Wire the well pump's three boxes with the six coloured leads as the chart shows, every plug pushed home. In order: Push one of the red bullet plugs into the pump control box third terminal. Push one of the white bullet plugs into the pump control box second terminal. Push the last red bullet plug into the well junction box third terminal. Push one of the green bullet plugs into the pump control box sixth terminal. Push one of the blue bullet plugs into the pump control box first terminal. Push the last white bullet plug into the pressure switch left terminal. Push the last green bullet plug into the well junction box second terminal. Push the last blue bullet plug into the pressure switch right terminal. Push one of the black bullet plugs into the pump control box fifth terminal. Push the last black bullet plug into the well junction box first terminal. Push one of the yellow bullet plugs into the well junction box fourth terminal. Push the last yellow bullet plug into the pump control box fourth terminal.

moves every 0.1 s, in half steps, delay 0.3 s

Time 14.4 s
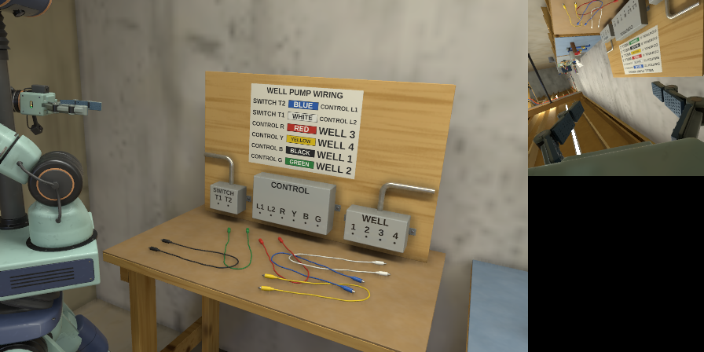C515 R379536544599506512488503599138e315514449

hold
B500499501
B502496505
B504492510
B506487516
B507483521
B509480525
B511477528
B513474532
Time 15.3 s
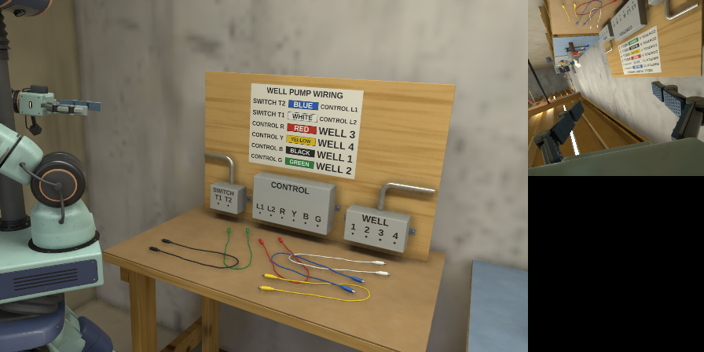C515 R379536541599506515485503599138e320514443

B514471537
B515469539
B516467542
B517465545
B517464546
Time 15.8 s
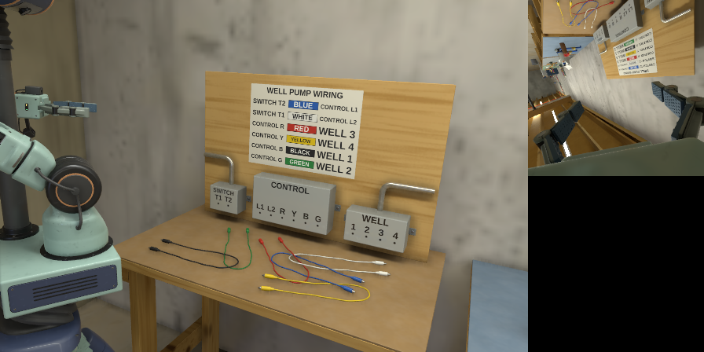C515 R383536530596506527473503596138e336514425

B518463546
B518463547
B518463547
B518464546
B517465543
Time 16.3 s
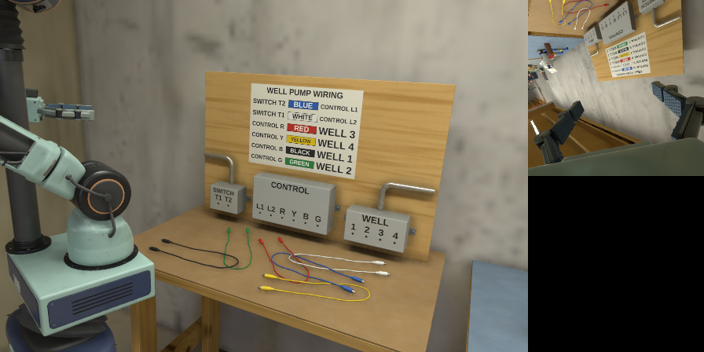C515 R389536517590506543457503590138e361514405

B516467542
B515468540
B514470538
B513473534
B512476531
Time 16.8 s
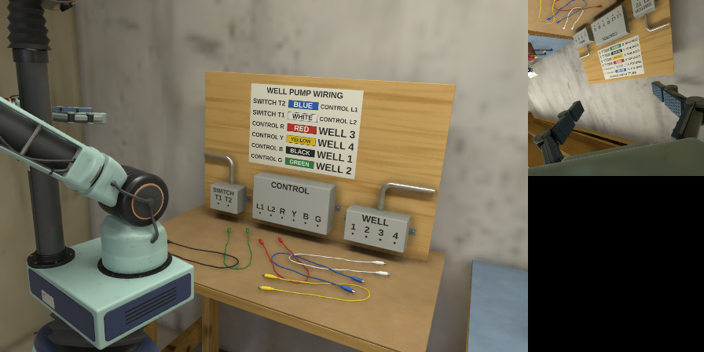C515 R397536505581506558442503581138e388514391

B510479526
B508482521
B506486517
B504491512
B502495507
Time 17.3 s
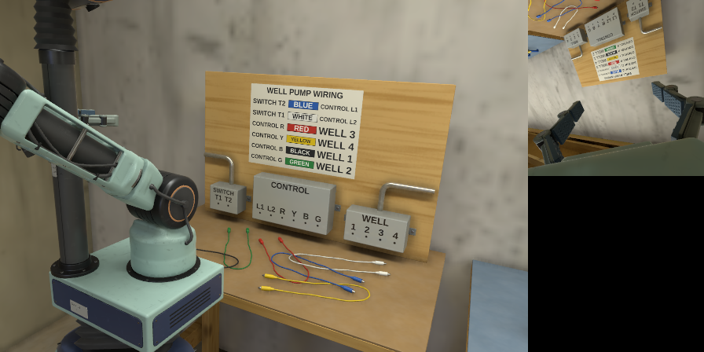C515 R404536498574506567433503574138e408514384

hold
hold
hold
hold
hold
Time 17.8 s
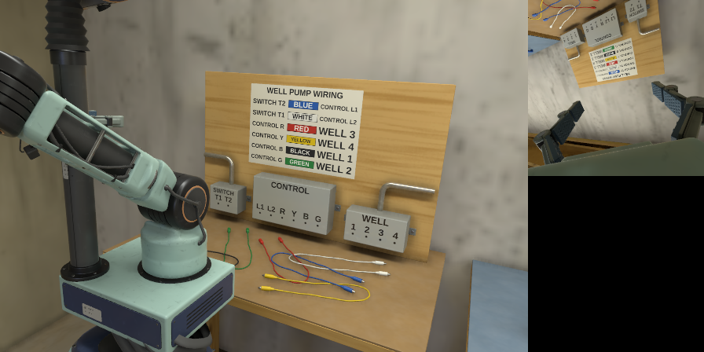C515 R406536496572506569430503572138e412514382

R488496470496494501460
R472492438492486503460
R465488413492482507460
R459488402492478513460
R454488398494474519460
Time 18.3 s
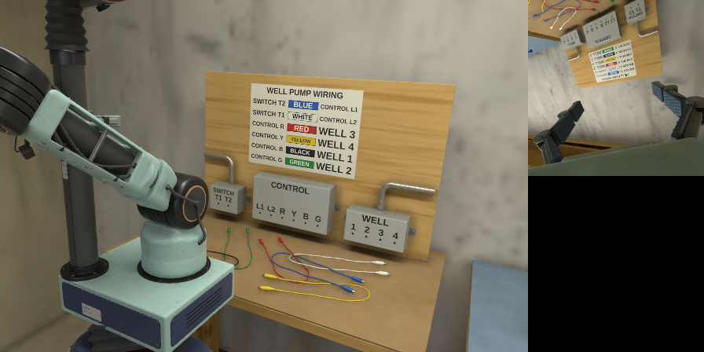C515 R403535490568509573427504568132e418512379

R452488394496472525460e587500470
R453488396498472530460e582506474
R455488395499470532460e581508478
R459486396499468534461e579510483
R460484391500468536500e579516483
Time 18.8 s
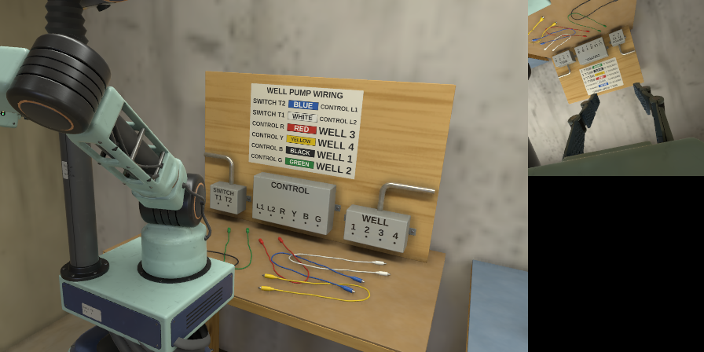C515 R390532461544524587412490547063e442511371

R469484386500468536500e576520486
R480484386499470534500e574522489
R497484387498472530500e575526491
R514488387497476529500e575526495
R537494392495480527500e578528500
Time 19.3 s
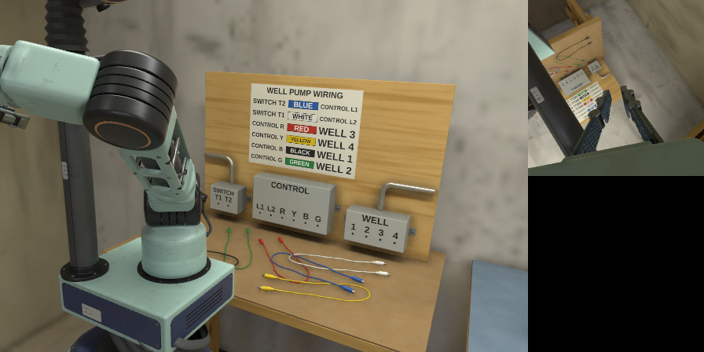C515 R381528431506533594410461519024e464515367

R557498397494484525500
R580498415493490522500
R596500435491496518500
R610500462491504516500
R620496486492512513500
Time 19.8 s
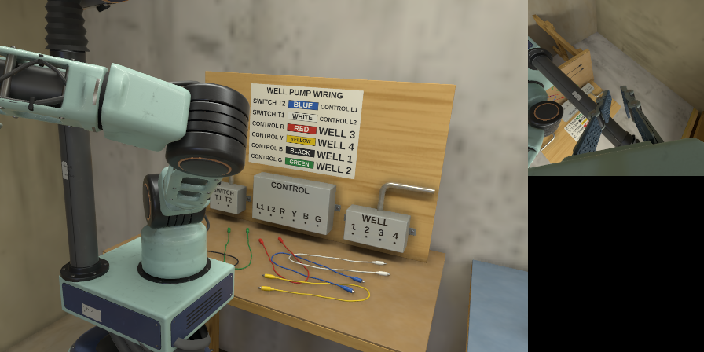C515 R393526403480535592420440506024e487523368

R622492517495518515500
R616488542497524516500e562534525
R602484568497532516500e545530518
R581486586497536516500e530522513
R564492605497540516500
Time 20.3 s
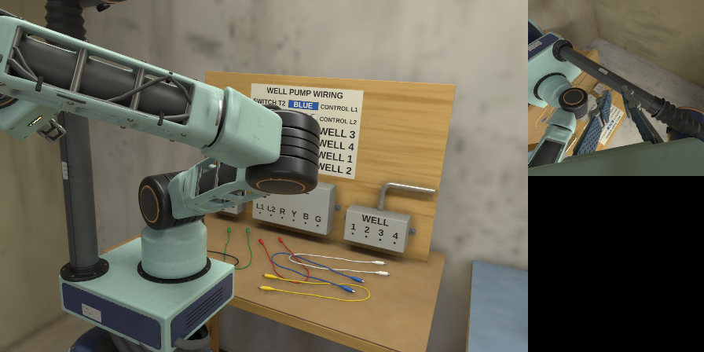C515 R425524401482538591432428517024e508531376

R552498613495540517500
R540506615493538517500
R535516613491534516500
R533524613488532515500
R532532612486530515500
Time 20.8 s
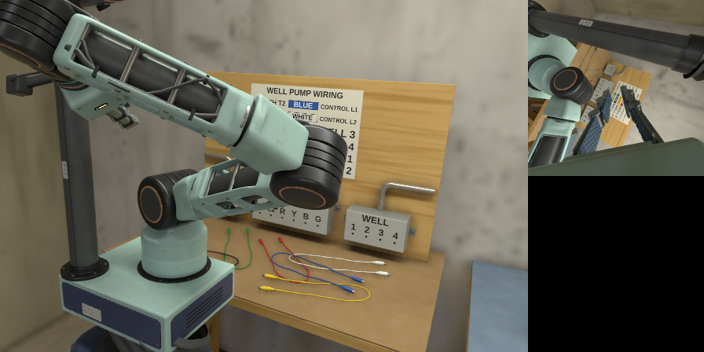C515 R441523428506542591454421540024e514534379

R532540612486530515500
R534546609486528515500
R532550605485528518500
R533550601485528518500
R535550600486528515500
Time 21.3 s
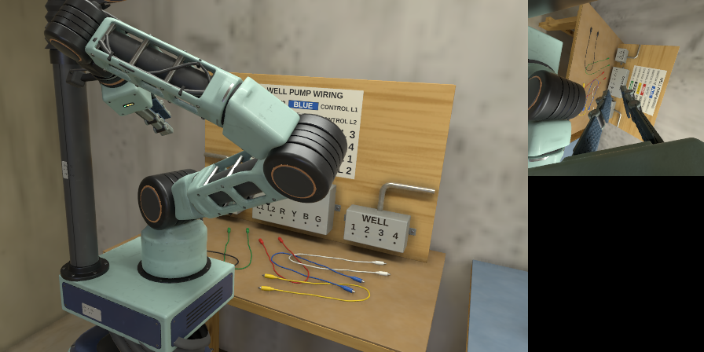C515 R451532458522556580480422560024e512530380

R539550601486530513500
R540546596482532510500
R542546596480532509500
R543548593478528510500
R546554590476526510500e435408576
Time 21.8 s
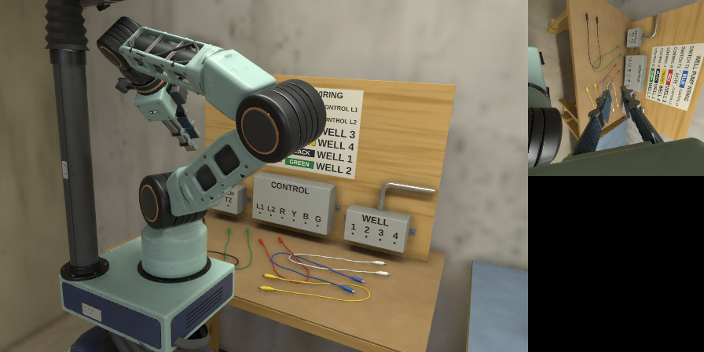C515 R460546485532572561510433574024e500513382

R545560586477524512500e441416586
R544566584478522516500e442426596
R543572580481518519500e449438596
R539578575484516522500
R535584575488516525500
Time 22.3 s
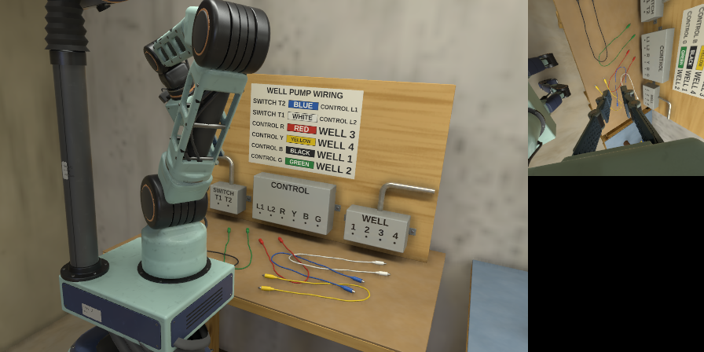C515 R472561509533588534536455582024e482489404

R533590575489516529500
R531588570493516530500
R526582563497516529500
R525578561501518527500
R526574563503518527500
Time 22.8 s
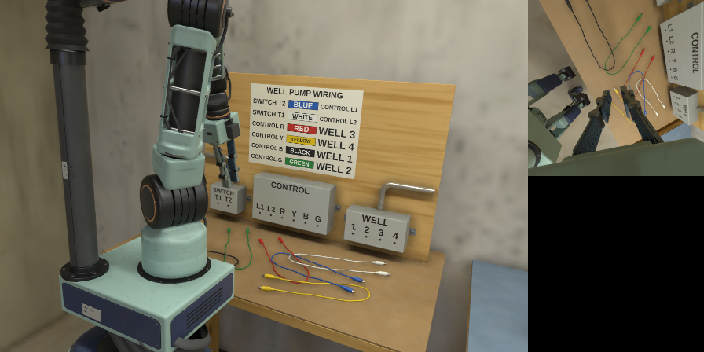C515 R480583528513598518557478579024e466478437

R529578566505520526500e457536644
R529584570508526529500e498546640
R531588572509530531500e528554628
R533586569509530526500e547558611
R539586565510532522500e552560594
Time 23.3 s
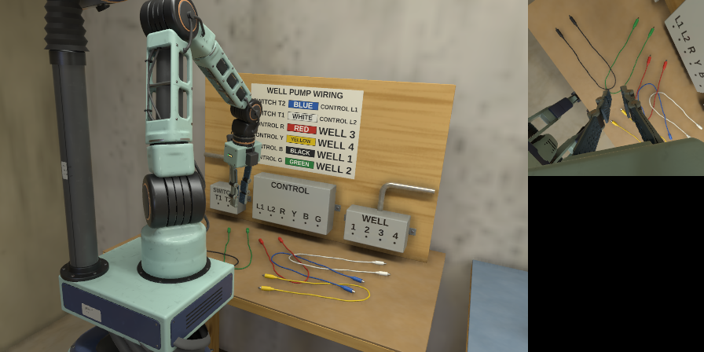C515 R486604546490598519575495566024e451484476

R548588566510536518500
R557586561510536509500
R565580552509534501500
R563564540509528495500
R552544528506520492500
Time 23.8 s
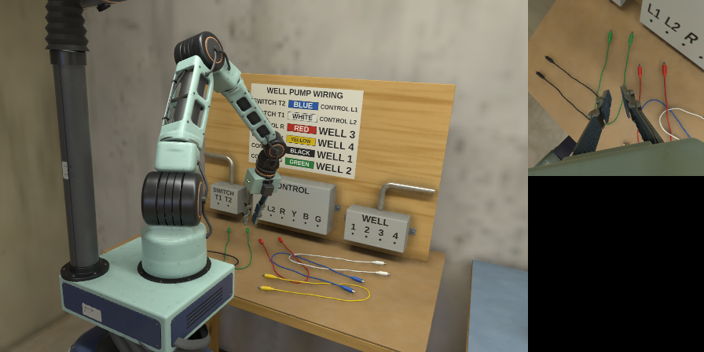C515 R497627565479593531591506541024e463501501

R537524515504514492500
R518512504
R506502500501502497500
hold
hold
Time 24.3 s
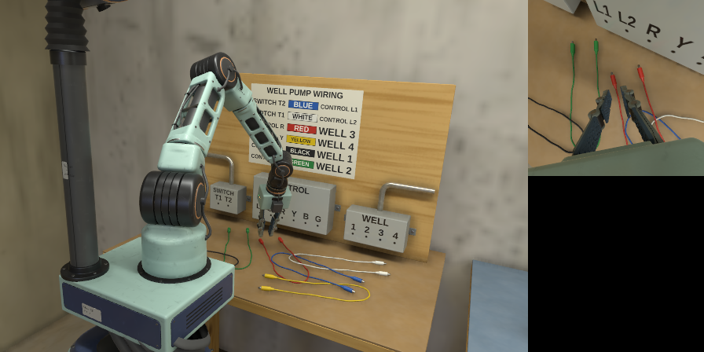C515 R508637572489592538597501526024e468509508

R493524515500498500500e496520518
R483544531500496500500
R482548534500496500500
R489536523502496499500
R494526513
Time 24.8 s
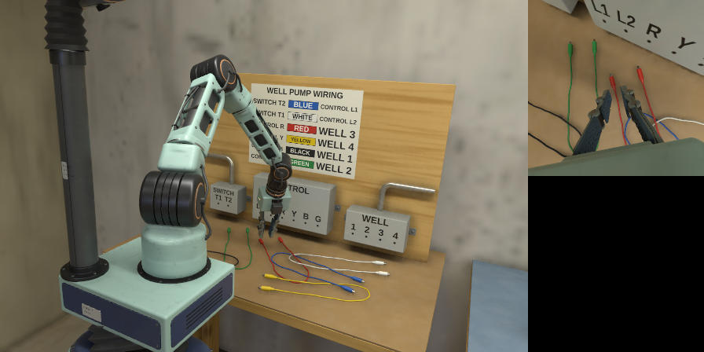C515 R506642575489592538596501528024e468513511

R498518505
R498512501
R499508498
hold
hold
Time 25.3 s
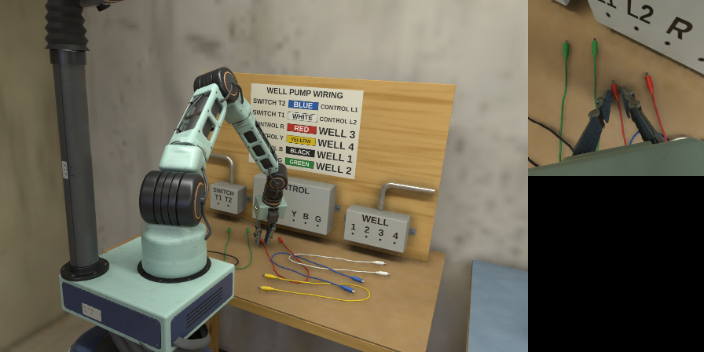C515 R505648578488591539596500529024e469517514

R499508498498500501490
R499508498498500501490
R499508498498500501490
R497508499498500501484
hold
hold
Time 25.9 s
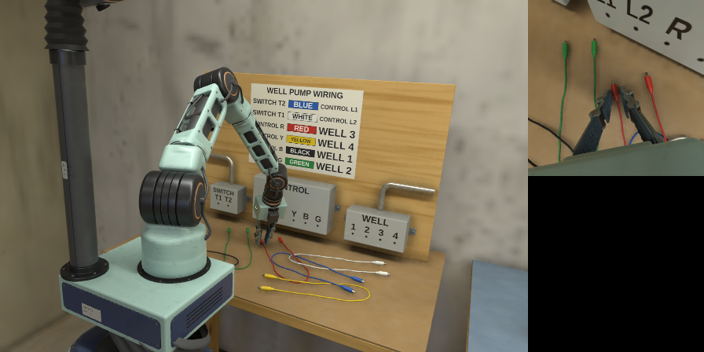C515 R505648579489592539596500529014e469518515

hold
hold
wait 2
R497482497
R497454497498502501500
R504426499500510500500e467460473
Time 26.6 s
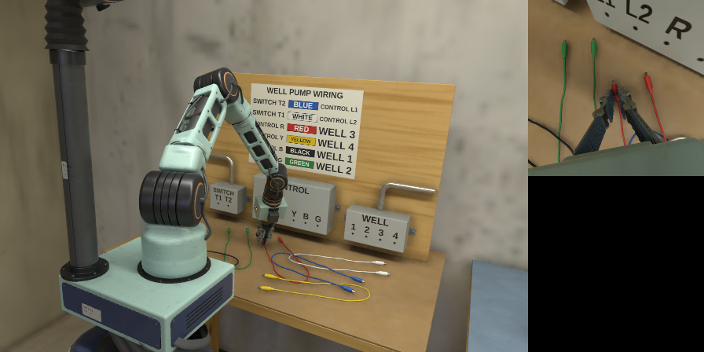C515 R505648579489592538596500529011e469518515

R508416499497520499500
R510420499497532497500
R514434497497542497500
R519450500497548497500
R522468503499550498500
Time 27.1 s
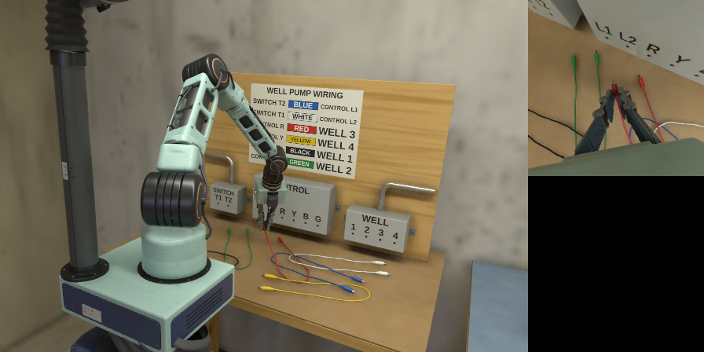C515 R506630578495592538599499515011e460508508

R524486509502550499500e455512509
R526500514503550501500
R528520524503544501500
R528534531504534501500
R523536530504520501500
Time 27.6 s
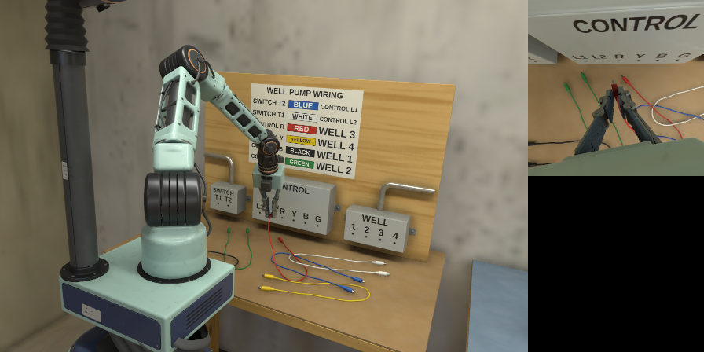C515 R512623579513592536595499469011e448508508

R515530524
R508518512
hold
hold
hold
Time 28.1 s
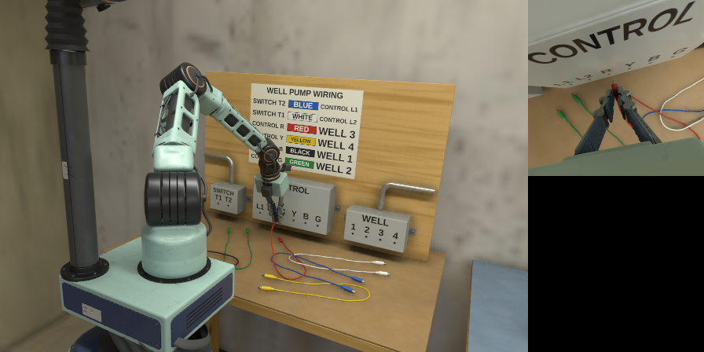C515 R517631586519592535589500454011e448517515

hold
R497502510
R495502517
R499502515
R504502511
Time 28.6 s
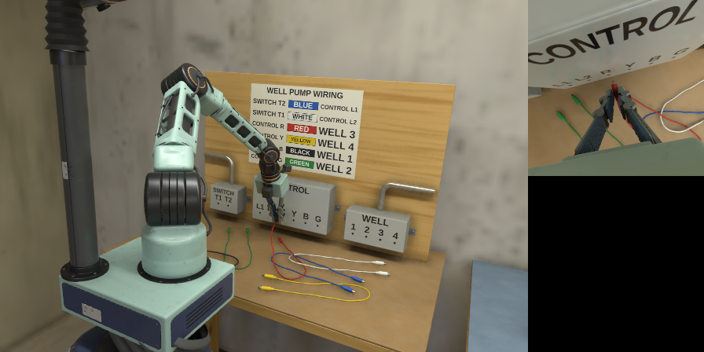C515 R517631586518592536589500454011e448517515

R506500511
R506500511
R506500511
R506500511
hold
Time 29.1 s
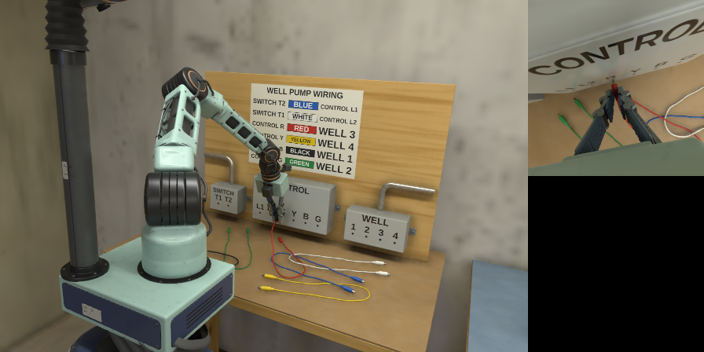C515 R518631590518592535589500454011e449520517

hold
hold
R507500514
R509498520
R513498525
R514496529504500499500
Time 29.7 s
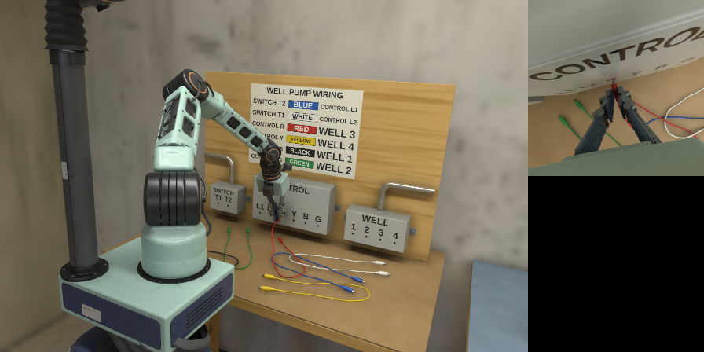C515 R518631590518592535589500454011e449521517

R513496525
Re497506503
hold
hold
R503496509
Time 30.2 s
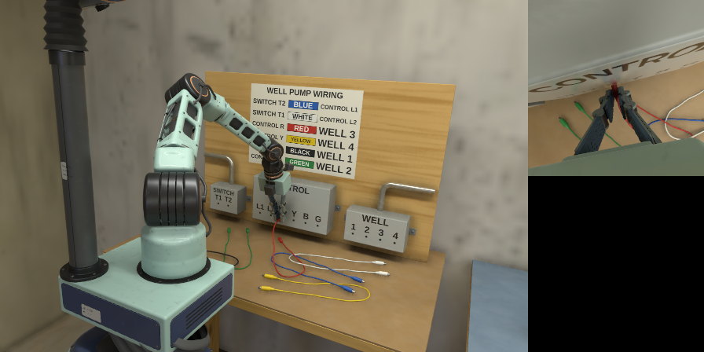C515 R519631592517593533589500454012e450524519

R499496504
R497496499
R497498497
hold
R497496497
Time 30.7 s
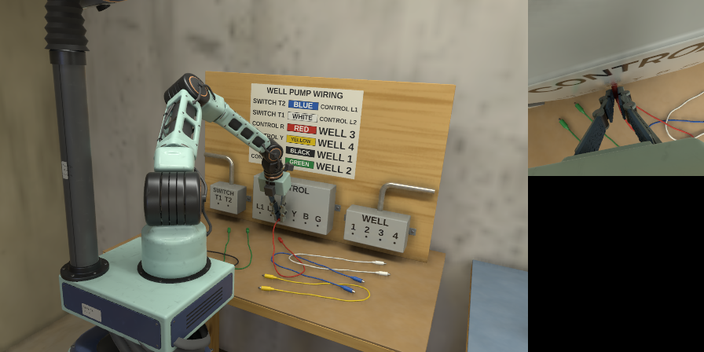C515 R519631592518592534589500454011e449522518

hold
hold
R497496497500500500513
hold
hold
R499500498
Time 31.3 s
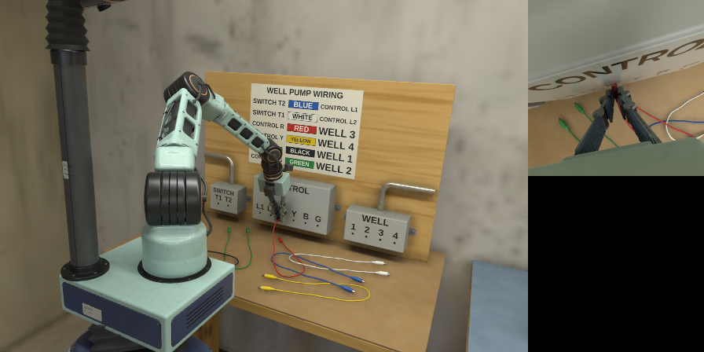C515 R519631592518592535589500454011e449522518

hold
hold
R501488491
R504468475500502500500
R518458455501508502500
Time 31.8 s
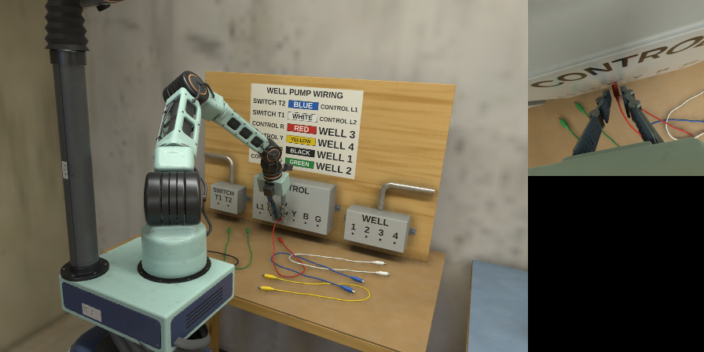C515 R519631592518592535589500454024e449522518

R538460438501518504500
R557470432502528506500e511474482
R569480431501534504500
R575492436501536502500
R580496438500536500500
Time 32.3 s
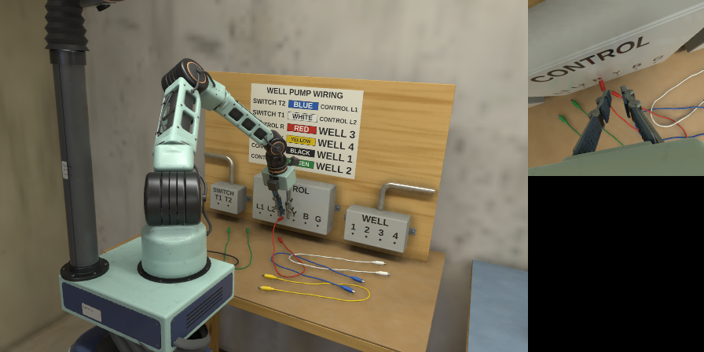C515 R526622579521592534582503443024e450513512

R582500444500534500500e521514512
R586504449501532497500e523522517
R589508452501532496500
R590510456500532494500
R592514460500534489500
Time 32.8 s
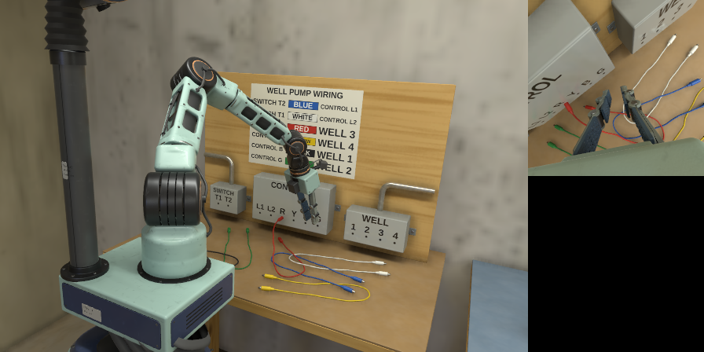C515 R548621563530591527559504419024e456515514

R592516466502534487500e523552530
R591520468502536487500e522564533
R592526472500538483500e521576535
R586532479502534482500e520582533
R578536486502530482500
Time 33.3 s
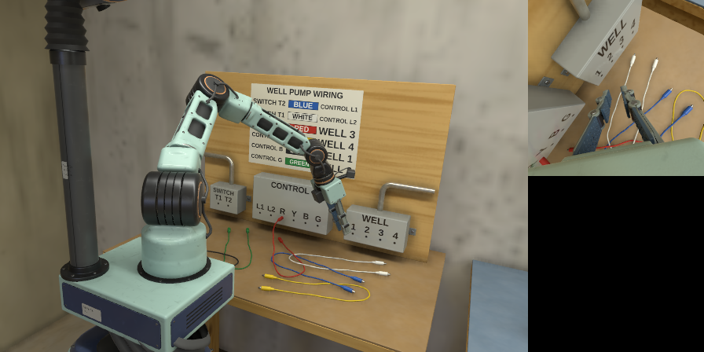C515 R573625552545588516530501405024e464527521

R562540489501522485500
R539540495501510491500
R519530500
R506514500501500497500
hold
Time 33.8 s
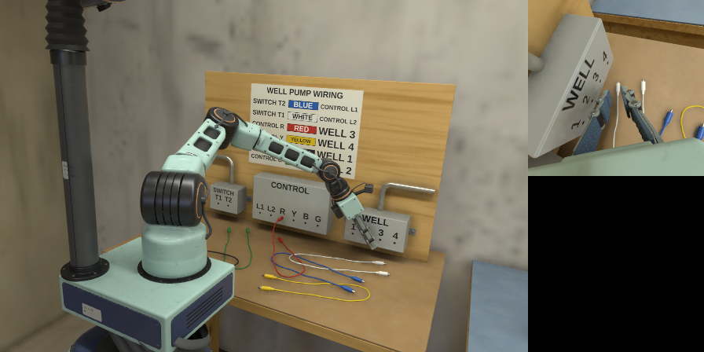C515 R592635548558581504507500400024e471547527

hold
hold
hold
R509522501500502511500
R518544502499502522500
R519548500499502522500
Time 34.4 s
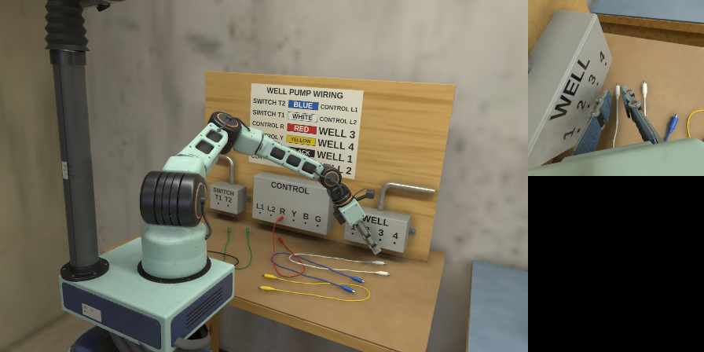C515 R592637548559581504507500400024e471548527

R513538500500500517500
R504526501500500511500
R502520499
R500512500
R501506502
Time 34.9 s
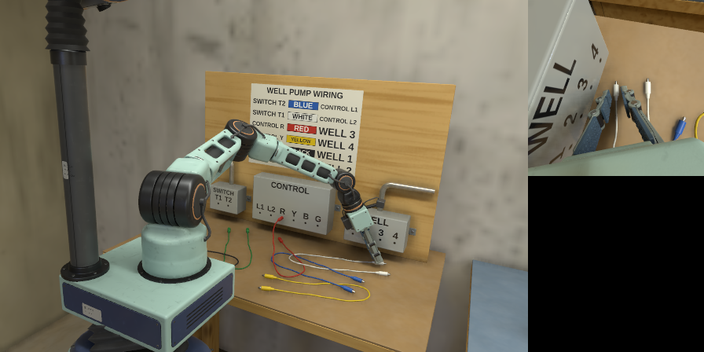C515 R596646548546589503506500400024e485554525

hold
R501506502502500499476
hold
hold
hold
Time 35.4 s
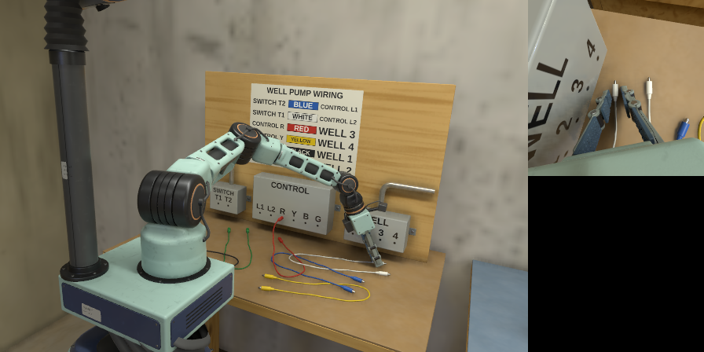C515 R596648548545589502505500400023e485554525

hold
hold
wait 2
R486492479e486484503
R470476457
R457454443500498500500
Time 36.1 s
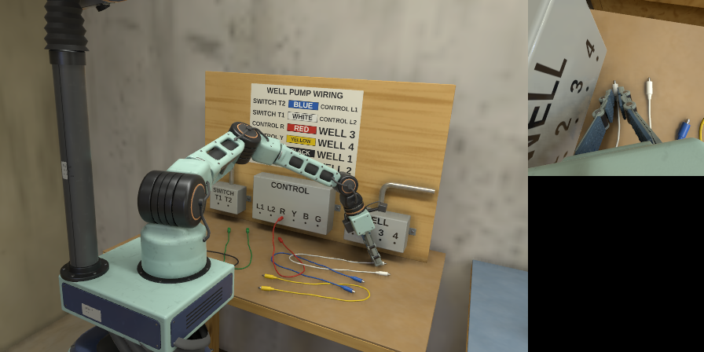C515 R596648548546589503505500400012e485554525

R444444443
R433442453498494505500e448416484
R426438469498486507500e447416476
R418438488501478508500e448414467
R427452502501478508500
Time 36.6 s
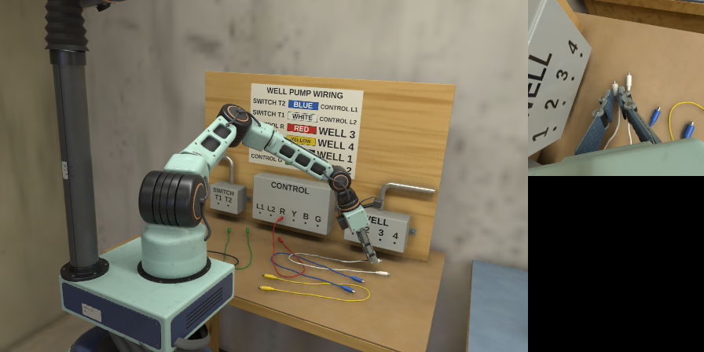C515 R585638536545589505507501400012e474535523

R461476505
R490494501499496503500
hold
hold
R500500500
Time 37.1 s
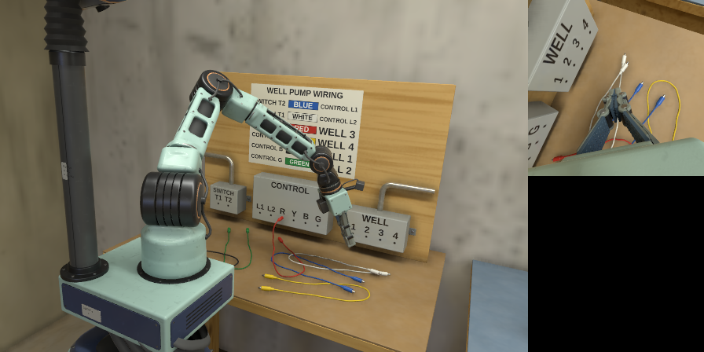C515 R569627534540591511522503402000e465520517

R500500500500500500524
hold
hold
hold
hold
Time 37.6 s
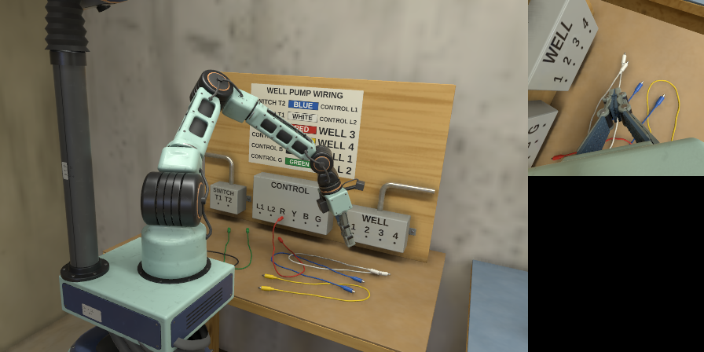C515 R569627534539591511522503403002e465520517

hold
R506502500503506501500
R515504501506520504500
R524506502509534507500
R530508502510544511500
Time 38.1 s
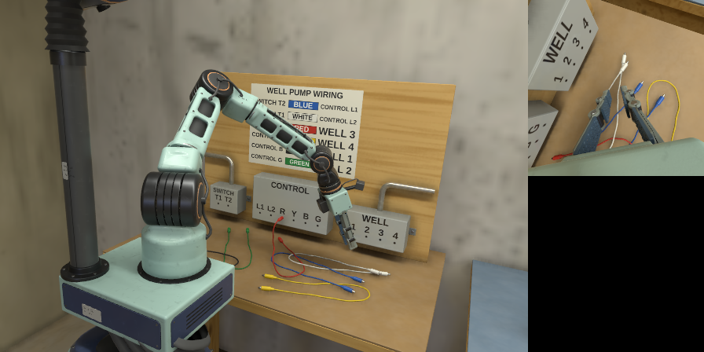C515 R569627534539591511522503402024e466521517

R535510503508550510500
R537510504503552508500e524570528
R533512503498552505500e524578528
R533514503493554505500
R530514502489550500500
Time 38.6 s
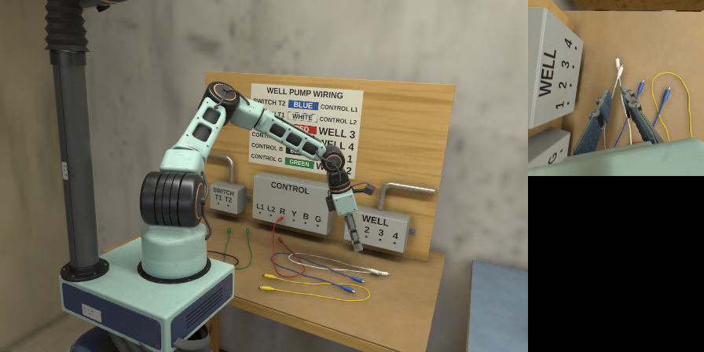C515 R577629534535594504484510402024e472534522

R526516502488546496500
R519518500488538496500
R515522499490528495500
R508520499494516496500
hold
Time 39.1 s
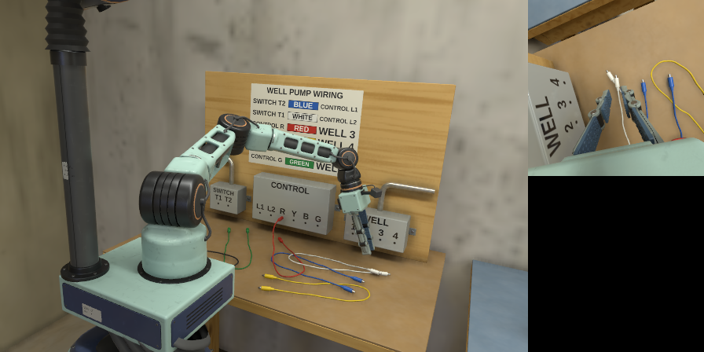C515 R585632535531593480441502419024e481553526

R502502499
hold
hold
R478506516500494500500
R455514530500488500500e454506514
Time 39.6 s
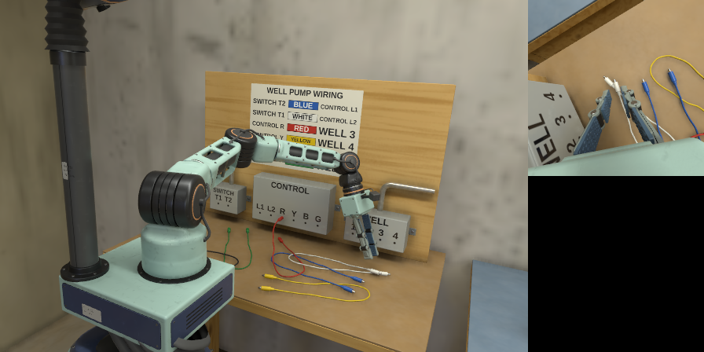C515 R587636535530591473433500426024e483558526

R447518535500486500500
R454520531500488500500
R472530518
R490540508500498500500
R500538500
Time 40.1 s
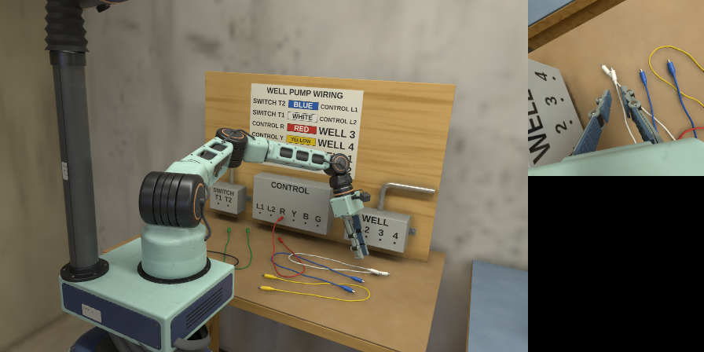C515 R578639541532591476440500420024e473558528

R500528500
R500518500
R500510500
hold
R500502500500500500476
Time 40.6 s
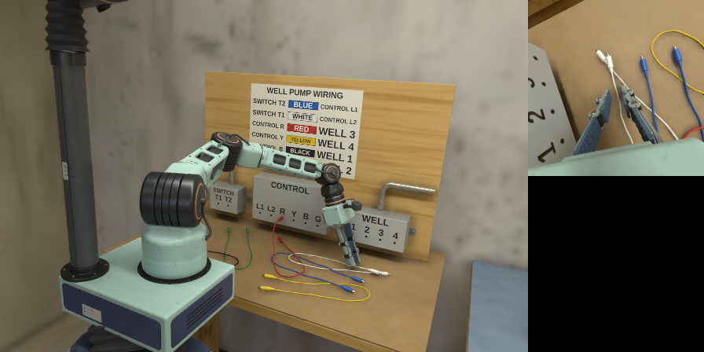C515 R576647542533591476441500419024e473562529

hold
hold
hold
hold
hold
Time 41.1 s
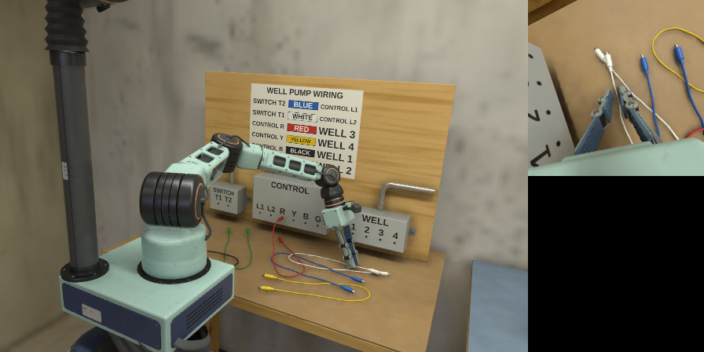C515 R576648542533591476441500419004e473562529

hold
hold
R500494500
R497490503500498500500
R483490512500494500500
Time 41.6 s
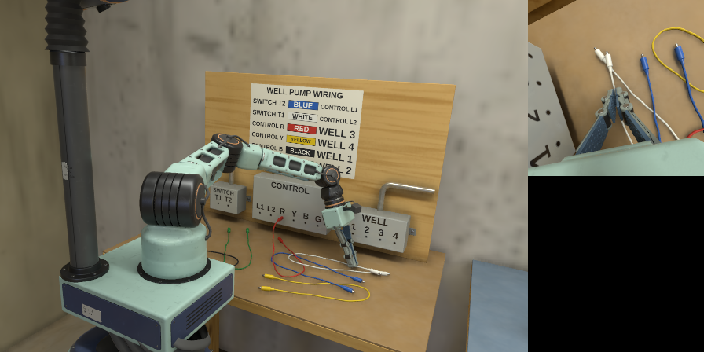C515 R576648542533591476441500419003e473562529

R470494523500490500500
R463496528500488500500e466496506
R461500528500486500500e461498505
R461500528500486500500e463498504
R464500530500488500500
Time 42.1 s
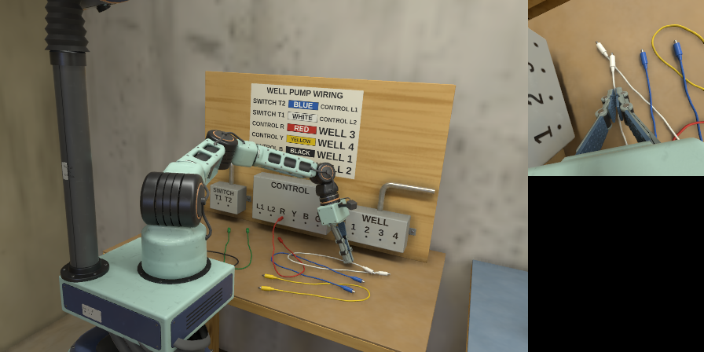C515 R570646547534591479447500415003e467560530

R479506518500492500500
R490512508500496500521
R496510501
R498504501
hold
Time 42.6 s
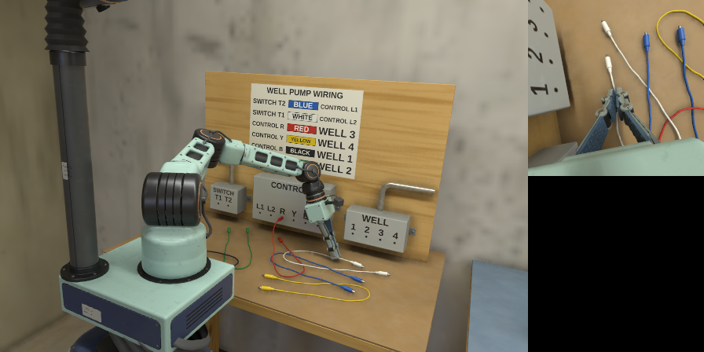C515 R563647552537591482455500411004e460560530

hold
hold
R500498500
R500482500
R505462496
R529448481501504502500
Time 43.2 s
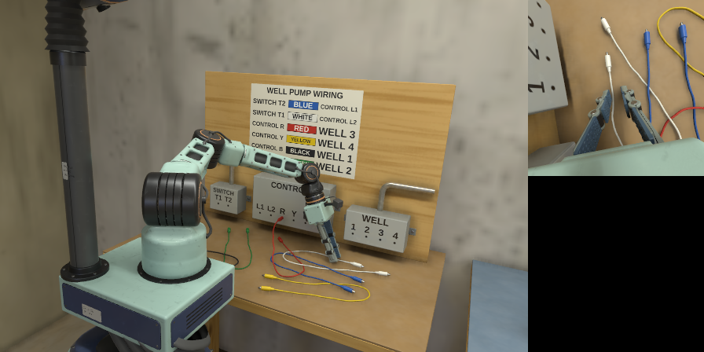C515 R563648552536591482455500411024e460560530

R555448468501506502500
R560464464500506500500
R547482471500506500500e537502496
R524496485500504500500e521510499
R509500495e506504500
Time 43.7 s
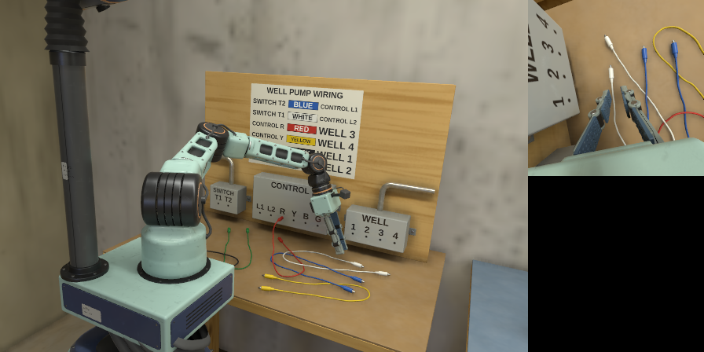C515 R571637548535592481452500412024e467553529

hold
hold
R507524502501510504500
R511546502505518507500
R515552501505518507500
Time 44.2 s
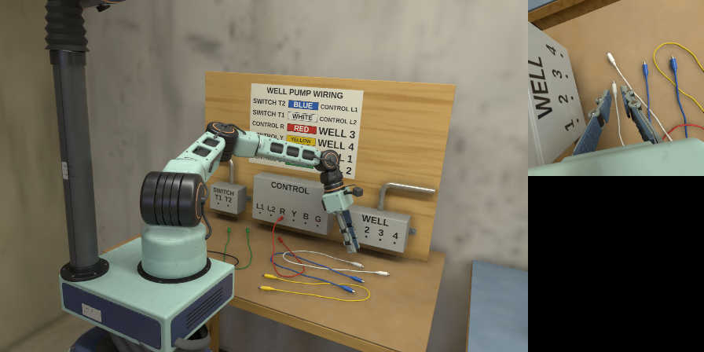C515 R575636545535592480450500413024e470554529

R510538503504514505500
R505528502503508503500
R502522499
R500514500
hold
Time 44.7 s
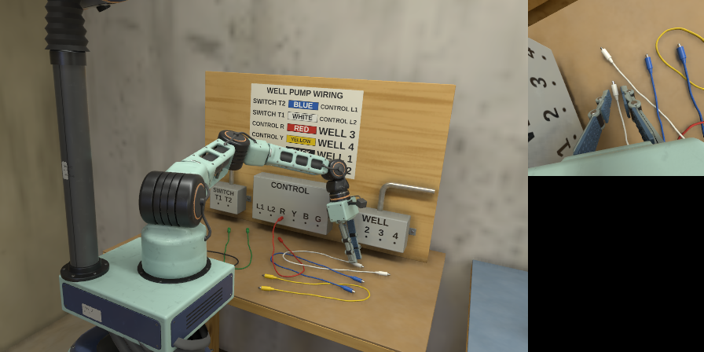C515 R578646545528594479439500421024e480561527

R500504500
R500504500500500500476
hold
hold
hold
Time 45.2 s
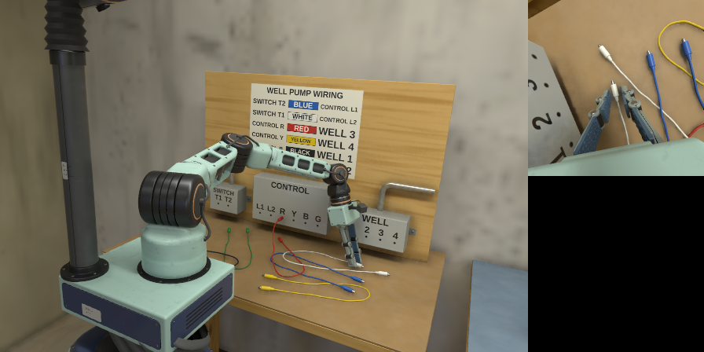C515 R578648545527594479439500421024e480562527

hold
hold
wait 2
R487486481
R472466463500498500500
R455446456503494501500e436444505
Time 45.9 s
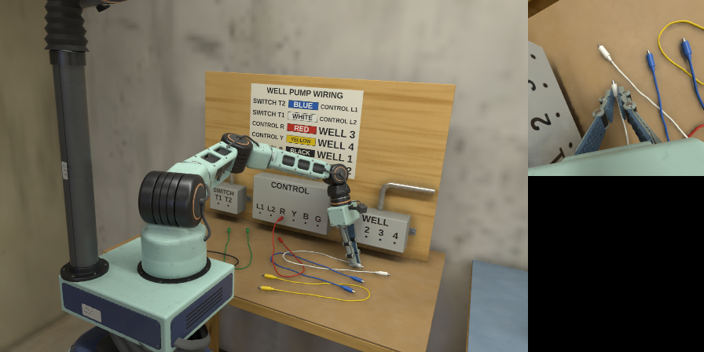C515 R578648545527594479439500421011e480562527

R442438461503488503500
R430440482506474506500
R425444503510458509500
R427454521512450509500e446412472
R429464533511448507500
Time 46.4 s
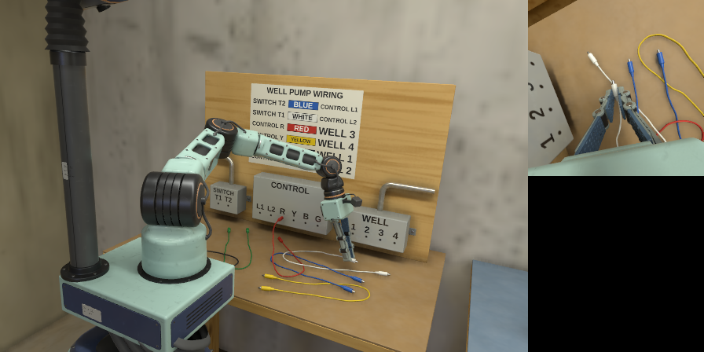C515 R567637536528595484445502417011e463544527

R428472542510446503500
R427474547509448501500
R424476550508448499500
R424482554506448498500e463454466
R422486557505448496500e464464470
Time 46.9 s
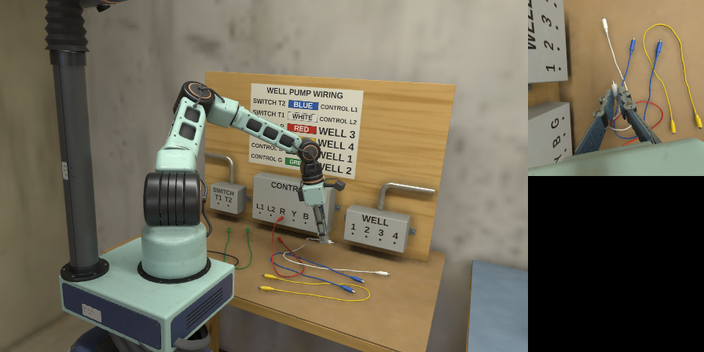C515 R547626544525597507489510401011e450522518

R422490557504448494500e469466471
R424492554502448493500e472472474
R426496555499448492500e475480477
R427500557499446490500e480488484
R435504557499448490500
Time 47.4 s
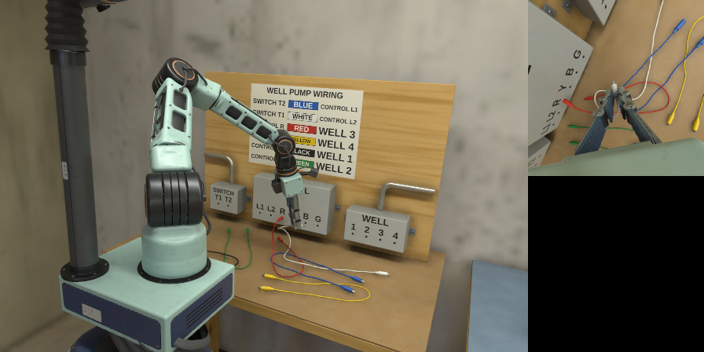C515 R526622559521595523538514408011e441512510

R444510558496448489500
R453518561494450487500
R467526569495460491500
R485530573495472493500e507548538
R502528561499486496500e511548537
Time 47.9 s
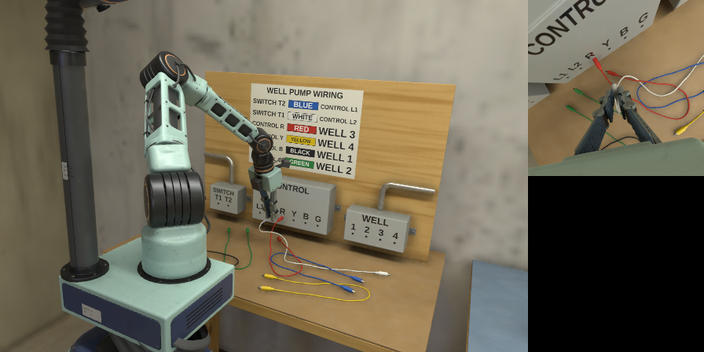C515 R508623575518594530578505438011e437512509

R511522543502494499500e516534526
R509512520e513516514
R505504507e506504504
Re502500499
hold
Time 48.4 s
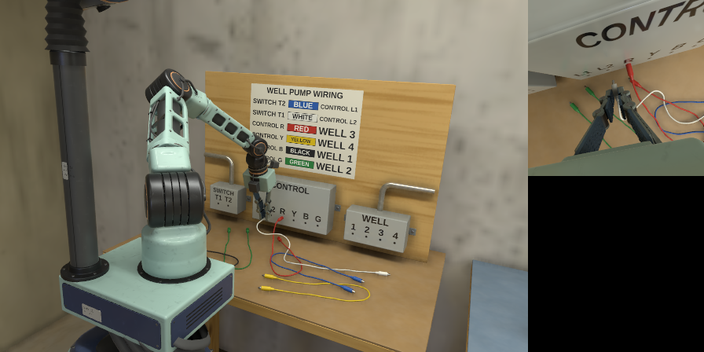C515 R507630590516594530589500454011e439522517

R500500500
R499502509
R500506517502500499500
R502506518
R505502513
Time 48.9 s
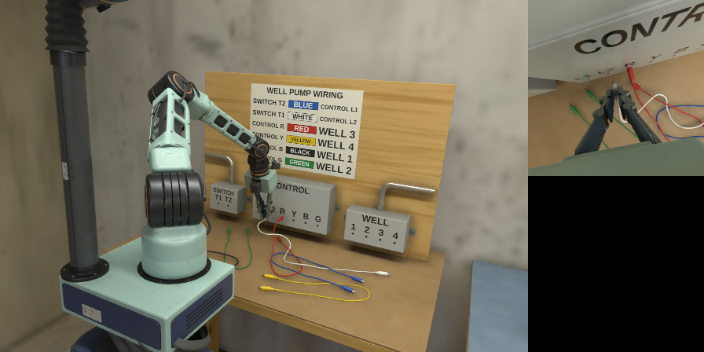C515 R507630591516594531589500454011e440523517

R506500511
R506500511
R507500514
R508498518
R512498523
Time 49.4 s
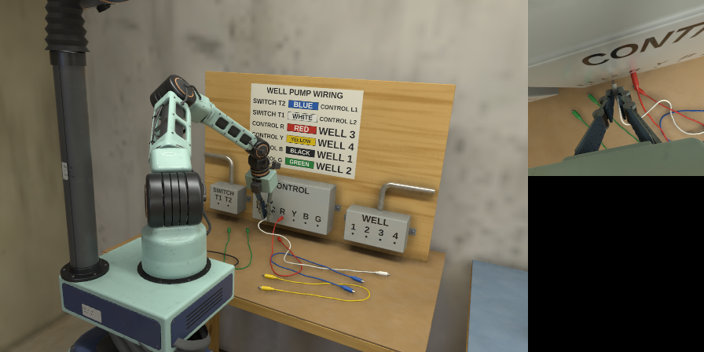C515 R508631595516594531589500454011e441525519

R514498529
R514498527
hold
hold
R506498511
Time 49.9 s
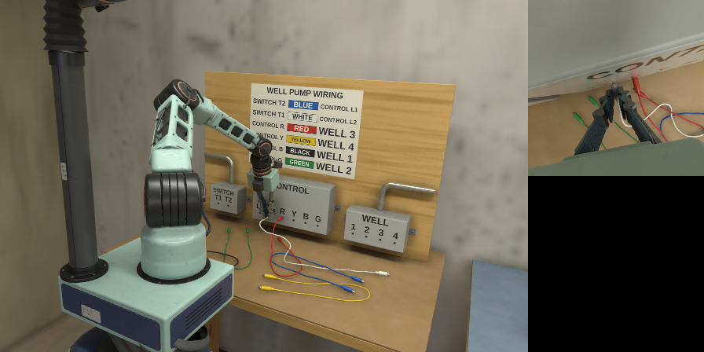C515 R509631598515595529589500454012e443528520

R501498504
R499498498
R499498496
R499498496
hold
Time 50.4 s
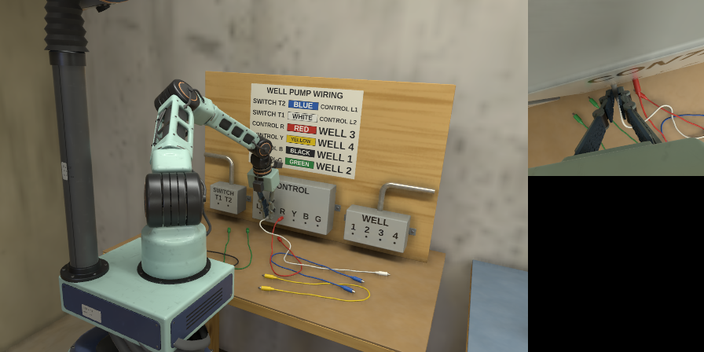C515 R509631597516594531589500454011e442527520

hold
R499498496500500500513
hold
hold
hold
R498488494
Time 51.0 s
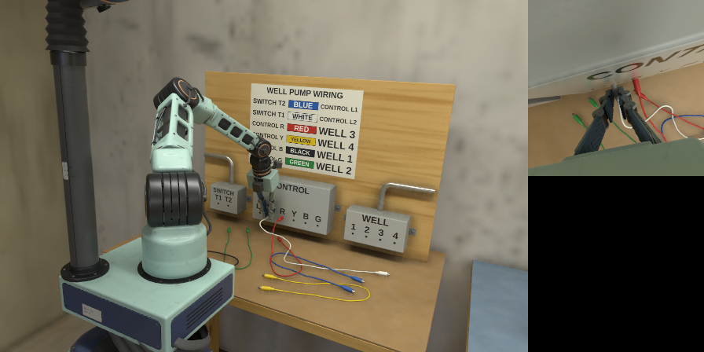C515 R509631597516593532589500454020e442526519

R496464482
R501450472499488498500e498458475
R512452462499468498500e522448471
R526468459499456498500
R535486460501450497500
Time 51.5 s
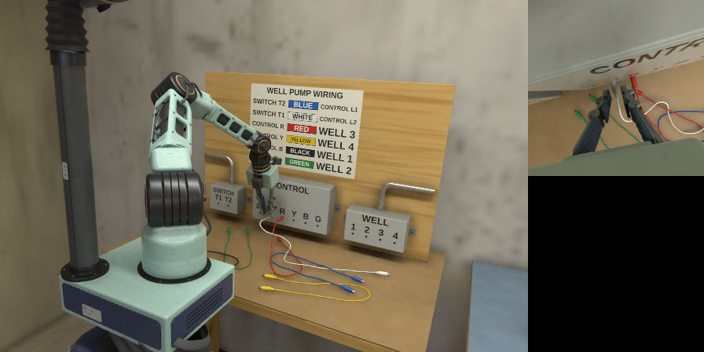C515 R508624593516593532590500457024e441520516

R537508466502446499500
R539526472503446501500
R534540477503450503500e580512506
R526552484505458502500e570526514
R516554490505470502500
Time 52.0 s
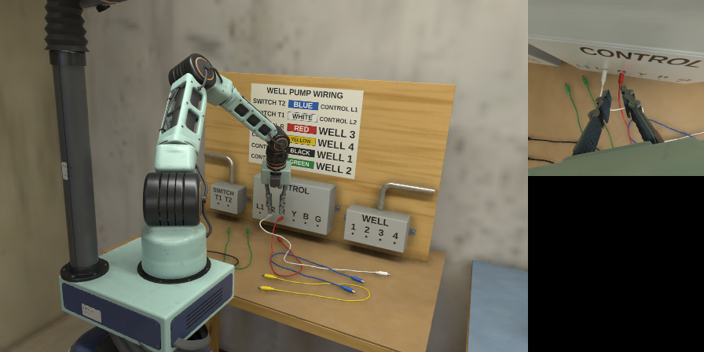C515 R517623584501593537600499502024e459511510

R509550495503484501500
R504536499
hold
R500504500500500500500
hold
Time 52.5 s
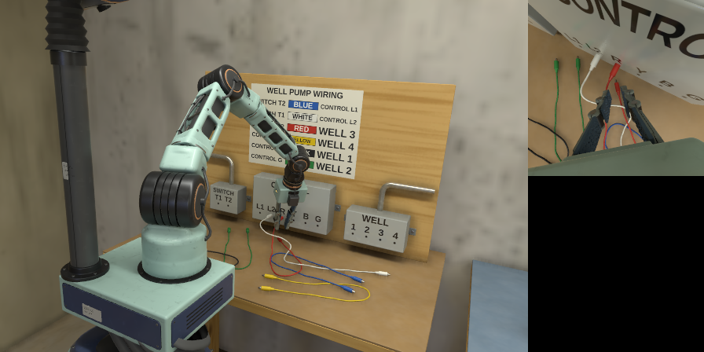C515 R521635581490592539597500525024e472517513

hold
R498524507500502500500
R498546511500504500500
R498550511500506500500
R498540507
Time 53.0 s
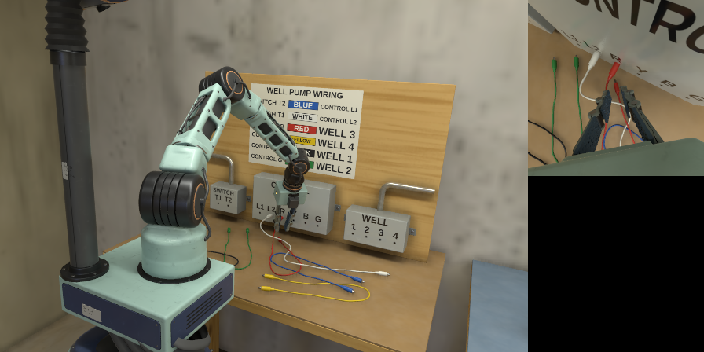C515 R521637582490591539597500525024e473519514

R498530505e498522513
R501520502e497516510
R500512500e499508504
R500506500e501502502
R500504500e500502500
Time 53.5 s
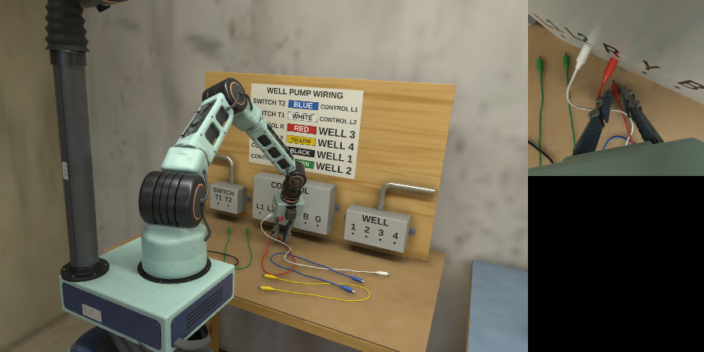C515 R521648584491591539598500522024e474525518

Re500502500
hold
R500504500498500501476
hold
hold
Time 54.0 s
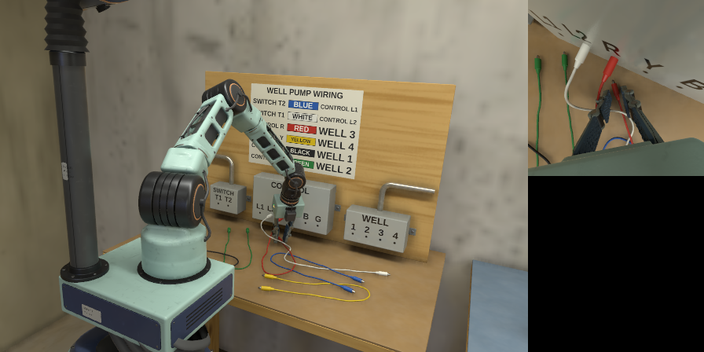C515 R521648584491591540598500522024e474525518

hold
hold
hold
hold
hold
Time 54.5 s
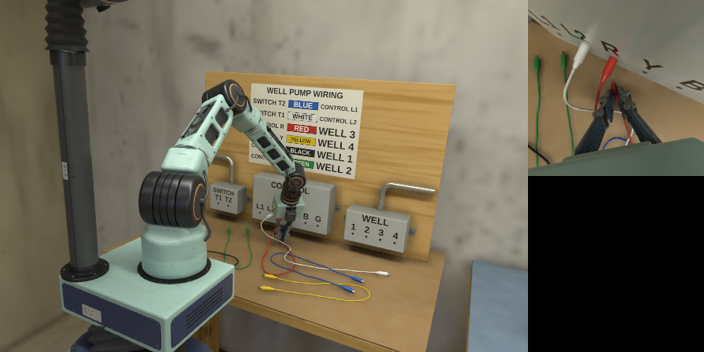C515 R521648584491592539598500522011e474526518

R510482486
R523460469500502500500
R544444455499508496500
R554444449495516493500
R564446448494526489500
R571452448494530487500e480472484
R573462449494532489500e486484490
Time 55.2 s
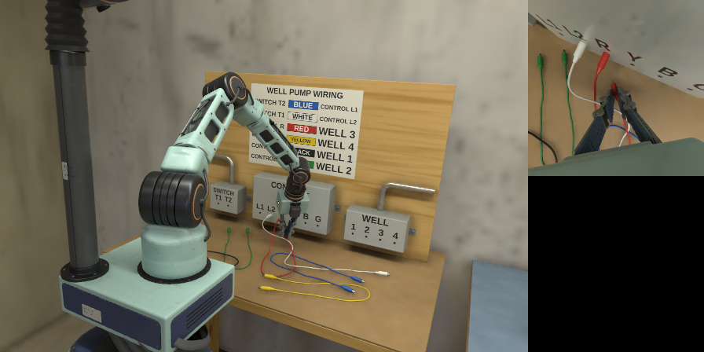C515 R527640576495592539598498518011e474517513

R580466449497532492500e499488492
R582470448501530496500e512492492
R584474450503530497500e523496492
R583480452504528501500e532502493
R587482453505528502500
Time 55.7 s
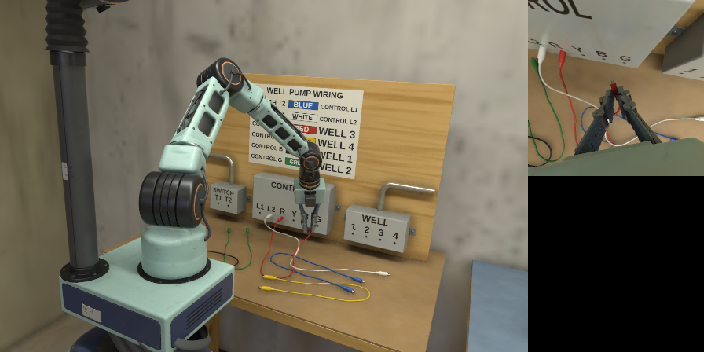C515 R547628562513593535599490489011e473512509

R588488455506528506500
R591490458507528508500
R590496460507522508500
R590504467506516506500e568536493
R585514477e565546498
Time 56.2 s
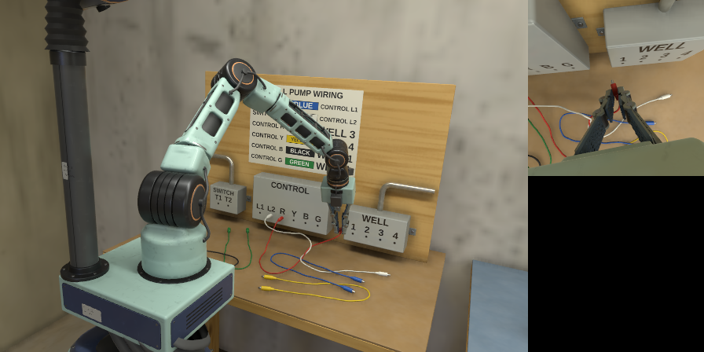C515 R571623549519592534593495463011e486514507

R575526491502502499500
R554530504
R532530512
R512518511
hold
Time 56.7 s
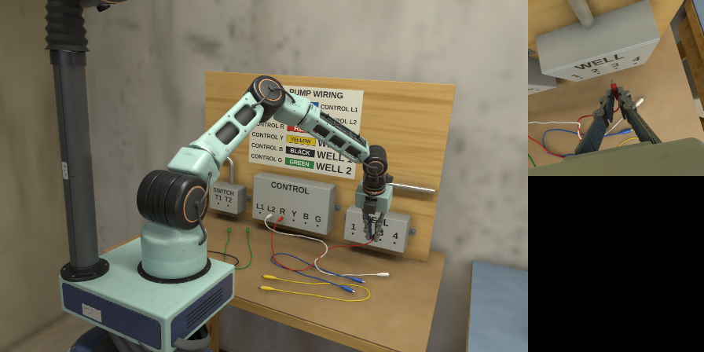C515 R593627542518592535589500454011e503526506

hold
hold
hold
R498506507502500499500
R496510512506500498500
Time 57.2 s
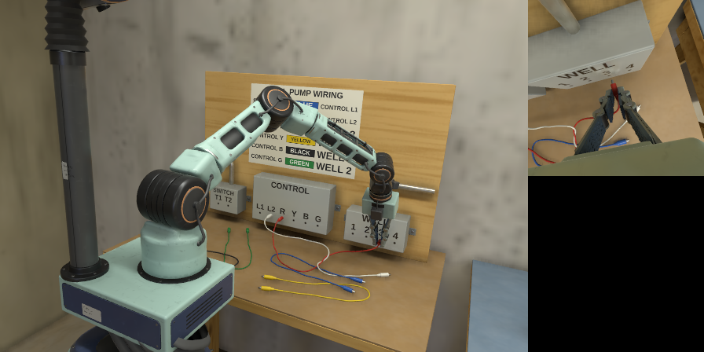C515 R596630544519591536589500454011e504528506

R498508513
R504500511
R506500511
R505500509
R505500509
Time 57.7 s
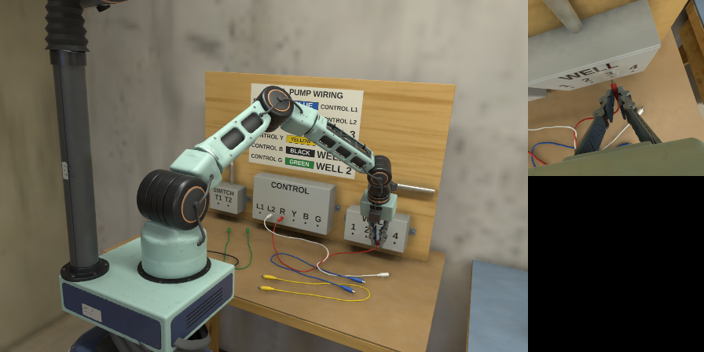C515 R595631546520590538589500454011e504529506

R506498511
hold
hold
hold
R507498514
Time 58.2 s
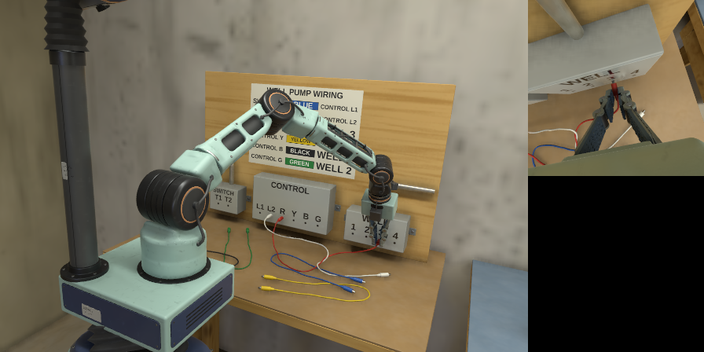C515 R596631548519591537589500454011e505530507

R510498522
R513496525
R514496529
R510498524
R510498524
hold
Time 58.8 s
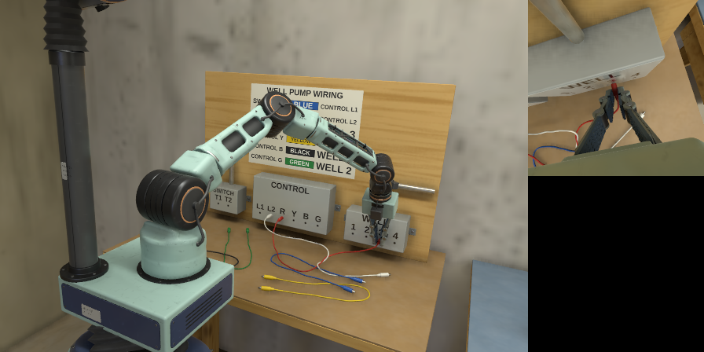C515 R597631549519591536589500454011e506533507

hold
R505498513
R502498506
R498498501
R497498499
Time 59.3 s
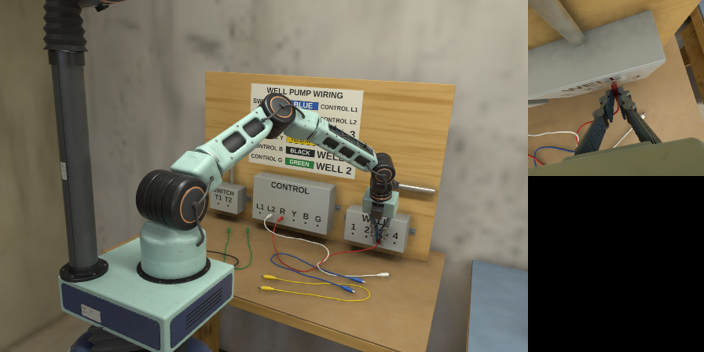C515 R597631549519591537589500454011e506532507

R497498499
hold
hold
R497498499500500500513
hold
hold
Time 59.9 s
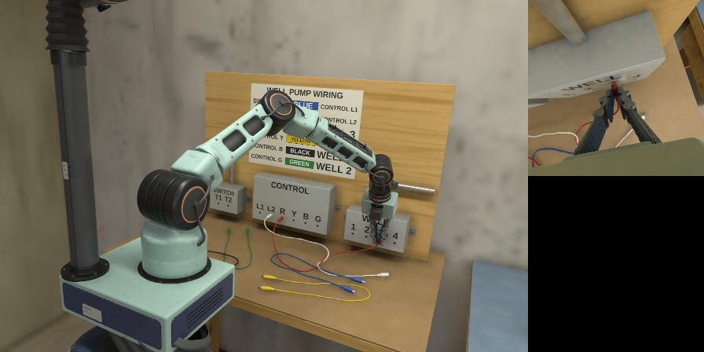C515 R597631549520590538589500454011e505531507

hold
R492488496e489492504
R477466493
R450448503
R427446515
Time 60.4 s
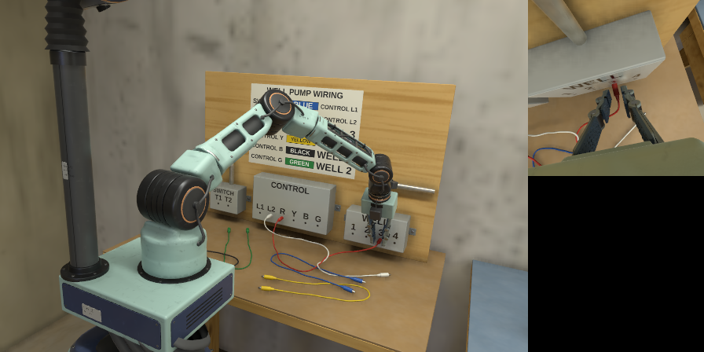C515 R597631549520590538589500454024e504530507

R412456528
R404464535e419454505
R404472540e417464506
R404480542e423470504
R401486545498498501500e425474503
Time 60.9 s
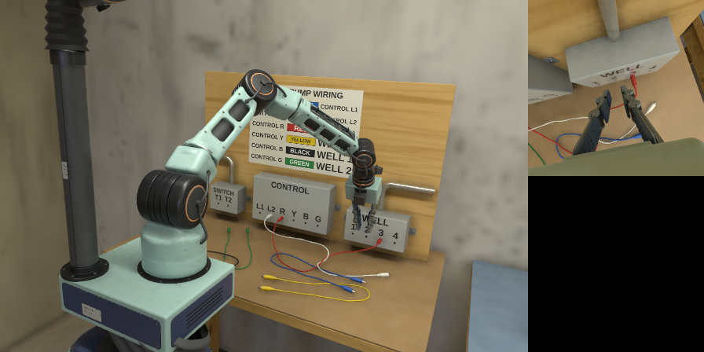C515 R579618553521590538589500453024e486515507

R402490547497494497500e425480503
R402496547494490496500e429488502
R401500549494486494500e429494503
R406504547494484494500e436500503
R404510548494482496500e442504503
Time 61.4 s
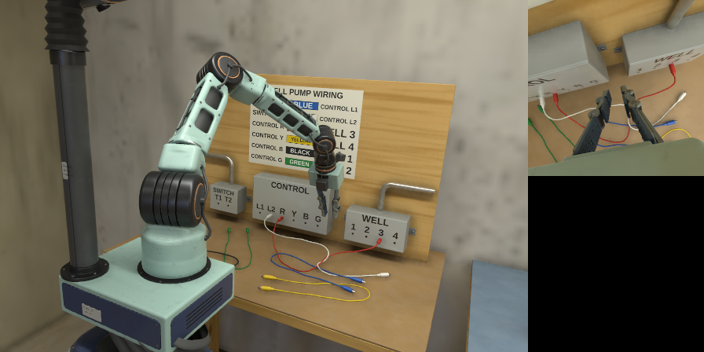C515 R553614565521590538590497456024e465508508

R404514548495482498500e446506504
R403516549496482499500e453508506
R405520550496480501500e462512507
R407526549496478501500e471514508
R409534549499476504500e480516509
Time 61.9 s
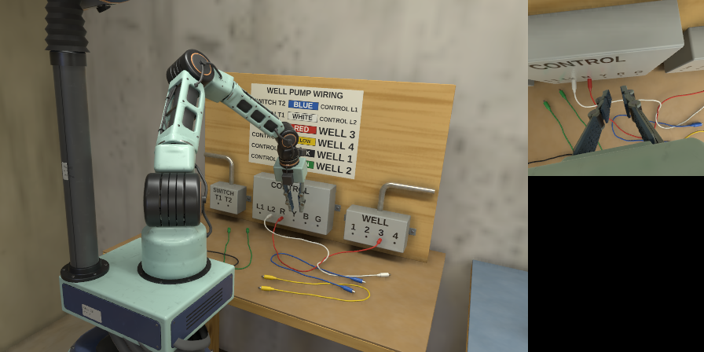C515 R527616578520591536595491471024e449509509

R409538549501474508500
R418544543503474509500
R429548540506476511500
R445552532505480509500
R466548523502488506500
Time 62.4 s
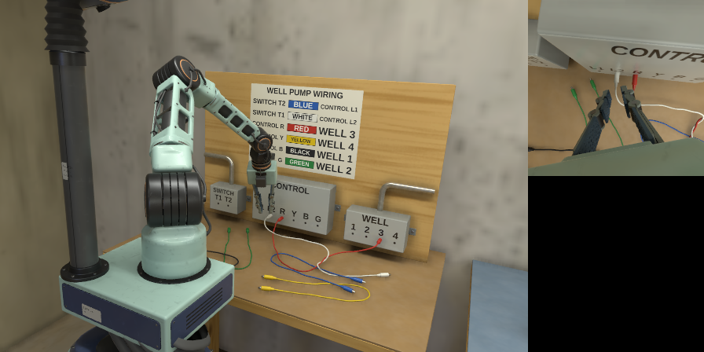C515 R501624592508592537600494493024e445514512

R484532510501496504500
R497514503
hold
R500500500
hold
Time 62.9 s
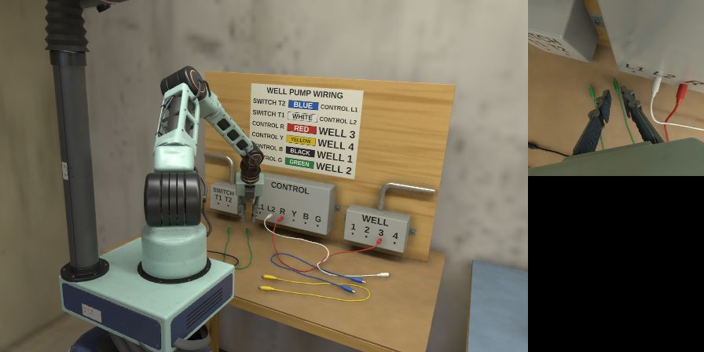C515 R491636598498592540600500505024e449519516

R499512504
R500534513500498500500e502528518
R501548516e506536523
R501544515e508532518
R501532508e506524513
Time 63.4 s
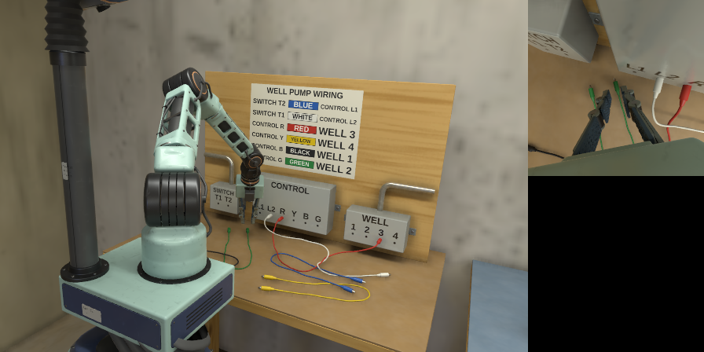C515 R491639600498591540600500505024e449521518

R499524504
R500516500
R500510500
R500504500
hold
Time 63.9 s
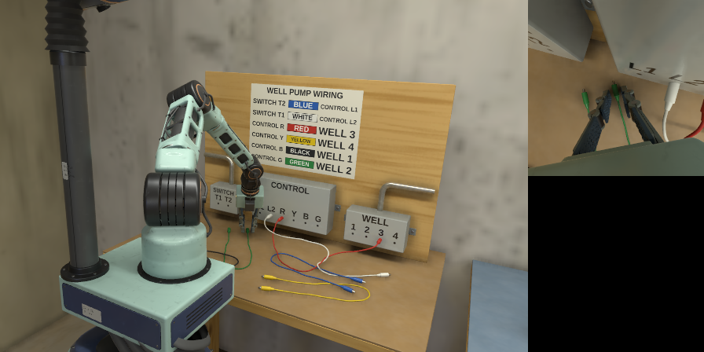C515 R491648602498591540600500505024e451527521

R500504500500500500476
hold
hold
hold
hold
hold
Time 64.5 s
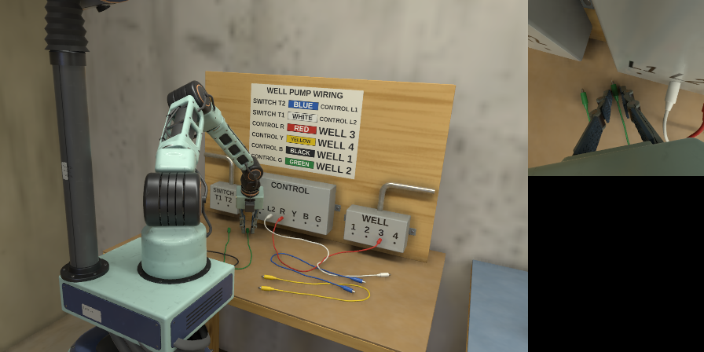C515 R491648602498591541600500505012e451528521

hold
hold
R496478489
R495450474
R502428457500502500500
R509424442497506499500e482432453
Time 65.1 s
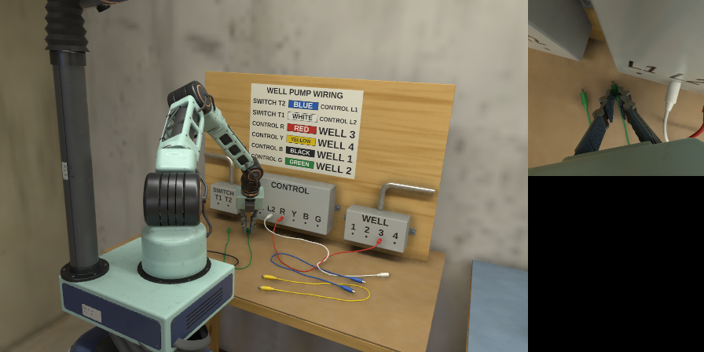C515 R491647601498591541600500506011e451526520

R519428432497512499500e478434450
R526434428497514499500e482440449
R537442424495516498500
R547448422495520498500
R555458428497522499500
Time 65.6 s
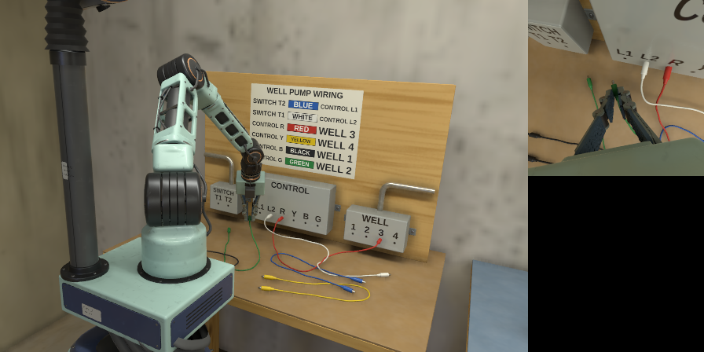C515 R494627585502591541600499498011e447508507

R567466432497522499500
R581476440499522498500e517484483
R589486452500522500500e525496498
R594500467500522500500e533510516
R600512482500522500500e540524530
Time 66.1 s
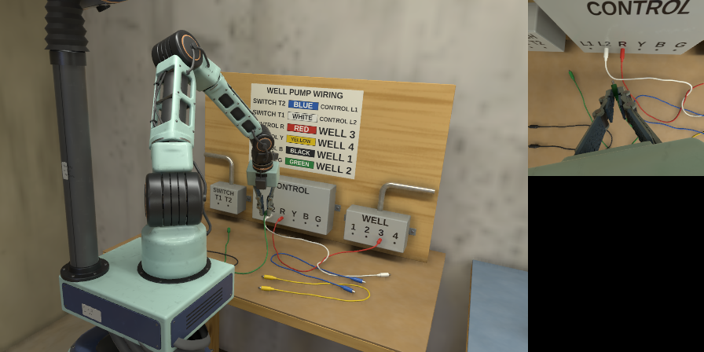C515 R510616566511592538598497478011e449498497

R597526500503522501500e546538541
R591534513503522501500
R583542524503518501500
R568544531502512499500
R547540530502506499500
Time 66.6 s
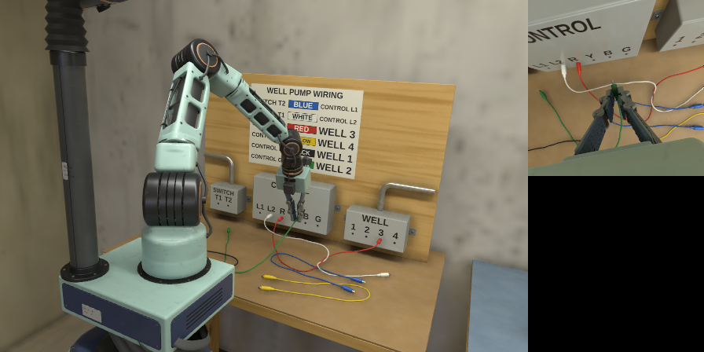C515 R536621562517592536591499459011e460505505

R526532525
R510518516
hold
hold
hold
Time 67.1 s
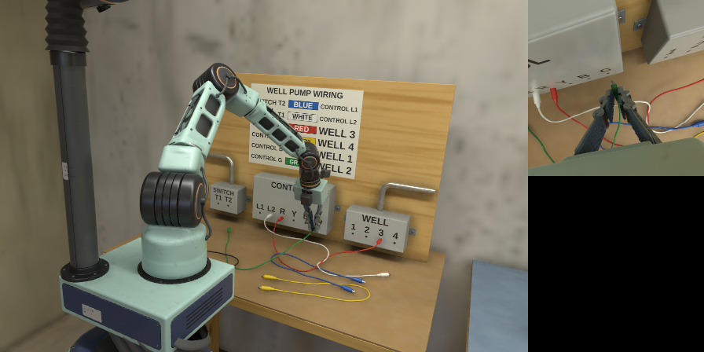C515 R548630569518592535589500454011e469516513

R499502509
R498504518502500499500
R500504519
R505500513
R506500511
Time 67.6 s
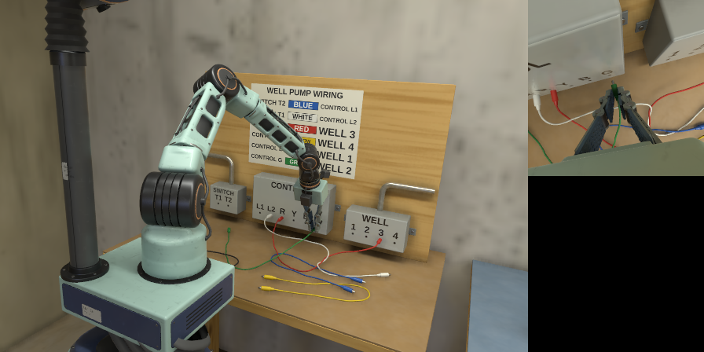C515 R547631571519591536589500454011e469517514

R506500511
R507500514
R509500520e500518513
R512500523
R514498527
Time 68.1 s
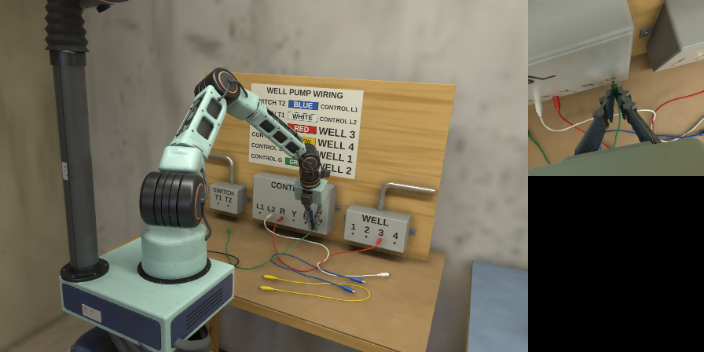C515 R549631574519591536589500454011e470519515

R512498521
hold
hold
hold
R506498513
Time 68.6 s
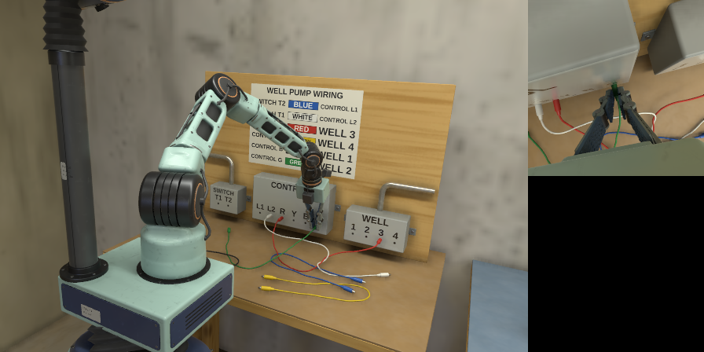C515 R550631576518592534589500454011e470523517

R502498506
R500498500
R499498496
hold
hold
R499498496500500500513
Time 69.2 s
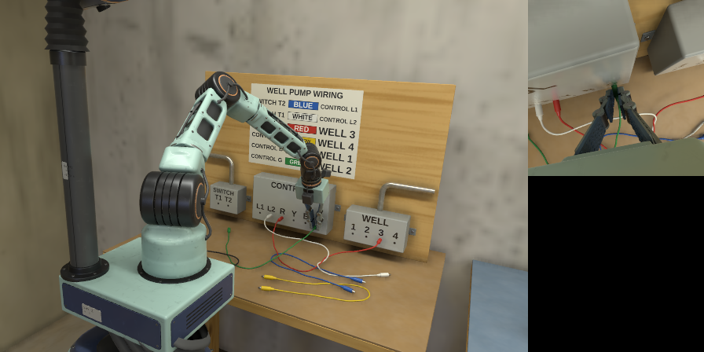C515 R550631576519591536589500454011e470520516

hold
hold
hold
R499496498
R499476484501504502500
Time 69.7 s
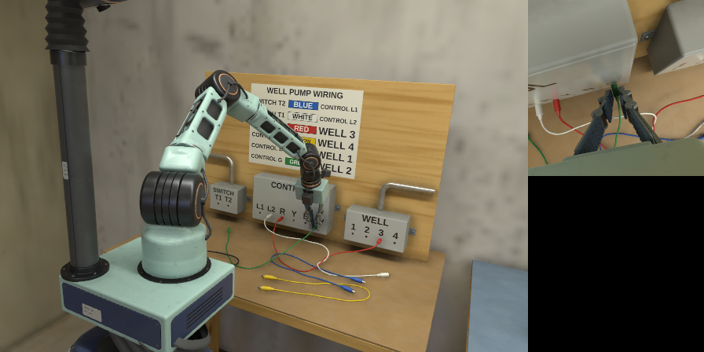C515 R549631575519591537589500454024e470520516

R498456465501510502500
R504454446500526506500
R515464433500544513500e476478487
R524478430501556515500e480492496
R526488434500558513500e482502502
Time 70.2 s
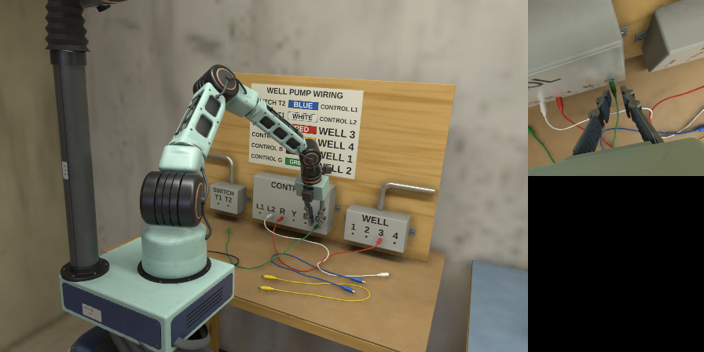C515 R549624570520591536586501449024e467514512

R529496433497558510500e484510508
R529500431496558508500e488518515
R533506429496558506500e490526520
R532510434495558504500e491534524
R533514436494558502500e493544528
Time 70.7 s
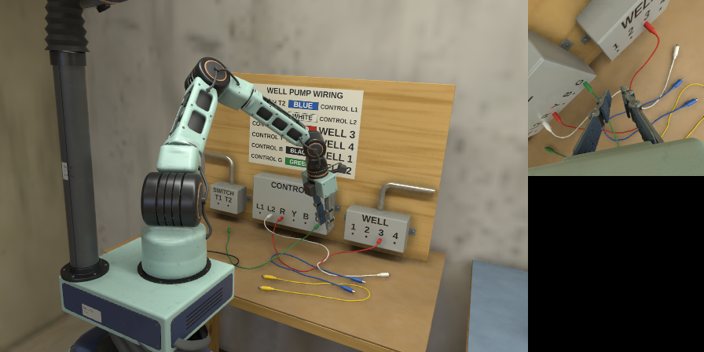C515 R556620551526594524548509413024e462514513

R531518438494558500500
R530522441490560497500
R528526446489558493500
R526534453490554491500
R523540458492546490500e500578532
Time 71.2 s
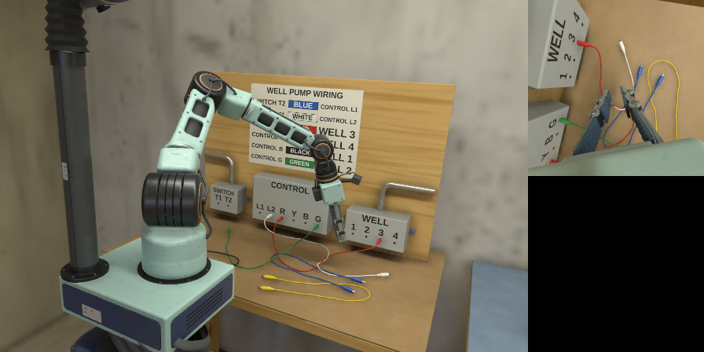C515 R564623533531595504495506400024e461526520

R519544470493530492500
R511542483496514495500
R506526492
hold
hold
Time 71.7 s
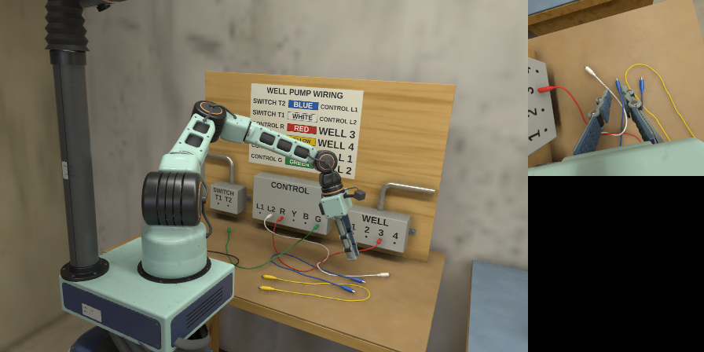C515 R570633522535592483456500410024e462543527

hold
R501526497500498500494
R502550495500496500500
R507546495500496500500
R508532497500496500500
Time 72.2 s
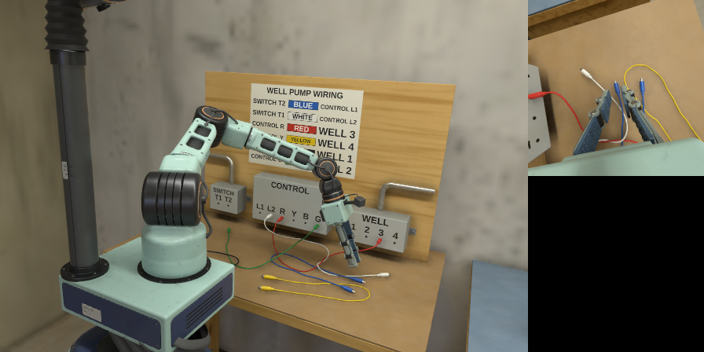C515 R571636521536592483456500410024e463545527

R506526498
R502524499e505516502
R500516500e501512502
Re503506501
R500502500
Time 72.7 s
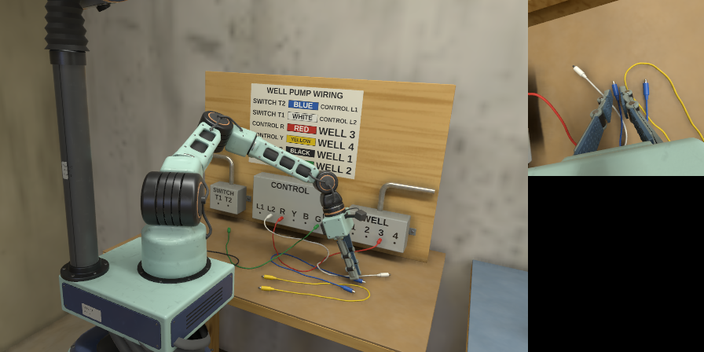C515 R572647520536592483458500409018e466549528

hold
R500502500500500500482
hold
hold
R500502500
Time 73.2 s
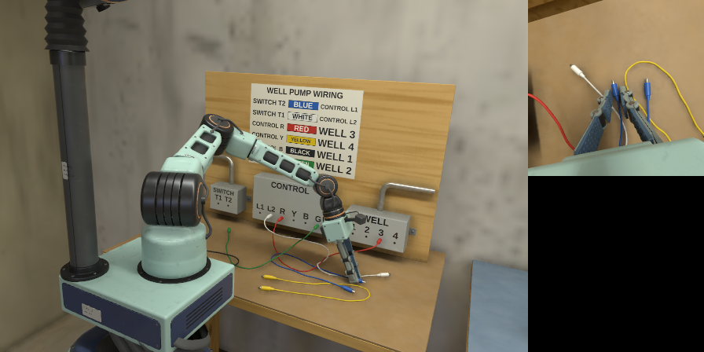C515 R572648520536592483458500409018e466550528

hold
hold
R493474505
R485448512501496502500
R467432526504488505500
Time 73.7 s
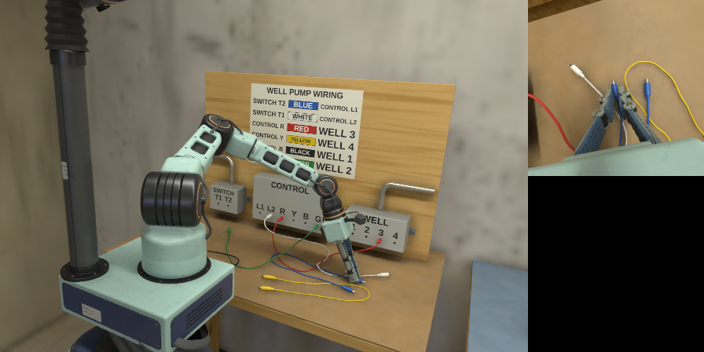C515 R572648520536592483458500409011e466550528

R451434541507478508500e460434482
R439442551510466509500e457426475
R432456555512458509500e465422468
R427466559512456509500
R427470559509456507500
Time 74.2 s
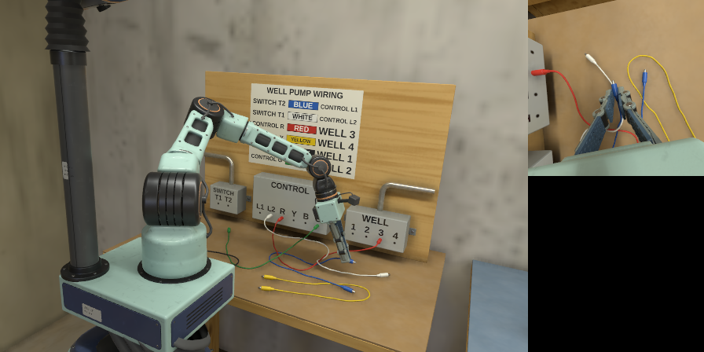C515 R562632528534594494473503404011e457534524

R425476564508456506500
R425480564509460501500e468456469
R423484565506460500500e465466472
R421484566506460500500e467470473
R423488565506462498500
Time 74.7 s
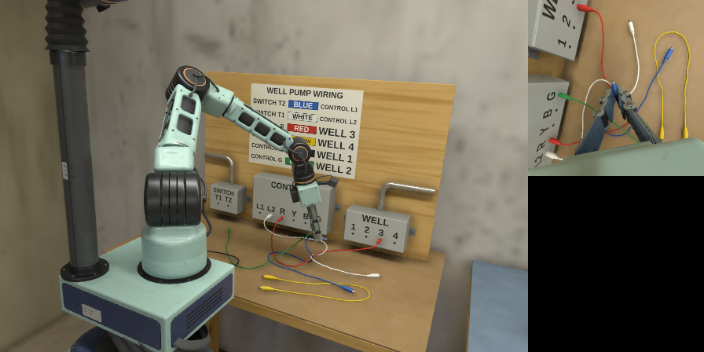C515 R542625545527595515514512402011e448517514

R424490567505462496500
R424494569502460495500
R426496568502460493500e473496488
R427500570501460491500
R428502572499458490500
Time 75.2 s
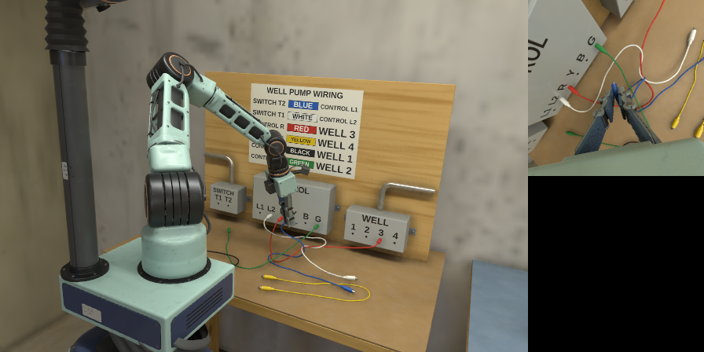C515 R521622564522593528550514414011e440510508

R433506570498458488500
R440512570498458488500
R446520570496462489500e484534520
R458528568495468491500e485544529
R479532554498482494500e497540529
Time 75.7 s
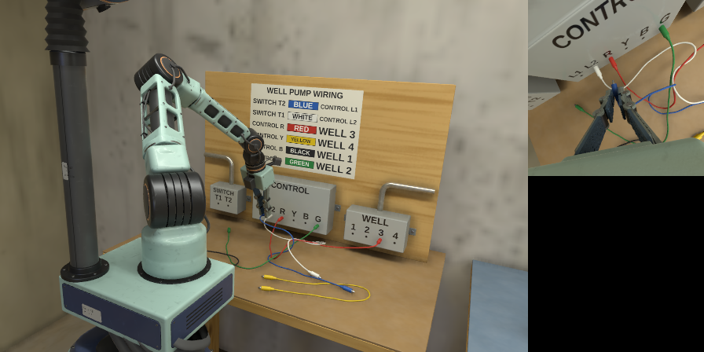C515 R502623583519592535580506440011e433513508

R495530535499492498500
R500518519
R500504506
hold
hold
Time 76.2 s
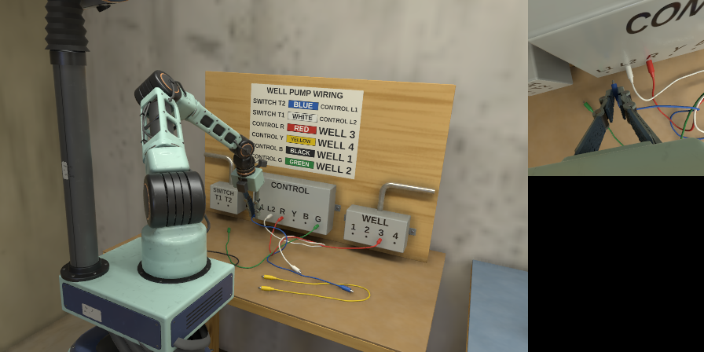C515 R496630596518592534589500454011e432523515

R501504510502502499500
R500506519504500499500
R502506518
R505502513
R506500511
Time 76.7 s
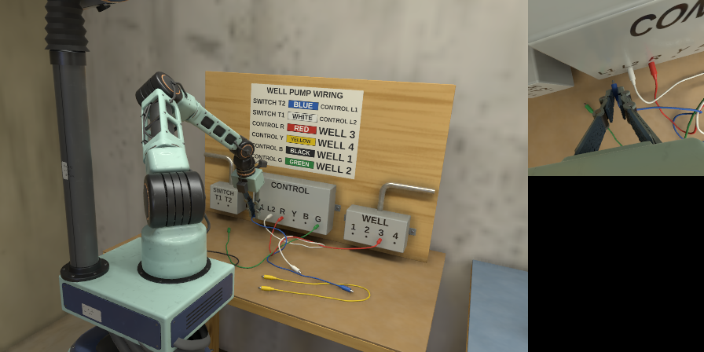C515 R497631598519591536589500453011e432524516

R506498511
R507498514
R511498519
R512498523
R514498527
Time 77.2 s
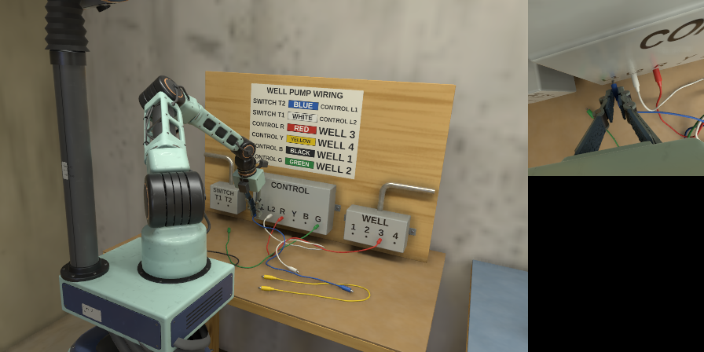C515 R498631601518592536589500454011e434526517

R512498521
hold
hold
R506496511
R503496503
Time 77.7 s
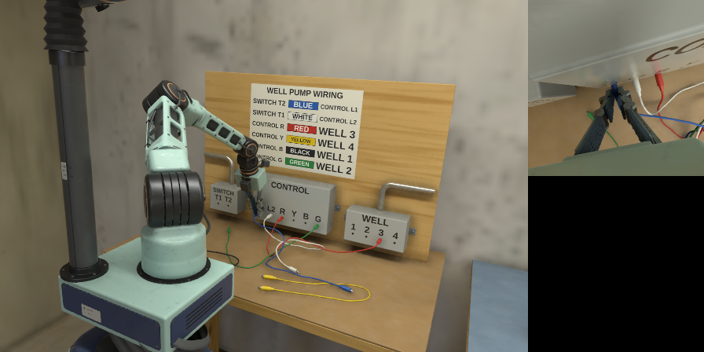C515 R499631603517592534589500454011e436528519

R502496499
R501496496
hold
R499496496
hold
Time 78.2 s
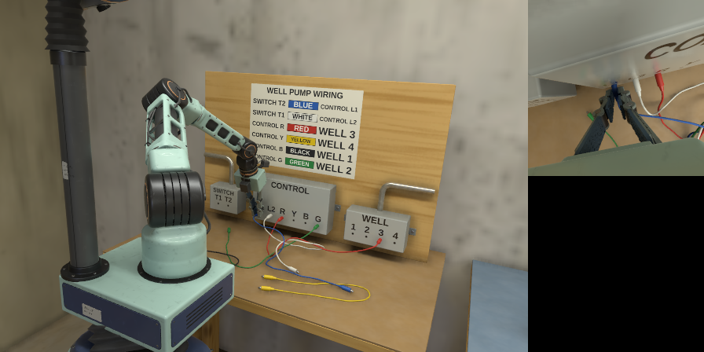C515 R499631603518591536589500454011e435527518

hold
R501496496500502500513
hold
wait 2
R500488494
R504464482501504502500
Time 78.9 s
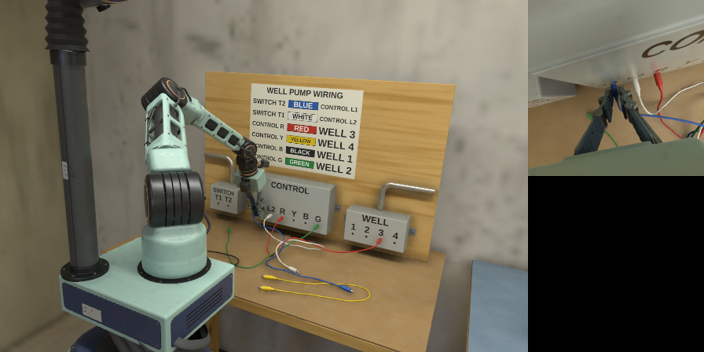C515 R499631602519591536588500453024e435526518

R515452469503518508500e493468479
R527460463507536514500e499476484
R535476460507548521500e505484490
R537484460505552521500
R537490455503554520500
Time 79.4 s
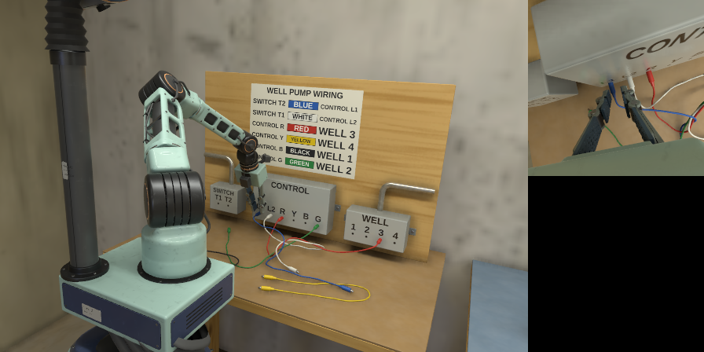C515 R501623597519591536583505445024e434520514

R534494452500554519500
R535498443498554518500
R534502439495554515500e494510506
R533504436494554513500e491518510
R531508432491556510500
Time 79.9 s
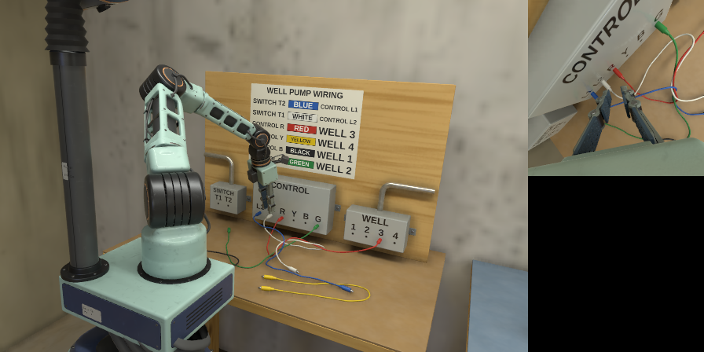C515 R511620585518593531544520412024e435518513

R527510427490554508500
R525512426487554505500
R523514426485554501500
R519518426482556498500e481548519
R515518427482556496500e480556522
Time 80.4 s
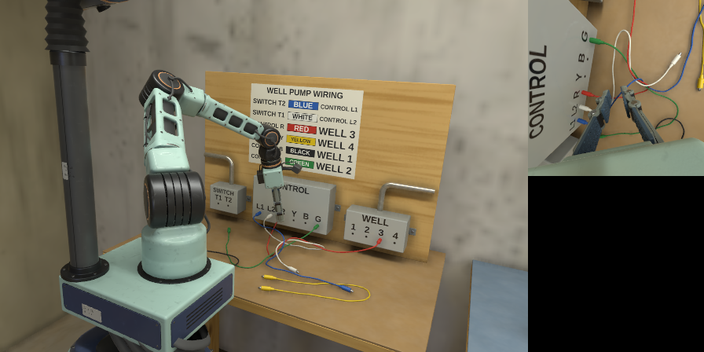C515 R519622566520597514493516402024e433523515

R514520430480554492500e483562523
R512526432481550488500e484562520
R509534435481544488500e486568520
R506536445486532490500e493554515
R506540462492518494500e497536510
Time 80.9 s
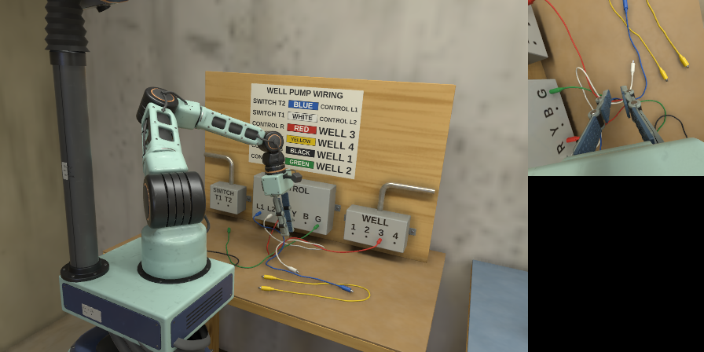C515 R523626546525596487445503417024e428538521

R503532478497508497500e500524506
R502514493
hold
R500500500
hold
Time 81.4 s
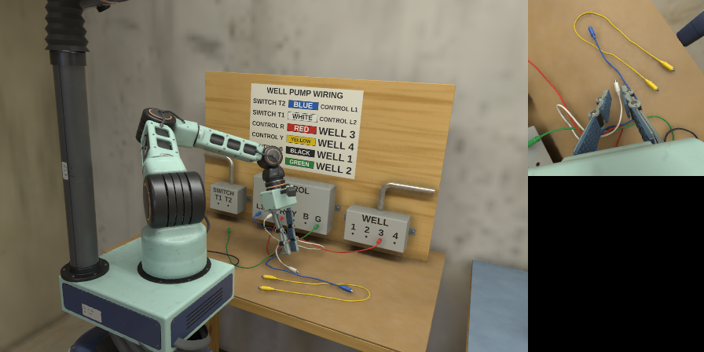C515 R525635535527593473429500430024e427547523

R500514500500500500495
R499540503500502500500
R502550499
R508538493
R507526491500500500500
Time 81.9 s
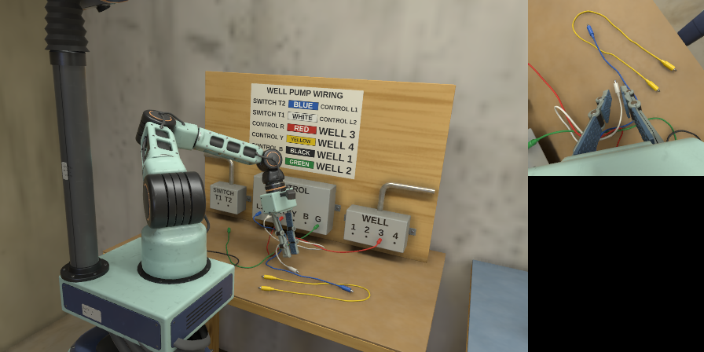C515 R525640535526593473428500430019e428549524

R502522495
R499520498
R500512500
R500506500
R500502500500500500490
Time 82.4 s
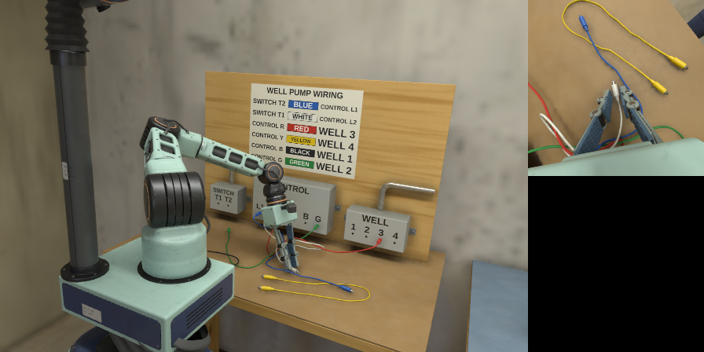C515 R526648534526592472428500431019e430553525

R500502500500500500490
R500502500500500500491
R500502500500500500488
hold
hold
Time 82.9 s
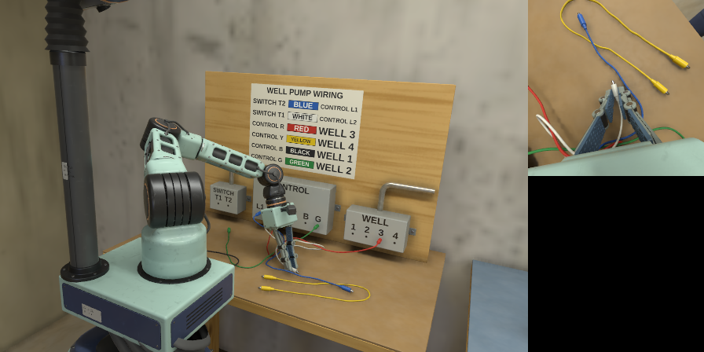C515 R526648534526592472428500431012e430553525

hold
hold
R498474505e492492496
R491444512503498501500e486474490
R477426525506490504500
R463426538510480509500
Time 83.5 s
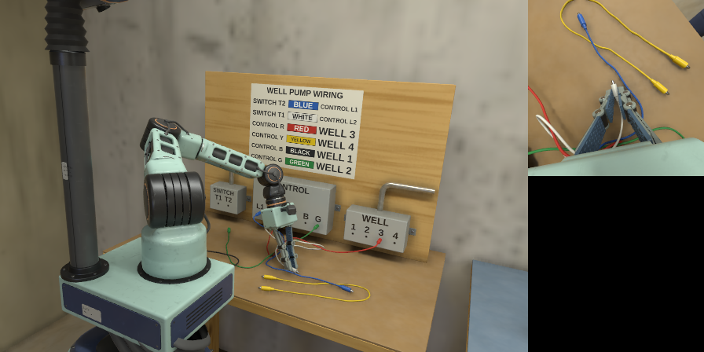C515 R526648534526592472428500431011e429552525

R454436550513468512500
R448448556518458515500
R446462557519454512500e482430462
R441470561520452510500e484436461
R438476564519450506500e484444461
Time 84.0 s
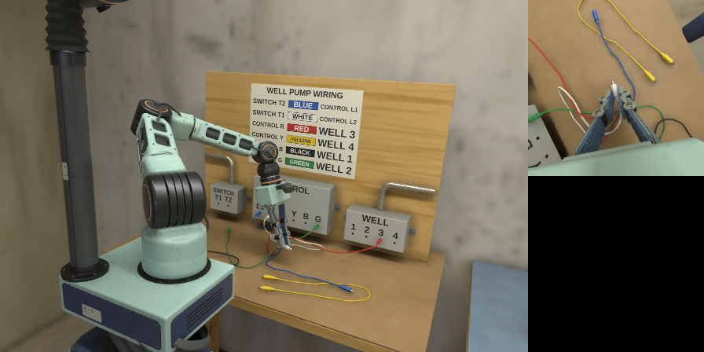C515 R517630544524596486442502418011e424534518

R436478567517450505500e488452464
R434482567515452501500e487464469
R433486570515454499500
R429488571513454495500
R429490571511454494500
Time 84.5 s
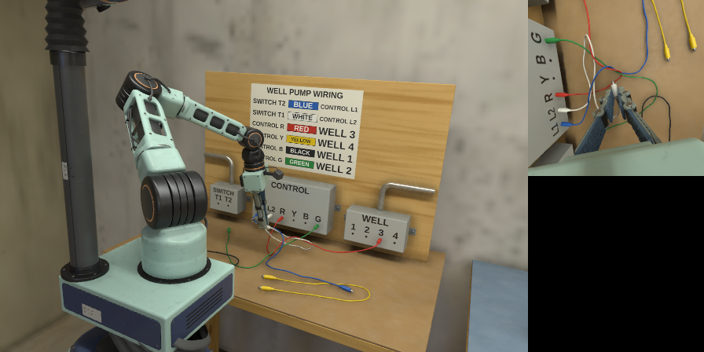C515 R501622561517598512484514402011e419520508

R429494571509454490500e483498487
R432498572507454489500e481506494
R429500571506452487500e482512498
R432502572504452486500e484516501
R435506569500454483500
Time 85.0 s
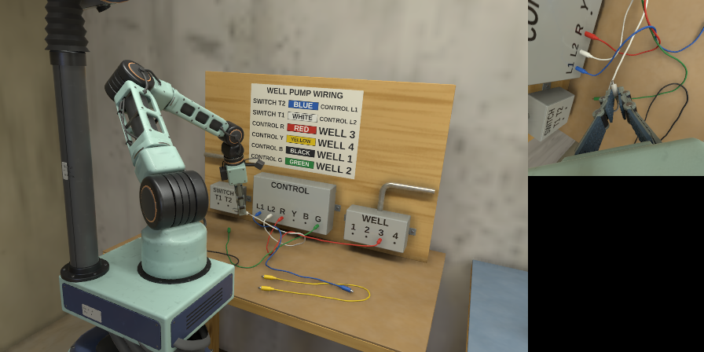C515 R482620580514595528528523407011e415518503

R436510571500452481500
R441512569497452480500
R449516566495454480500
R455524566493458481500
R463530564493466486500e506560534
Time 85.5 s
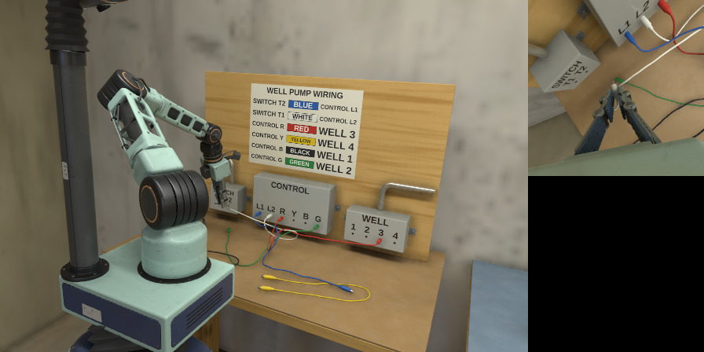C515 R464621600515593534569515429011e411525506

R478532552495480491500
R496530537499490496500
R502518518
hold
hold
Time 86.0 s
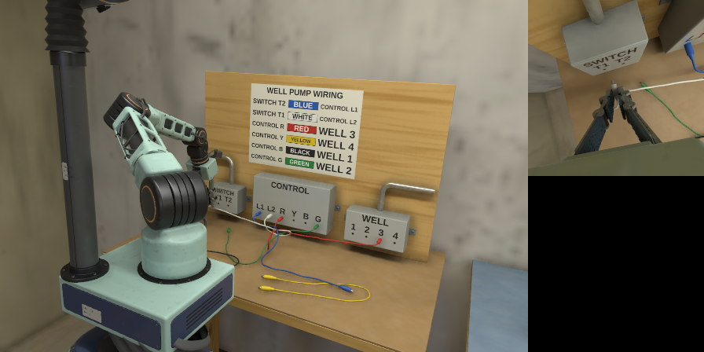C515 R455629616519593533588499453011e413539515

hold
R499504515502500499500
R498506526
R502506523502500499500
R505500515
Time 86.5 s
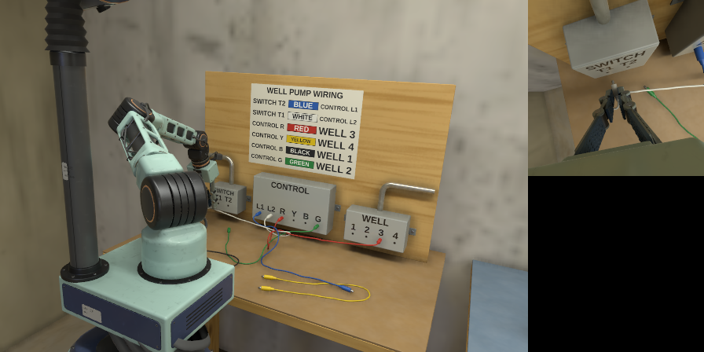C515 R455630618518592534589500454011e414541516

R504500511
R503500509
R505500509
R506498511
hold
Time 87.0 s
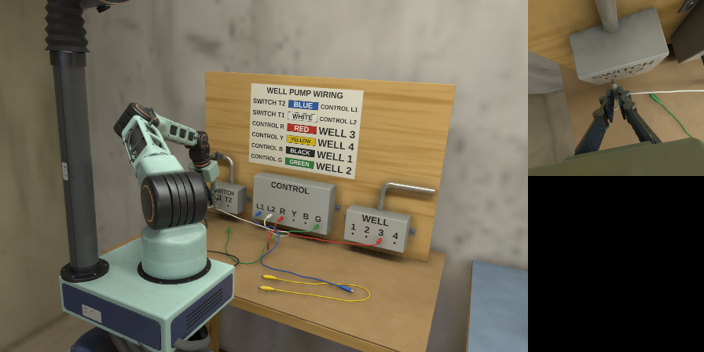C515 R456631623518592535589500454012e417544518

hold
R503500508
hold
hold
R507498514
R509498520
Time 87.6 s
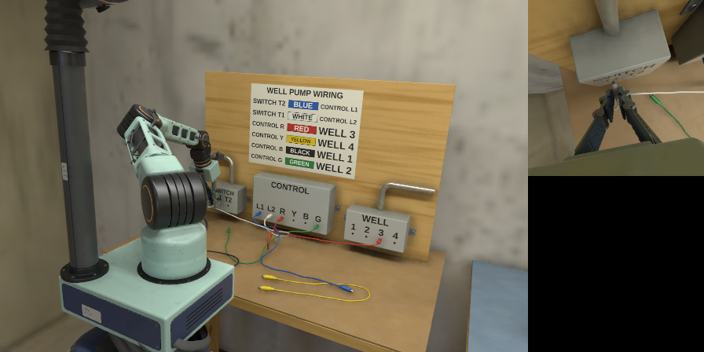C515 R456631623518592534589500453011e418544519

R513498525
R514498529
R513498525
hold
hold
R506498513
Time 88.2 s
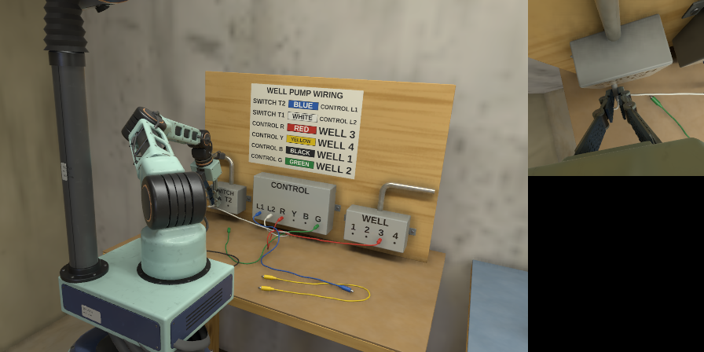C515 R457631625518593532588499453011e421546521

R502498506
R500498500
R499498498
R499498498
hold
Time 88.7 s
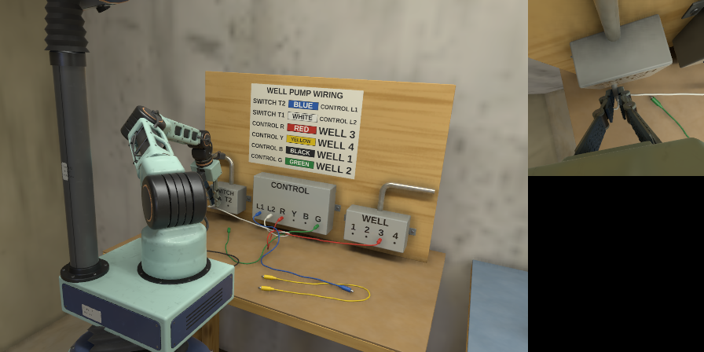C515 R457631625518592534589500453011e419545520

hold
R499498498500500500513
hold
hold
R498500501
R498488494
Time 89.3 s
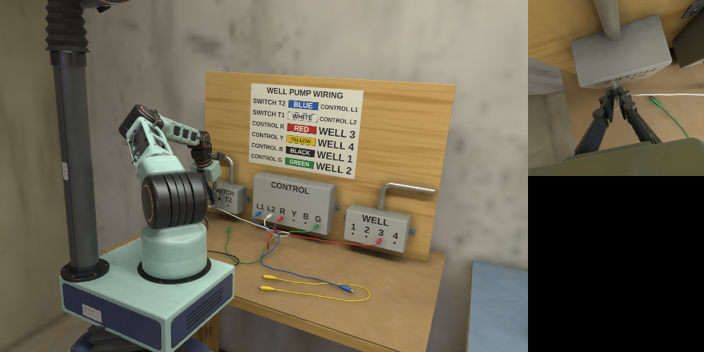C515 R457631624518592535589500454020e419544519

R497466480e481474483
R503452461500492500500
R515452440499480503500
R531466426499470503500
R542486420501464502500
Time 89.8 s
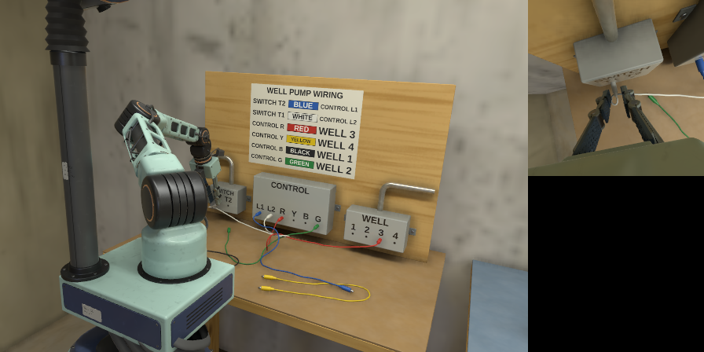C515 R457625620517592536590500456024e416538515

R544508421500462500500e548420473
R548524426499462498500e560438483
R545540436499466498500e566456494
R538552451499470498500e564478507
R525556468499478498500e548498517
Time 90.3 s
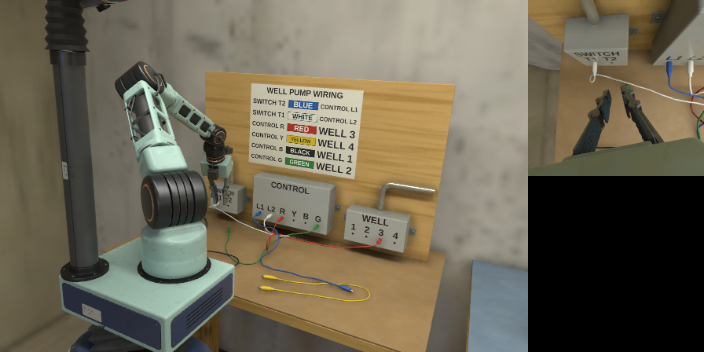C515 R467623600504592540599501487024e426514506

R514550485499488498500e528512520
R505534496e512516515
Re503510508
hold
R500498500
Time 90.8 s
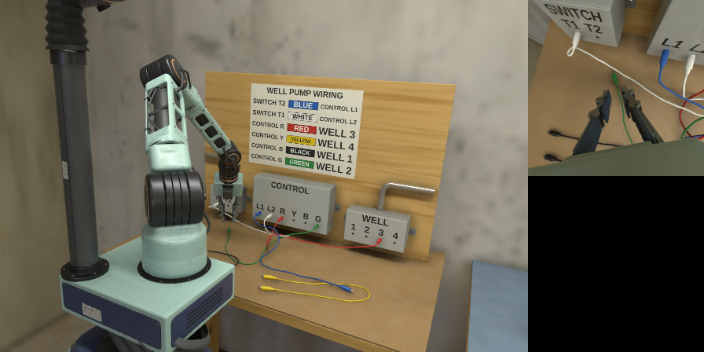C515 R473635592499591540600500503024e437513510

hold
R501514510
R501538527500498500500
R500552536
R499544532
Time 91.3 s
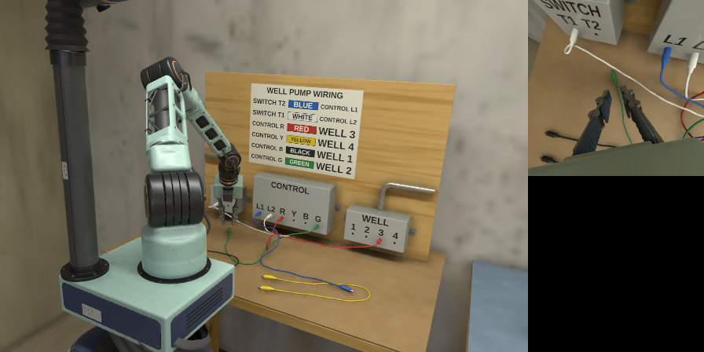C515 R473636593499591540600500503025e437514510

R498528526
R501516521
R500512513
R499510504
R501508502
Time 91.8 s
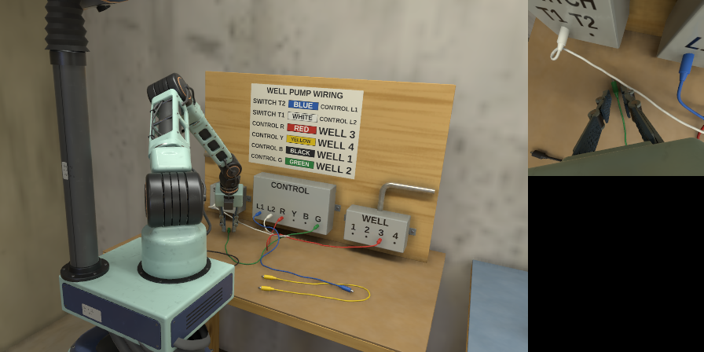C515 R473647601498592540600500504024e439524518

R500504500e496504501
R500504500e496504501
Re500502500
hold
R500504500500500500490
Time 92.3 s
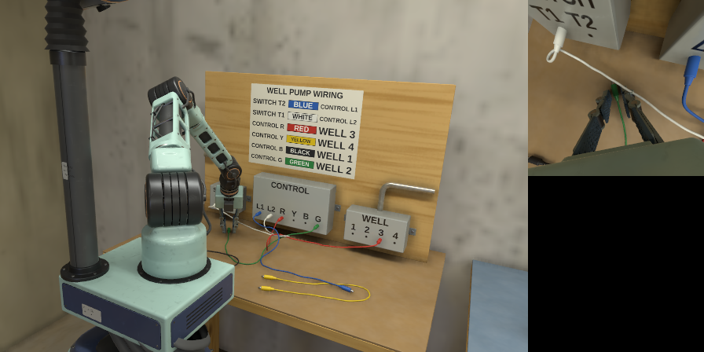C515 R473648601499591540600500504024e438525518

R500504500500500500490
R500504500500500500490
hold
hold
R500504500500498500480
hold
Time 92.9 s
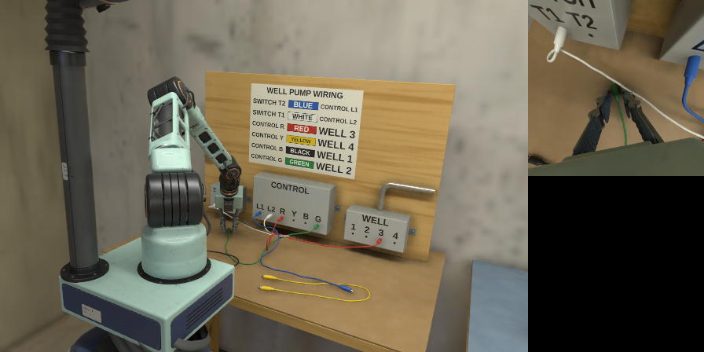C515 R473648601499591541600500504020e439525518

hold
hold
hold
hold
hold
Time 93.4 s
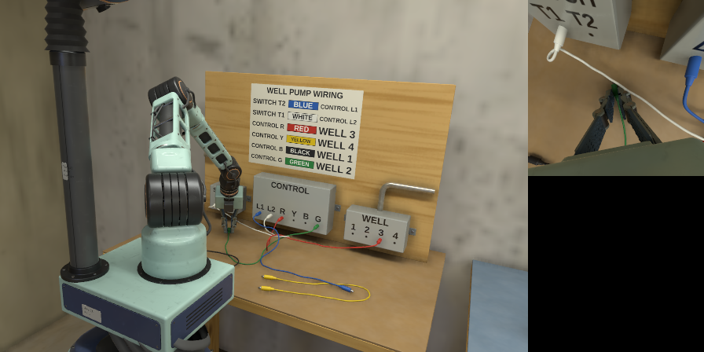C515 R473648601498591541600500505011e439525518

R500484477
R502464451
R512444432498504501500
R527436425497506499500e497432450
R539436425497506497500e497436448
R548438424497508497500e501444449
R557444427495512498500
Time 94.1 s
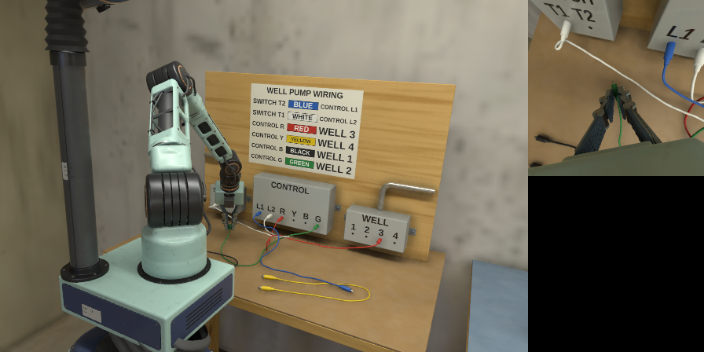C515 R476637588500591541600499503011e440512509

R565448431494514496500
R574450434496514495500
R579452436496514495500
R585458441497514497500e517476475
R587464446499514496500e519484483
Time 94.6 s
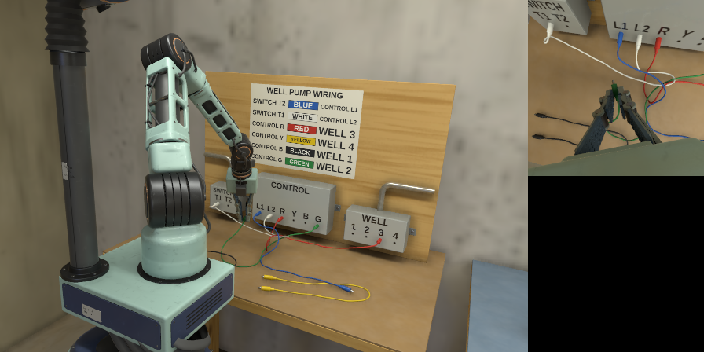C515 R492622569507592538600496492011e442498496

R591470451499514498500e528488488
R596476454499512498500e533494497
R598482459499512498500
R601486463499514498500
R605494468500514500500
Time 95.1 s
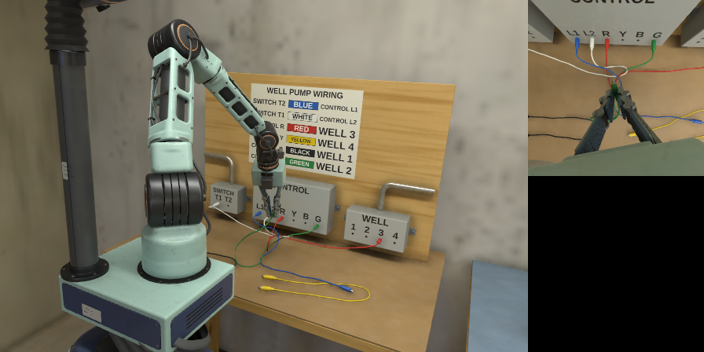C515 R516613553513592536598494480011e449493491

R607500471502512499500e554522528
R607508478502512499500e558530533
R608512481502514499500e565536535
R609520490504514501500e569542535
R604528495505514502500
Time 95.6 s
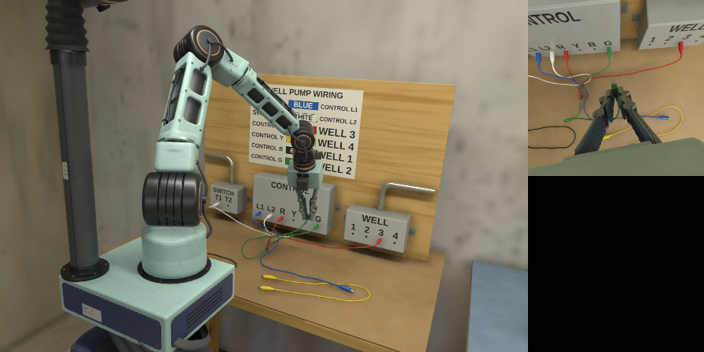C515 R544611545517592535595494469011e464497497

R601536503505514502500
R598540508505512502500
R586546517503510503500
R573548521503508503500
R551544525e542556517
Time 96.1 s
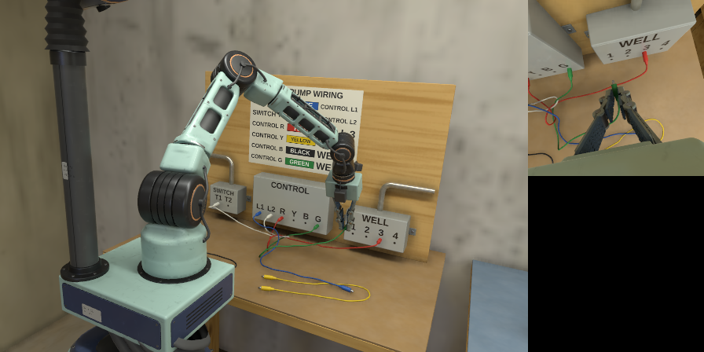C515 R573620544519592535590498457011e485512505

R531536523e524542515
R512518515501502497500e509520507
Re503504501
R498498501
hold
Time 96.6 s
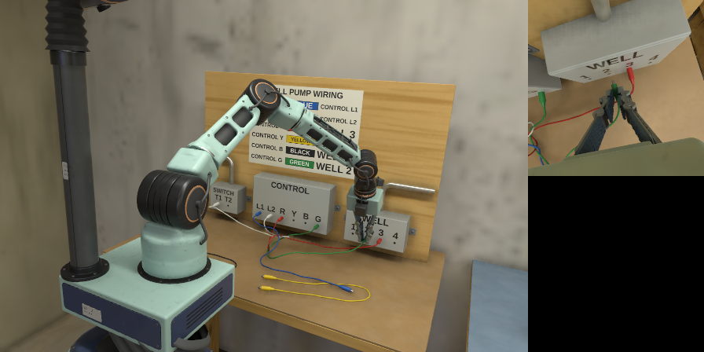C515 R586630549519592535588500453011e496525509

R499502503
R499504509
R497506516
R500506517
R503502514
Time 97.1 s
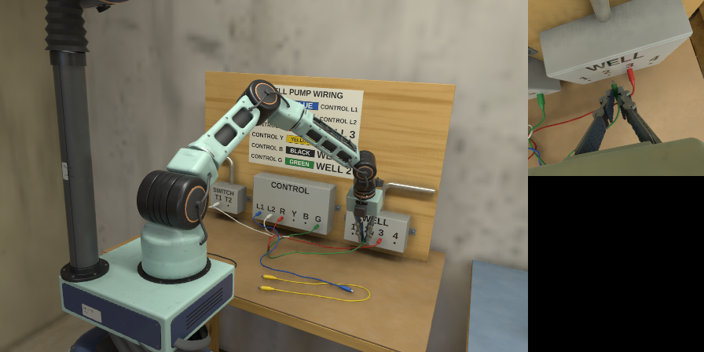C515 R585630550519591536588500453011e496525509

R506500511
R506498511
R507498514
R511498519
R513498525502500499500
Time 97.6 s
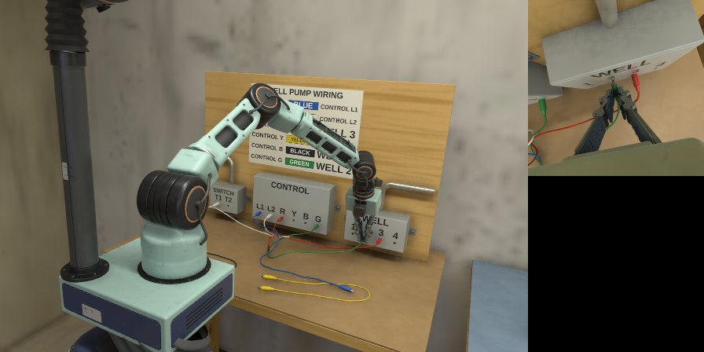C515 R586631553519592535588500453011e496528510

R514498529
R512498530
hold
hold
R508496518
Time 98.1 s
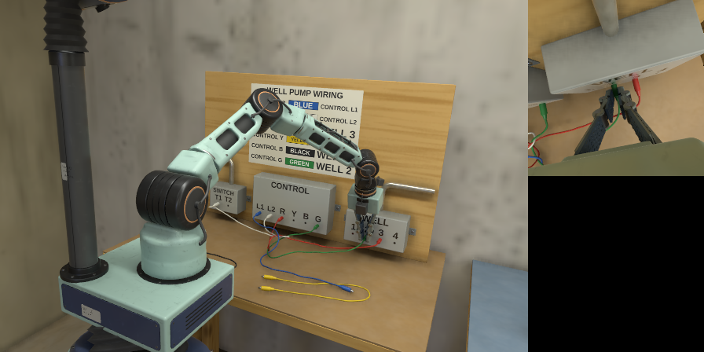C515 R588631555518593533588500453012e498531511

hold
R506496517
R504496511
R499498504
R498498501
R497498499e494498502
R497498497
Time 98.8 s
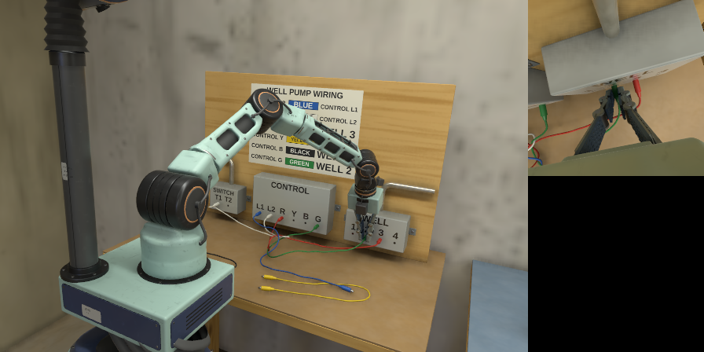C515 R588631556518592534588500453011e498530511

hold
hold
R497498497501500502513
hold
hold
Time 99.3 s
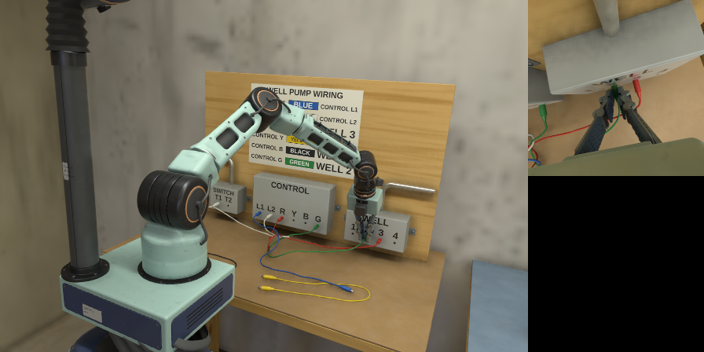C515 R588631556519591536588500453011e497529511

hold
hold
hold
R498486494500502500500
R491462486500506500500
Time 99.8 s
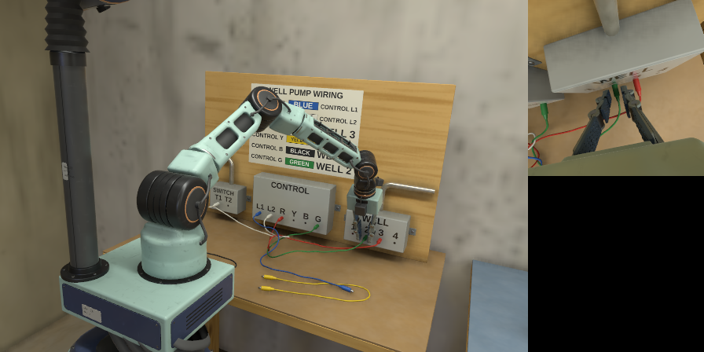C515 R587631555519591536588500453025e497529511

R486450479501518504500
R484460478501538508500
R484474478500552513500
R481484477502554512500e455494518
R479490469501554510500
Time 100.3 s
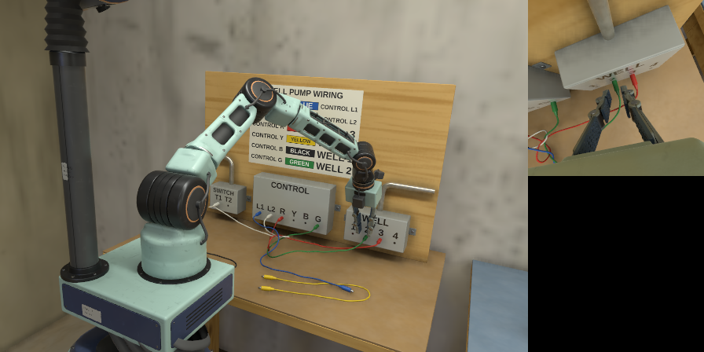C515 R585622551521592534580503440025e491522510

R476496466499556509500
R475500460497556510500
R471506453496556508500
R467508448496558506500e446514521
R466510444495556504500e445522524
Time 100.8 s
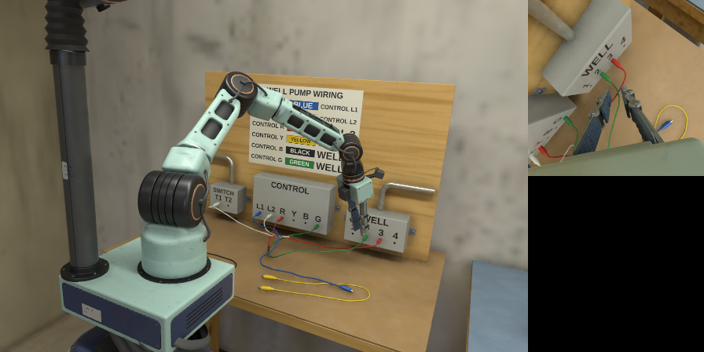C515 R578620543527594521539510408025e479521514

R464514440494556502500
R466516438492556501500
R466520438491556499500
R466524440490554495500e450550528
R468528439489552493500e455560528
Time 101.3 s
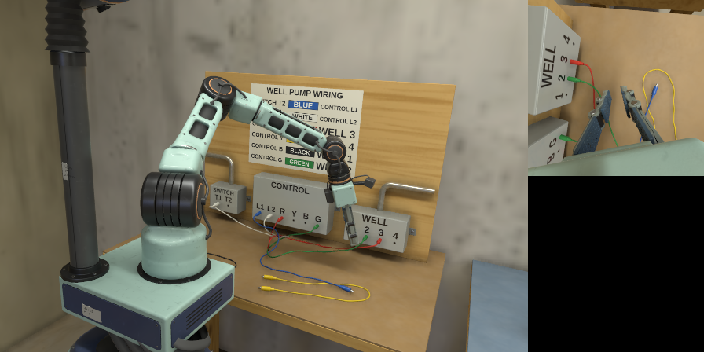C515 R569623527531595502486506401025e465526520

R469536441489548493500e462562526
R477540451492536494500e477552519
R486542467495520498500e491538512
R494532483
R497514492
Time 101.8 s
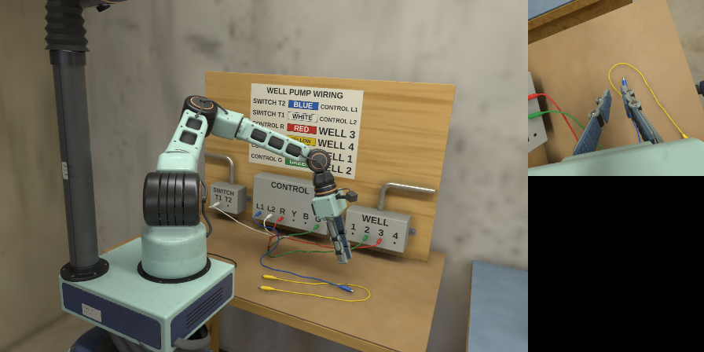C515 R561631511532593480445501417025e454540526

R499502498500500500500
hold
hold
hold
R503524497500498500500
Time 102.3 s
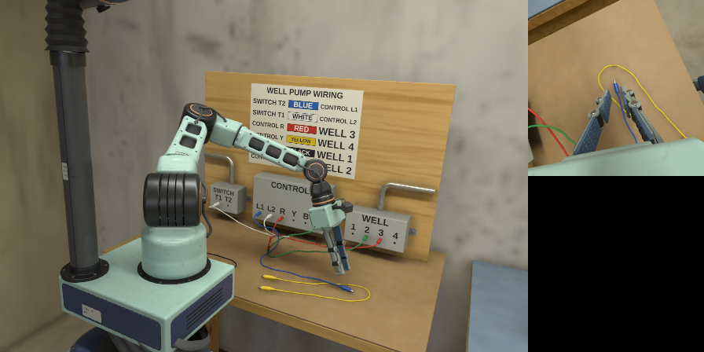C515 R560636509532592478442500419025e455542527

R506546494500496500500
R506550494
R503538497500498500500
R502530499500498500500
R502522499
R500512500
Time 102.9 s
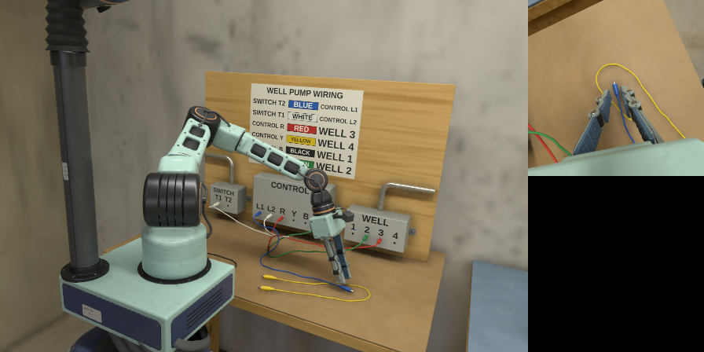C515 R561644508532592478443500418025e458546528

R500506500e499508503
hold
hold
hold
R498506501500500500476
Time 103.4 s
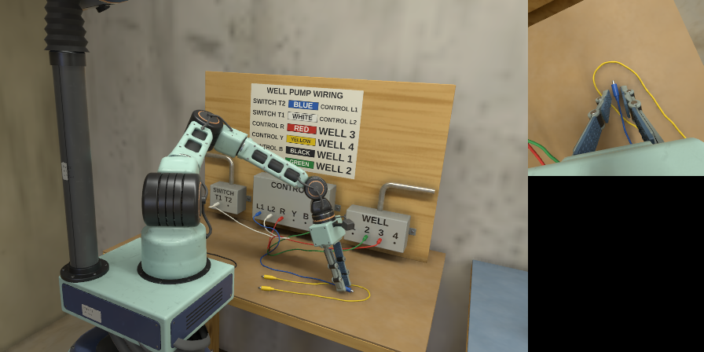C515 R561648508532592479444500417024e458547528

hold
hold
R499502498
hold
hold
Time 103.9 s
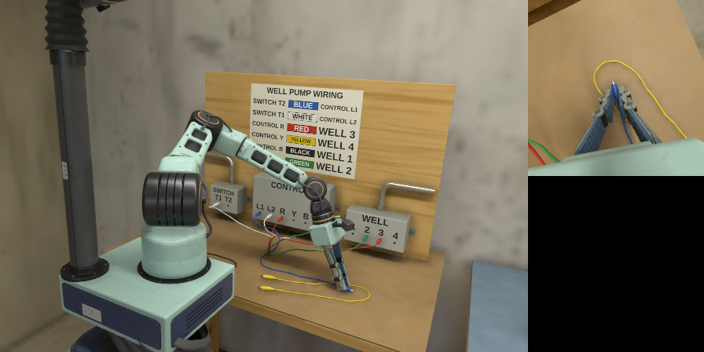C515 R561648508533592479444501417012e458548528

R488476502
R474450509501498502500
R449436518503492503500e448450484
R429436522505484507500e436436474
R419444530510474509500e438420462
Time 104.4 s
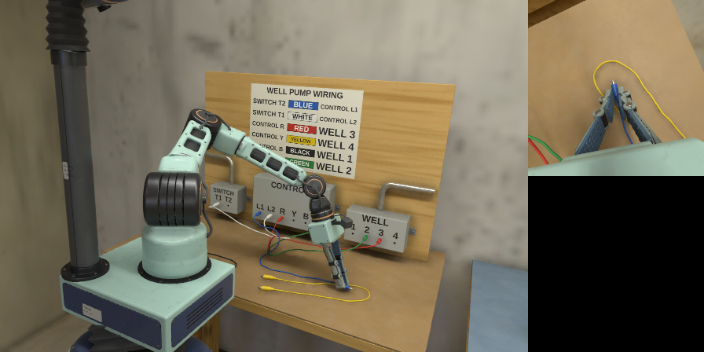C515 R558643509532592480445501417011e455544527

R414454534513466512500e448412453
R412462539513460512500e451412445
R411468542512460511500e456422441
R411472548512460509500e456432439
R412474552510460505500e458442440
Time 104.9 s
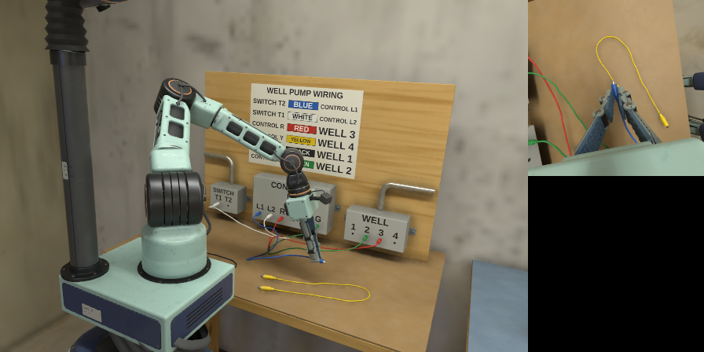C515 R536629518528596497469506405011e439522516

R415478555510462503500e459454444
R415482561509464501500e463462447
R417486565508464499500e465472453
R420486568508466499500e467480461
R423488571508466497500e470488468
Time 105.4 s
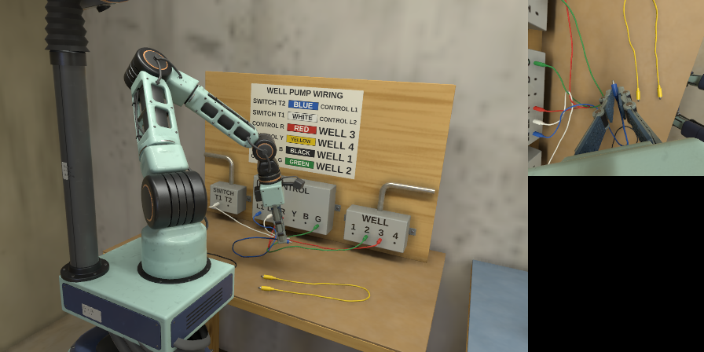C515 R512622532522596515505515401011e426507500

R424492575507466495500e472494476
R426496579504466494500e475502483
R429496582504466494500e477508493
R434498584504464492500e477516502
R439500587503466490500
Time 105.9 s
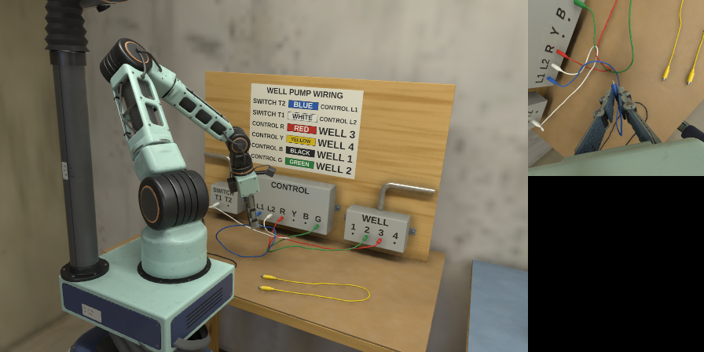C515 R492619552519594527536519409011e417505493

R442504588501466491500
R445506591500466489500
R452508593498464488500e485542531
R454512594498464488500e489548536
R461516596498466488500e497552541
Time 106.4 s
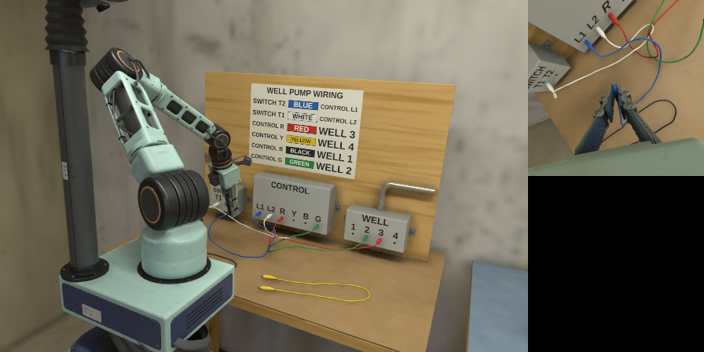C515 R475620576517593533565515425011e412512496

R470520595495468487500
R477524593496472489500
R484530582497480492500
R496530563499488496500
R504528543
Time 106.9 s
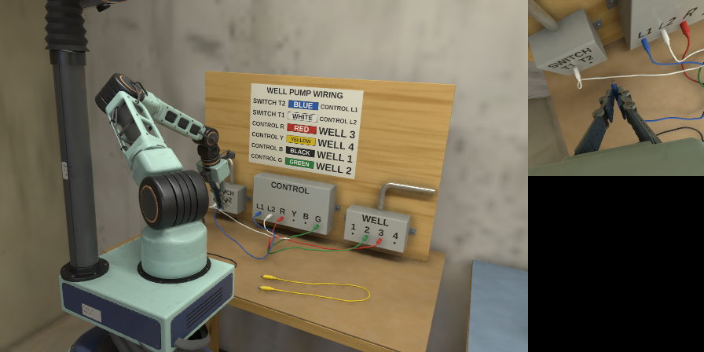C515 R465625602518592534586502448011e411528508

R505514521
hold
hold
hold
R500504513502500499500
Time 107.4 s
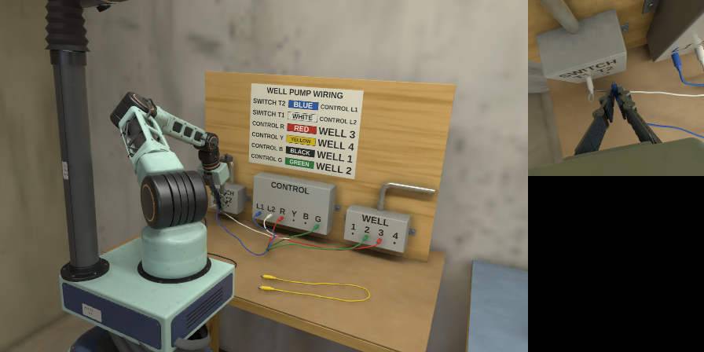C515 R465630612518592534588500453011e415536514

R500506523
R503506520
R505502513
R506498511
R506500513
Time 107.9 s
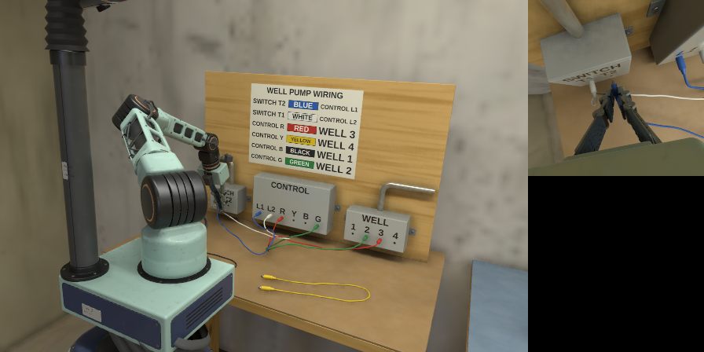C515 R465631616518592534588500453011e417539516

R510500516
R508500518
R512500521e510520511
R514500527e512520511
hold
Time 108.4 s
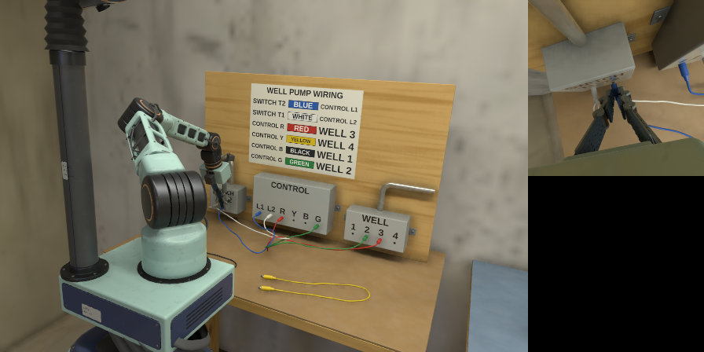C515 R467631618518592534588500453011e420541518

hold
hold
hold
R506498513
R502498506
R500498500
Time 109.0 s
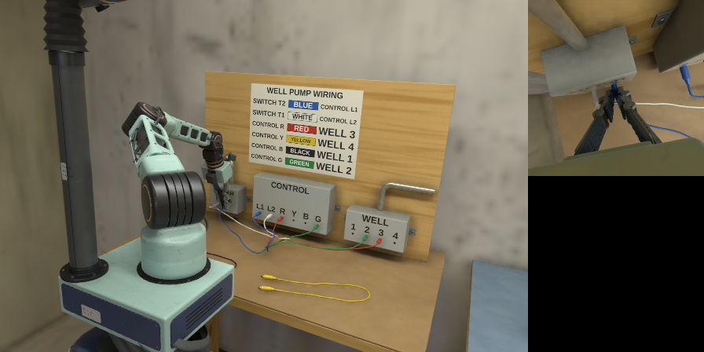C515 R467631619517593532588500453011e421543520

R499498498
R499498498
R499498498
hold
hold
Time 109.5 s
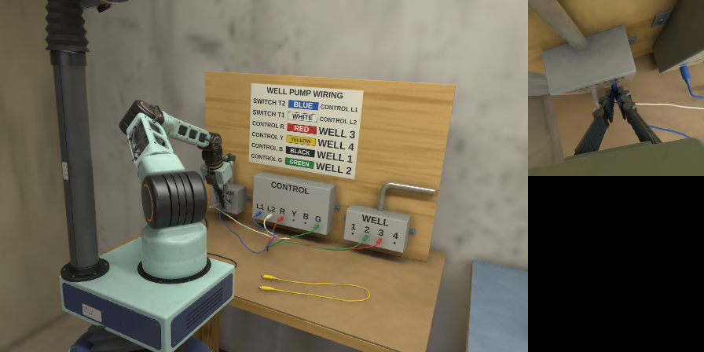C515 R467631619518592535588500453011e419541518

R499498498500500500513
hold
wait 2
R495490493
R486468479499498498500
R472456463499486498500
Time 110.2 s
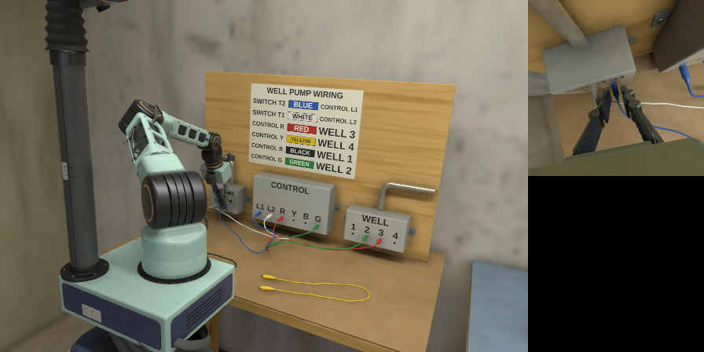C515 R467631619518592535588500453025e419541518

R461458450497470497500
R457470443492456496500e487432456
R455480444492450496500e499436460
R456490447493448498500e509440465
R456494446493446498500e514444468
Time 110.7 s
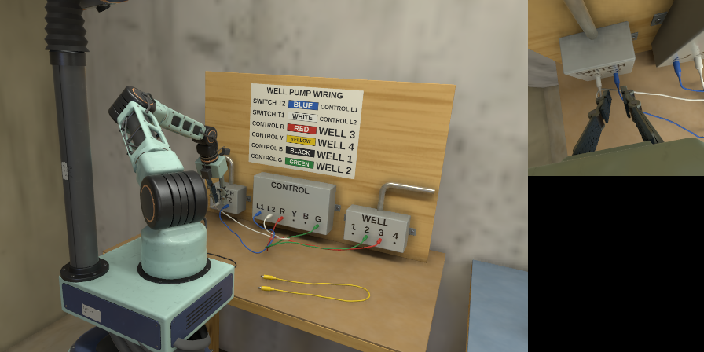C515 R461622610514592536595498468025e414527509

R456498446495448498500
R453502444496448499500
R451506445496446499500
R454510446496446501500
R454514448497448503500e526474489
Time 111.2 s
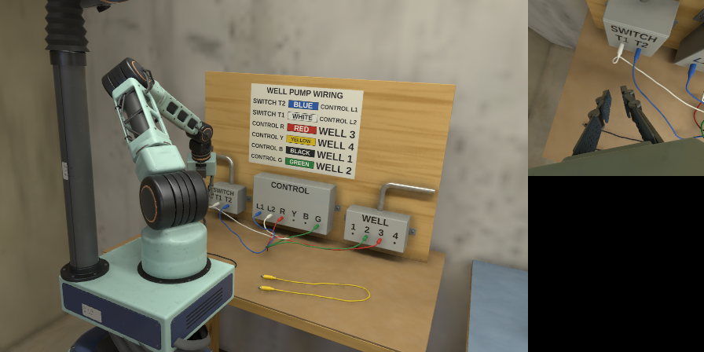C515 R448620595499594535599495516025e418511500

R457516449497448503500
R458520453499446504500
R462522458500446506500
R465528461501450508500
R465538466501454508500
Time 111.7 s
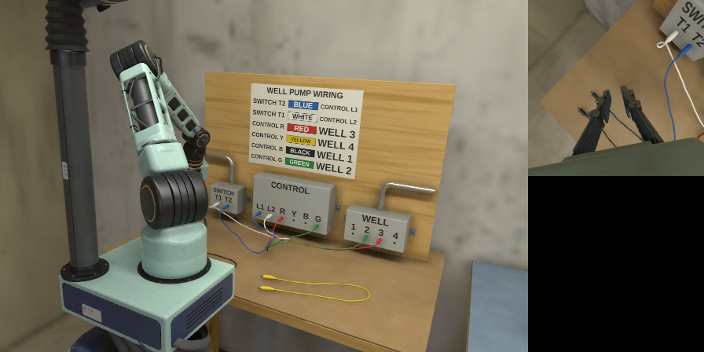C515 R435623581481594528579497562025e426503496

R472542474502464506500e513518525
R482542485501480504500e503522522
R490534491e502518518
hold
R500502500500500500500
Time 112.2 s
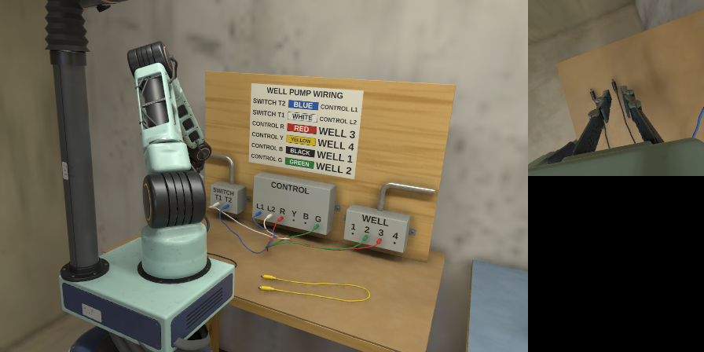C515 R427633572466592519548500588025e432506501

hold
hold
R496522506
R491544512
R491550512
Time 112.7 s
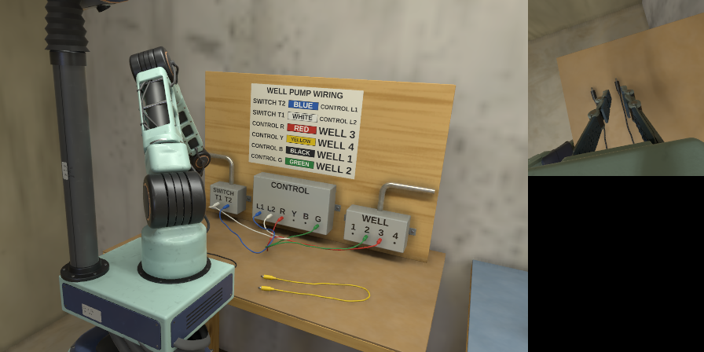C515 R426636572465592518547500588025e432507503

R493538509
R496528506
R498520501
R502512499
R502506499
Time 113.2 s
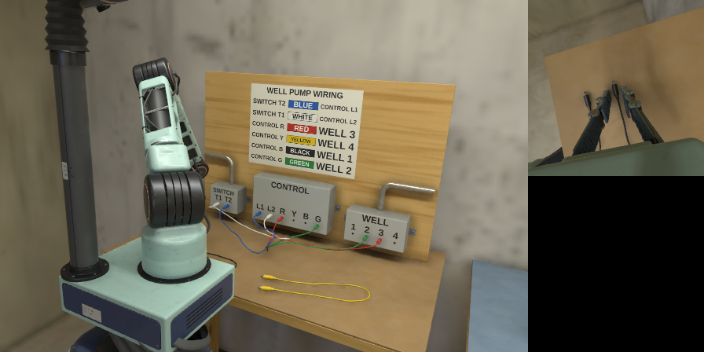C515 R424647574465592518546500589025e432514509

hold
hold
R500504500500500500490
R500504500500500500490e492504501
R499504498498500501490
R499502498498500501485
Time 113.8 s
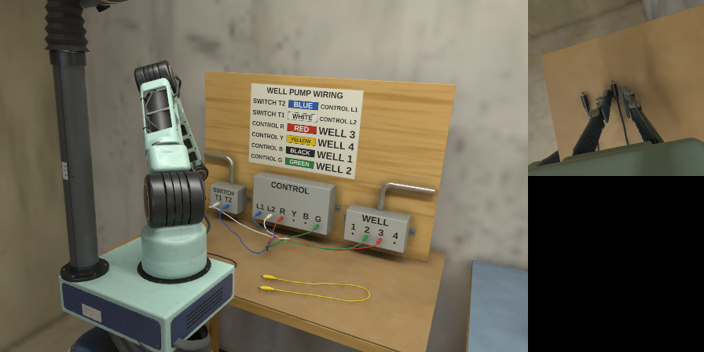C515 R424648574465592519547500588023e432515509

hold
hold
hold
hold
R508474499
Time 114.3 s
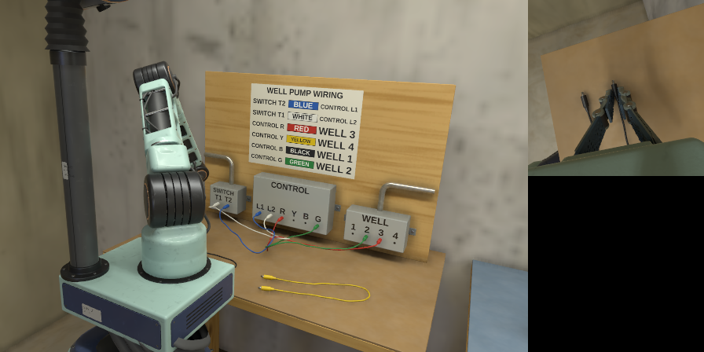C515 R424648574465592518547500588011e431515510

R520446497499502498500
R545430497500512494500
R570432495499526490500
R585444494499536490500e499462460
R594456495500544487500e494470464
R597466494500546487500e496476472
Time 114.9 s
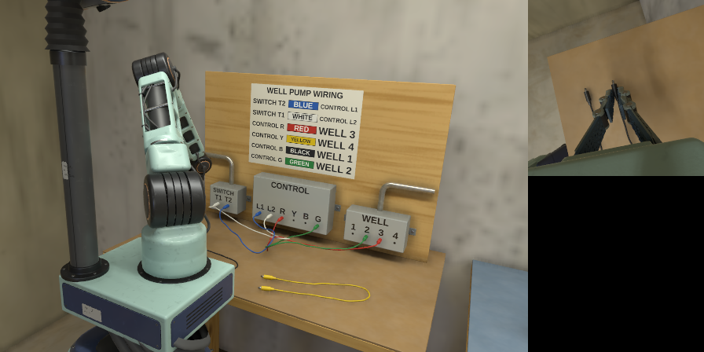C515 R431637574469593521552499585011e433506502

R602472494500546489500e500482481
R602478494502544493500e505490490
R602480494502542495500e509492495
R608482494505542496500e513496500
R608486494505542496500e517500507
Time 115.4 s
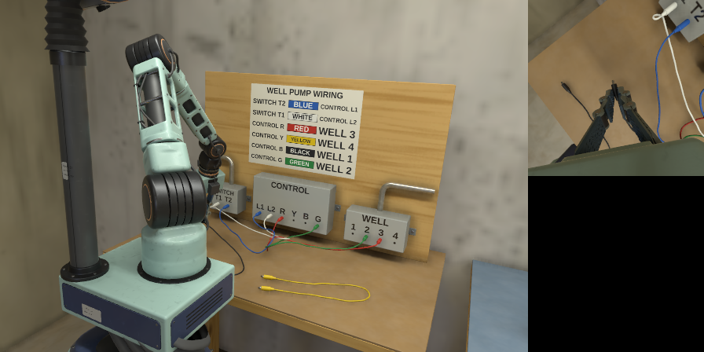C515 R457626572488595530582492557011e433500495

R606490495504540499500e519504512
R606492495504540499500
R605494497504540501500
R608496499505542502500
R606500499506542504500e529522530
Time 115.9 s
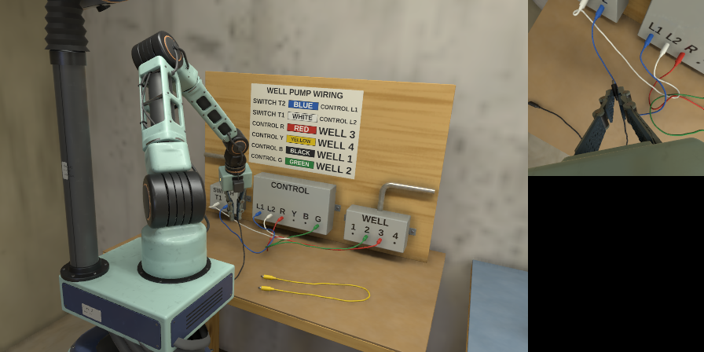C515 R486622570503594535597489521011e438500498

R604504500506542504500e529528534
R603506504506546506500e532534538
R598512508507546508500e537538540
R591520513505540507500e540544541
R581526519504532505500e542548541
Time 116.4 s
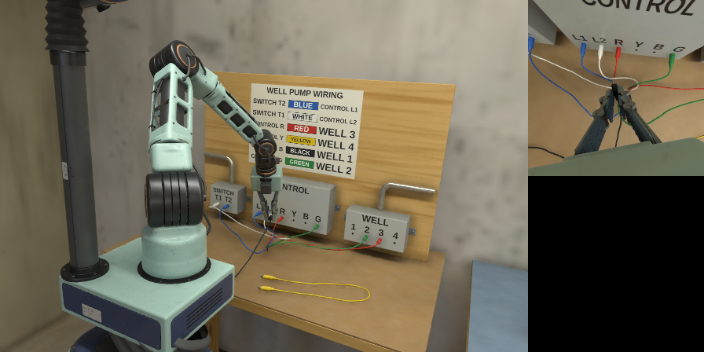C515 R515622569513592536598493481011e447507506

R558530520503518503500e535544532
R534528520503506501500
R515518514502502499500
hold
hold
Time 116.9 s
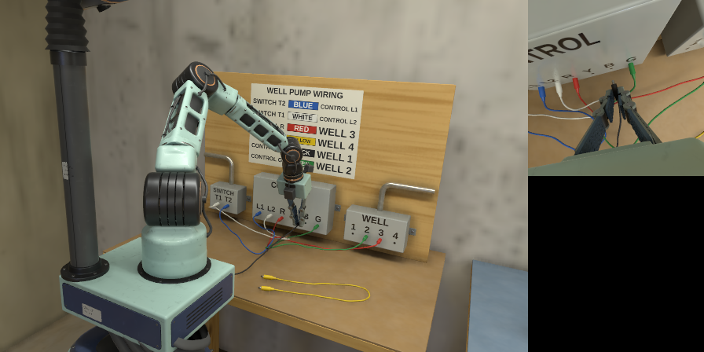C515 R536629573518592534589500454011e458519516

hold
R500504511
R498506520
R500504519
R502500512
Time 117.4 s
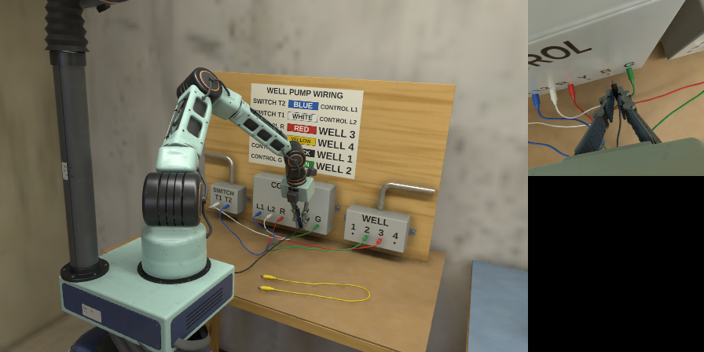C515 R537630575519592535588500453011e458520517

R505500509
R506500513
R508500516
R509498520502500499500
R513498525
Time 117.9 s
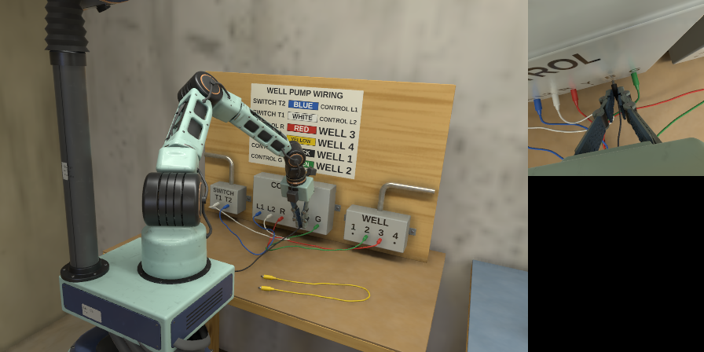C515 R538631579519592534588500453011e459522518

R514498529
R513498525
R510498522
hold
hold
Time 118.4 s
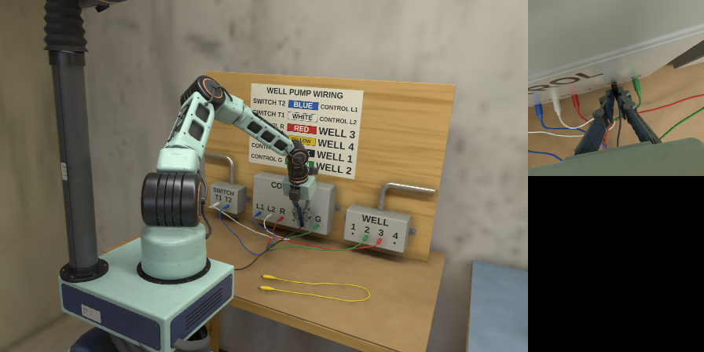C515 R539631581517593533588500453011e460525520

R504498511
R501498504
R500498500
R497498497
Re494500500
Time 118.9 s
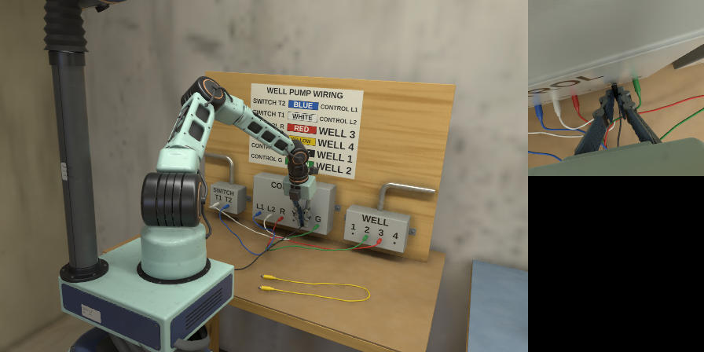C515 R539631581518592534588500453011e460524519

hold
hold
R497498497500500500513
hold
hold
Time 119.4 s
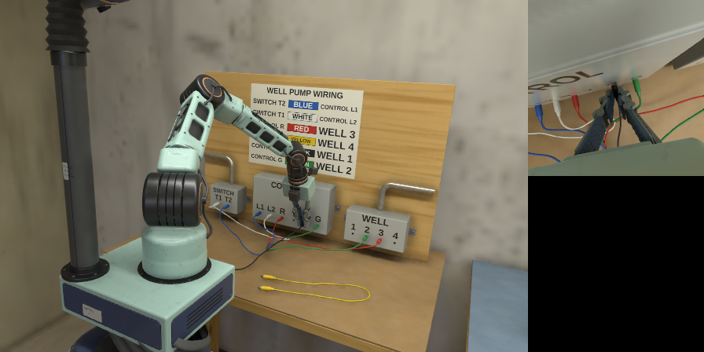C515 R539631581519592535588500453011e459524519

hold
R499498498
R483480489500498500500
R463462479500494500500
R433458472497484497500
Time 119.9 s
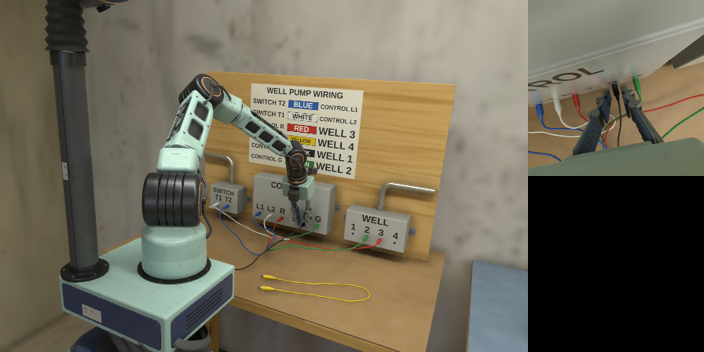C515 R539631581519592535588500453024e459523519

R411468470495472493500
R399476472495462491500e444446454
R395484473492456490500e448454455
R397490477490456491500e458460453
R395496477492456494500e465464453
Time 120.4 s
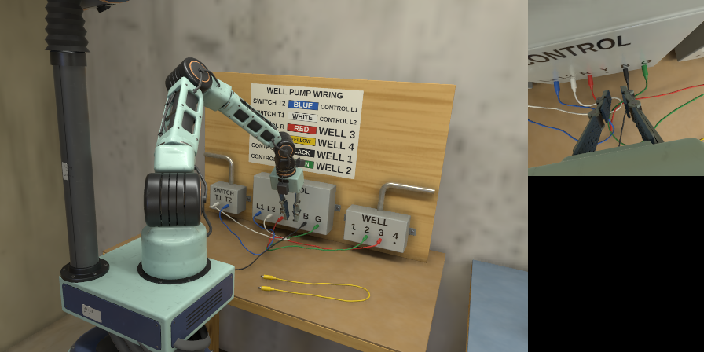C515 R523622574516592537595496468024e447509508

R395498477492458496500
R393500478492458496500
R391502479493458498500
R393504480494460500500e476480466
R393506480494460500500
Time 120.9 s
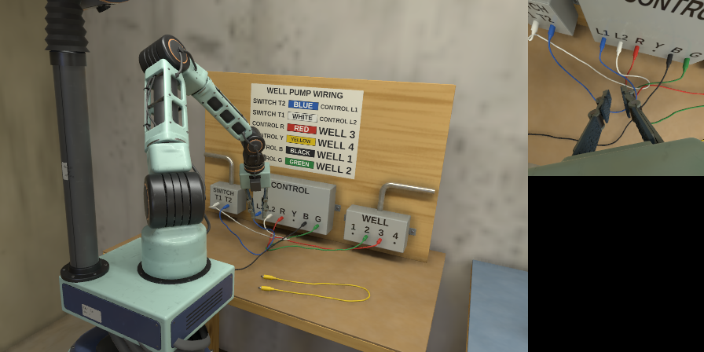C515 R494620568508593536599488508024e438499495

R393508480494460500500
R394510482495460504500
R392512481496456506500
R394514482496454506500e491498493
R399516482496454508500e490504501
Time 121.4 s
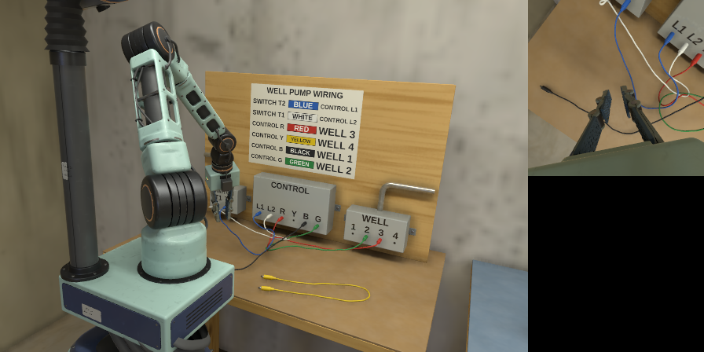C515 R465621563496595532588488545024e433494487

R399520482496452512500e500508511
R403524483496450514500e505512520
R410530485499454515500e504518528
R421536487501462515500
R444538492501476510500
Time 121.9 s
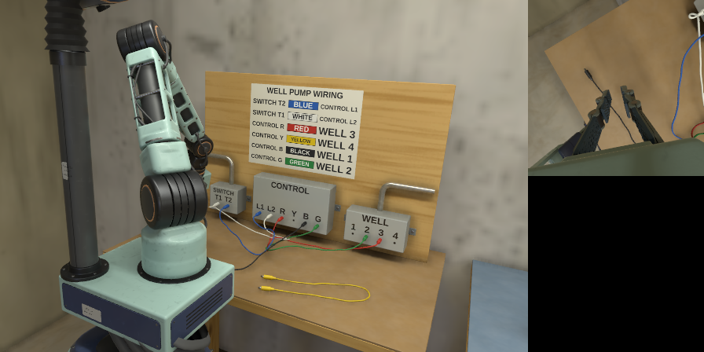C515 R436626558477595522561496579024e431495488

R467538497499490504500
R485524499
R498506501501500502500
R502500499
hold
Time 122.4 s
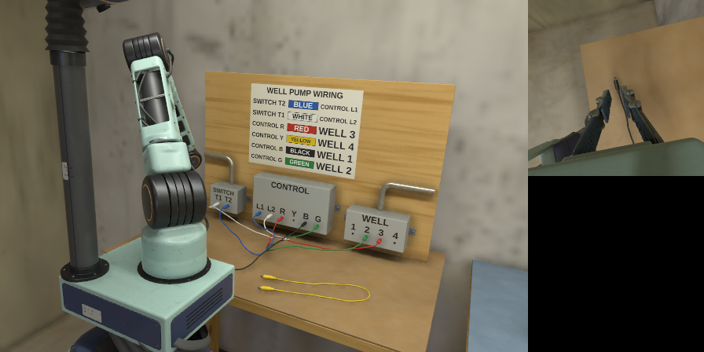C515 R420636556465593515539500592024e430501495

R498504501
R496522506
R491542510
R489546510
R492540507e488528525
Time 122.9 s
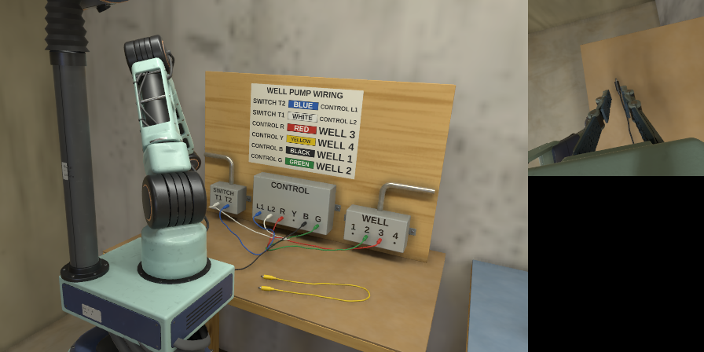C515 R419637556464592515539500592024e431502497

R498530505
R499520503
R500512500
hold
R499504498
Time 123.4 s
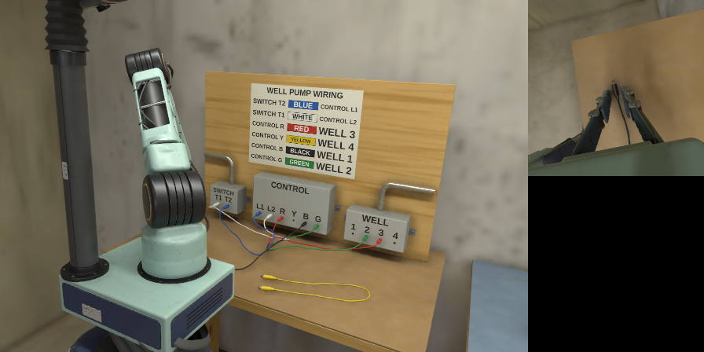C515 R418647558464592515539500592024e429509503

hold
hold
R499504498500500500490
R499504498500500500490
R500504500498500501490
R501504502497500499482
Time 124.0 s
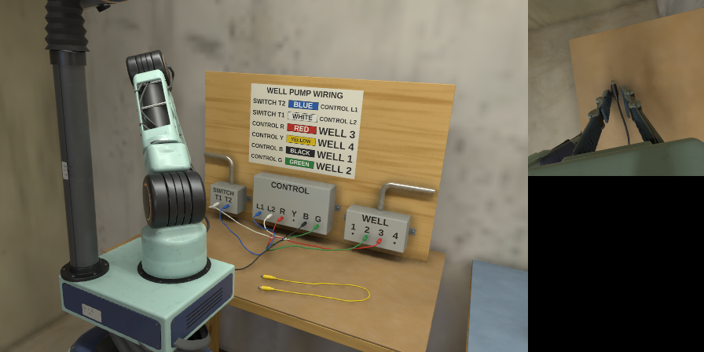C515 R418648558464592516539500592024e429509503

R500502500
R499502498500500500500
hold
hold
R517478500
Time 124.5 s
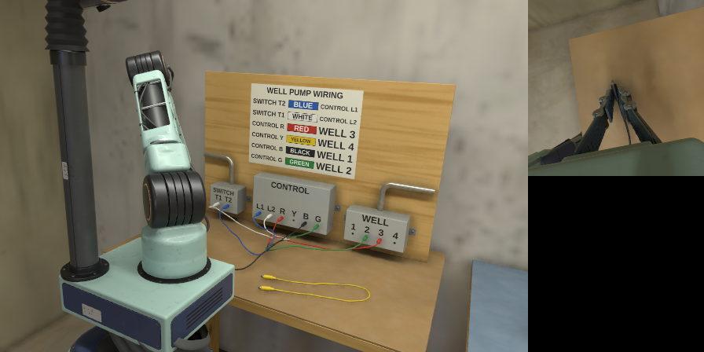C515 R418648558465592515539500592012e429509503

R538454499
R564440501499508496500
R585444500499516492500
R597452498499522490500e514468468
R603460498500530487500e509474471
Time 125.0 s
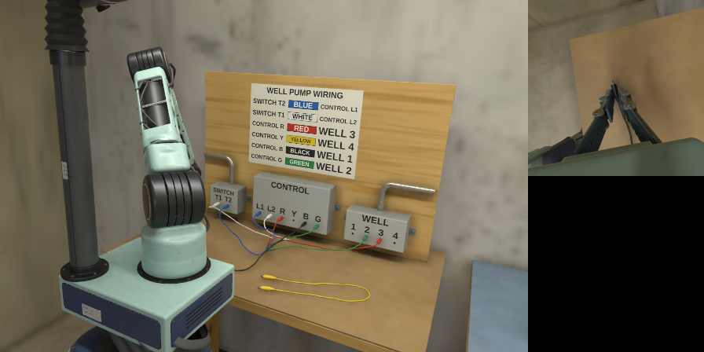C515 R423642558465592515540500592011e432503499

R605468497499536485500e508478474
R607472497499538485500e507482478
R606478495500536487500e510488486
R608480494502536489500e512490492
R610482493503536490500e516494497
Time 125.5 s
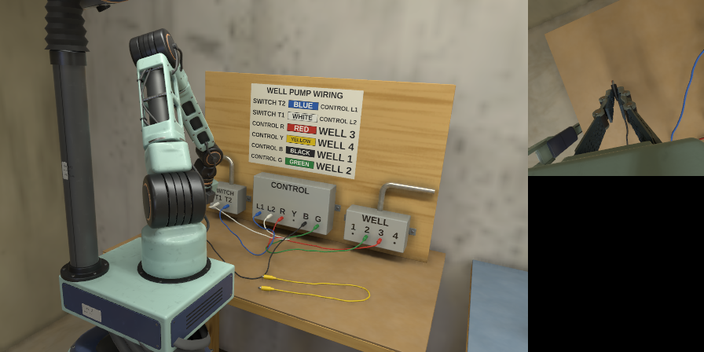C515 R450630557480595522563495578011e436496492

R608484494504534492500e520498502
R610486493504532494500e522500507
R608488494505532496500
R608488494505532496500
R608490494505532496500
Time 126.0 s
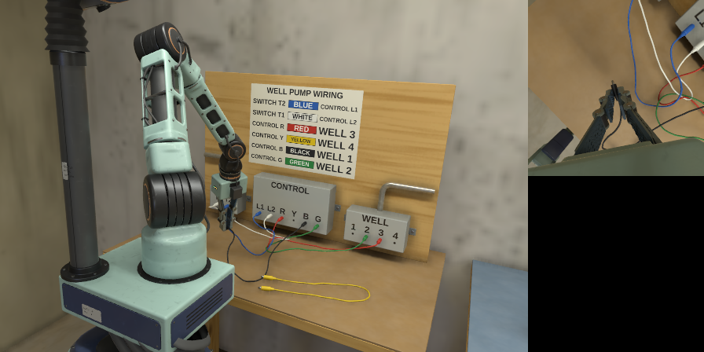C515 R480625555496596529584487553011e441495491

R607492492506532498500e531514523
R609494492506534500500e533518529
R610496493505534502500e540520529
R610496493505532502500e544524529
R608498494507532502500e546526528
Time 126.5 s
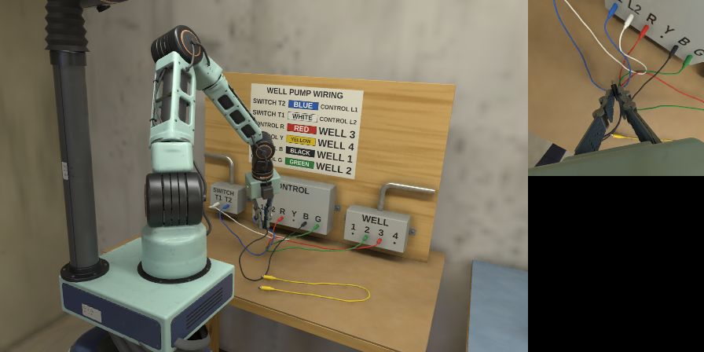C515 R510622553507594533596484524011e451497497

R609500496508534504500e550528529
R609502496508536506500e555534530
R609504498507538508500
R608508499507540508500
R604512502508540510500
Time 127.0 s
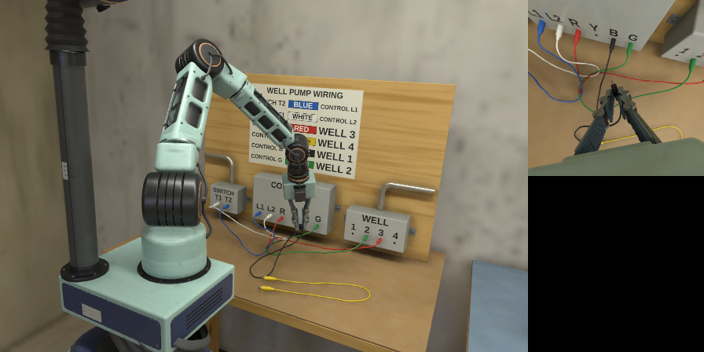C515 R540622551514593534599488492011e465505505

R597520506508536510500
R587526512505528509500e559560524
R563530518503516503500
R536528519502506499500
R515516512
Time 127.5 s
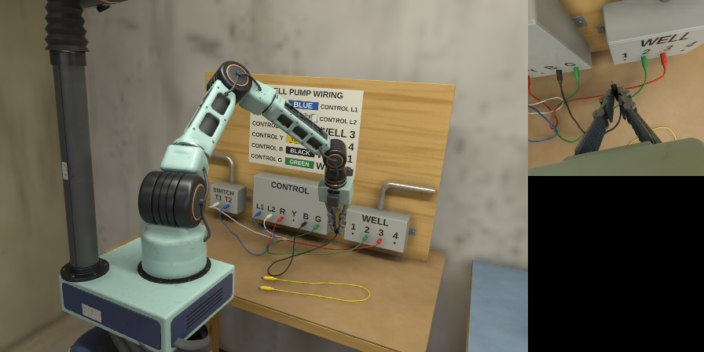C515 R568625551517592534591499458011e483520512

R504504505
R501500502500500500500
hold
R500500500
hold
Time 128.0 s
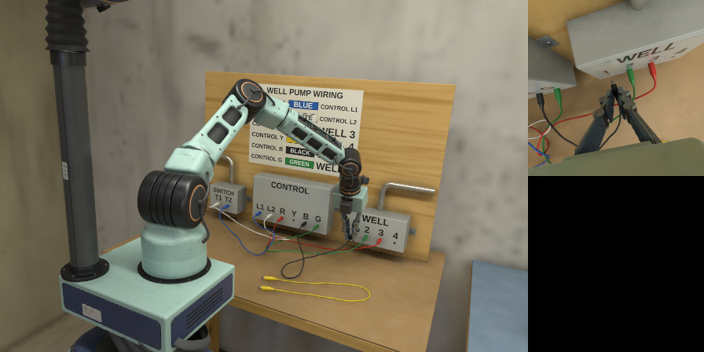C515 R575630554518592534588500453011e487525514

R498502507
R497506516
R500504517
R502500512
R506500511
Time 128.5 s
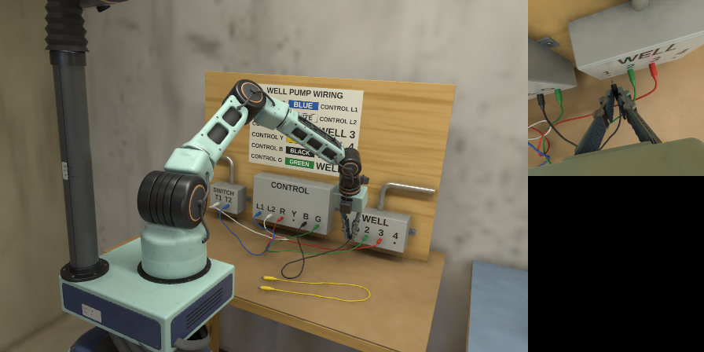C515 R575631556518592534588500453011e487526514

R506500511
R507500514
R509498520
R512498523
R514498527
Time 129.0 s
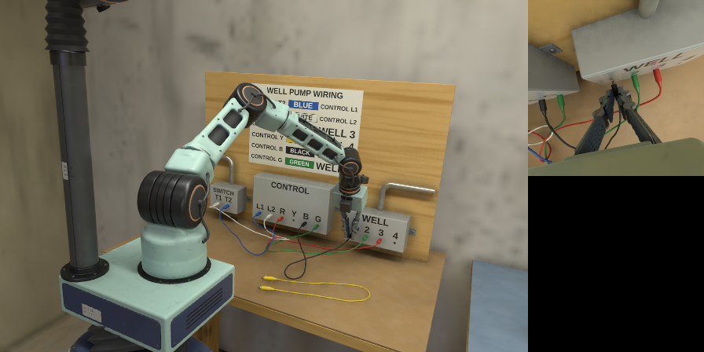C515 R576631559518593534588500453011e488528515

R510498522
hold
hold
hold
R506498511
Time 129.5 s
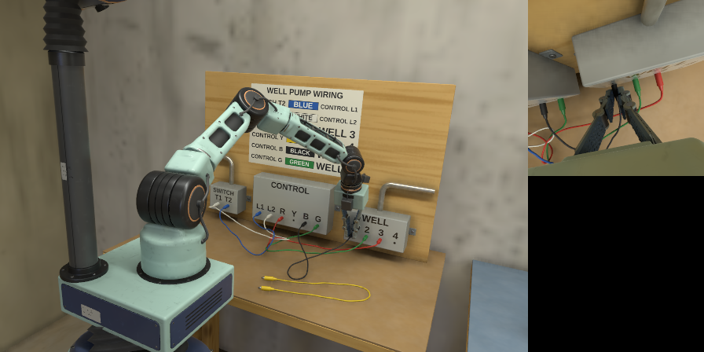C515 R577631561516593532588500453011e489531516

R501498504
R499498498
R497498497e492496501
R497498497
hold
hold
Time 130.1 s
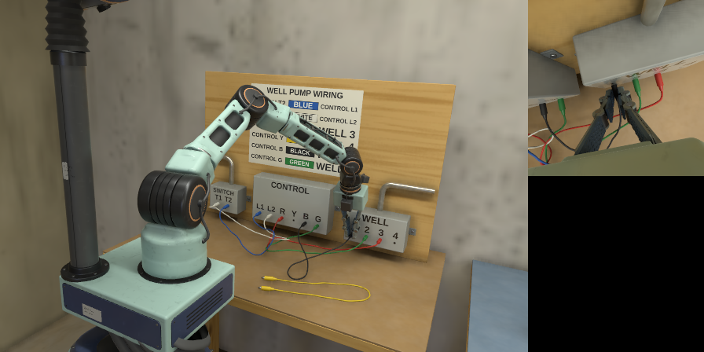C515 R577631561518592534588500453011e488529516

R499498496500500500513
hold
hold
hold
R494488494498498501500
R482464485497494499500
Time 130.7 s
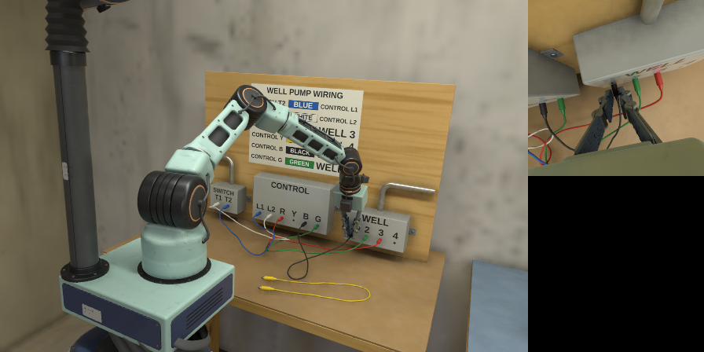C515 R577631560518592534588500453024e487529515

R470452481495482491500
R462458482492466484500
R457474481487454481500
R455484480483450483500e464466489
R452492477485446486500e468470488
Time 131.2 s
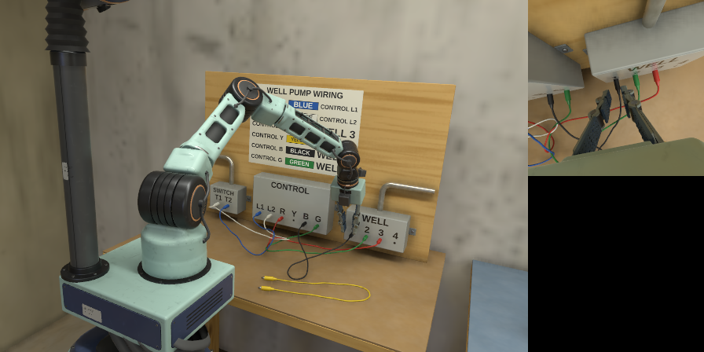C515 R572623557519592533593494463025e481520512

R448496472483446489500
R444498467485446493500
R439500464484448497500
R435506459485446499500
R433510453486444503500e490474478
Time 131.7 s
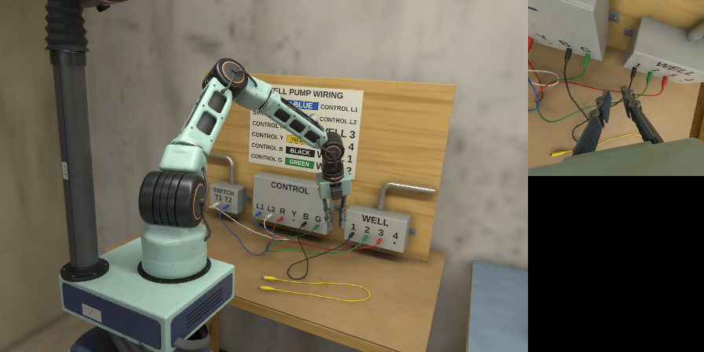C515 R559620550517594530597479512025e473510508

R434510451487446506500
R435512448489446510500
R435514448490446514500
R437518446491446516500
R440520449494448519500e521500493
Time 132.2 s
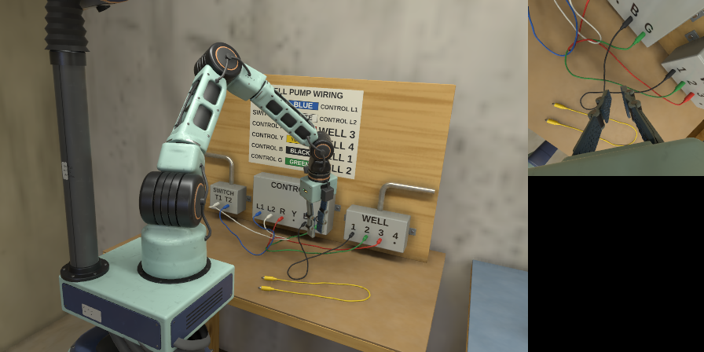C515 R541622539502597523578484560025e471502501

R442522450497448522500e529508498
R445526451500452523500e535512503
R448532453502458523500e538516506
R456538458502468518500e533520510
R472538474502484512500e528518507
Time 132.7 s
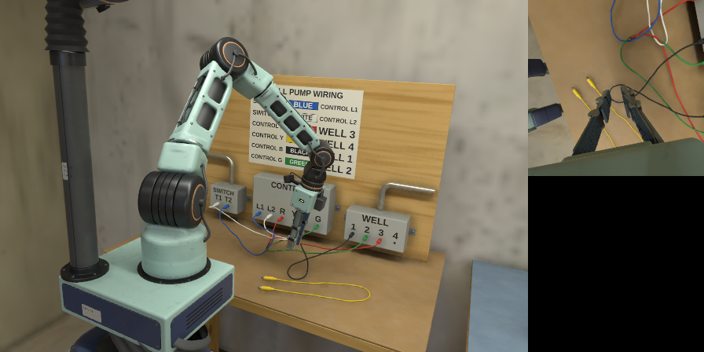C515 R524627524477596513541497591025e478502498

R483530487500494506500e522512501
R494514496e510504499
Re502500499
hold
hold
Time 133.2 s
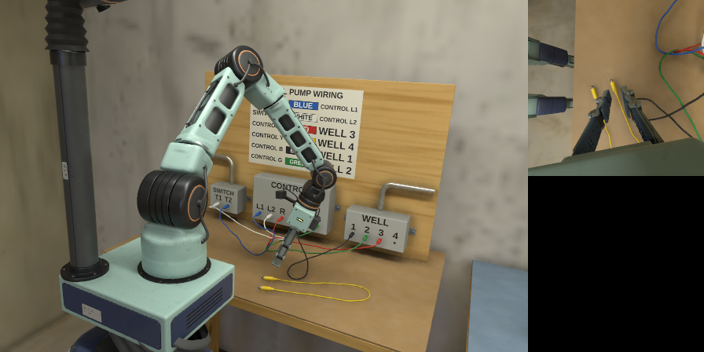C515 R515636517463592508522500598025e484505499

R500500500
R498504501500498500500
R494524500500492500500e516506499
R489544498499488498500e534510494
R488546496500486500500e536512494
R489538498500488500500e532514495
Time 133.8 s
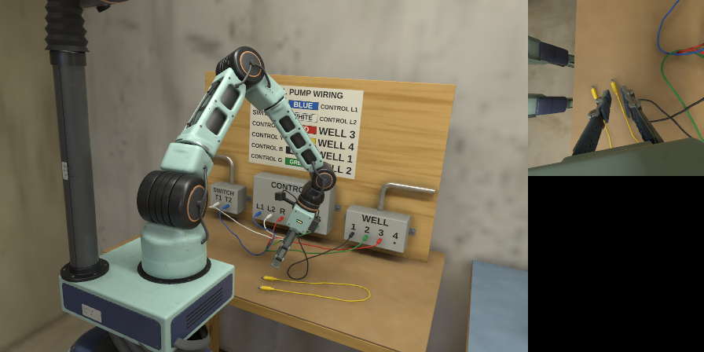C515 R515638517463593507519500598025e486506499

R496528499e524510496
R498520501e518508496
R500512500e515504495
R500506500e513500494
hold
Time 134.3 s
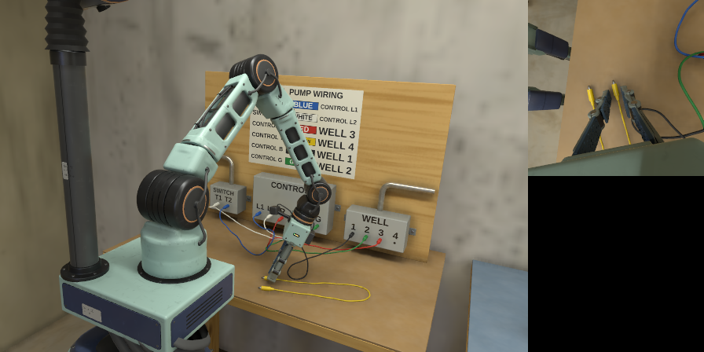C515 R513648516463593504511500599025e494509498

hold
hold
R500504500500500500490
R500504500500500500490
R500504500500500500490
R500502500500500500483
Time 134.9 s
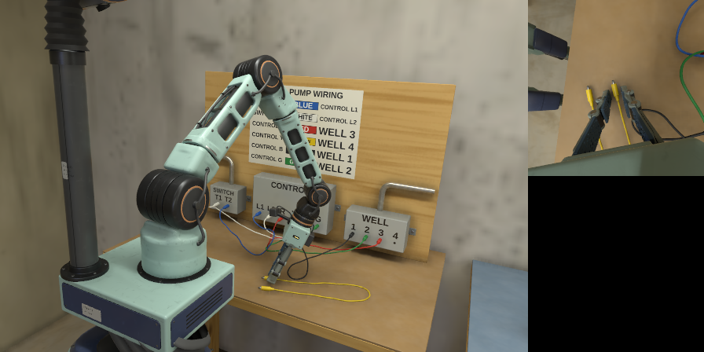C515 R513648516463593504511500599024e495509497

hold
hold
hold
hold
hold
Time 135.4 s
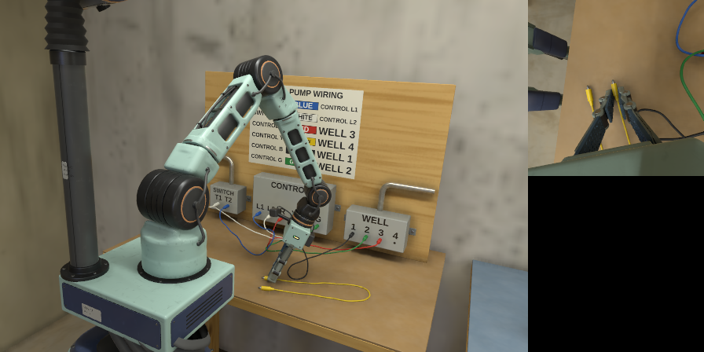C515 R513648516463593505511500599012e495509497

hold
R507474502e499482479
R516444503499504498500e491464463
R540428505498518488500
R560432509497532480500
R565448511498540475500
R569460510499548473500
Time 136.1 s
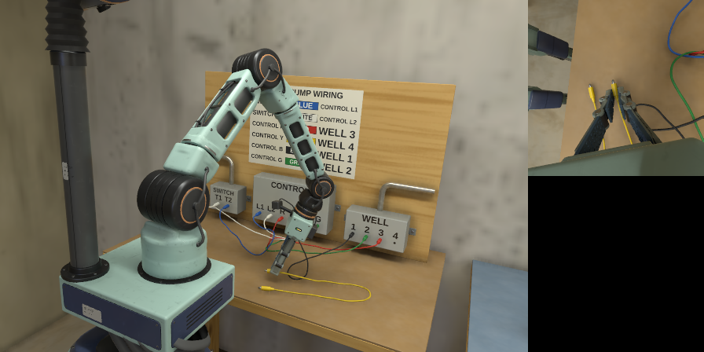C515 R517638517467594506518500598011e492502491

R571470509500552475500
R576472512503552478500
R581476514506552481500
R586478515509554484500e494502508
R587484514511554488500
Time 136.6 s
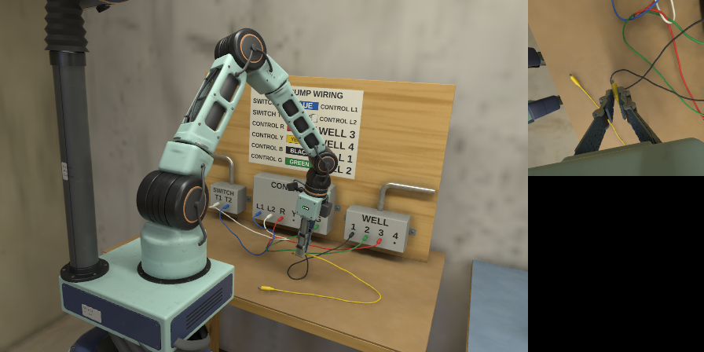C515 R537627520494599515558492581011e484495486

R590486515513552489500
R594488516514552493500
R593490516516552499500
R591494519517552500500
R591496519518552504500e534538524
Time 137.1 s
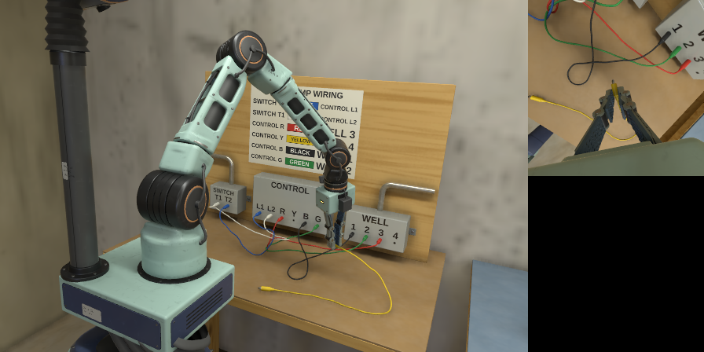C515 R561622524514596523588478541011e487498489

R588498520518552509500e538544525
R584502522517552511500
R582508522518552515500
R576512524519550517500
R573520527515544518500
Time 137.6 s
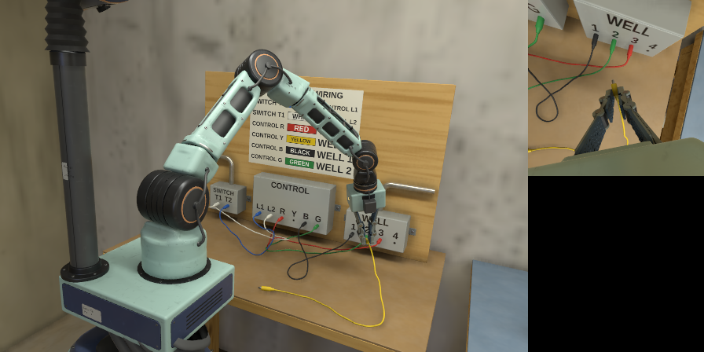C515 R586622529521594529598482490011e498510495

R566526532512536517500
R549532532508524510500
R530530526506510504500
R513518514
R504506505
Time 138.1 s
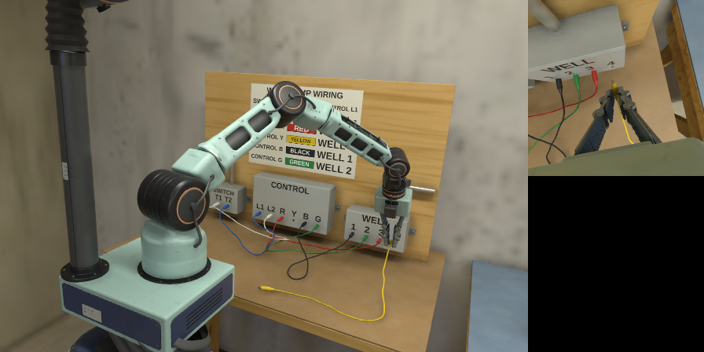C515 R604628536517593532589499454011e513528498

hold
hold
R498502505
R498504511
R500504513501500497500
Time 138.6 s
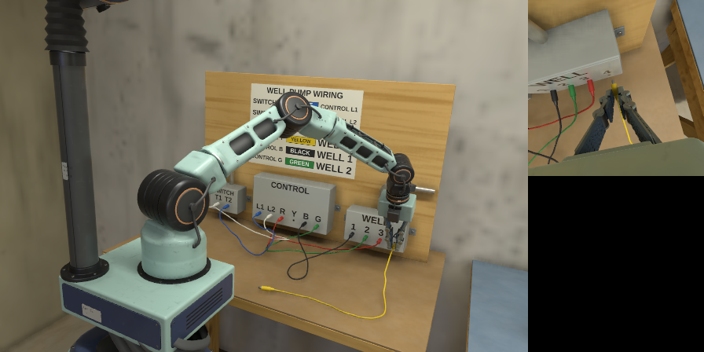C515 R606630538517593534588500453011e515531498

R504502511
R504500511
R505500513
R507500514
R510498518
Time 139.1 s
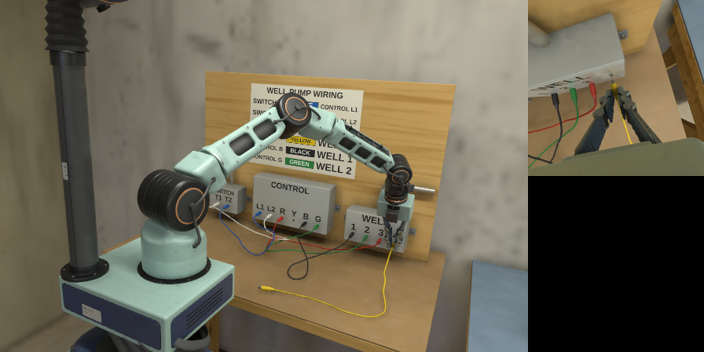C515 R606630541518592534588500453011e515532499

R512498523
R514498529
R514498527
hold
hold
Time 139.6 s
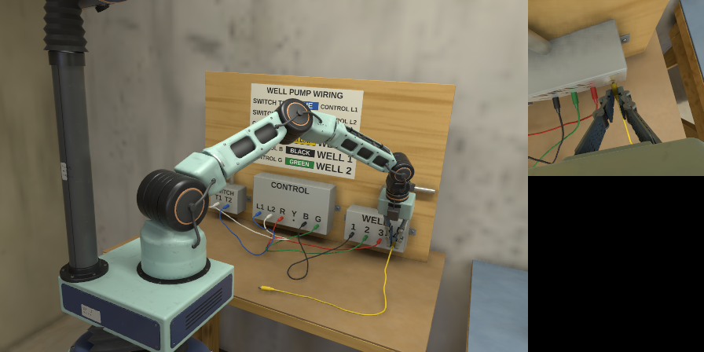C515 R608631544517593532588500453011e516536499

R506498511e495496504
R502498506e493492505
R500498500
R499498498
hold
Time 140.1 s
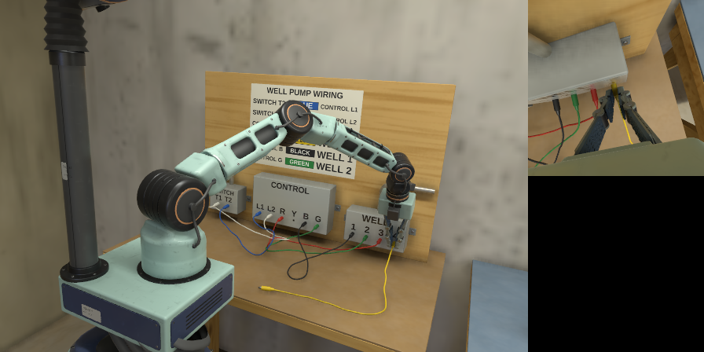C515 R608631544517593533588500453011e516535500

R499496498
hold
hold
R499498496500500500513
hold
hold
R499498496
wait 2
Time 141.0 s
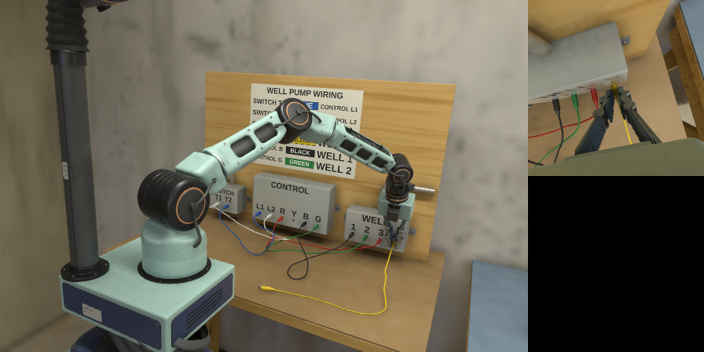C515 R608631544518592534588500453011e515534500

hold
hold
R490488497500498500500
R477466489499496498500
R458454483495486491500
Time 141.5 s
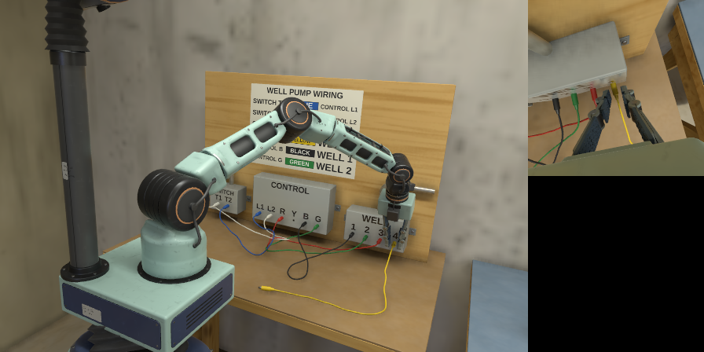C515 R607631543518592534588500453024e515534500

R441460482488468483500
R431472484485456480500
R428482483483450481500
R427490479481448483500e449448492
R424494478480448486500e451454492
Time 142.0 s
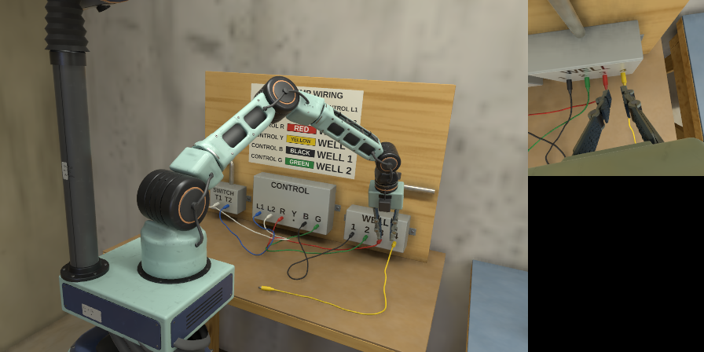C515 R595621540521592532596487473024e503518499

R419498473480448490500e456456484
R413500469481448494500e460458478
R412502465483450500500e464462476
R411504463484450501500
R410508459485450505500
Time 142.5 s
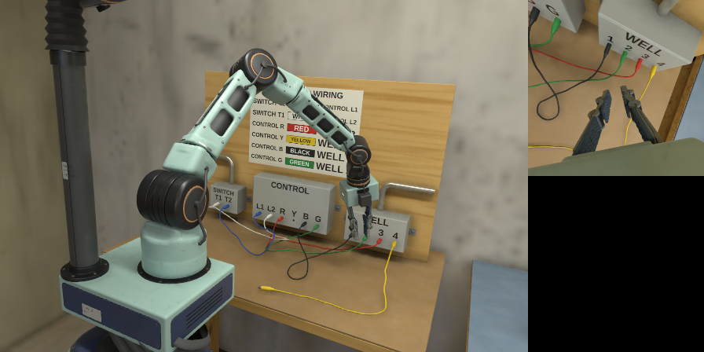C515 R573620533519595526593475525024e490504495

R412510459486450507500
R413512456487450511500
R415512456488452515500
R416514453491450518500e499488484
R418516454494450519500
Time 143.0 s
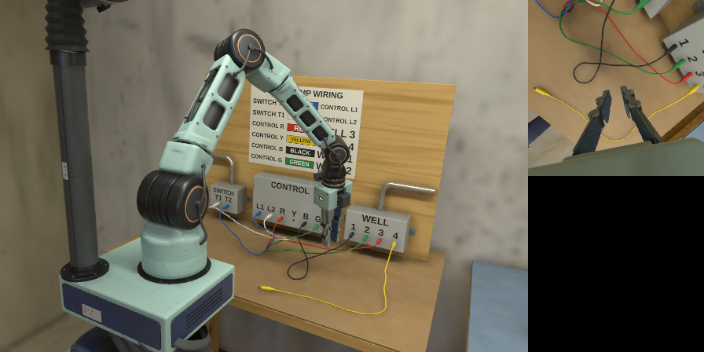C515 R549622522504598519572484568024e484495486

R423518455495450523500
R425522454497450527500
R430526457499454528500
R432532458503460527500
R445536464503472520500
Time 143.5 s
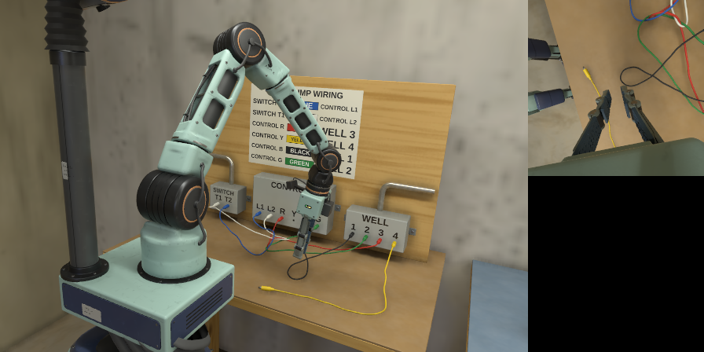C515 R527627510479597510534498594024e486493482

R464538475500486511500
R481528488499494504500e521510499
R490514495
hold
hold
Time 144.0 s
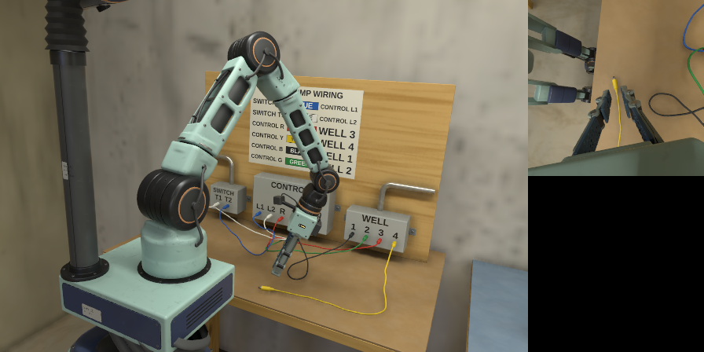C515 R514636502463593504512500599024e494498483

hold
hold
R494524502500506500500e520508495
R488546502500510500500e539516491
R488548502500510500500e543520489
R490538501500508500500e535516490
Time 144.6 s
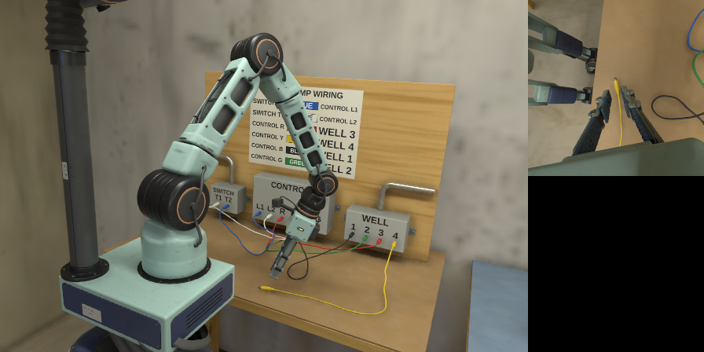C515 R514636502463593505512500599024e496498482

R492528501e526514491
R496520501e521510493
R500512500e514506493
R502506499e510504492
R500504500
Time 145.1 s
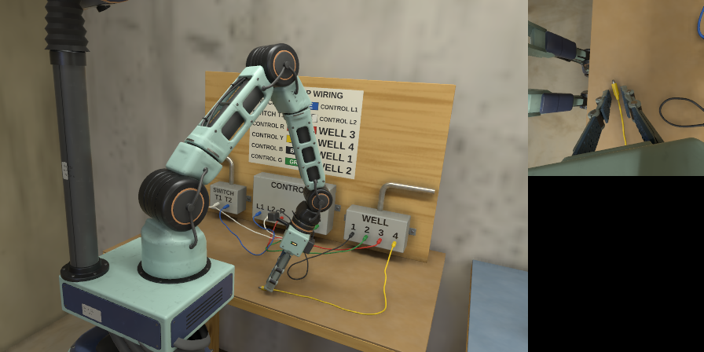C515 R511647502463593507519500598024e505503480

hold
hold
R500504500500502500490
R500504500500502500490
R500504500500500500490
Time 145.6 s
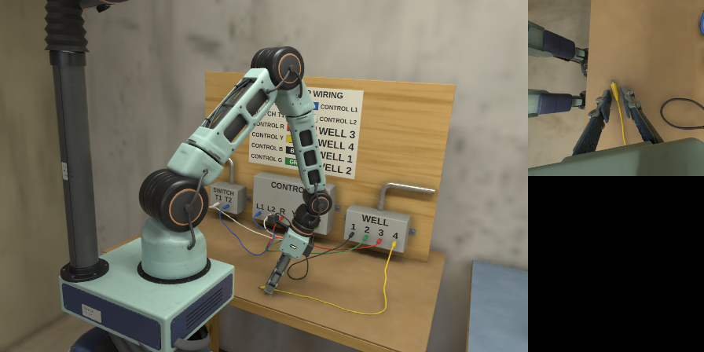C515 R511648502463593507519500598024e506503479

R500502500500500500484
hold
hold
hold
hold
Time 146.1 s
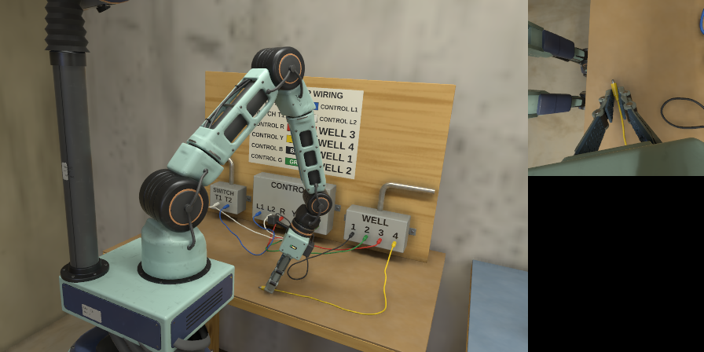C515 R511648502463593508520500598012e506503479

R502474506e491484486
R507448514499502498500e474466475
R515432531499514492500
R518434545497528486500
R520444552498540482500
R519458555501548478500
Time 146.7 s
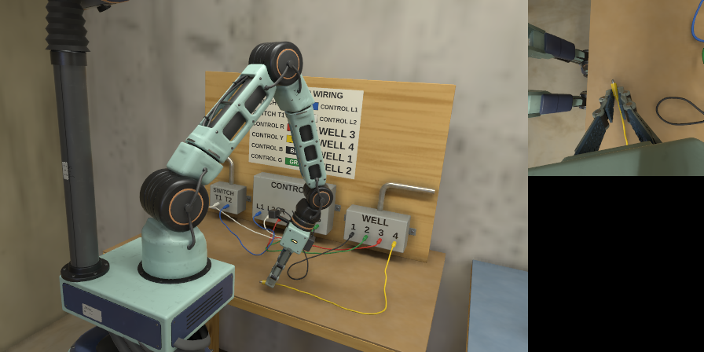C515 R512641504465593508522500598011e501497475

R520468557502550480500
R517472560503550484500
R518476564505552485500
R517478566508554487500
R514480569509552490500
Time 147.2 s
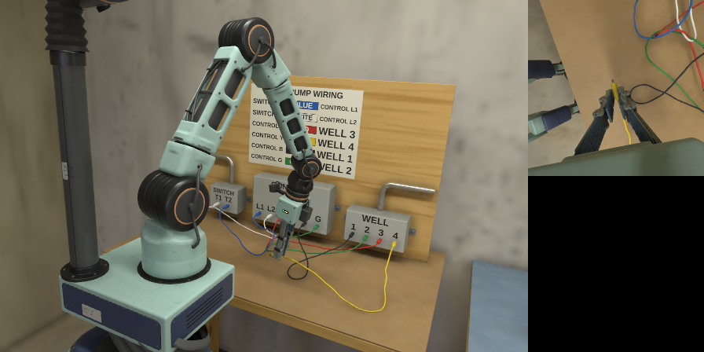C515 R517628519487598518558493581011e485489474

R514484571511552494500
R513488574509552497500
R511490574511552500500
R509492575513552502500
R509496573514552504500
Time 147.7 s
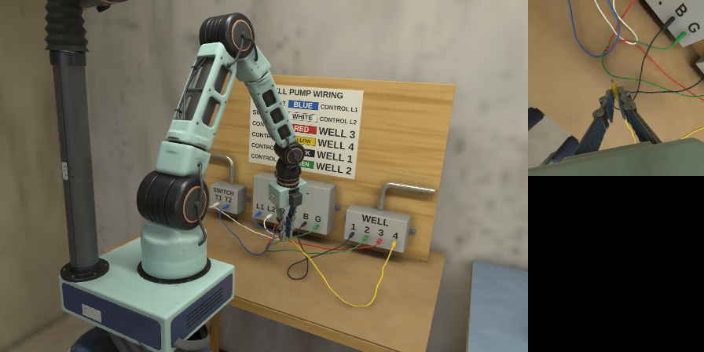C515 R522623538507596527589482543011e476489480

R506500572513552508500e469526551
R505504570514552510500
R505508568513550512500
R505512568512550515500
R506520566512544515500
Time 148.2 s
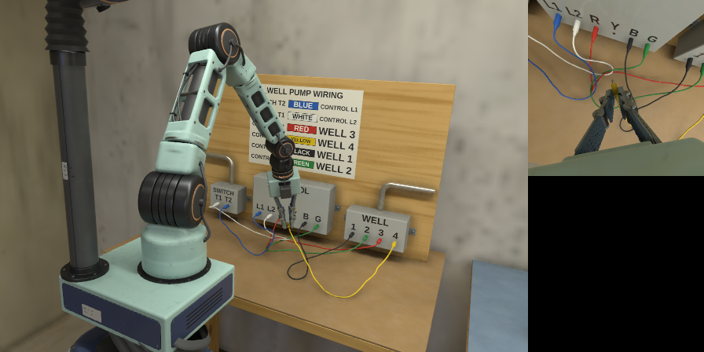C515 R524622558517594531599485494011e468495493

R507528563509534514500
R510530552505520509500
R510528535503508503500
R506516517
R502506506
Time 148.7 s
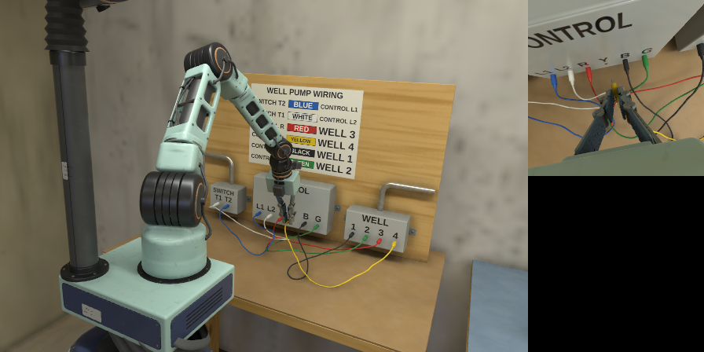C515 R526627576517593533589499455011e466507506

hold
hold
hold
R500502511
R501506521502500499500
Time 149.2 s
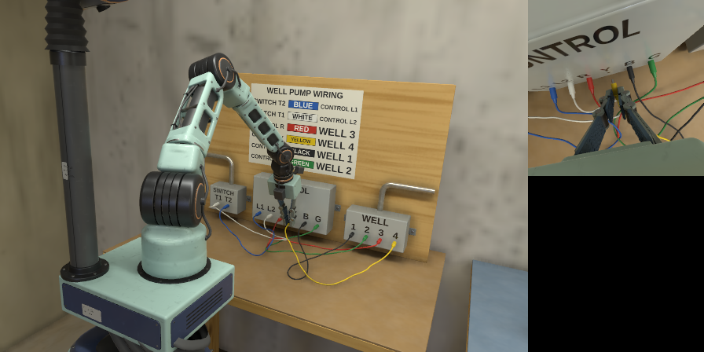C515 R527630579517593534589500454011e467509508

R503506520
R505502513
R506498511
R506498511
R509500514
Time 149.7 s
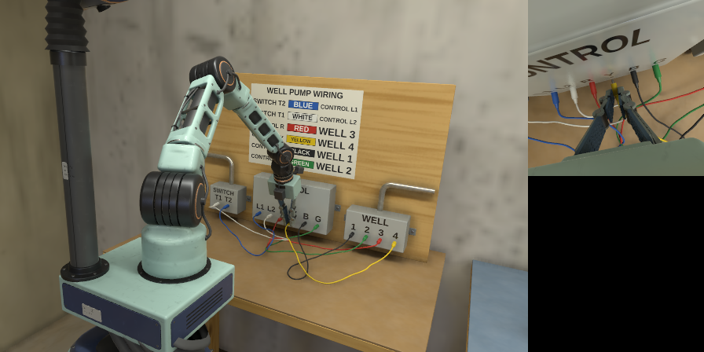C515 R527631583518592534589500454011e467511510

R511500519
R513498525
R514498529
R512496523
hold
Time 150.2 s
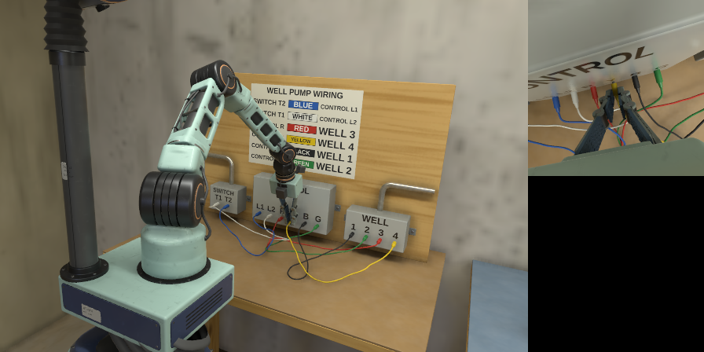C515 R529631586517593533589501454011e468514512

hold
R506498513
R504498505
R500498500
R499498498503500497500
R499498498
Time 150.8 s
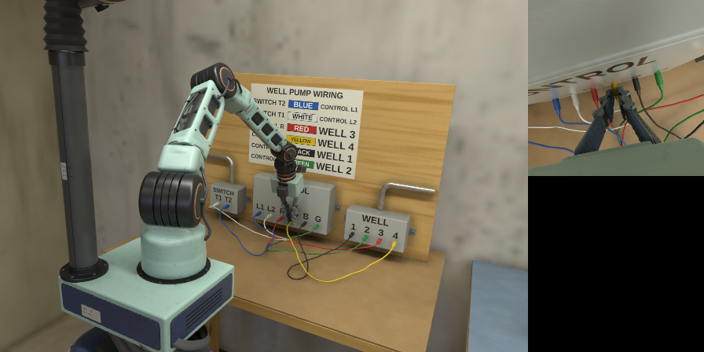C515 R529631586517593533589500454011e468514512

hold
hold
R499498498500500500513
hold
hold
hold
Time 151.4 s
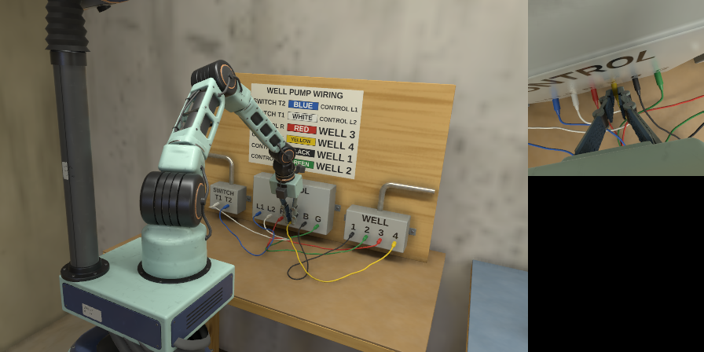C515 R529631586518592534589500454011e468513511

R498492494
R494474487e483482489
R488456479
R481446471
R479442459500500500540
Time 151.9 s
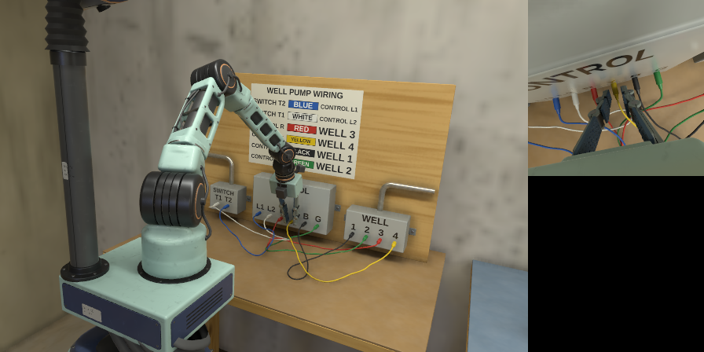C515 R529629585518592534589500454024e466511510

R475442452500500500540
R473444446498502501540
R469444441498500501536
R464446434
R461446425
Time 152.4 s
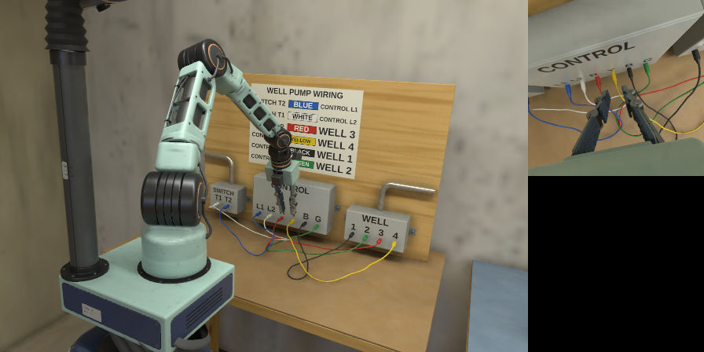C515 R523614574518592535589500453041e459497497

R464452428
R471464440
R480478460
R490492484
hold
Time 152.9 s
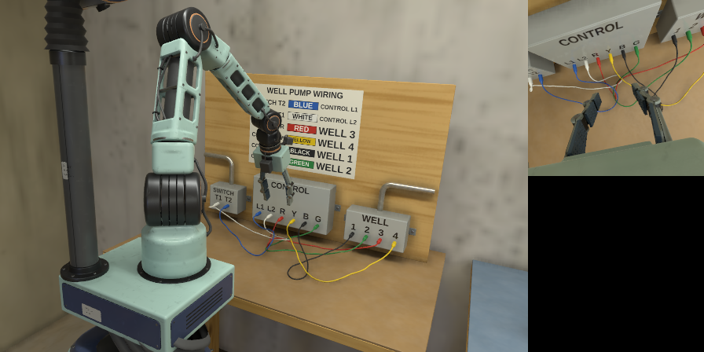C515 R513600556518592535589500454070e454484475

hold
R502500499
hold
hold
R500498500
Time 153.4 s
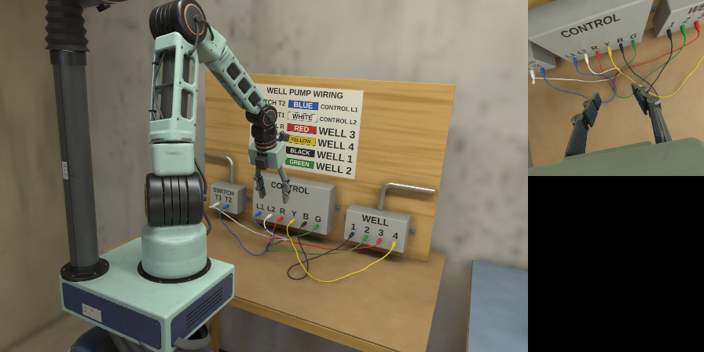C515 R511598552518592534589500454070e453483473

hold
hold
hold
hold
hold
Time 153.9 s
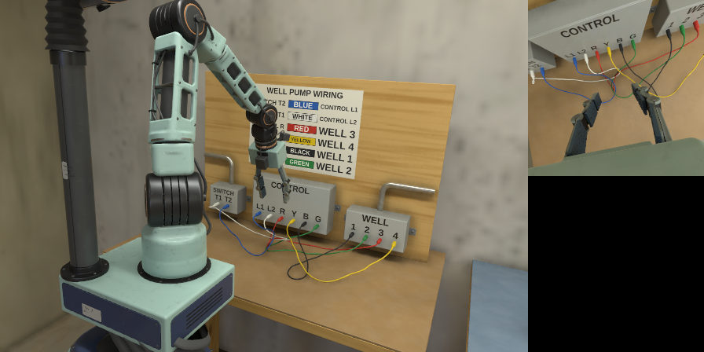C515 R511598552518592534589500454070e453483473

hold
hold
hold
hold
hold
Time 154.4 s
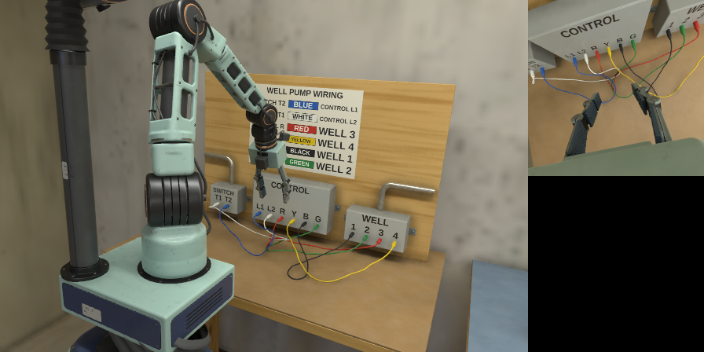C515 R511598552518592534589500454070e453483473

hold
hold
hold
hold
hold
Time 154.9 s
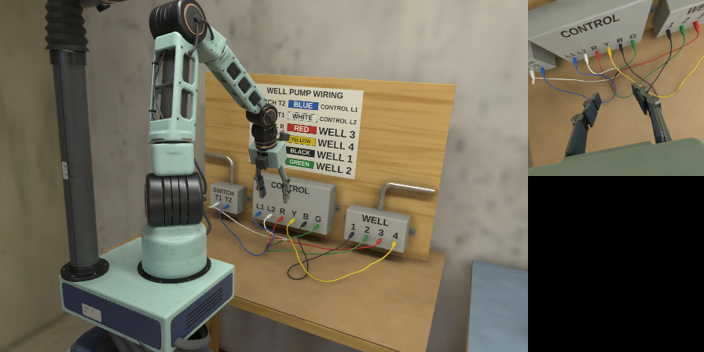C515 R511598552518592534589500454070e453483473

done
